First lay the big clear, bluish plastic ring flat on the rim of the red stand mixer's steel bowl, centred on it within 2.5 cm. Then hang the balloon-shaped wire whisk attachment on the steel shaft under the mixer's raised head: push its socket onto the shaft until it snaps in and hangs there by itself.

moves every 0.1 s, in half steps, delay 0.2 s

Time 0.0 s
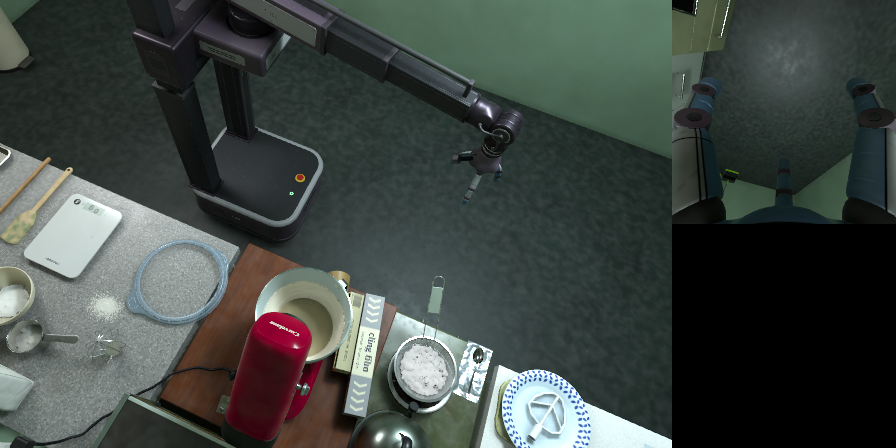C563 R626774433500600499537500593142t500418647i571541647m429541647e605712446

hold
R491500505499506497500t500506500i495497500m505497500
R476500513499516493500t500512500i490494500m510494500
R458498520500526487500t500511500i490494500m510494500
R442498526499536482500t500509499i491495499m509495499
R432496528500542480500t500506500i491495500m509495500
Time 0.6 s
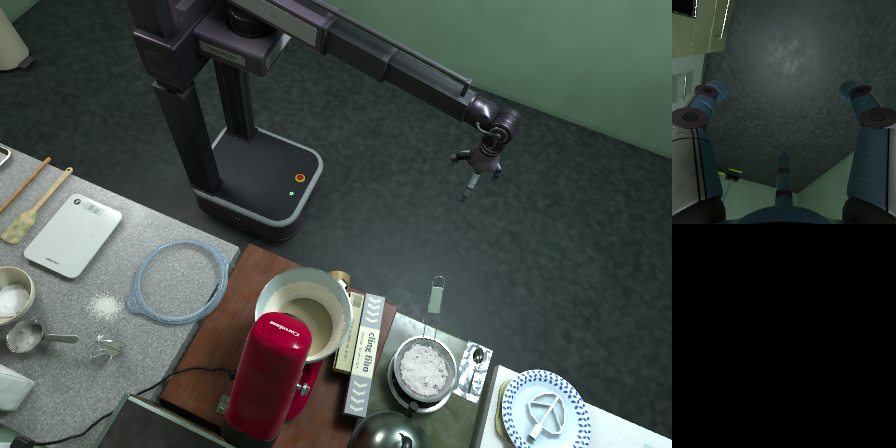C563 R624774434503600499543500590126t500429647i561535647m439535647e601712448

R426496527500546480500t500505500i490495500m510495500
R423496524502548481500t500506500i490494500m510494500
R421494518502550481500t500507500i490494500m510494500
R420494516504550482500t500508500i490494500m510494500
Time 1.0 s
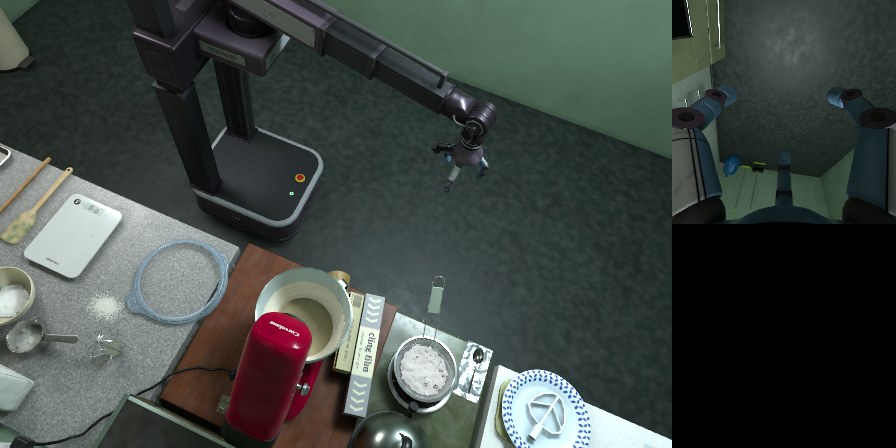C563 R613773438513599497562494578103t500437647i550529647m450529647e585712453

R419494513504550482500t500508500i490494500m510494500
R417494508505550485500t500508500i490494500m510494500
R418494506507550485500t500508500i490494500m510494500
R418494501508550488500t500508500i489494500m511494500
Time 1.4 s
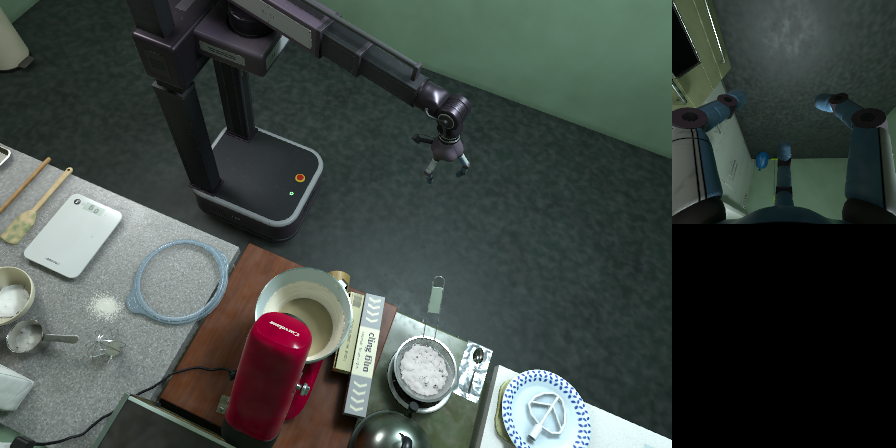C563 R600772440522597495581485557074t500448647i536521647m464521647e569712458

R415494498508550488500t500511500i489494500m511494500
R415496494508550488500t500512500i495497500m505497500
R414496491507550490500t500512500i495497500m505497500
R416496487507550490500t500512500
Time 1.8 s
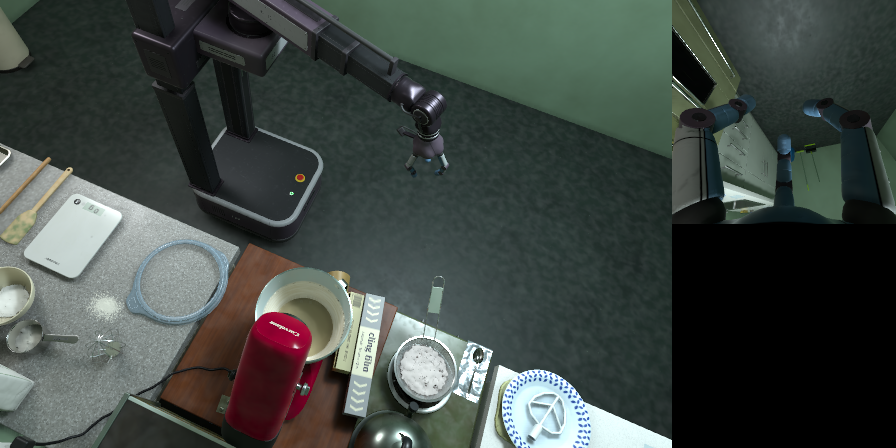C563 R589771440526596493591478536051t500460647i526515647m474515647e554712460

R415496485509550491500t500503499i494496498m506496498
R415496483509550491500t500512496i483490493m517490493
R413496477509552491500t500504500i499500500m501500500
R414498476509552491500t500507499i494497498m506497498
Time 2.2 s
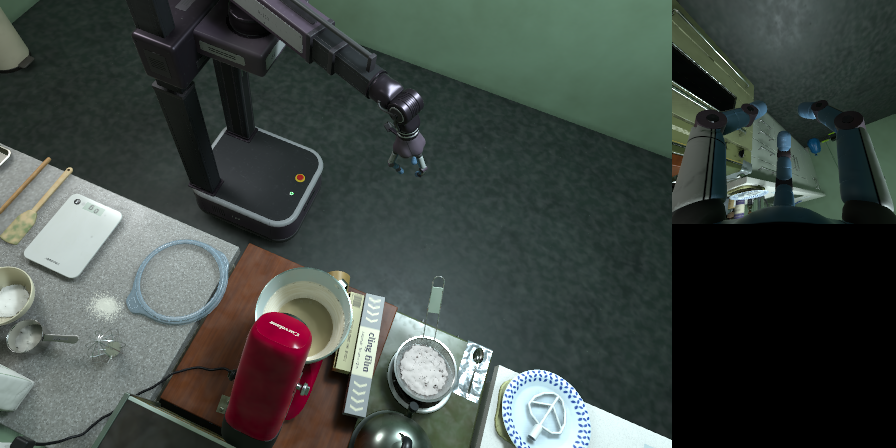C563 R574771437529595489596471506025t500474645i515509643m485509643e540712461

R413498473510552492500t500499502i508505503m492505503
R414498471510550492500
R413498469510550493500t500498501
R413498464508550493500
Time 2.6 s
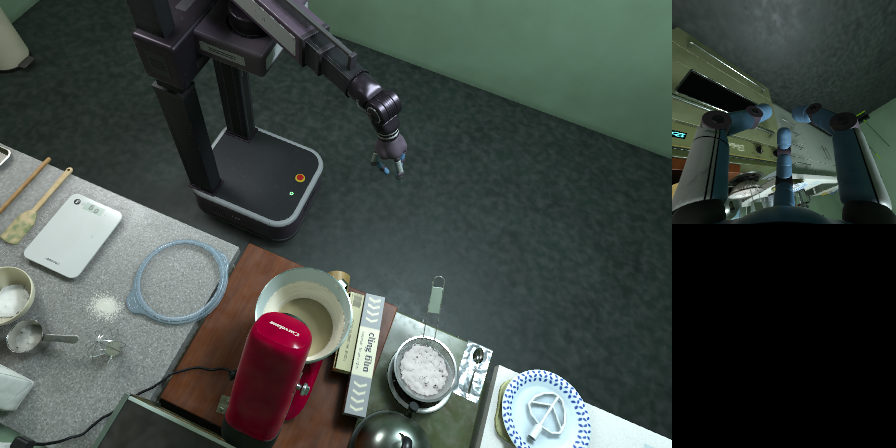C563 R561770433531594486592467479034t500474646i521512646m479512646e528712460

R414498462508552493500
R413498460508552493500
R413498460510552493500
R412498457510552493500
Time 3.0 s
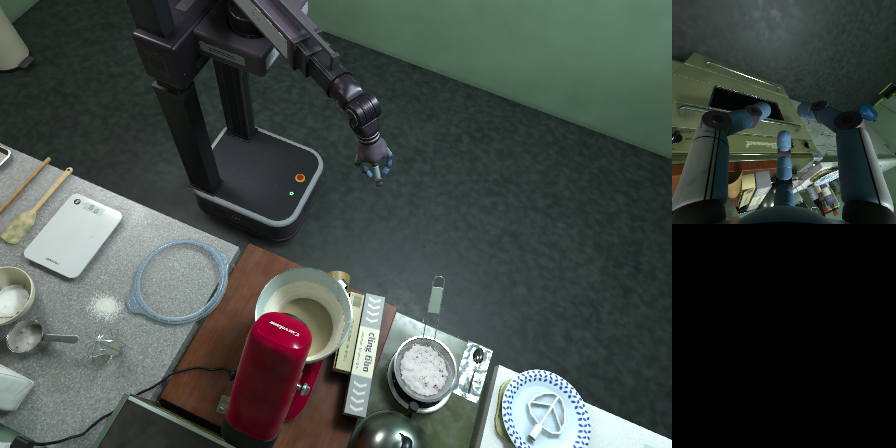C563 R550770427530594482583465457036t500474646i523513646m477513646e516712458

R413498455510550493500
R412498452508550493500
R412500448508550493500
R412500448508552493500
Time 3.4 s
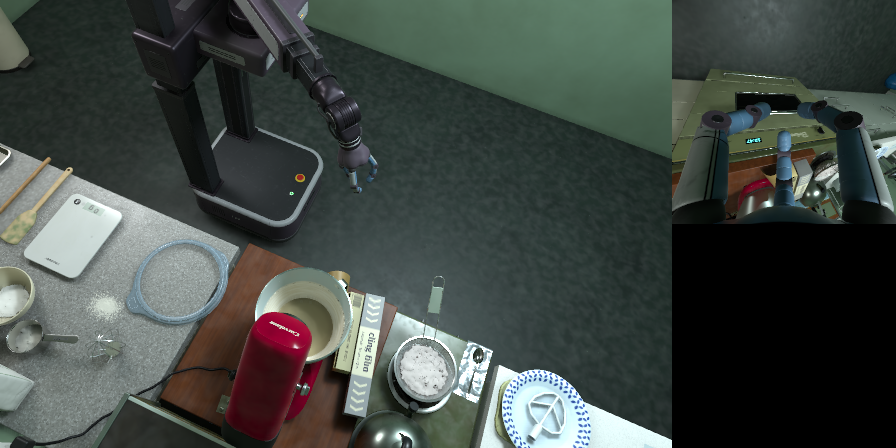C563 R536770421529593479567465435036t500474646i523513646m477513646e506712454

R411500445508552493500
R410500443508552493500
R409500440509552491500
R410500438509552491500
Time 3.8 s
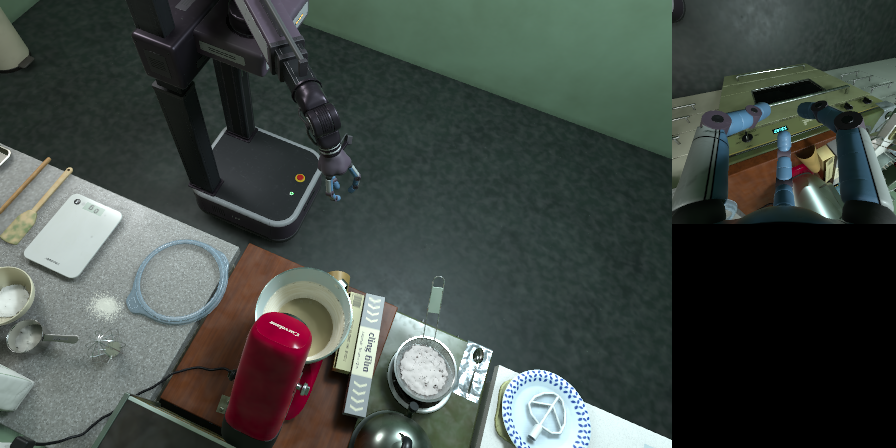C563 R523770412527593476545466418036t500474646i523513646m477513646e496712449

R409500436509552491500
R408500433508552493500
R406500432506550492500
R405500429506550492500
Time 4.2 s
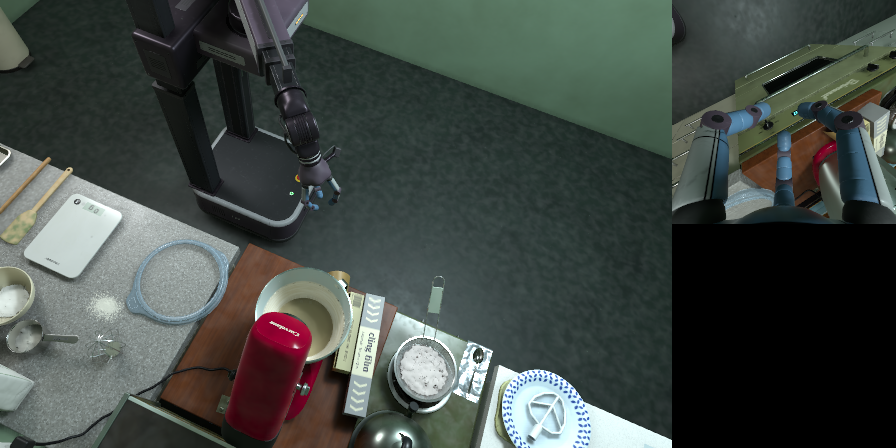C563 R507770401524593473516469406036t500474646i523513646m477513646e486712442

R404500427506550492500
R401500423506552492500
R401500419506552492500
R399500418507552490500
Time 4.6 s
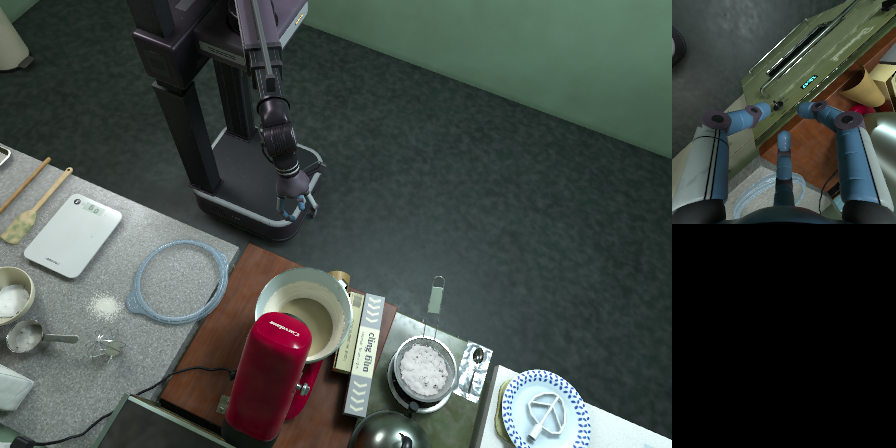C563 R494770391522593471493472404036t500474646i523513646m477513646e476712433

R396500414507552490500
R395500412507552490500
R394500409505550489500
R400500412504548491500
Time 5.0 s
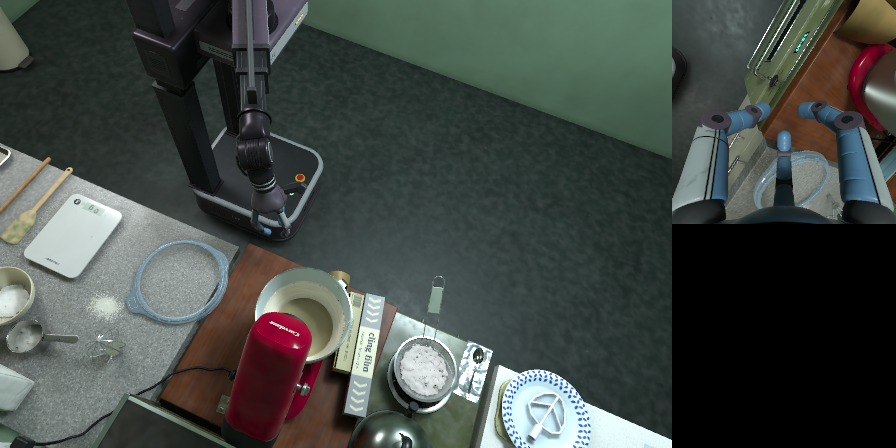C563 R479770378518593469465476409036t500474646i523513646m477513646e465712421

R408500418504542491500
R421500428503536493500
R434500438503530495500
R452500456502522496500
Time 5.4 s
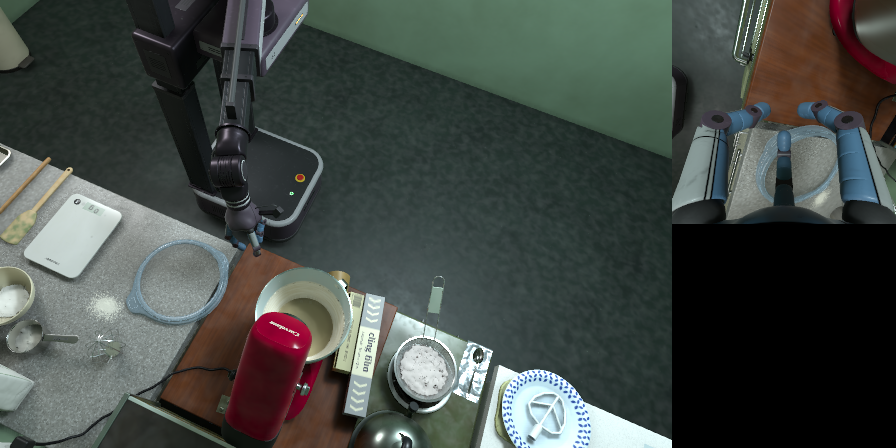C563 R464770365516593467444481419036t500474646i523513646m477513646e454712409

hold
hold
hold
hold
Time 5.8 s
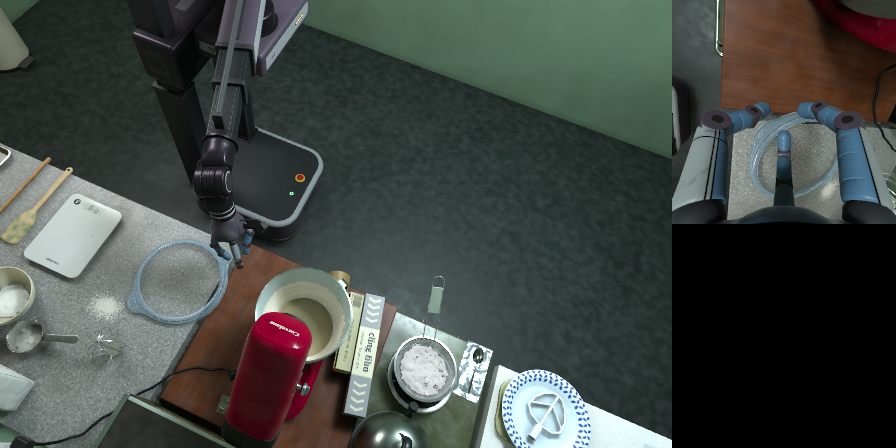C563 R458770359514593467436483425036t500474646i523513646m477513646e450712404

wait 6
R481500478
R462500458
R448500445
R447500447
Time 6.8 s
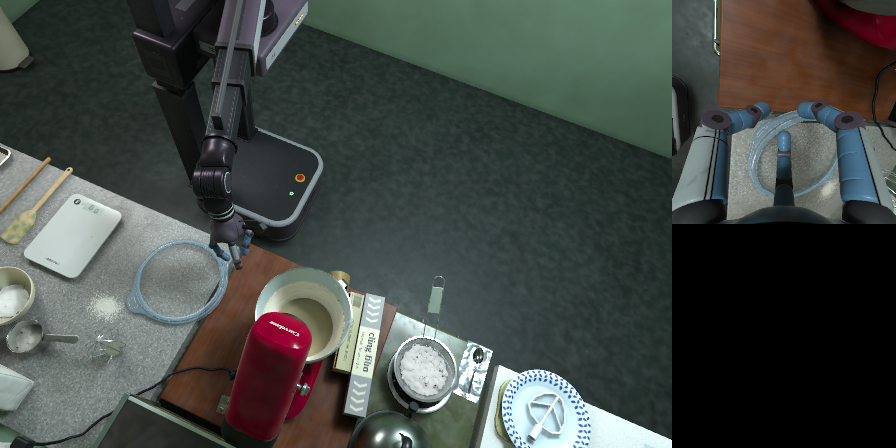C563 R455769356514593466436483425036t500474646i523513646m477513646e448712402

R462500463
R479500479
hold
hold
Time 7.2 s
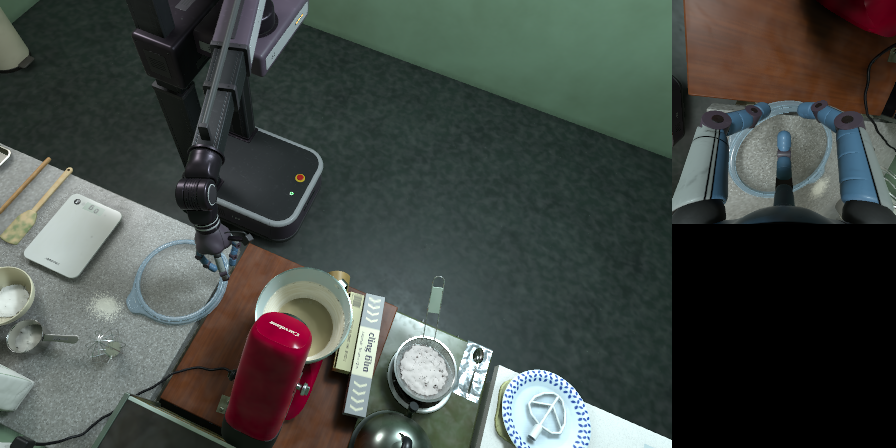C563 R450770350514593467436483425036t500474646i523513646m477513646e442712395

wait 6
R497500503500498500500
R491500505
R490500507
R494500504500498500500
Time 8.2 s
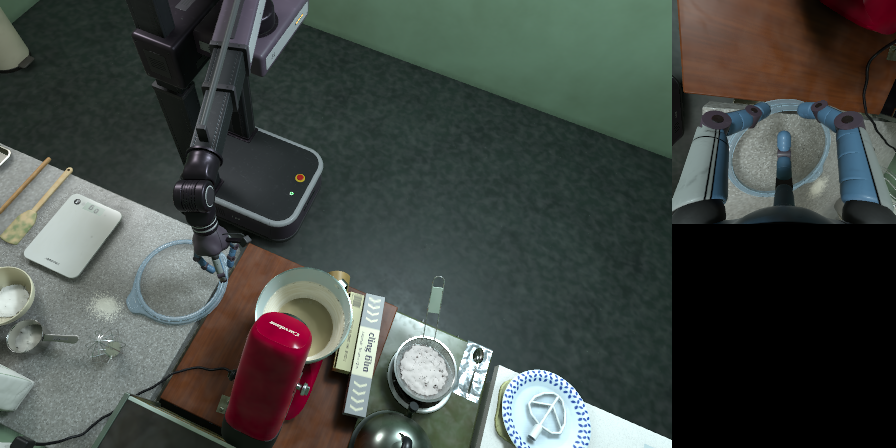C563 R449770350514593467436483425036t500474646i523513646m477513646e442712395

hold
hold
R500500500
hold
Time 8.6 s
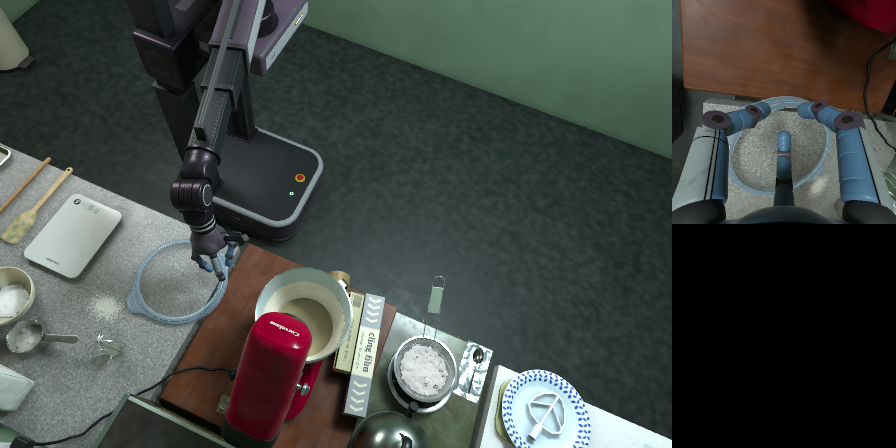C563 R448770350514593467437483424036t500474646i523513646m477513646e441712395

hold
R500510500e499510502
R500526500e499526502
R500546500e500544500
R500562500e502556496
R500574500e503562495
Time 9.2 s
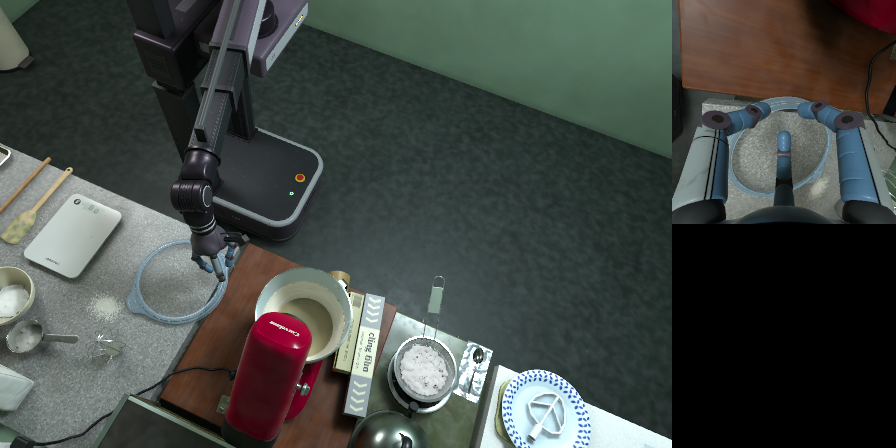C563 R448773350514593467437483424036t500474646i523513646m477513646e441715395

R500576500e503564495
R500570500e501564498
R500558500e497560505
hold
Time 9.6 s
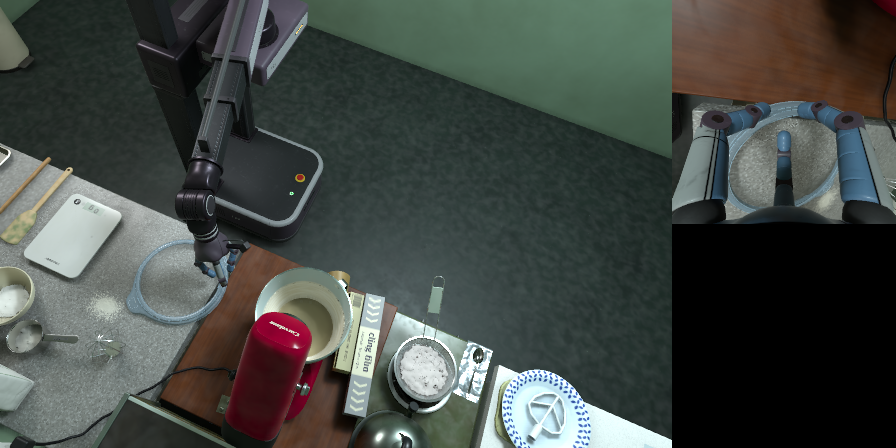C563 R448782350514594468437483424036t500474646i523513646m477513646e441725395

hold
hold
hold
hold
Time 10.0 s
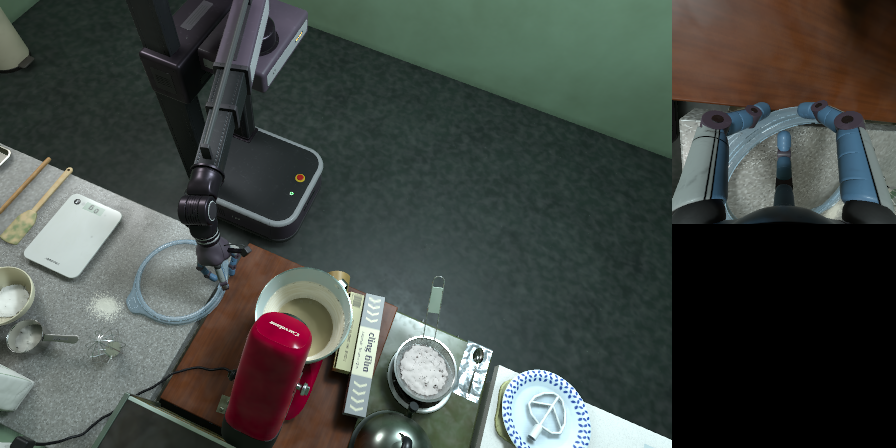C563 R448787350515593467437483424036t500474646i523513646m477513646e441730395

Rt500505500i496498500m504498500
hold
Rt500505500i496497500m504498500
Rt500505500i496497500m504497500
Rt500505500i496497500m504497500
Rt500505500i496498500m504497500
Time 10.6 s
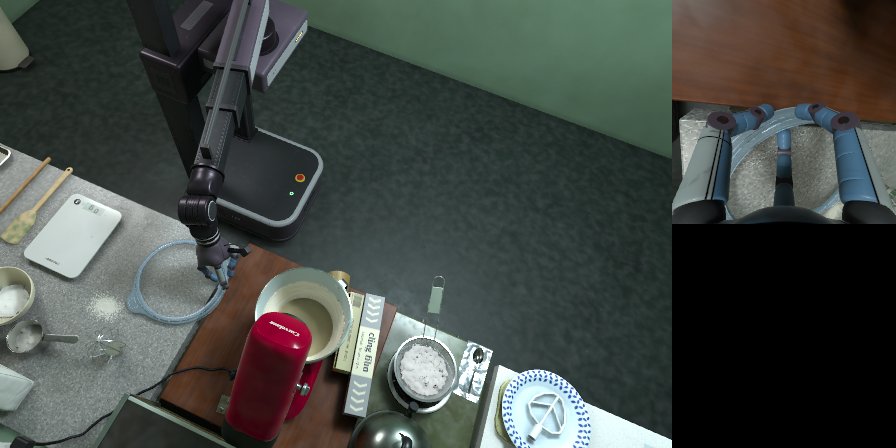C563 R448787350515593467437483424027t500479646i519511646m481511646e441730395

Rt500505500i496498500m504498500
Rt500499500i496498500m500500499
Rt500499500i496498500
Ri495497500m499500500
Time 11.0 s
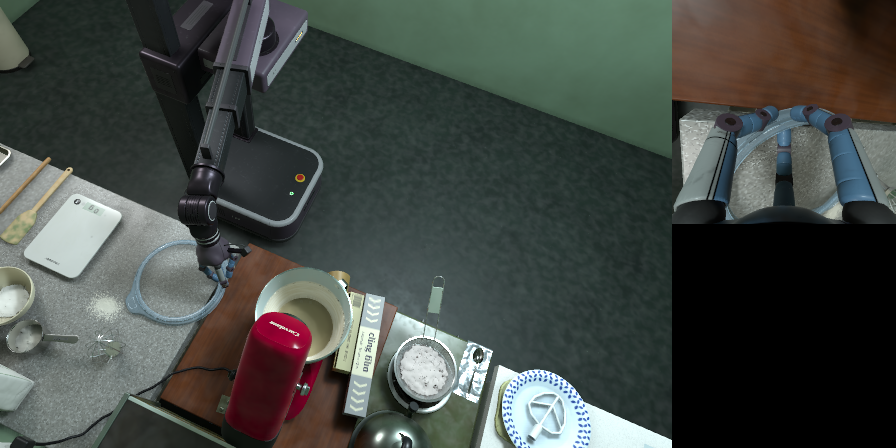C563 R448787351515593467437483424018t500483647i513508647m484510647e441730395

Ri495497500
Ri495497499
Ri494497499
Ri493497499
Ri493497499
Rt500502499i496498498m503498499
Rt500510496i487492492m512493494
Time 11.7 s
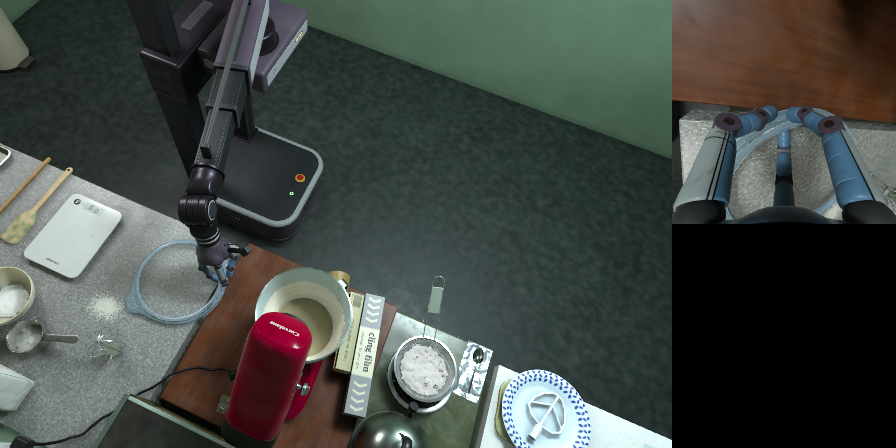C563 R448787350515593466437482424017t500483647i510506648m483510647e441730396

Rt500516492i478488484m521488488
Rt500517490i474486480m525486484
Ri478490484
Rt500513493i479491486m524485484
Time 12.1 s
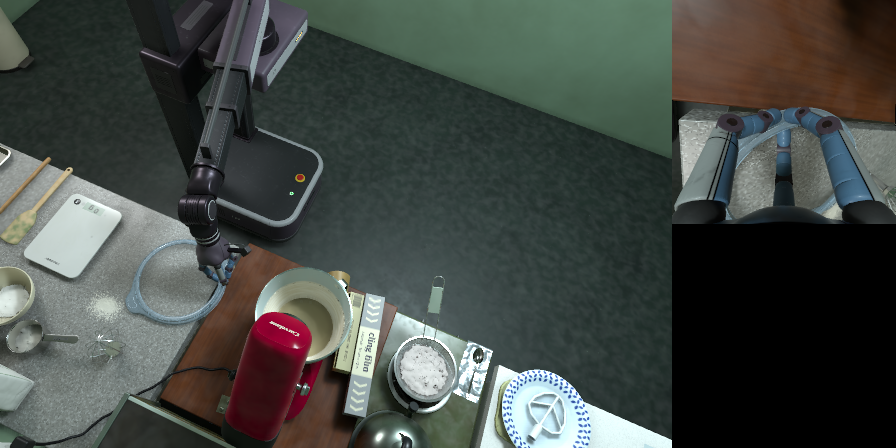C563 R448787350515593466437483424005t500490644i505500644m485509646e441730396

Ri480491486
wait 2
R500500500
R500494500e500494500
R500484500e500484500
R500470500e500470500
R500454500t500508496i486496492m516488490e500456500
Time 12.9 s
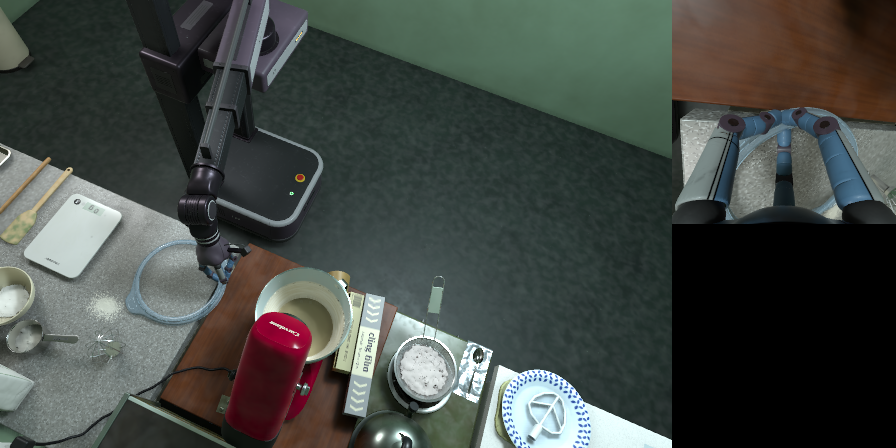C563 R448786350515593467437483424005t500490644i505500644m485509646e441729395

R500440500i486497492e499446502
R500428500e499440506
R500422500m517488489e498436508
R502422501e498436508
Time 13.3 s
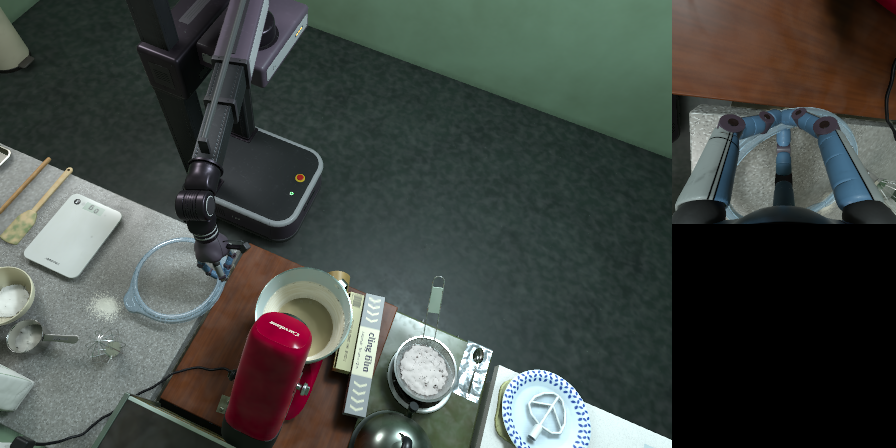C563 R448779350515593466437483424006t500490644i505500645m484508646e441722396

R500424500e500436504
R500424500i486497492e500436504
R500424500e499436502
R500424500e499436502
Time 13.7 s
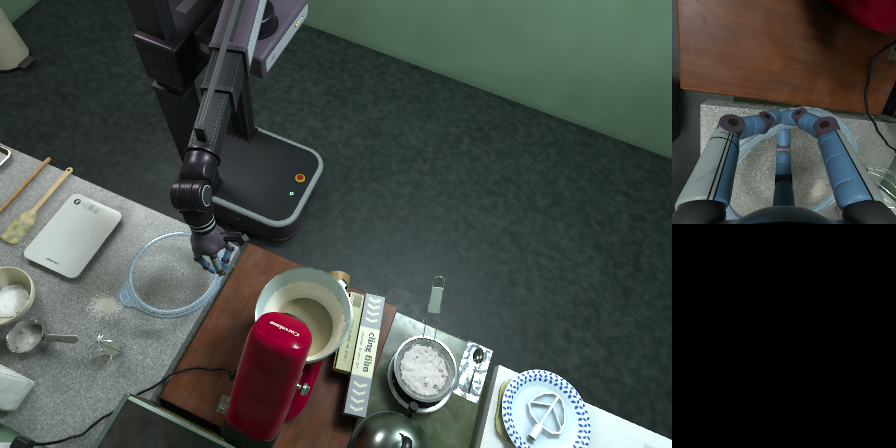C563 R448767350515593465437482424006t500490644i505500645m484508646e440712396

R500426500e502436501
R500424500e501436503
R500426500e502436501
R500424500i486498493m518488489e501436503
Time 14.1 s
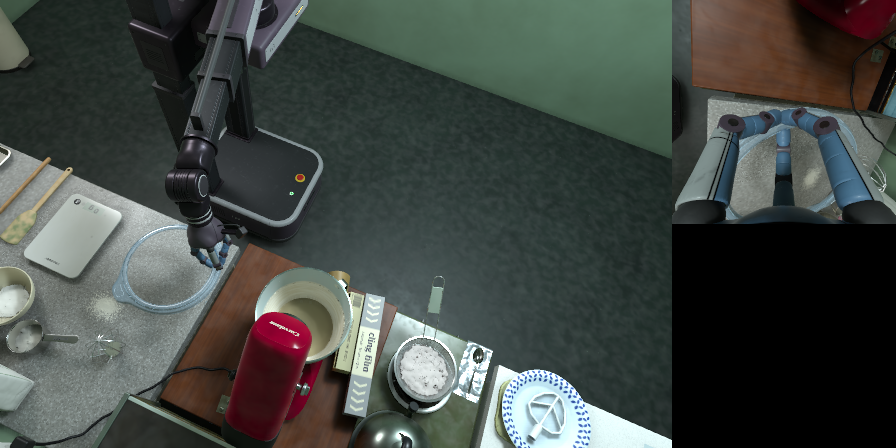C563 R448759350515593465437482424006t500490644i505500645m484508646e440702396

R500426500e501436503
R500424500e501436503
R500426500e501436503
R502426501e501436503
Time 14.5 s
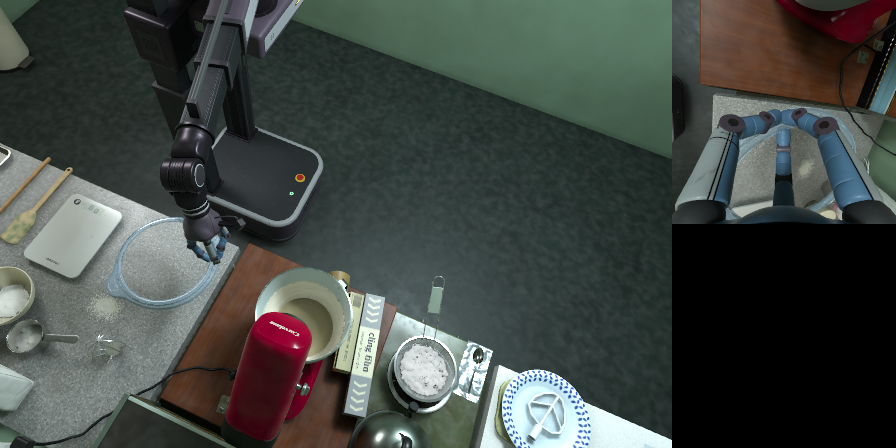C563 R448749350515593465437482424006t500490644i505500645m484508647e440692396

R502430501e502436501
R502438501e503436495
R500450500e503448495
R500468500
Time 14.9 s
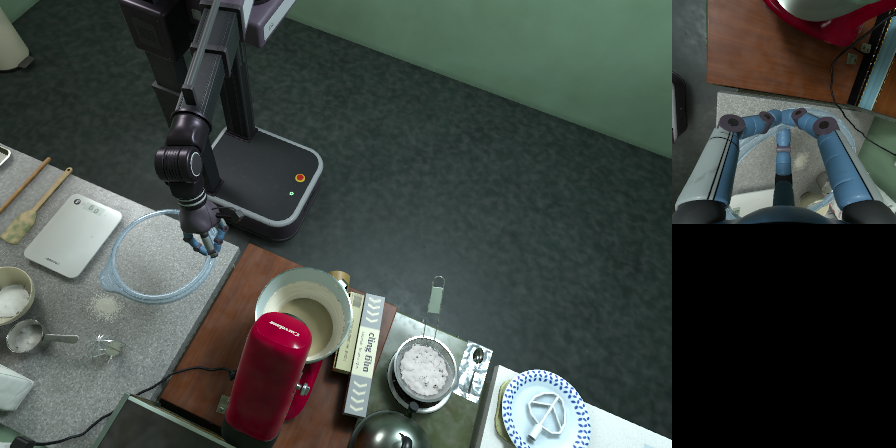C563 R448739351515593466437482424006t500490644i505500645m484508647e441682396

Ri486499493m518488488
hold
hold
R530498487502502501500
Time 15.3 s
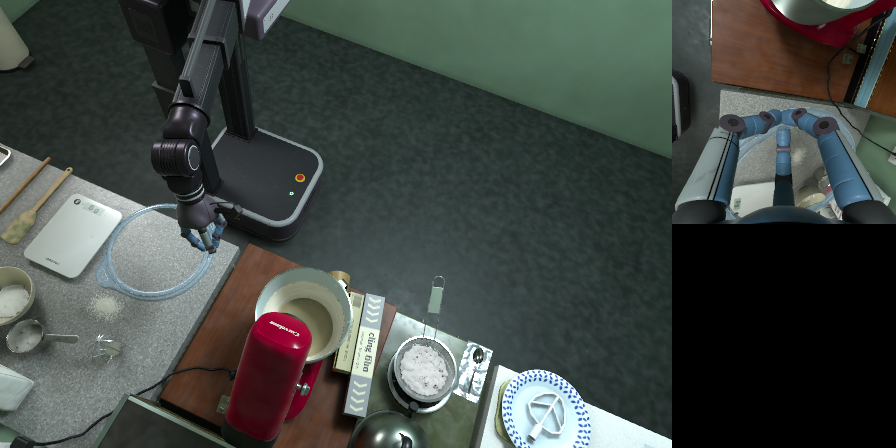C563 R448735350515593467437483424006t500490644i505501645m484508647e441678395

R561500473501506503500
R598502460503508503500
R622504451503510503500
R637504447505510503500
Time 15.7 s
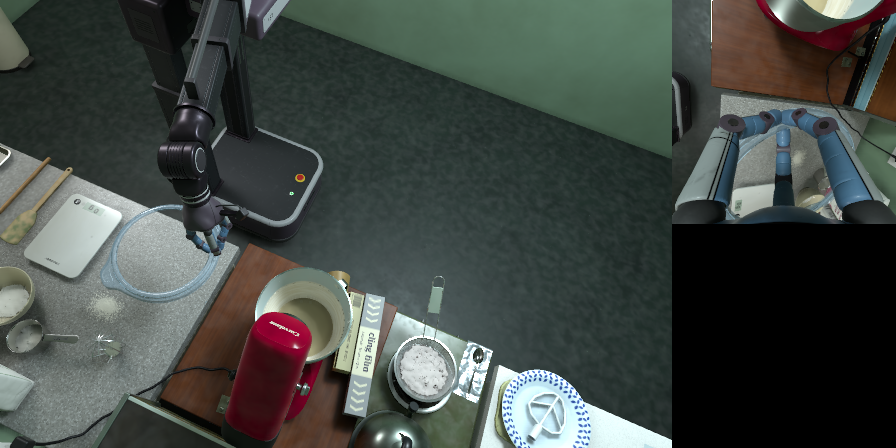C563 R457735347513594467435483426006t500490644i505501645m484508647e447677392

R644502446505510503500
R648502447504510502500
R648502447504512502500
R648502447502512501500t499509495i487500493m519488487
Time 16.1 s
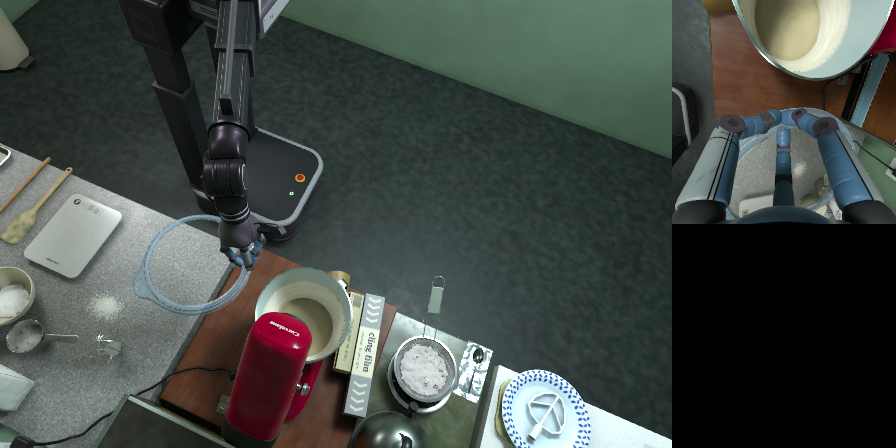C563 R476736340510595469432484428006t500490644i505501645m484508647e467677383

R647500445500512500500
R644500441500510500500
R640500437500510500500
R626500437500510500500
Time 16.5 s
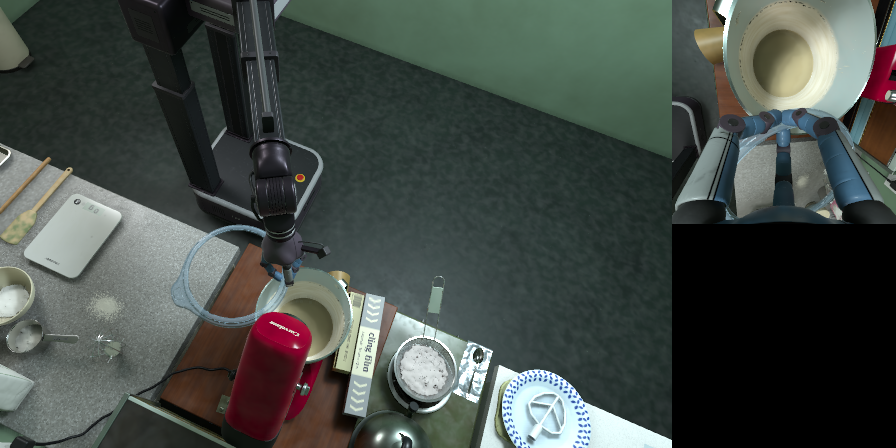C563 R498736332508595469428484433006t500490644i505501645m484508646e488677375

R611500441500510500500
R592500450
R573498457500506500500
R547498471
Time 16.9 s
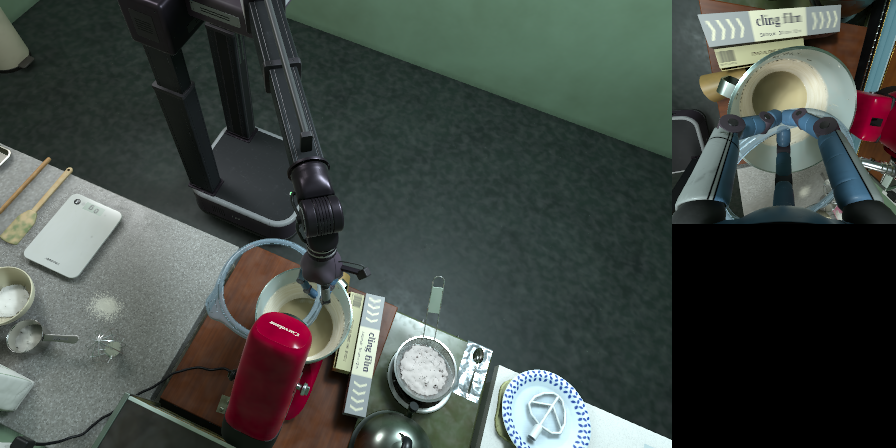C563 R517736323507595469424485437006t500490644i505501645m484508646e505677365

Rt499508495i487500494m520487487
R511500494
hold
hold
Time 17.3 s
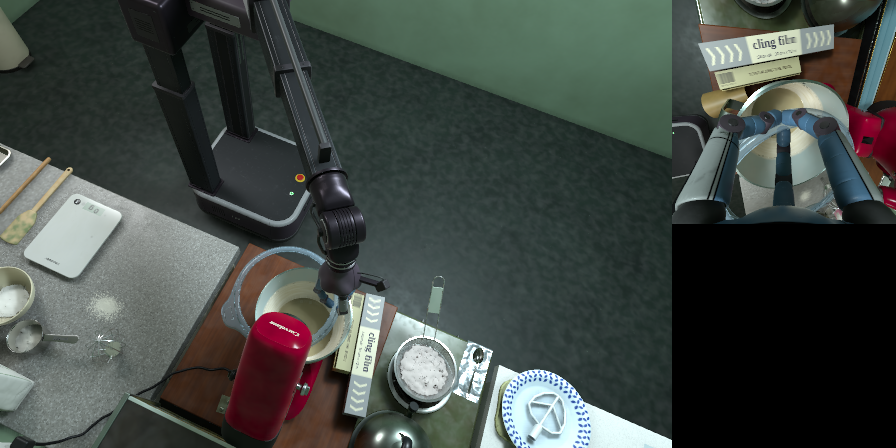C563 R522736319506595469423485438006t500490644i505501645m484508646e511677361

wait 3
Rt499508496i488501495m521487487
R500500500499500502500
hold
R503500499
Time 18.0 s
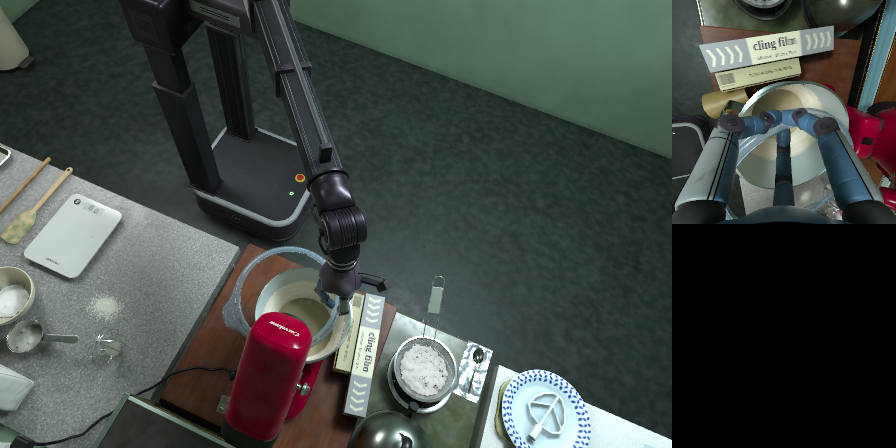C563 R523736319506595469423485438006t500490644i505501645m484509646e511677361

R520500485
R540500470500502500500
R554500459500504500500
R555502457
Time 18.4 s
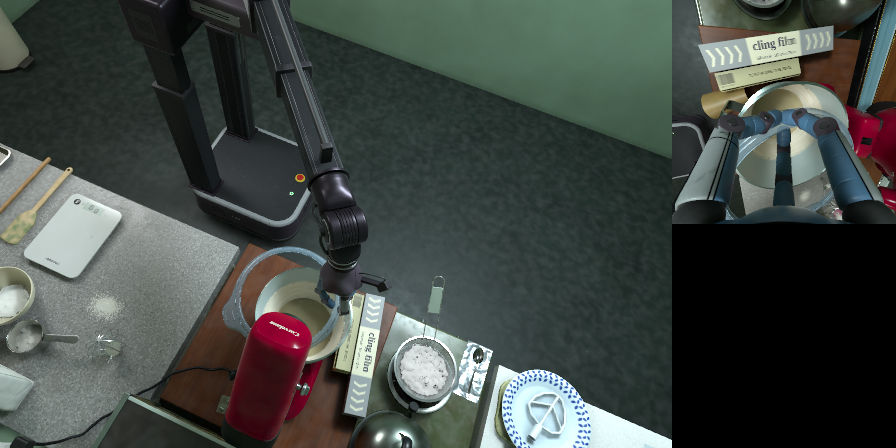C563 R524736318506595469423484438006t500490644i505501645m484509646e513677360

R541500468
hold
Rt499508496m521487486
Rt499508496
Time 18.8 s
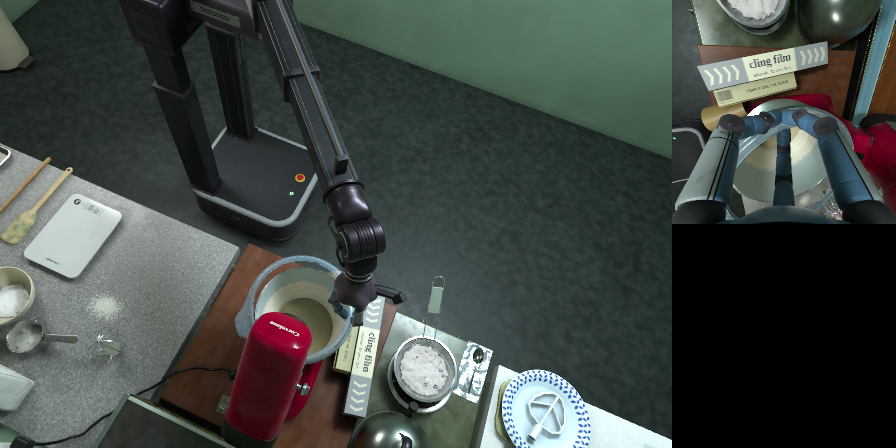C563 R532736312505595469422484439006t500490644i505501645m484509646e520677354

Rt499508496
Rt499508496
Rt499508496i488501495
R500510500t499508496e501510503
R500524500t499508496e501524503
R500538500t499508496m522486486e501538503
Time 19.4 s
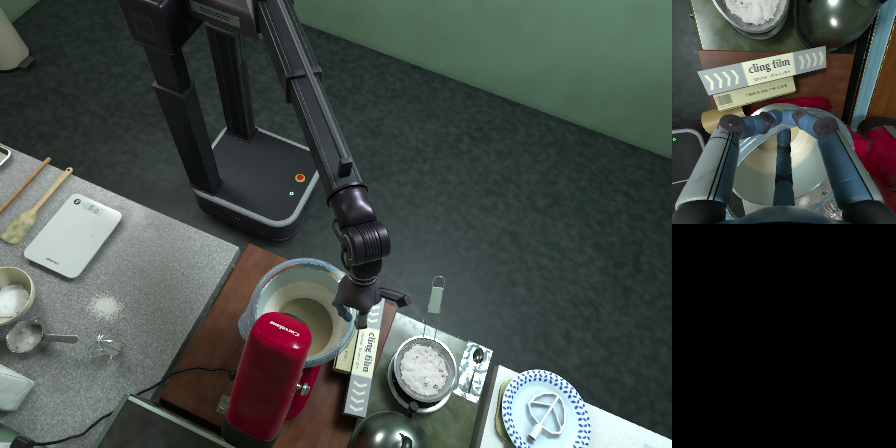C563 R532736312505595469422484439006t500490644i505501645m485509646e520677354

R500542500t499508495m522486485e501542503
R500532500t499508495e501534503
Rt499508495
Rt499508496
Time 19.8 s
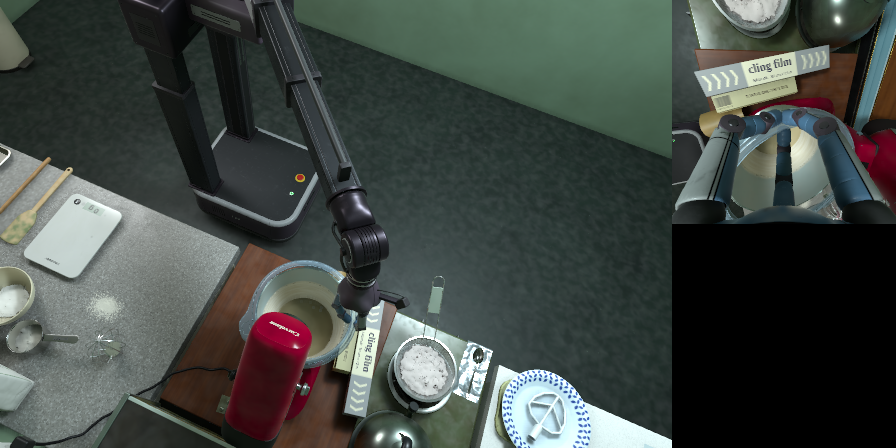C563 R532741312505595469422484439006t500490644i505501646m485509646e520683354

Rt499509495i485500493m519487488
Rt499511493i483499490m521485486
Rt499513492i480498488m522484484
Rt499513492
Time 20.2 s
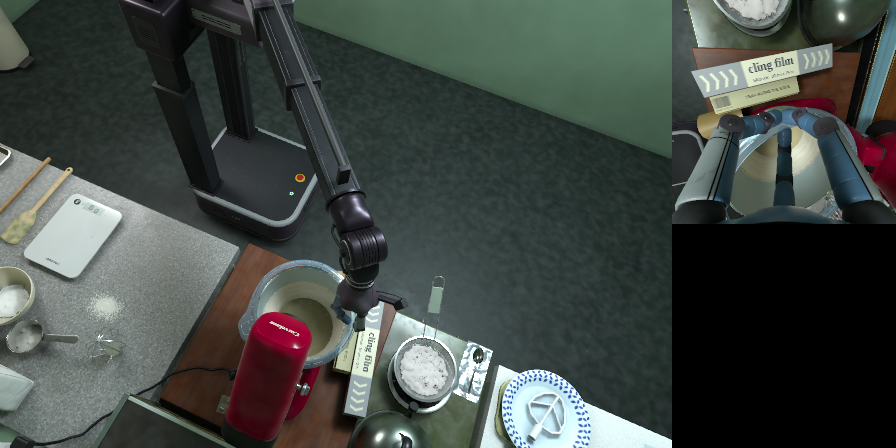C563 R532742312505595468422484439006t500490644i506501646m486509645e520684354

Rt499512493i484495490m521485486
Rt499506497i492499496m510493495
Rt500499500i500501500m500500501
Ri501501500m499501500
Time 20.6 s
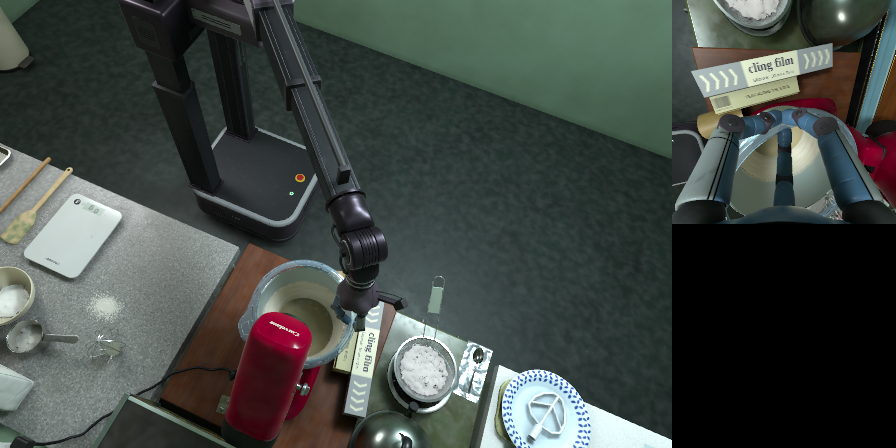C563 R532742312505595468422484439005t500490644i506500645m486509645e520684354

Rt500498500i501501500m498501500
Rt500498500i501502500
Rt500496500i503503500m496502501
R501500498t500487501i514511500m488506502
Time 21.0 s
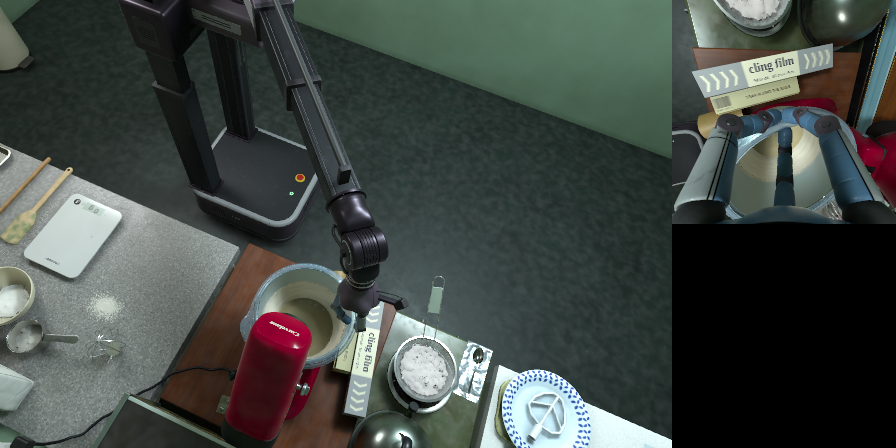C563 R532742312505595469422484439009t500488644i508501646m486510644e521684354

Rt500483502i522517499m480510502
Ri517512501m478510503
Rt500493501i508506501m492504501
Rm502499500
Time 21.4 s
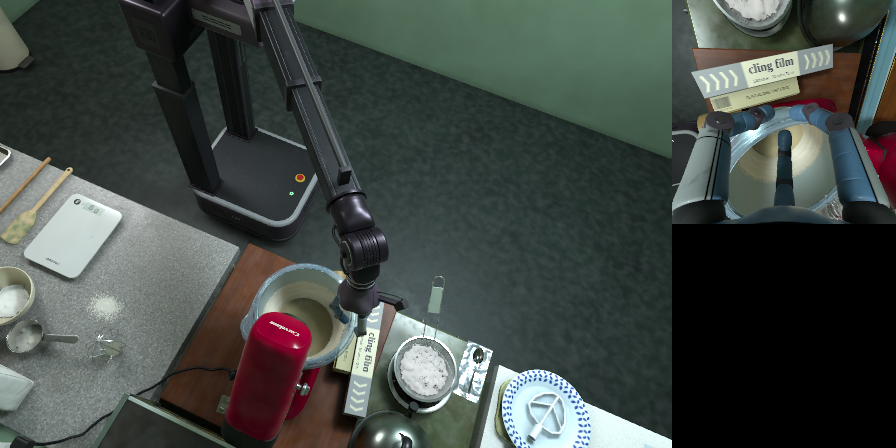C563 R532742312505595469422484439047t500471646i526515646m469518646e521684354

Rm506497500
Rt500499500m505497500
hold
hold
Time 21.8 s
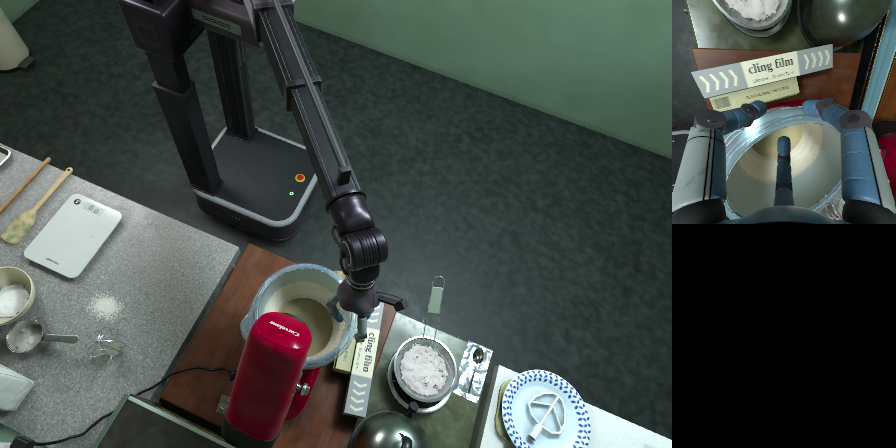C563 R532742312505595469422484439049t500469646i528516647m470517647e521684354

R500494500490500498500t500495500i504502500m497502500
R499486502481500493500t500490500i508505500m492505500
R497476505469498490500t500486500i513507500m487507500
R496466509461498489500t500484500i515509500m485509500
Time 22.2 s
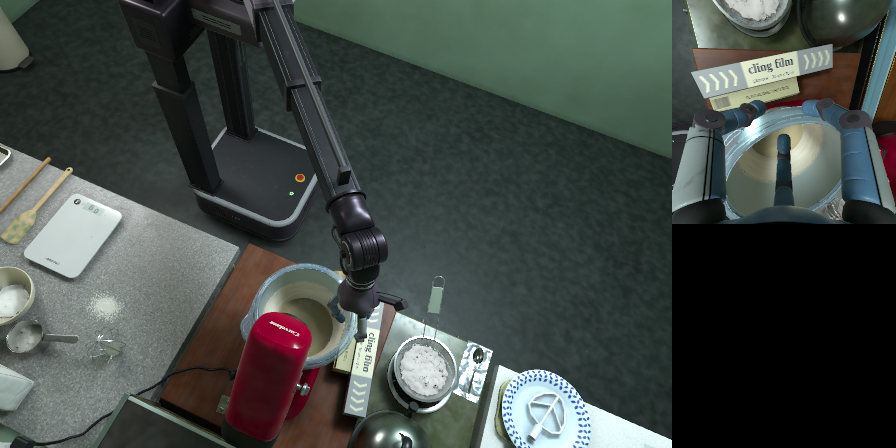C563 R532742312506594465422483440056t500464646i531518647m469518647e520684356

R492456516455494488500t500483500i516509500m484509500
R484446526452490489500t500482500i516509500m484509500
R464440539451486492500t500482500i516509500m484509500
R442436548450482499500t500486500i513507499m487507499
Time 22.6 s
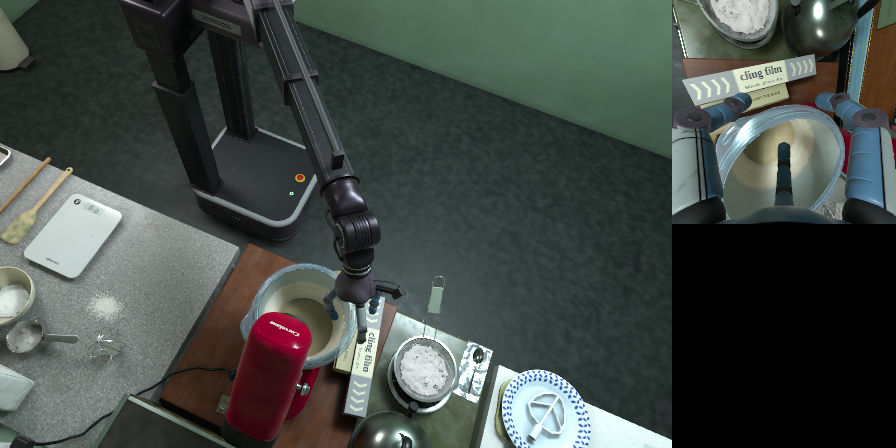C563 R532737312512585449422476442093t500445647i547527647m453527647e515684369

R416438552452480509500
R393442550455480517500
R374450543460480525500i501501500m499501500
R361456534465482532500
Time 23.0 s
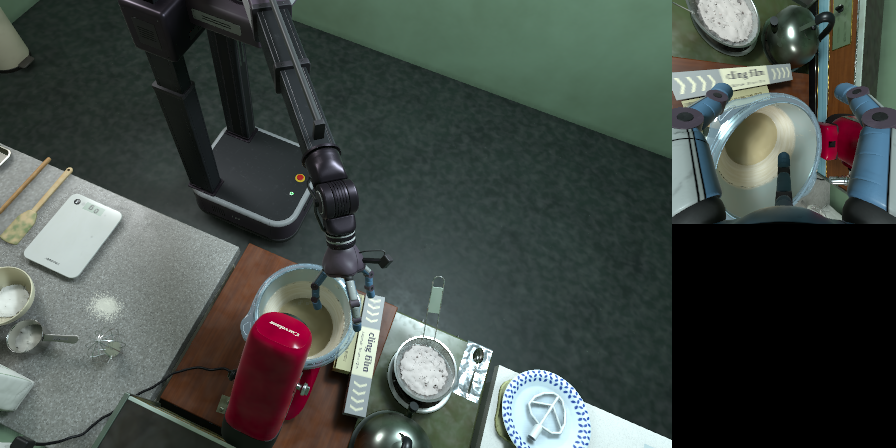C563 R523727319518570431427462443126t500429647i561535646m439535647e502684387

R353464527470484537500
R349470520474486541500
R347476515480486544500
R345478510482488544500
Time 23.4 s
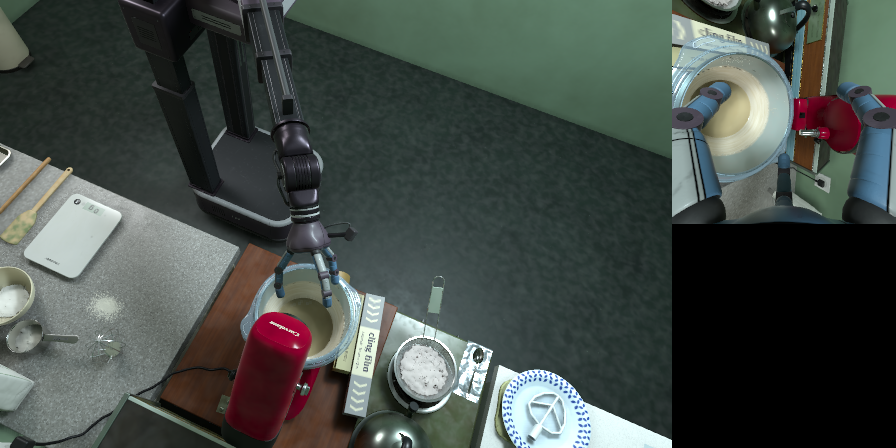C563 R502720324515559420441441445127t500428647i562536646m438536647e485684397

R345480505484490548500
R346480504484490548500
R347480502486492549500
R345478501487492547500
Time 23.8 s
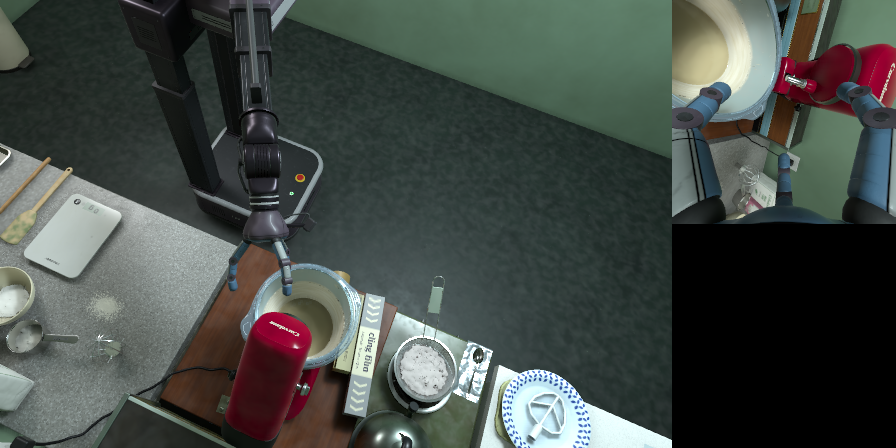C563 R478717325507553415461424449127t500428647i562536646m438536647e469684401

R346476499489492548500
R347474497488494550500
R347472497488494550500
R348470495486496549500
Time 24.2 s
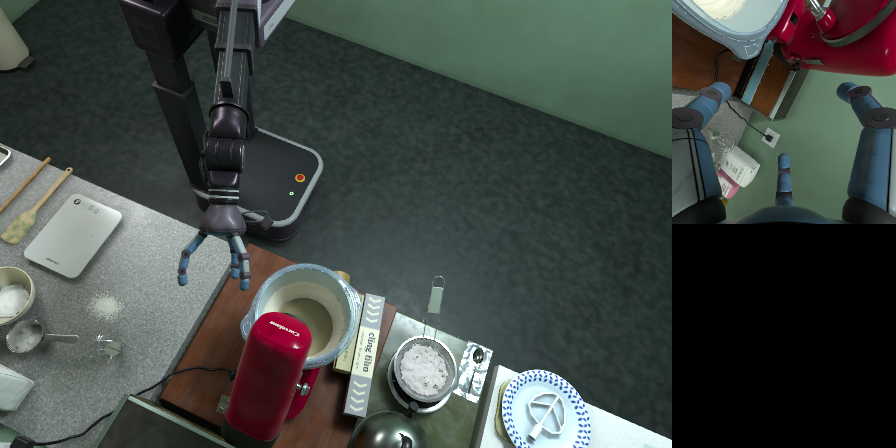C563 R455713324499548412484413453127t500428647i562536646m438536647e453684403

R348466495486496549500
R350464496486498549500
R350460496486498549500
R353458498486500549500
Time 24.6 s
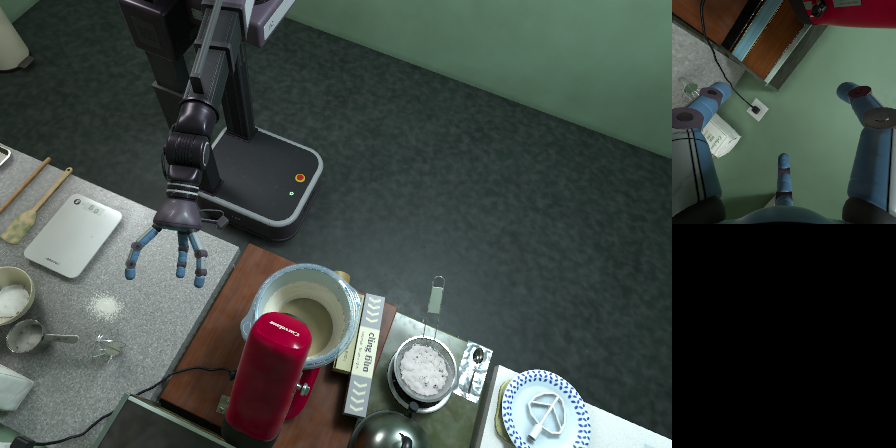C563 R431708323490540409508409459127t500428647i562536646m438536647e438684404

R364458499488502545500
R380462502490502541500
R400468502491502533500
R420474502494502528500
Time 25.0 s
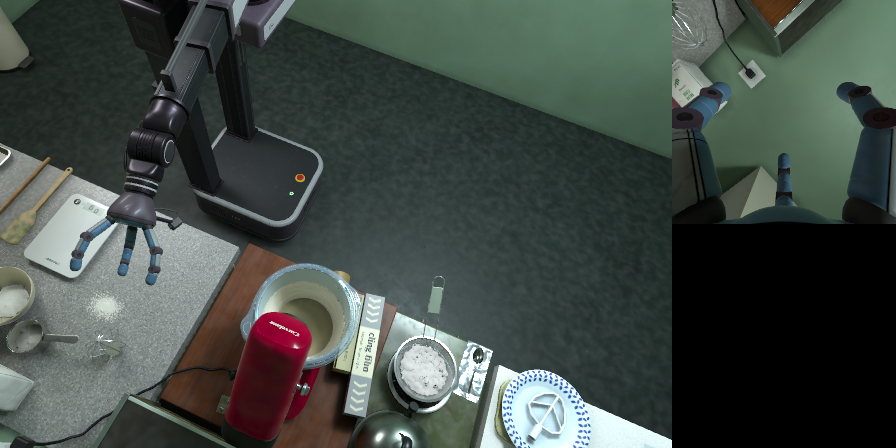C563 R409702323482529406531411466127t500428647i562536646m438536647e423684405

R446482502496502518500
hold
hold
hold
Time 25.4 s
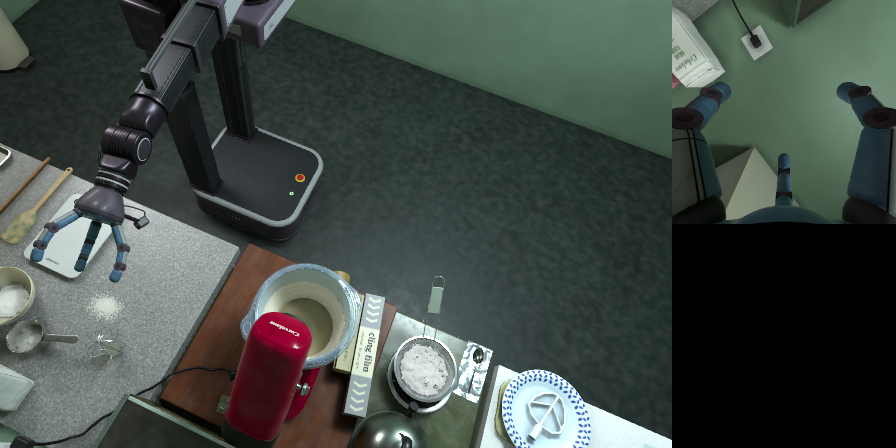C563 R397698323477523405543415469127t500428647i562536646m438536647e417684405

hold
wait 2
R500504500
R500512500e500512500
R500522500e500522500
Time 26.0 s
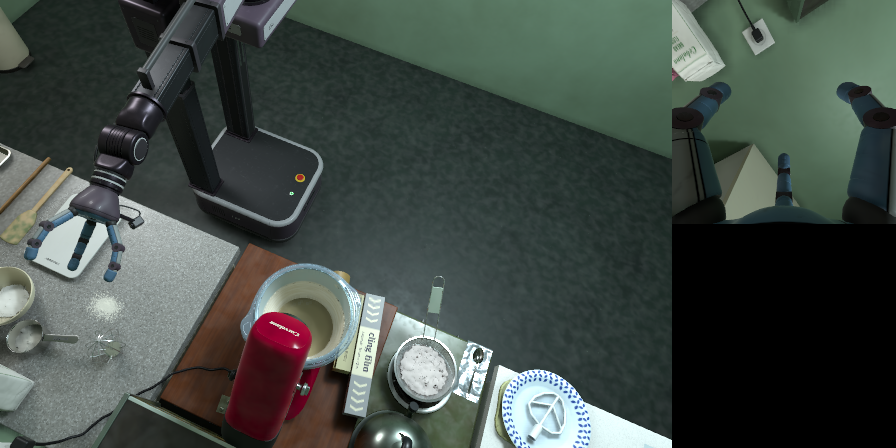C563 R396698323477522405544416469127t500428647i562536646m438536647e416684405

R500534500e500536500
R500544500e500546500
R500556500e500552500
R500566500e500558500
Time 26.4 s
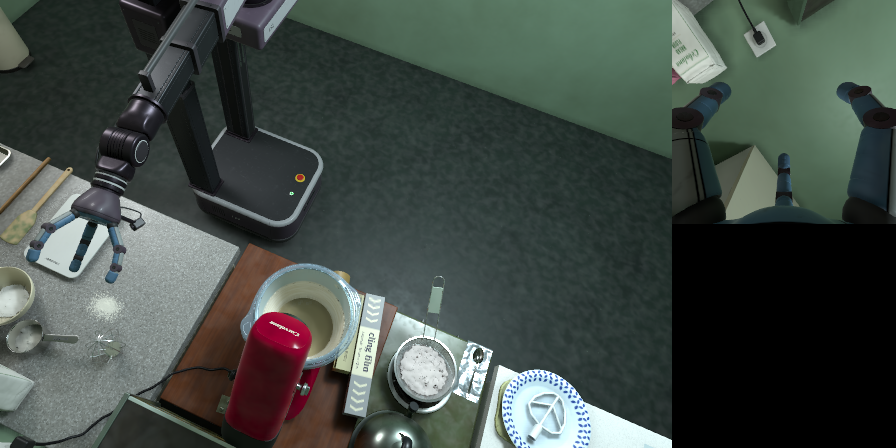C563 R396701323477523405544416469127t500428647i562536646m438536647e416688405

R500574500e501562498
R500576500e501564498
R500572500e500564500
R500570500e500564500
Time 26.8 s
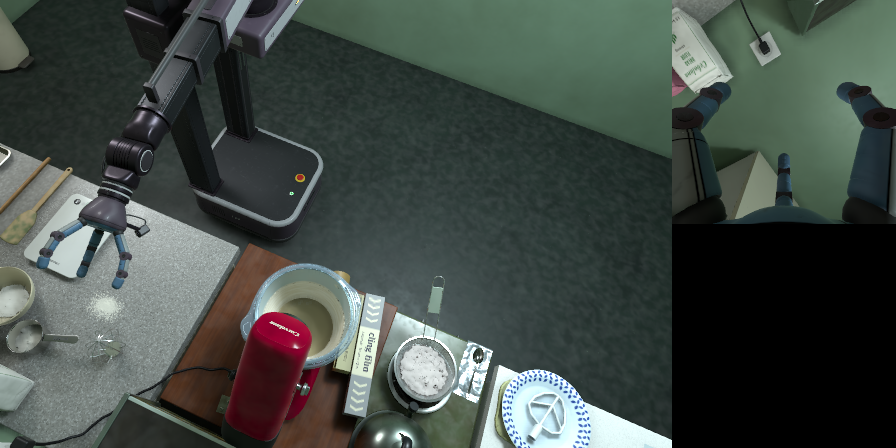C563 R396711323477524406544416468127t500428647i562536646m438536647e416698405

R500568500e500564500
R500568500e500564500
R500568500e500564500
R500568500e500564500
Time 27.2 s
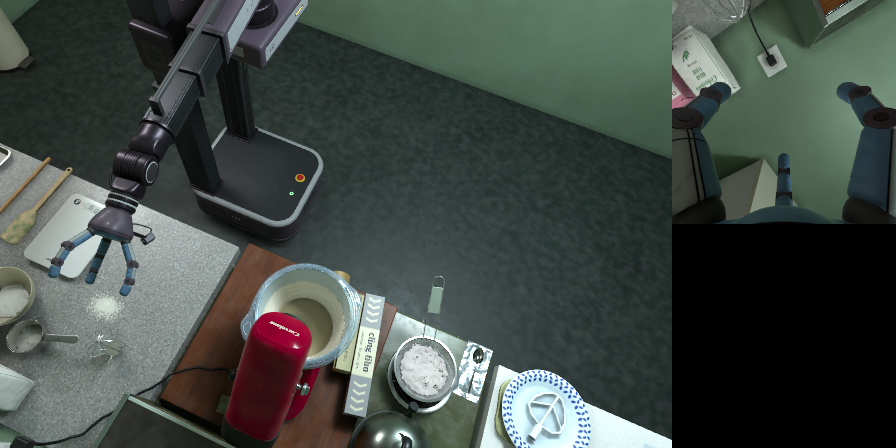C563 R396721323477524406543416468127t500428647i562536646m438536647e416708405

R500568500e500564500
R500568500e500564500
R500568500e500564500
R500568500e500564500
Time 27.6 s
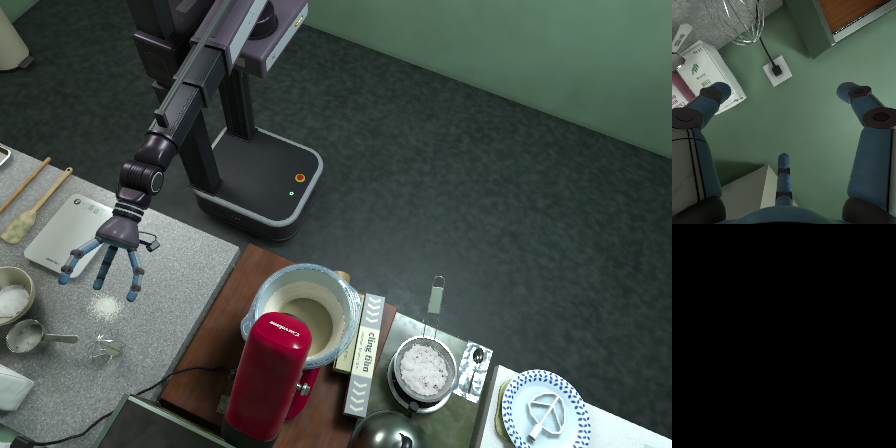C563 R396732323477524406544416468127t500428647i562536646m438536647e416718405

R500568500e500564500
R500572500e500564500
R500570500e500564500
R500568500e500564500
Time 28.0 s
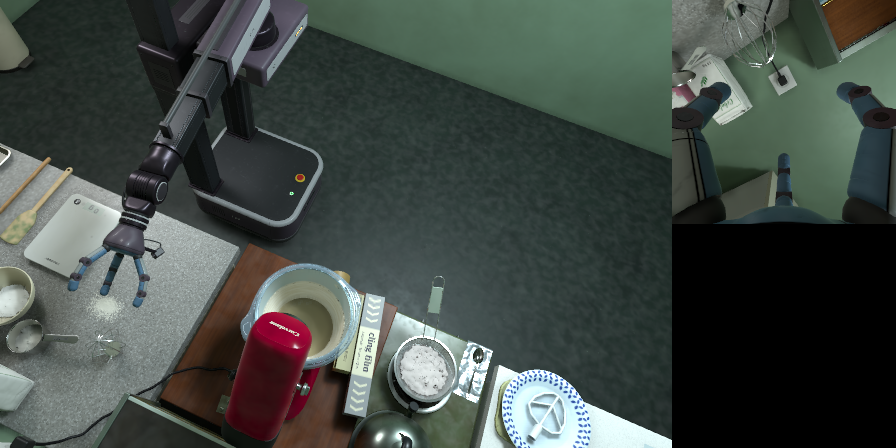C563 R396741323477524406544416468127t500428647i562536646m438536647e416728405

R500568500e502564501
R500568500e502564501
R500568500e502564501
R502568501e502564501
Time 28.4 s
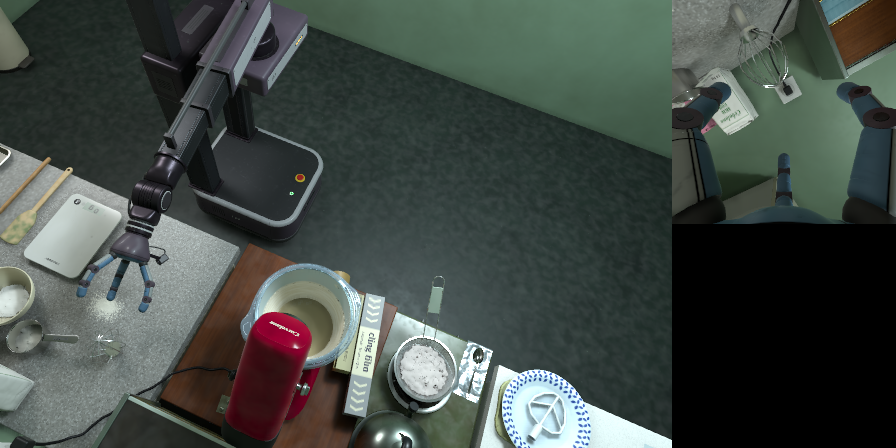C563 R396751323477524406543416468127t500428647i562536646m438536647e416738405

R502570501e502564501
R502570501e500564500
R500566500e500564500
R500560500e499564502
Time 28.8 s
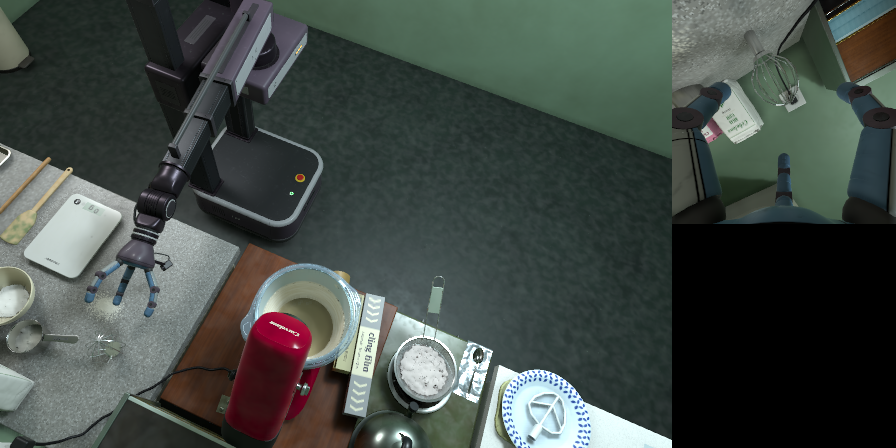C563 R396761323477524406544416468127t500428647i562536646m438536647e416748405

R500550500e501558503
R499538502e501544503
R500524500e500528500
hold
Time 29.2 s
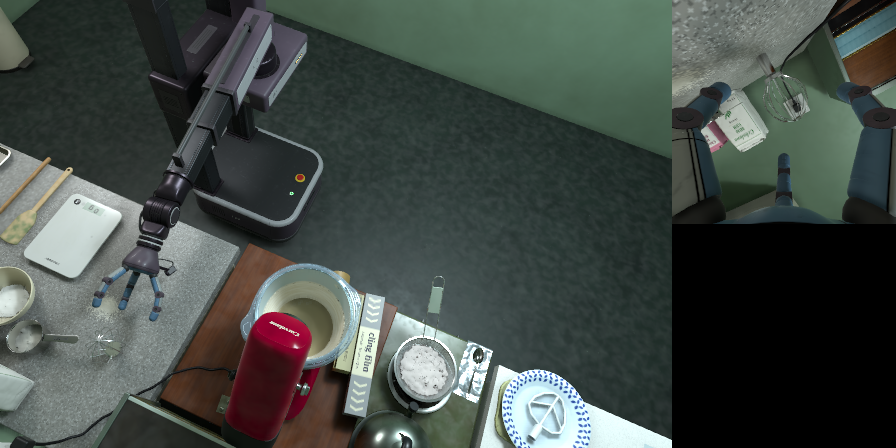C563 R396770323477523406544416469127t500428647i562536646m438536647e416757405

hold
hold
hold
hold
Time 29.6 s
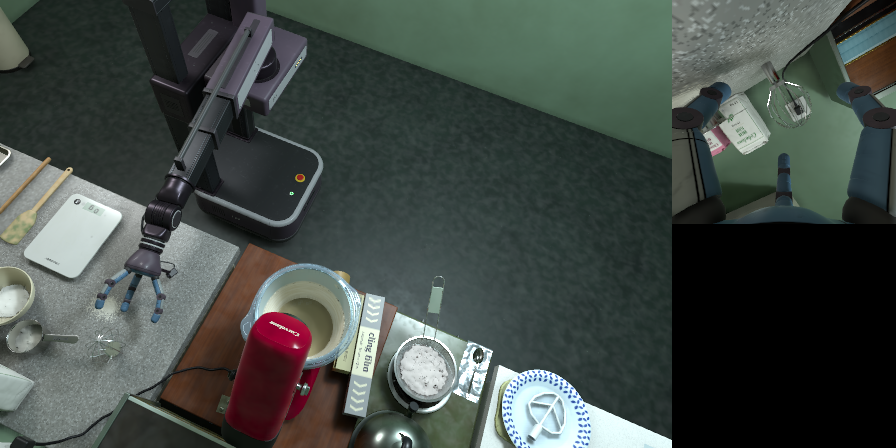C563 R396772323477523405544416469127t500428647i562536646m438536647e416758405

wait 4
R494502475500506500500
R487502448500512500500
R481502423500516500500
R475500411500516500500
R473498410500512500500
R472498412497510501500
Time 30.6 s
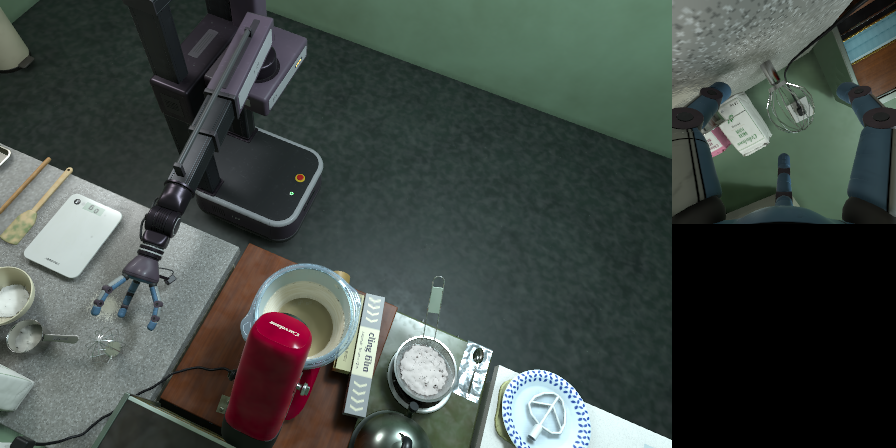C563 R394773315472523407542416466127t500428647i562536646m438536647e417758395

R474498422
R478498434
R483498457
hold
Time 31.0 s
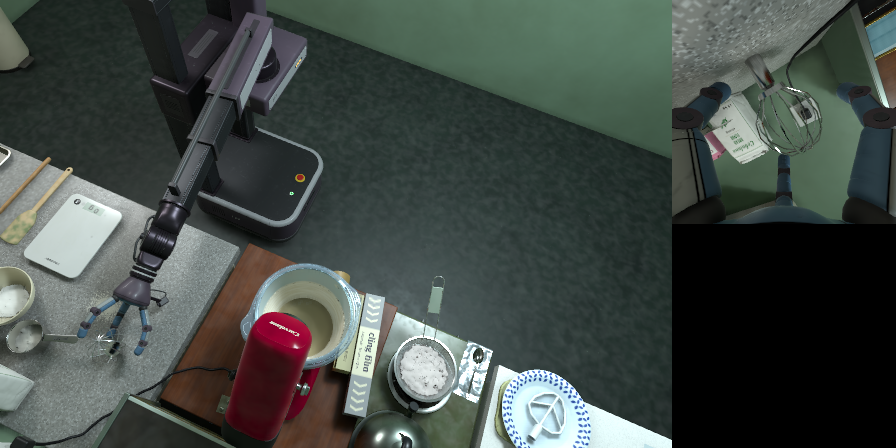C563 R390772301467522408541416465127t500428647i562536646m438536647e415759382

hold
hold
R501500498
hold
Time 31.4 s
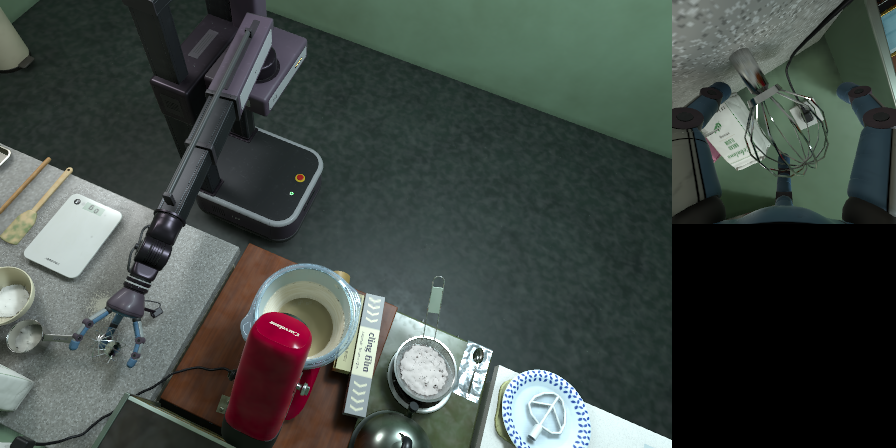C563 R389772298467522408541416465127t500428647i562536646m438536647e414759379

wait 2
Rt500506500i495497500m504497500
hold
Ri495497500m504498500
Rt500502500i495497500m505498500
Ri495497500m505498500
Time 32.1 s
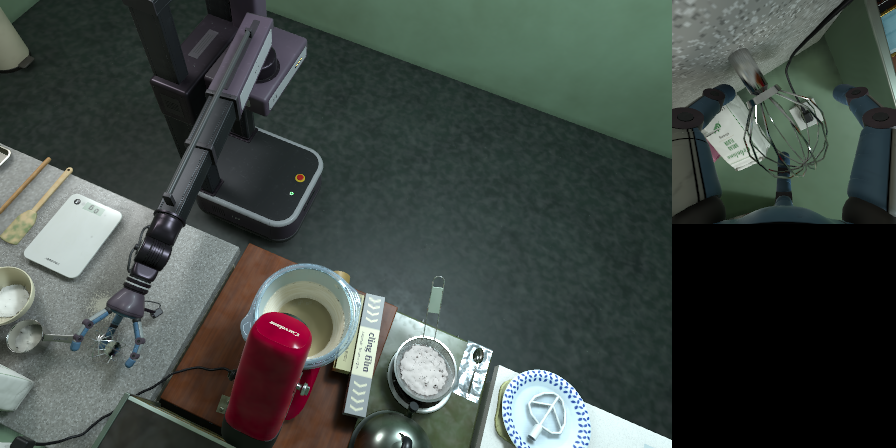C563 R389772298467522408541416465117t500434647i557533646m442533647e414759378

Rt500502500i495497500m505497500
Rt500503500i495497500m504497500
Rt500504500i495497500m505497500
Rt500504500i495497500m505497500
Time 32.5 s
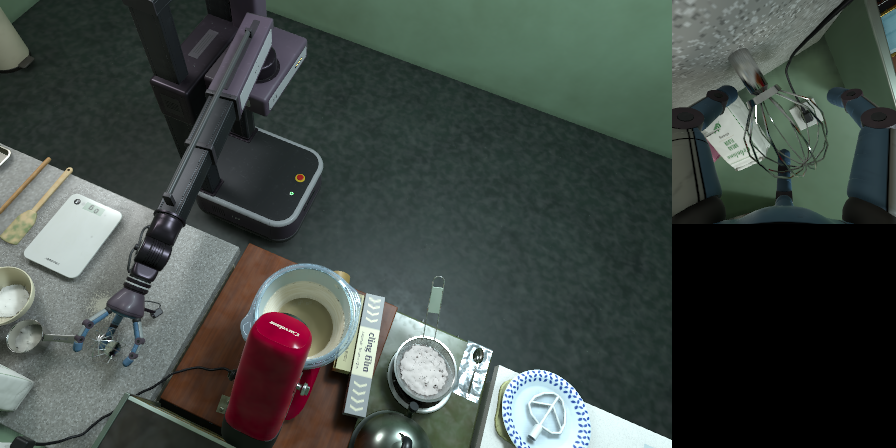C563 R389772298467522408541416465105t500437647i551529646m448530646e414759378

Rt500504500i495497500m505497500
Rt500504500i495497500m505497500
Rt500504500i495497500m505497500
Rt500504500i495497500m505497500
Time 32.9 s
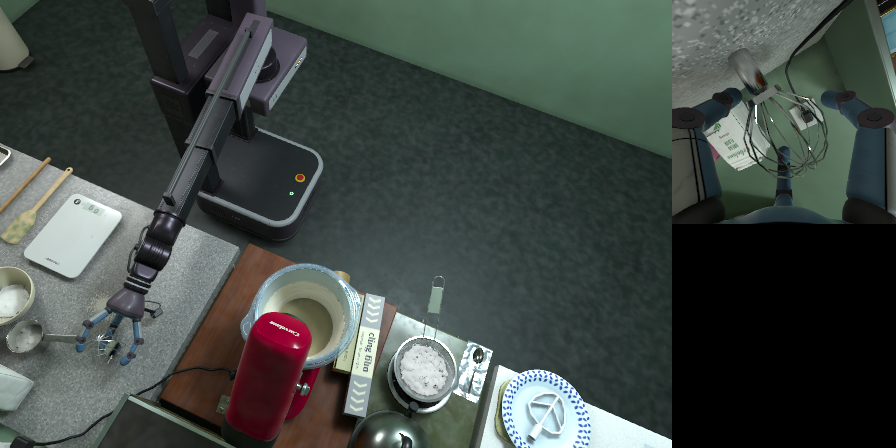C563 R389772298467522408541416465094t500441647i545526646m453527646e414759378

Rt500504500i495497500m505497500
Rt500504500i496498500m505498500
Rt500504500i496498500m504498500
Rt500504500i496498500m504498500
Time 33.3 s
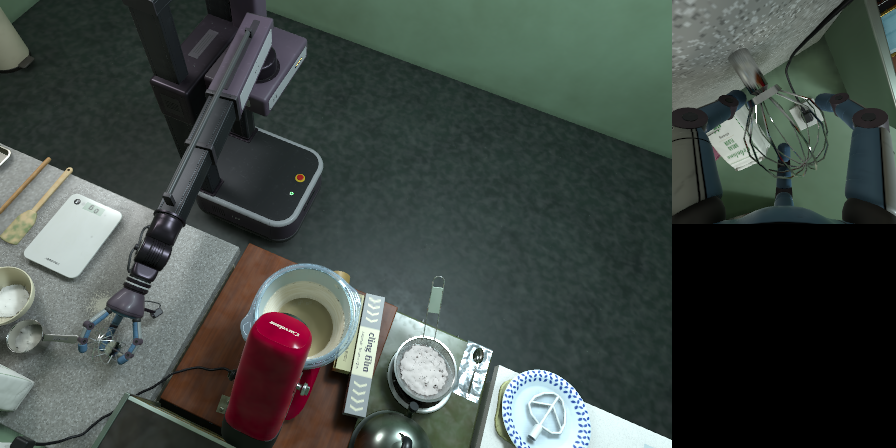C563 R389772298467522408541416465082t500446647i540523646m459524646e414759378

Rt500505500i496498500m500499500
Rt500505500i501500500
Rt500505500i501500500
Rt500505500m501500500
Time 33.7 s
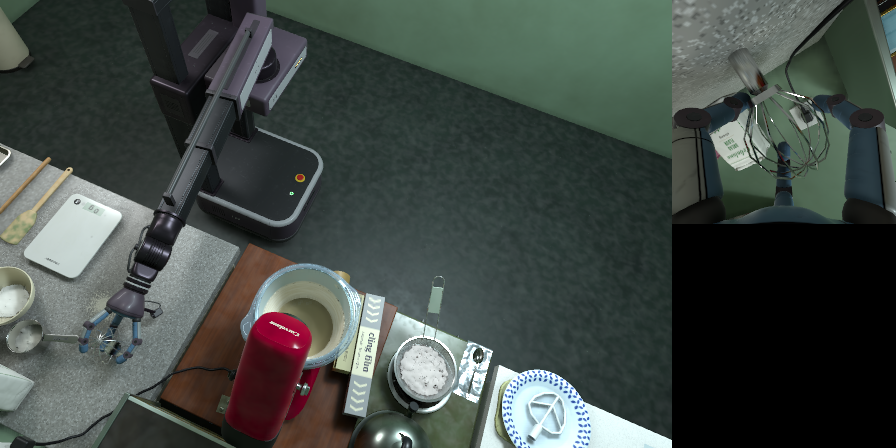C563 R389772298467522408541416465076t500452647i538522646m459523647e414759378

Rt500505500
Rt500504499i494497499m506497499
Rt500513497i481489495m518490496
Rt500521494i470483490m528484491
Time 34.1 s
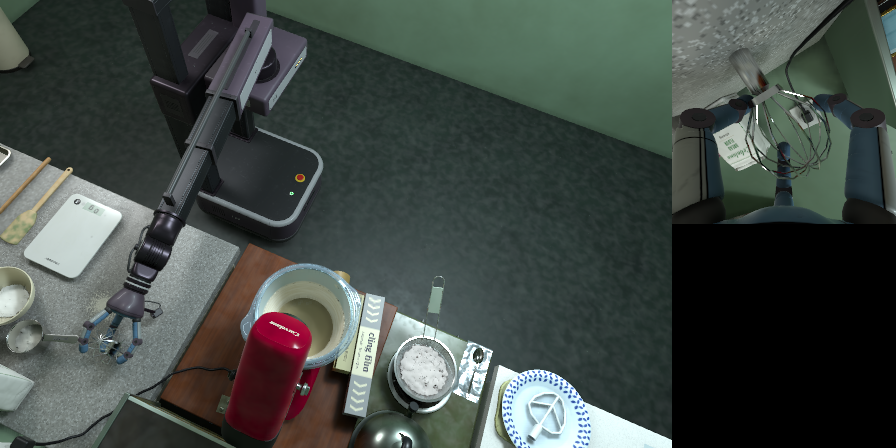C563 R389772298467522408541416465072t500457646i538522646m461522646e414759378

Rt500523493i469483488m530484489
Rt500522494m529488491
Ri470484489m527492492
Rm526494493
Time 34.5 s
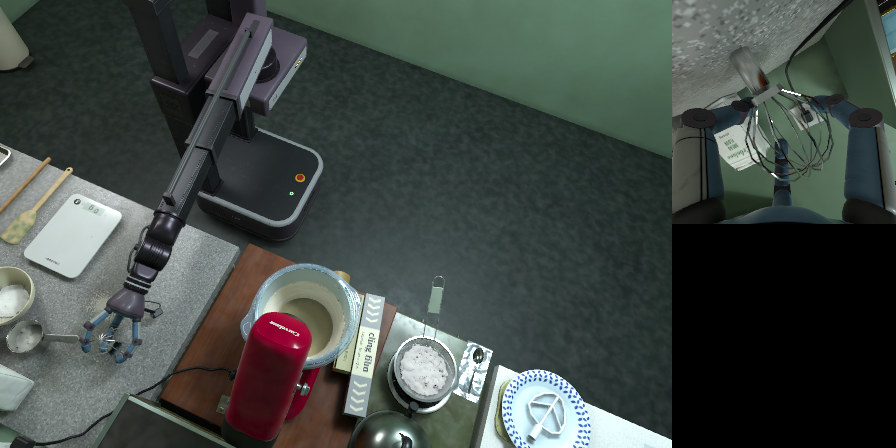C563 R389772298467522408541416465064t500460645i536520645m465515644e414759378

Ri471483490
hold
Rm527495493
hold
R500496500
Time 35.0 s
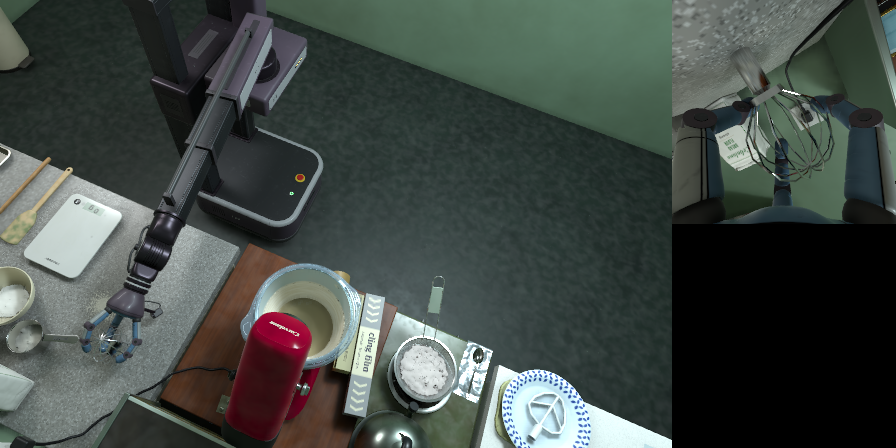C563 R389772298467522408541416465063t500461646i537520645m466517644e414759378

R500490500e500488500
R500478500e500476500
R499464502i471482489m527495493e500462500
R499448502e499452502
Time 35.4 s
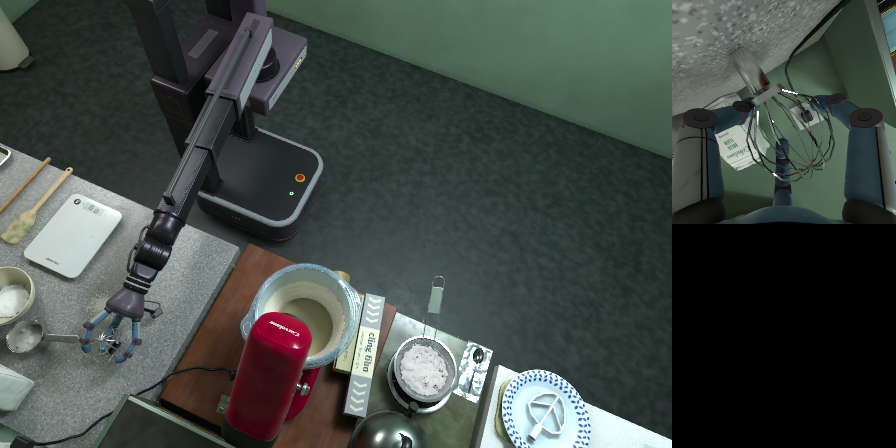C563 R389771298467522408541416465064t500461646i537520645m466517644e414758378

R501434503e501442503
R502426501e501438503
R502424501e502436501
R500428500503500499500e500436500
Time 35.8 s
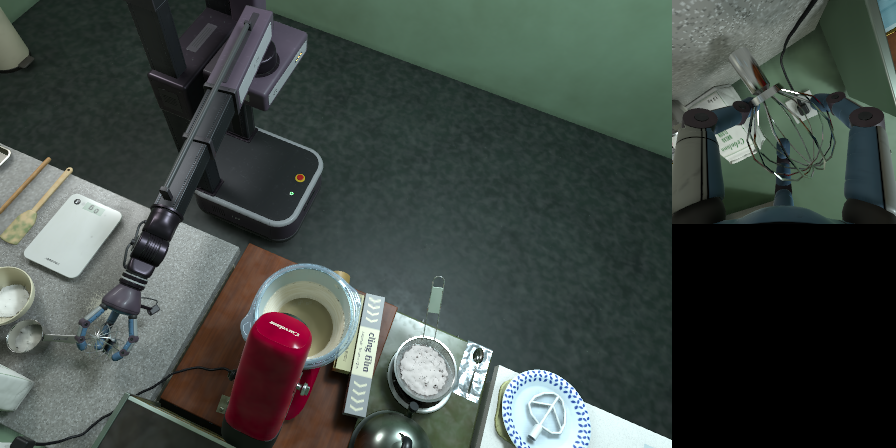C563 R389763298467521408541415466064t500461646i539519645m467518644e414750379

R500428500t500519494i469484489m525495493e500436500
R500430500e500436500
R500432500e500436500
R500430500e500436500
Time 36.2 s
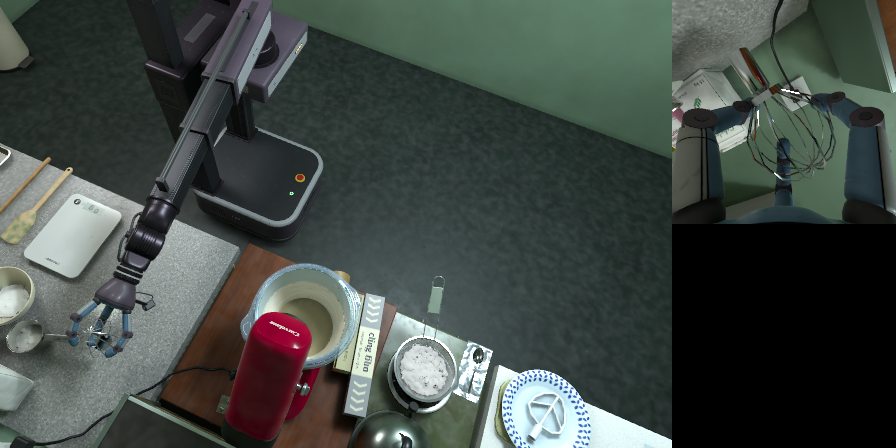C563 R389752298467521408541415466064t500461645i538519645m467518644e414740379

R500430500e500436500
R500432500e500436500
R500430500e500436500
R500430500e500436500
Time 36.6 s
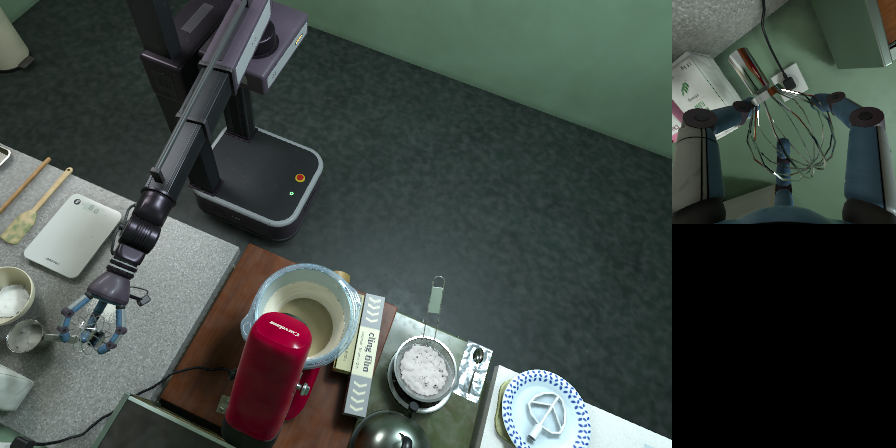C563 R389742298467521408541415466064t500461645i538519645m467518644e414730379

R500428500e500436500
R500430500e499436502
R500432500t501518495i468485490m525496494e500436500
R500434500e500436500
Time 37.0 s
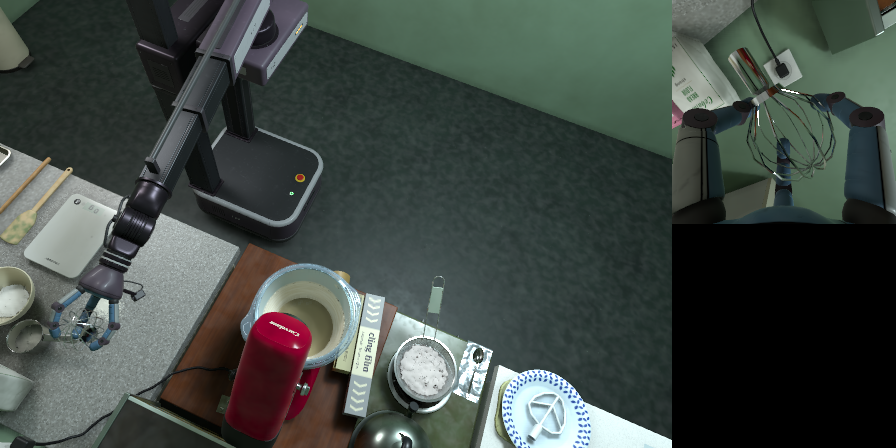C563 R389731298467521408541415466064t500461645i538519645m467518644e414720379

R500442500e500436500
R502452501e500446500
R502468501e500464500
hold
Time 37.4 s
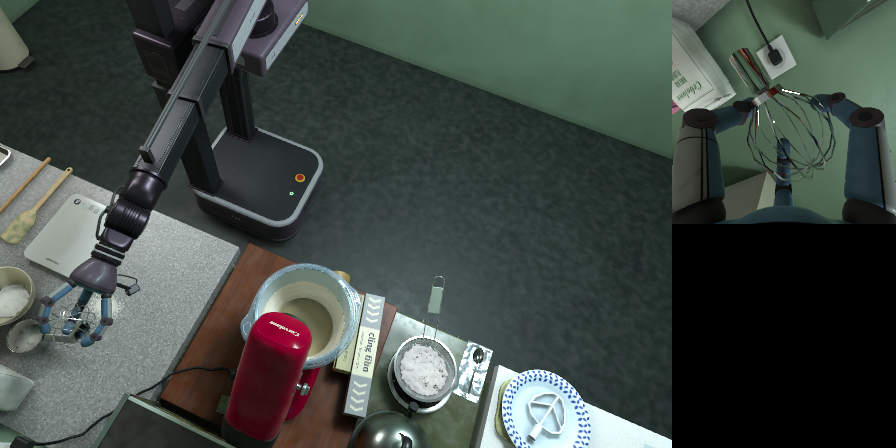C563 R389723298467522408541416465064t500461645i538520645m466518645e414710378

hold
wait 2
R512502503505498509500t501517495i469484489m525497493
R526504506509494519500
R544508509516490532500
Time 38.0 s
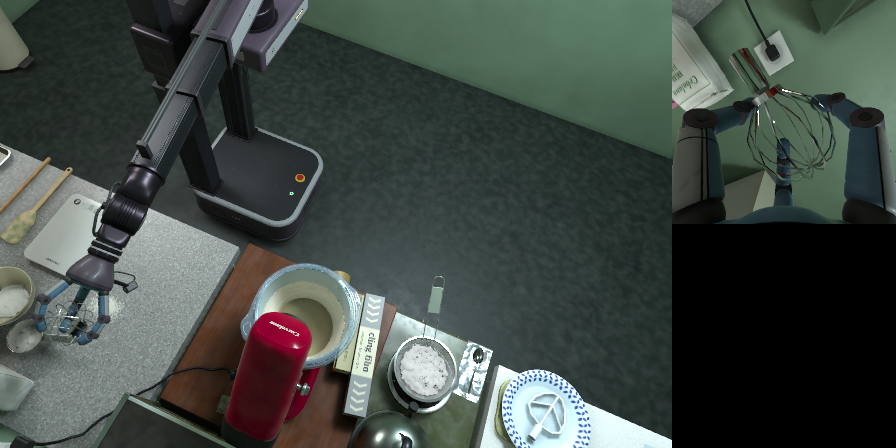C563 R389721298467523408541416465064t500461645i538520645m466518645e415708378

R554510512520488538500
R562512513523488541500
R564514514524488544500
R566514515525488545500
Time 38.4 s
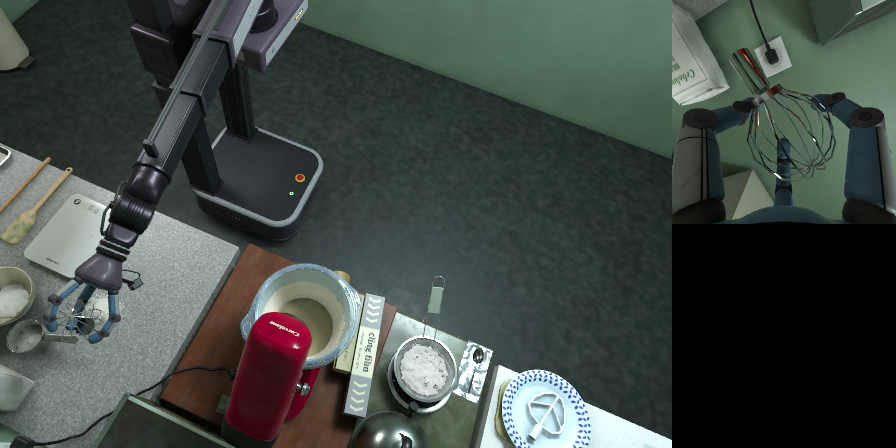C563 R395723299467524409555426461064t500461645i538520645m467519645e421708380

R566514515525488545500t501516495i468485489m524498494
R568514516525488545500
R567514518525488545500
R569514519527488546500
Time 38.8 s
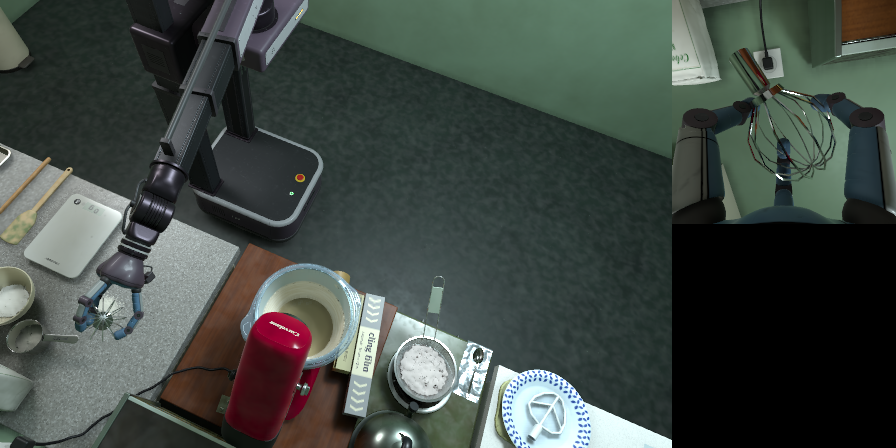C563 R405725302467528410572447456064t500461645i538520645m467519645e430708382

R568514520527488546500
R569512519527488546500
R569512519525488545500
R570510519525488545500
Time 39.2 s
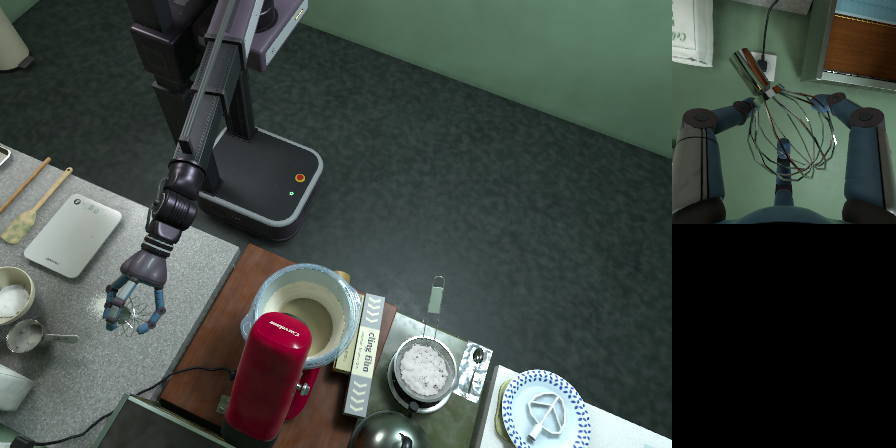C563 R415727305465532412585472456064t500461645i538520645m467519645e440708383

R572508520525488545500
R574506521525488545500
R574504521525488547500t501515496m525499494
R574502521523488546500
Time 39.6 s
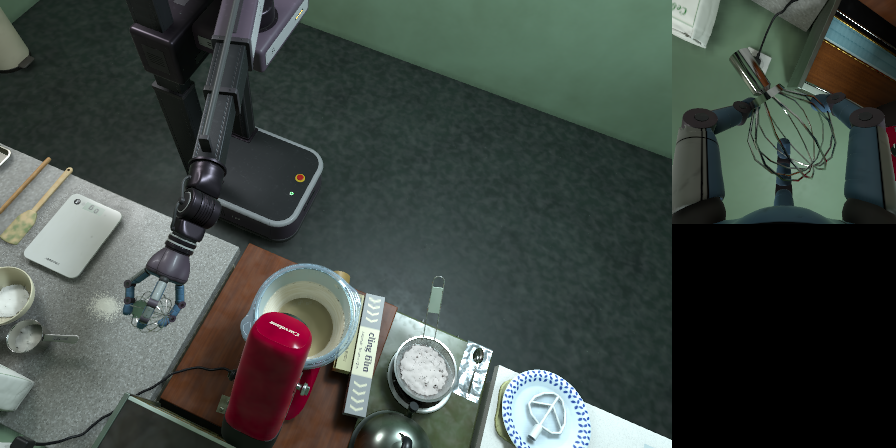C563 R426729308462534414591499460064t500461645i538520645m467519645e450708385

R574500521523488546500
R577498520523488546500
R577496520523488546500
R577496520523488546500
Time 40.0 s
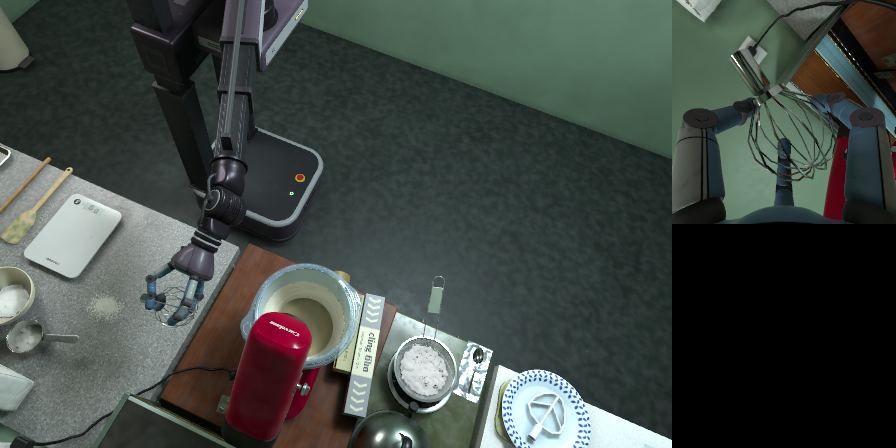C563 R437729311459535416591526467064t500461645i538520645m467520645e462708388

R578494521522488548500
R579492519522488548500
R582490518522488548500
R582490518522488548500
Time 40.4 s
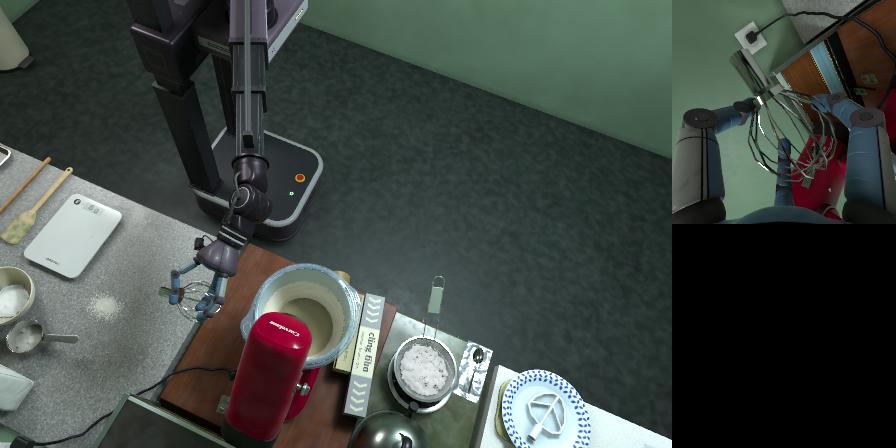C563 R448728314456534417583552477064t500462645i538520645m467520645e474708390

R582488518522488548500
R582488518522488548500
R580488517522490548500
R580490517523490546500
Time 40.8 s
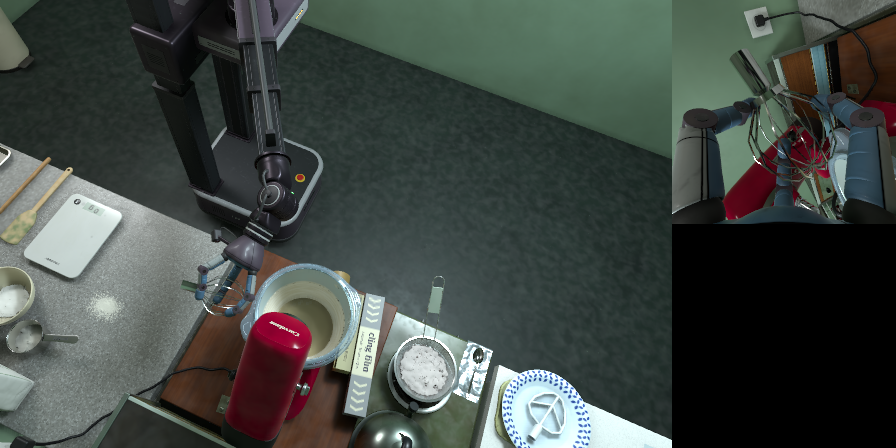C563 R461727317452532418568573489064t500462645i538520645m467520645e486708392

R579490515523490546500t501514496i467486489
R577492514525490545500
R576494513527490546500
R574498512528490544500
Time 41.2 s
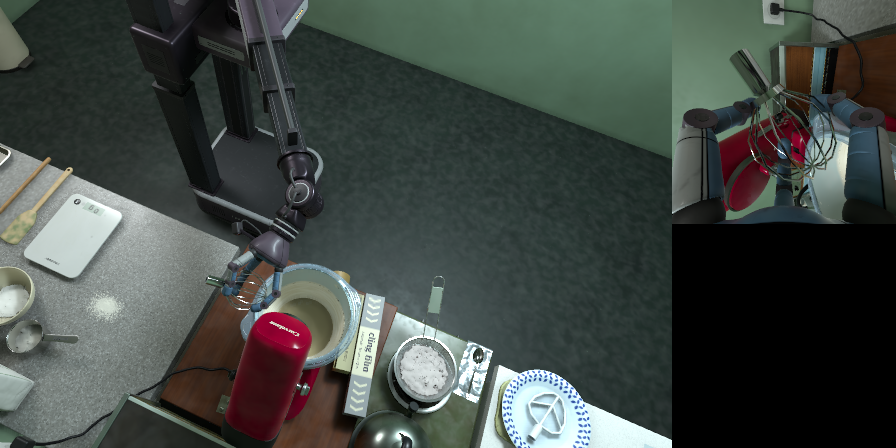C563 R473725320449529419548588501064t500462645i538520645m467520645e498708393

R570500510531490543500
R565504508532490541500
R560508508534492540500
R555514506538492537500
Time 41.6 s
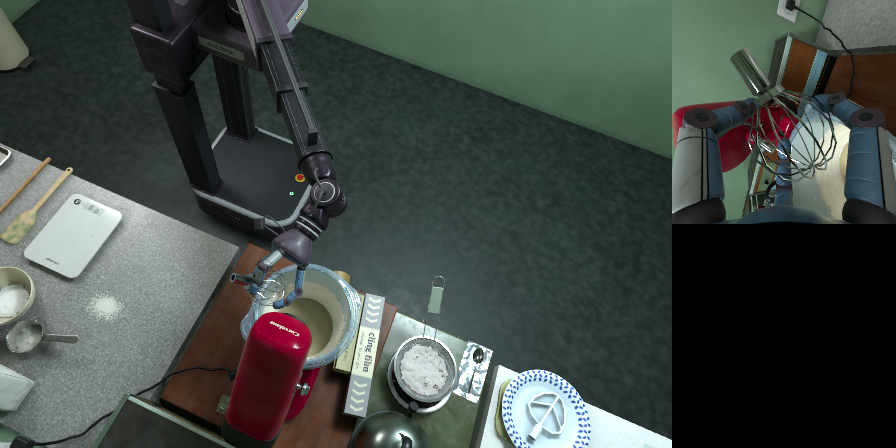C563 R484725322447528420525595517064t500462645i538521645m467520645e509708394

R551520504539492536500
R543524502542492533500
R538530500544492529500t501514496m526497493
R532534497545492526500
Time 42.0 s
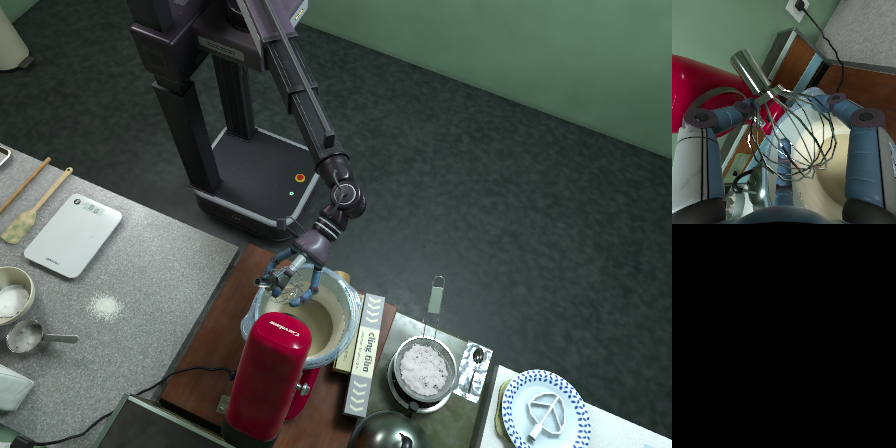C563 R492727323444532424504593536064t500462645i538521645m466520645e518708392

R526538497546492524500
R520540496548492520500
R516544494549490518500
R513542495546490515500
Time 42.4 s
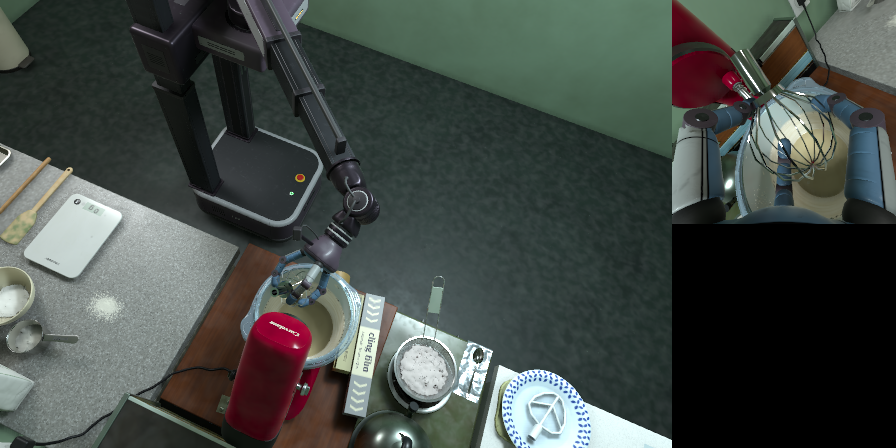C563 R497732323441540430490582556064t500462645i538521645m466520645e523708387

R509538495541492510500
R506534496534492507500
R503528497529494505500
R503522499523494502500
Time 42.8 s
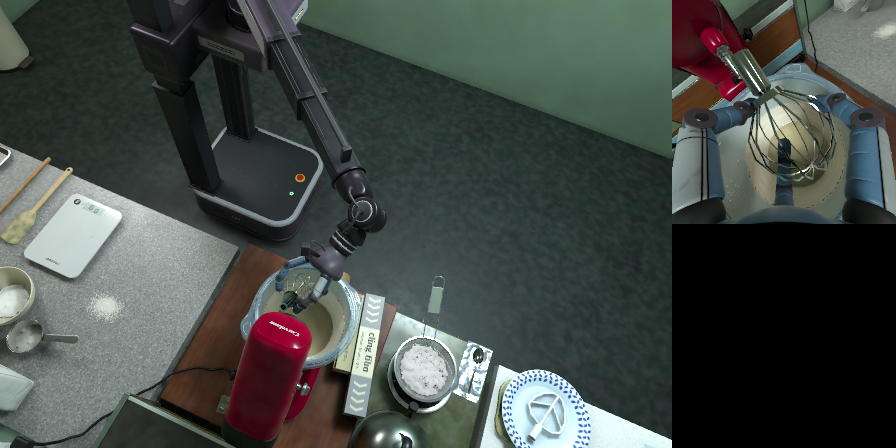C563 R499739322441551438480566573064t500462645i538521645m466520645e525708382

R501518498519496502500
hold
hold
hold
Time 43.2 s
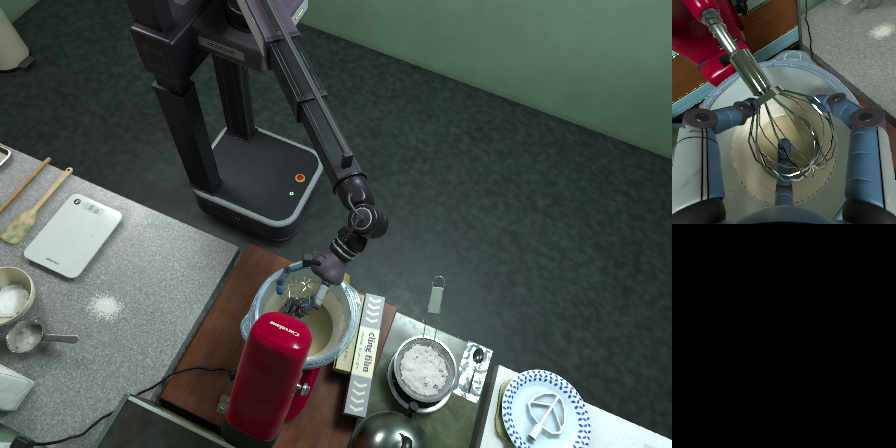C563 R499743322441557443477556580064t500462645i538521645m466520645e525707379

hold
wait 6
R502502496502502501500
R503502493501506503500
R502500492503506503500
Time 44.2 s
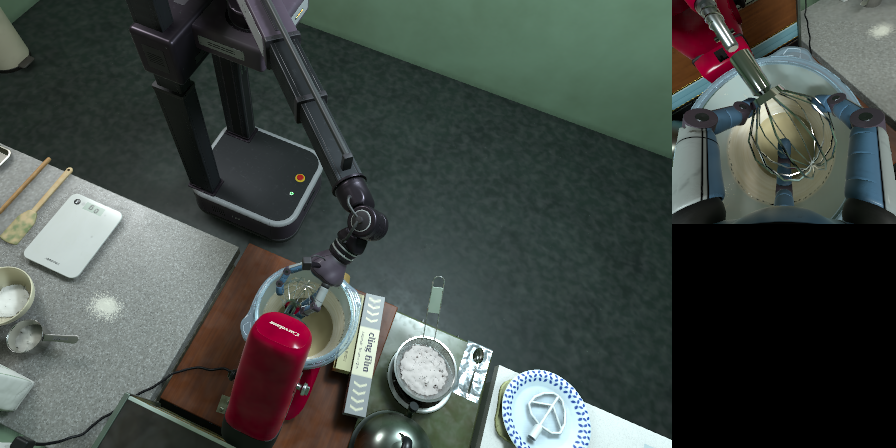C563 R499743322441558444477554581064t500462645i538521645m466520645e525707379

R502498492502506505500
R498496495
R498496495502504505500
R498496495502504505500
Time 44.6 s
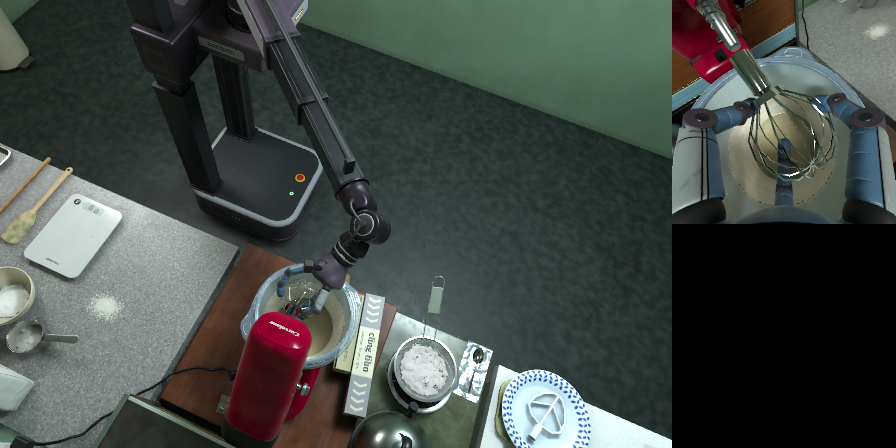C563 R499743321439558446478553582064t500462645i538521645m466520645e527707376

R498496495502504505500
R498496495502504505500t501514497i467486489
R496494494502504505500
R497494492502504505500
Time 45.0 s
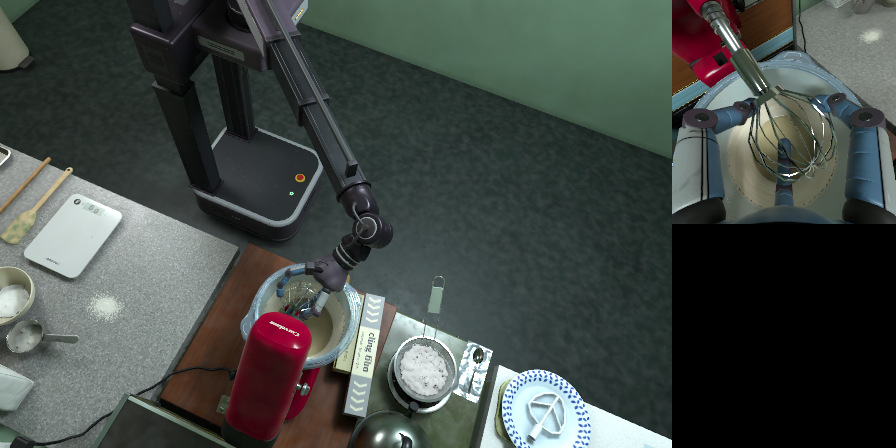C563 R499743320436557448478551583064t500462645i538521645m466520645e528707374

R495494491502504505500
R495494491500504504500t501512496m528496492
R496496494
hold
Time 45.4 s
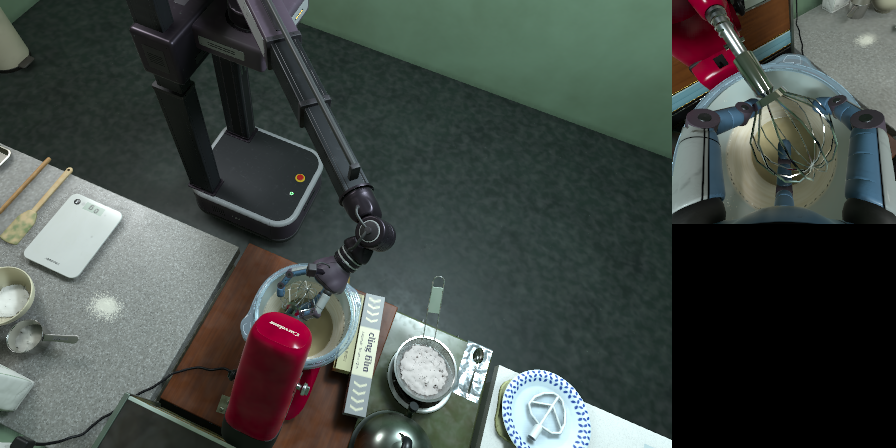C563 R499742319434556450479550584064t500464645i536524645m464522645e529707372

hold
hold
hold
R499502502497496497500
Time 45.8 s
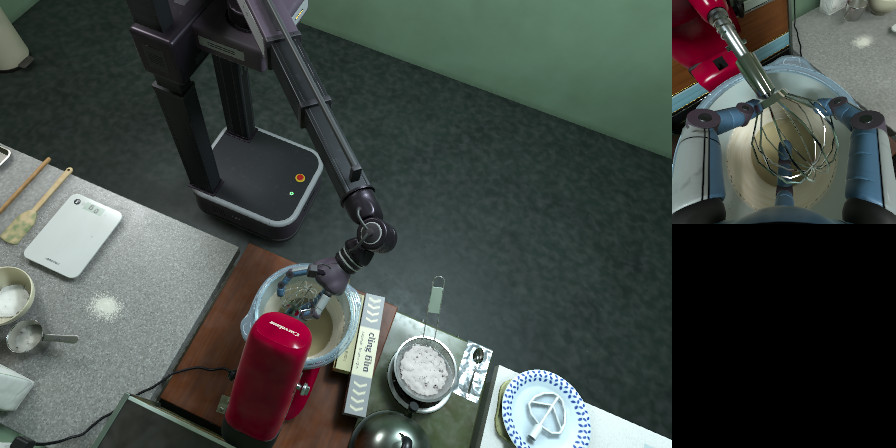C563 R499742319433556451479550584064t500465645i536525645m464522645e529707372

R501506507496492494500
R504506515497492492500
R505506518
R507504514499498497500
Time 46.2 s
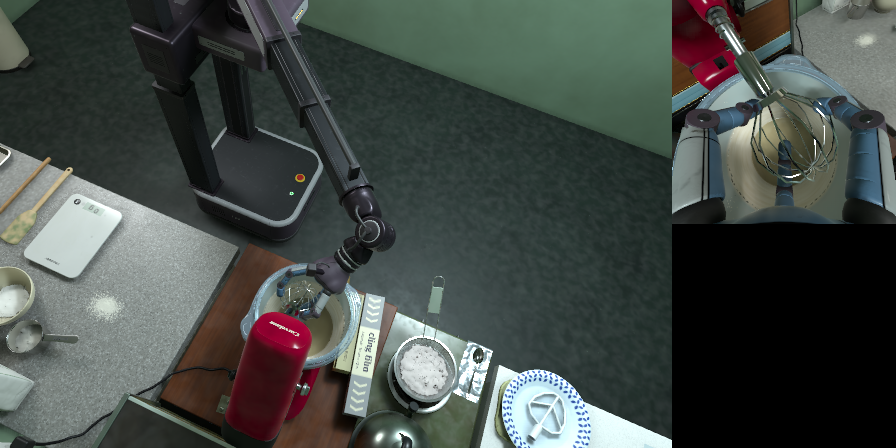C563 R498742320436557448478551583064t500464645i537523645m465521645e528707374

R505502509
hold
hold
hold
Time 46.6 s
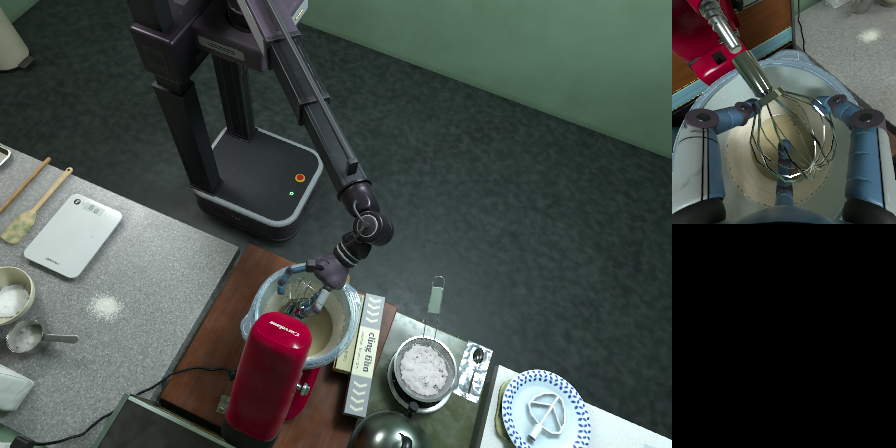C563 R499743321437557448478552583064t500463645i537523645m466521645e528707376

hold
hold
R500500500
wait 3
R500500500501500503500
R498498499
R498496499502502505500
R497496497
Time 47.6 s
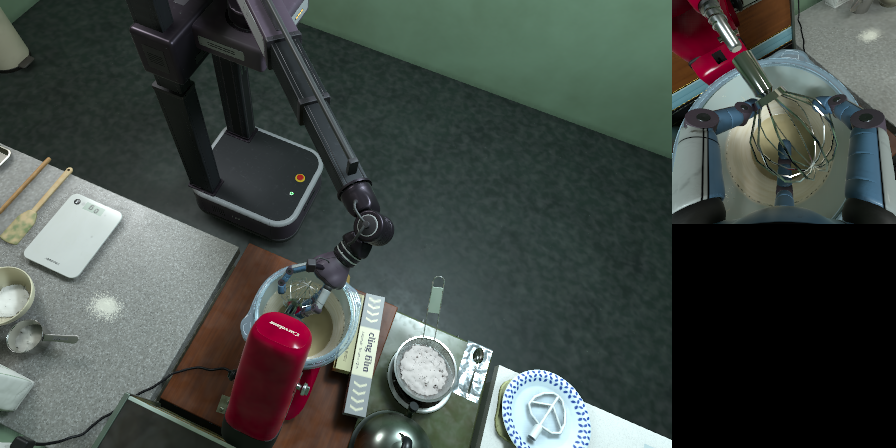C563 R499743322437557448478551583064t500463645i537523645m466521645e528708376

R497494497503504503500
R498496495503504503500
R498494495503504503500
R498496495502504505500
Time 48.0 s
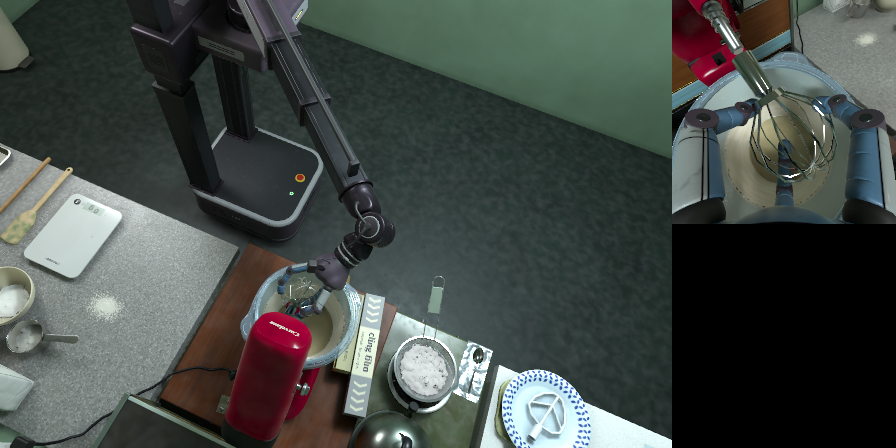C563 R499742321435556449478550584064t500463645i537523645m466521645e529707374

R498496495502504505500
R498494495502504505500
R497494492502504505500
R497494492502504505500
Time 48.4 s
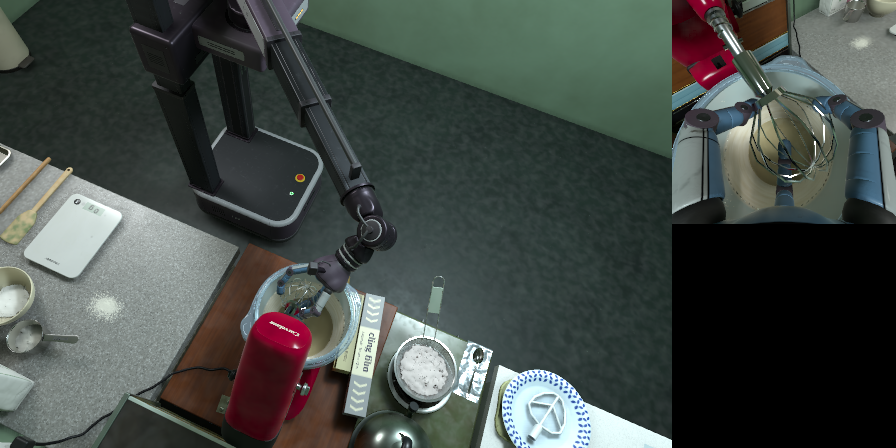C563 R498741320432555451479549585064t500463645i537523645m466521645e530708372

hold
R499498497
hold
hold
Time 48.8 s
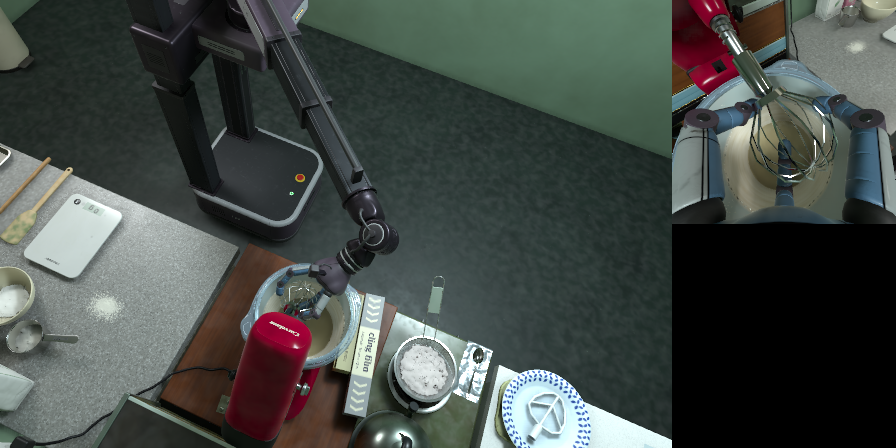C563 R498741319430554453479547586064t500463645i537523645m466521645e531707370

R498496495500502504500
R496492489503506508500
R493488486504508511500
R494488484504508511500
R493488486504508511500
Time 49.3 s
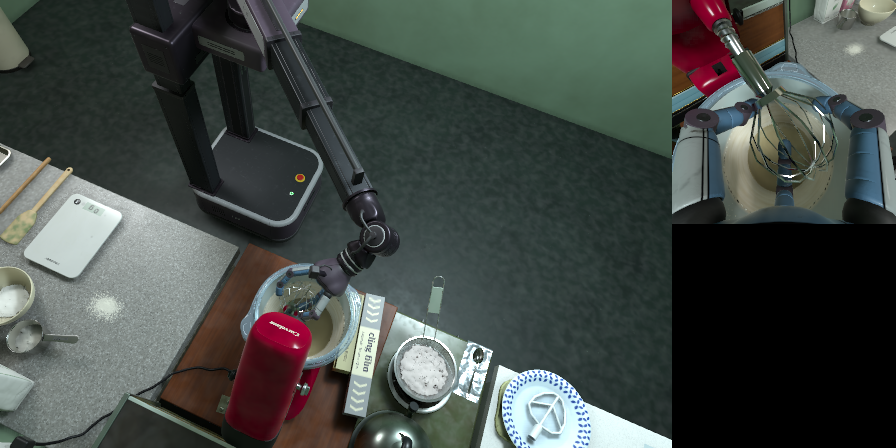C563 R497740318428553455479546586064t500463645i537523645m466521645e532708368

R493488486503506508500
R494490489503506508500
R496490489
R497492492502504505500
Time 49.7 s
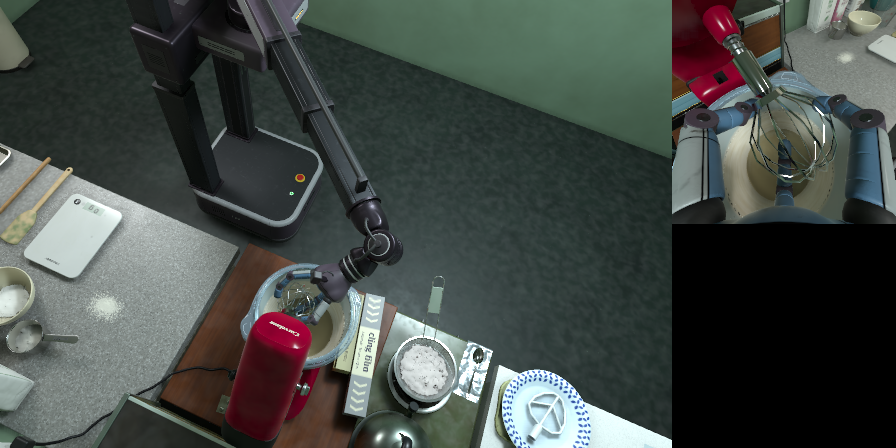C563 R496738316423549459481543588064t500463645i537523645m466521645e533708364

R498494495
R498496495501502503500
R499496497501502503500t501512497i468483489
R499496497
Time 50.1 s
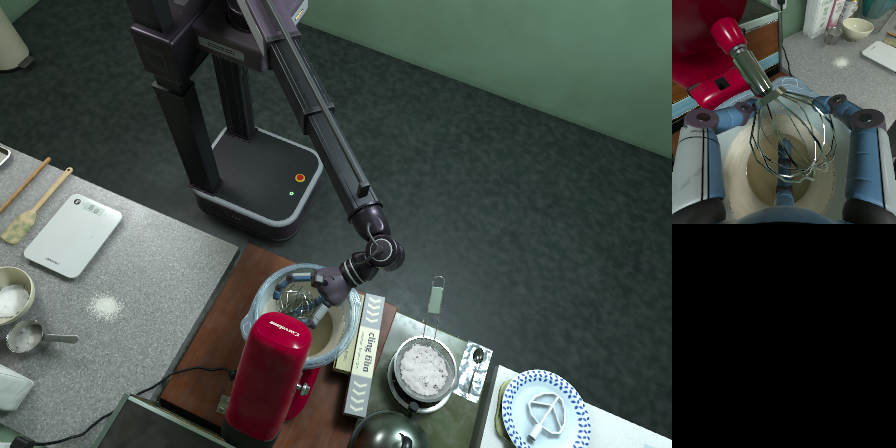C563 R496737315422548460481542589064t500463645i537523645m465521645e534708362

hold
hold
R500498500
R501500503498498499500
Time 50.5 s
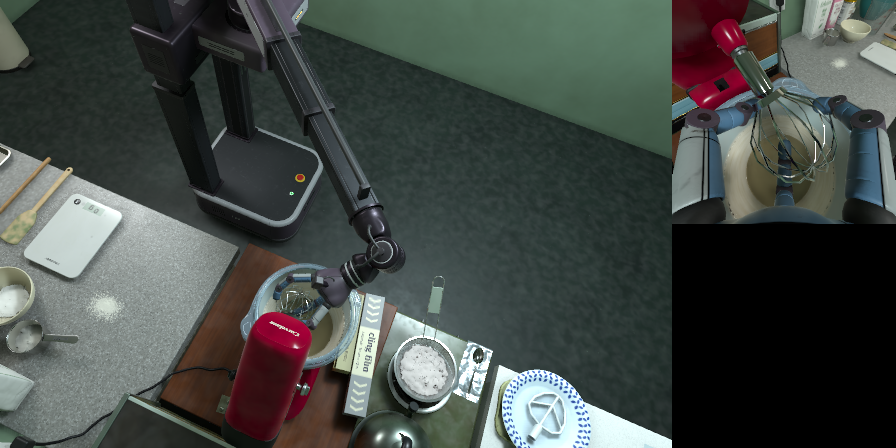C563 R496737315421548461481542589064t500464645i536524645m465521645e534708361

R502500505499498497500
R502502505
R502502505499498497500
hold
hold
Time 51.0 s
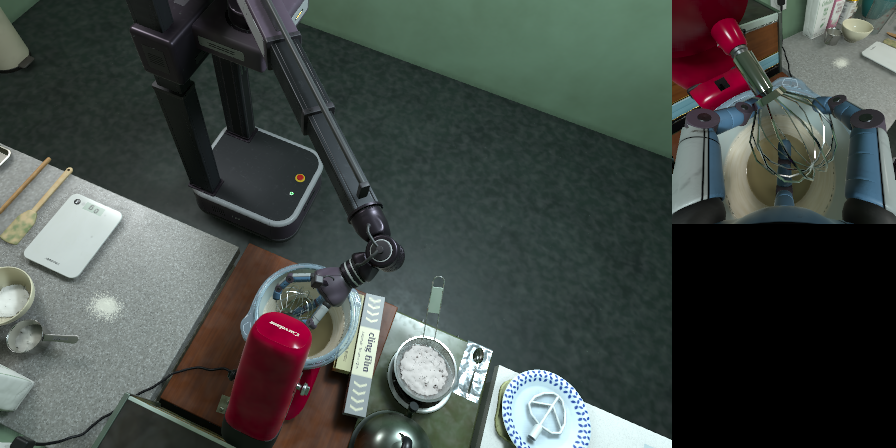C563 R496737315422548460481543588064t500463646i537523645m465521645e534708362

Rt501513496i469483489m527497494
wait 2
R502500501502500501500t501507499i483491497m513496498
R500498500502502501500t500501500i499500500m501500500
Rt500499500i500501500m500501500
Ri500501500m500502500
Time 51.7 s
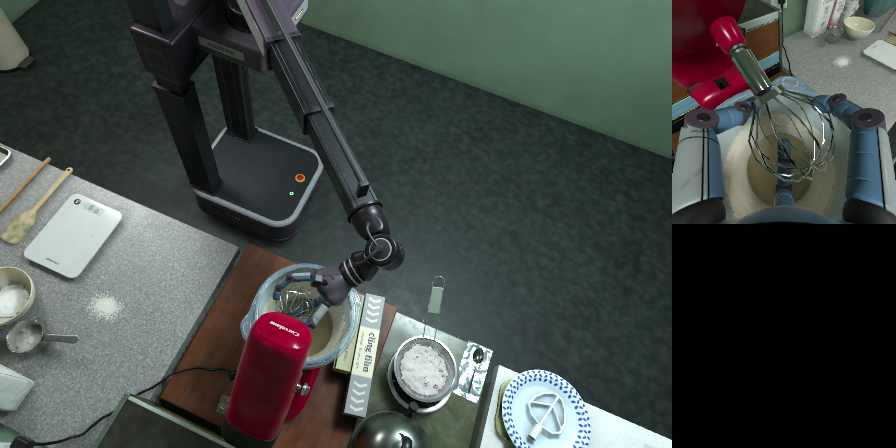C563 R496737315422548460481543588065t500462646i538522646m465519645e533708362

R500498500t500498500i500501500m500501500
Rt500498500i501500500m499501500
Rt500489500i507503500m493505500
Rt500483500i513507500m487508500
Rt500481500i517509500m482511500
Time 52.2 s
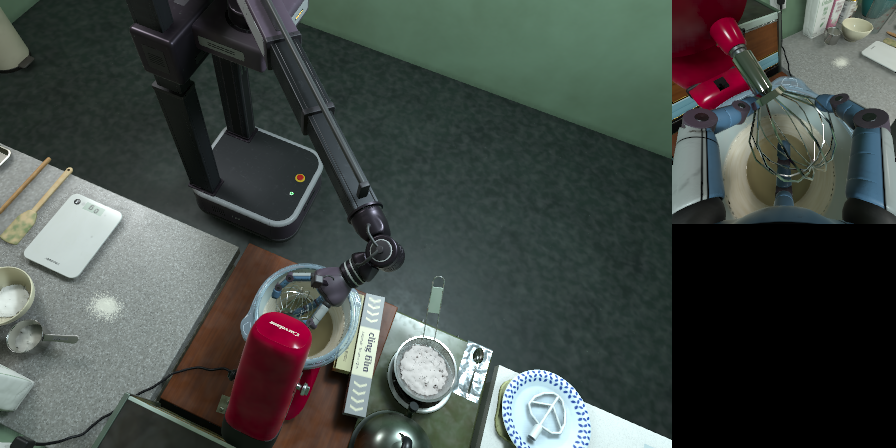C563 R496737315422548460481542589072t500459646i541524646m462522646e534708362

Rt500483500i515509500m484509500
Rt500487500i514508500m486508500
Rt500489500i508505500
Ri502501500
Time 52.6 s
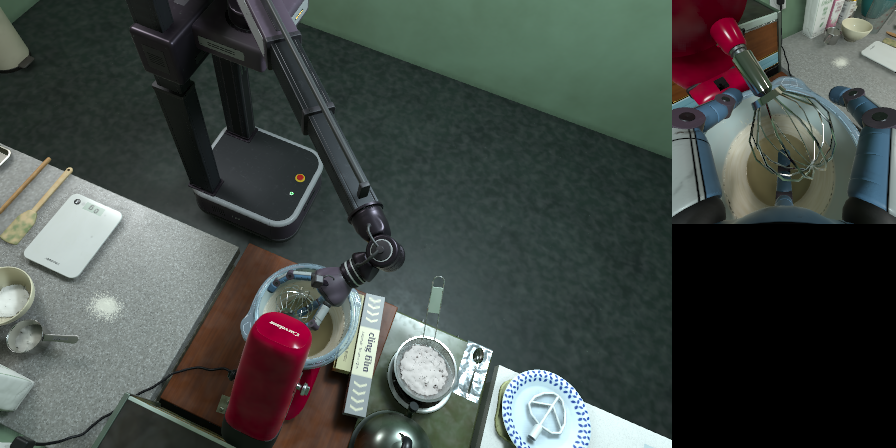C563 R496737315422548460481542589116t500436647i559534646m443533646e534708362

R502498501499500502500t500496500
R515490509496500505500t500499500
R534480518490500507500
R554464516484500515500
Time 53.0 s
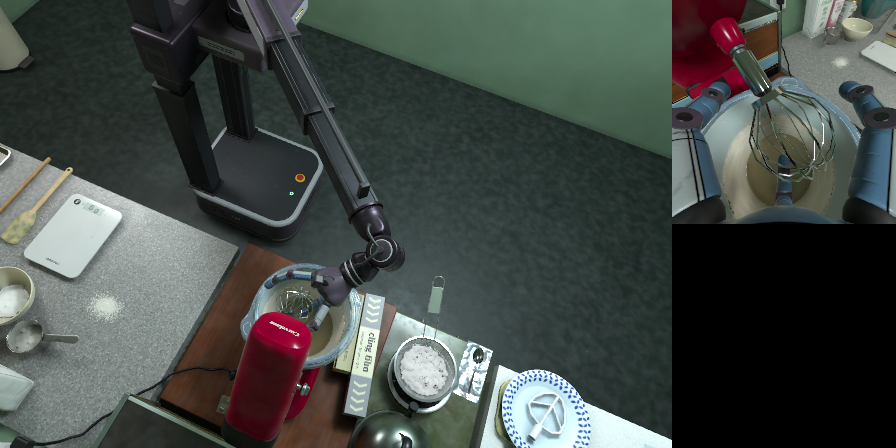C563 R496737315422548460481542589130t500427647i563536646m437537646e534708362

R570448506479500521500
R580428484474498528500
R585414464471498535500
R584404453471498539500
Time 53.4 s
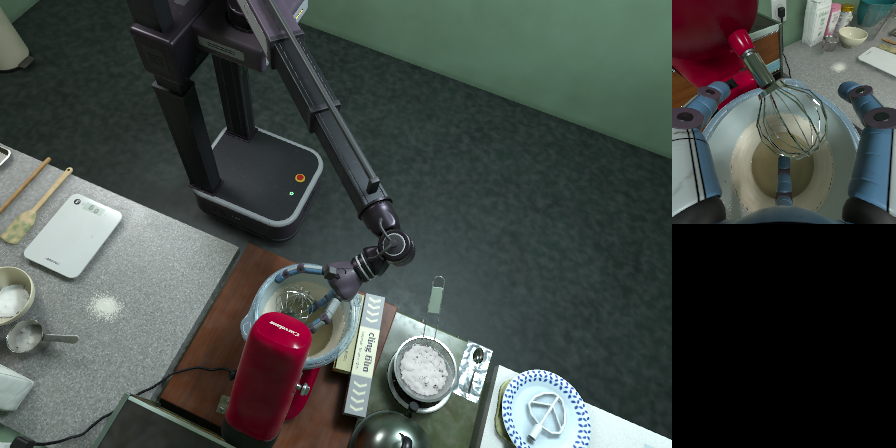C563 R505730317418537456477549584130t500427647i563536646m437537646e544708365

R577402452473498540500
R565410464476498537500
R550424477479498532500
R532446488
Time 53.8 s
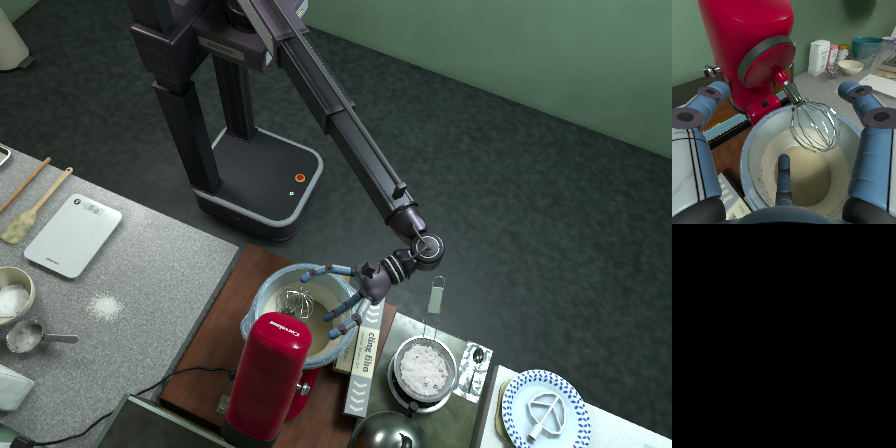C563 R516717311414516452467555577130t500427647i563536646m437537646e558708361

hold
R507486499496500505500
hold
hold
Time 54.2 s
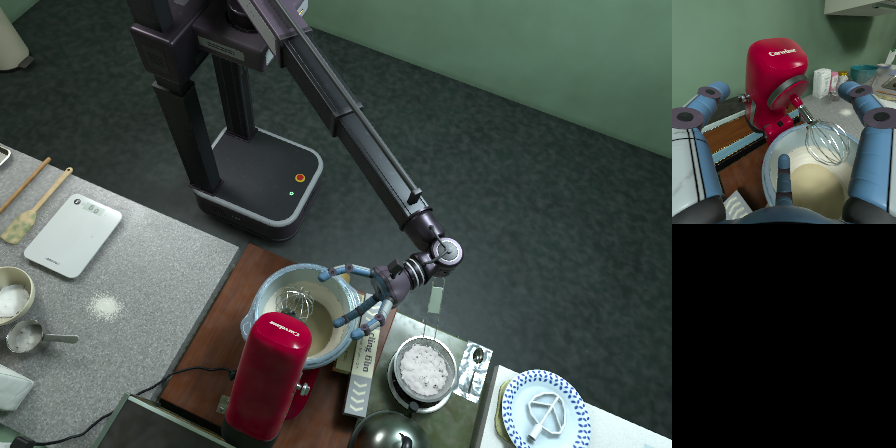C563 R521709308413502451460557572130t500427647i563536646m437537646e562708360

hold
hold
hold
hold
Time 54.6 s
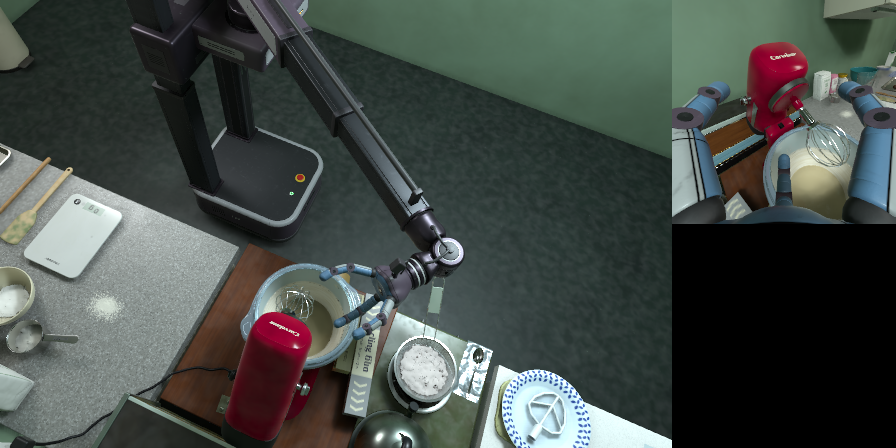C563 R521708309413501451460557572130t500427647i563536646m437537646e562708360

hold
hold
hold
hold
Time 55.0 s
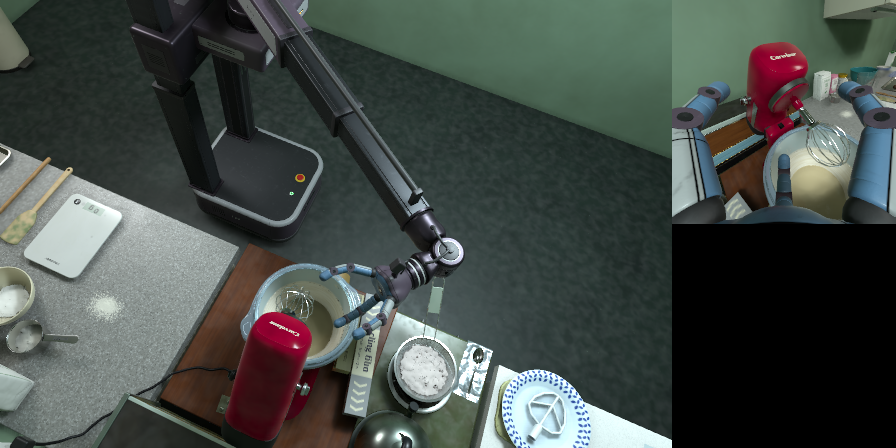C563 R521708309413501451460557572130t500427647i563536646m437537646e562708360

done
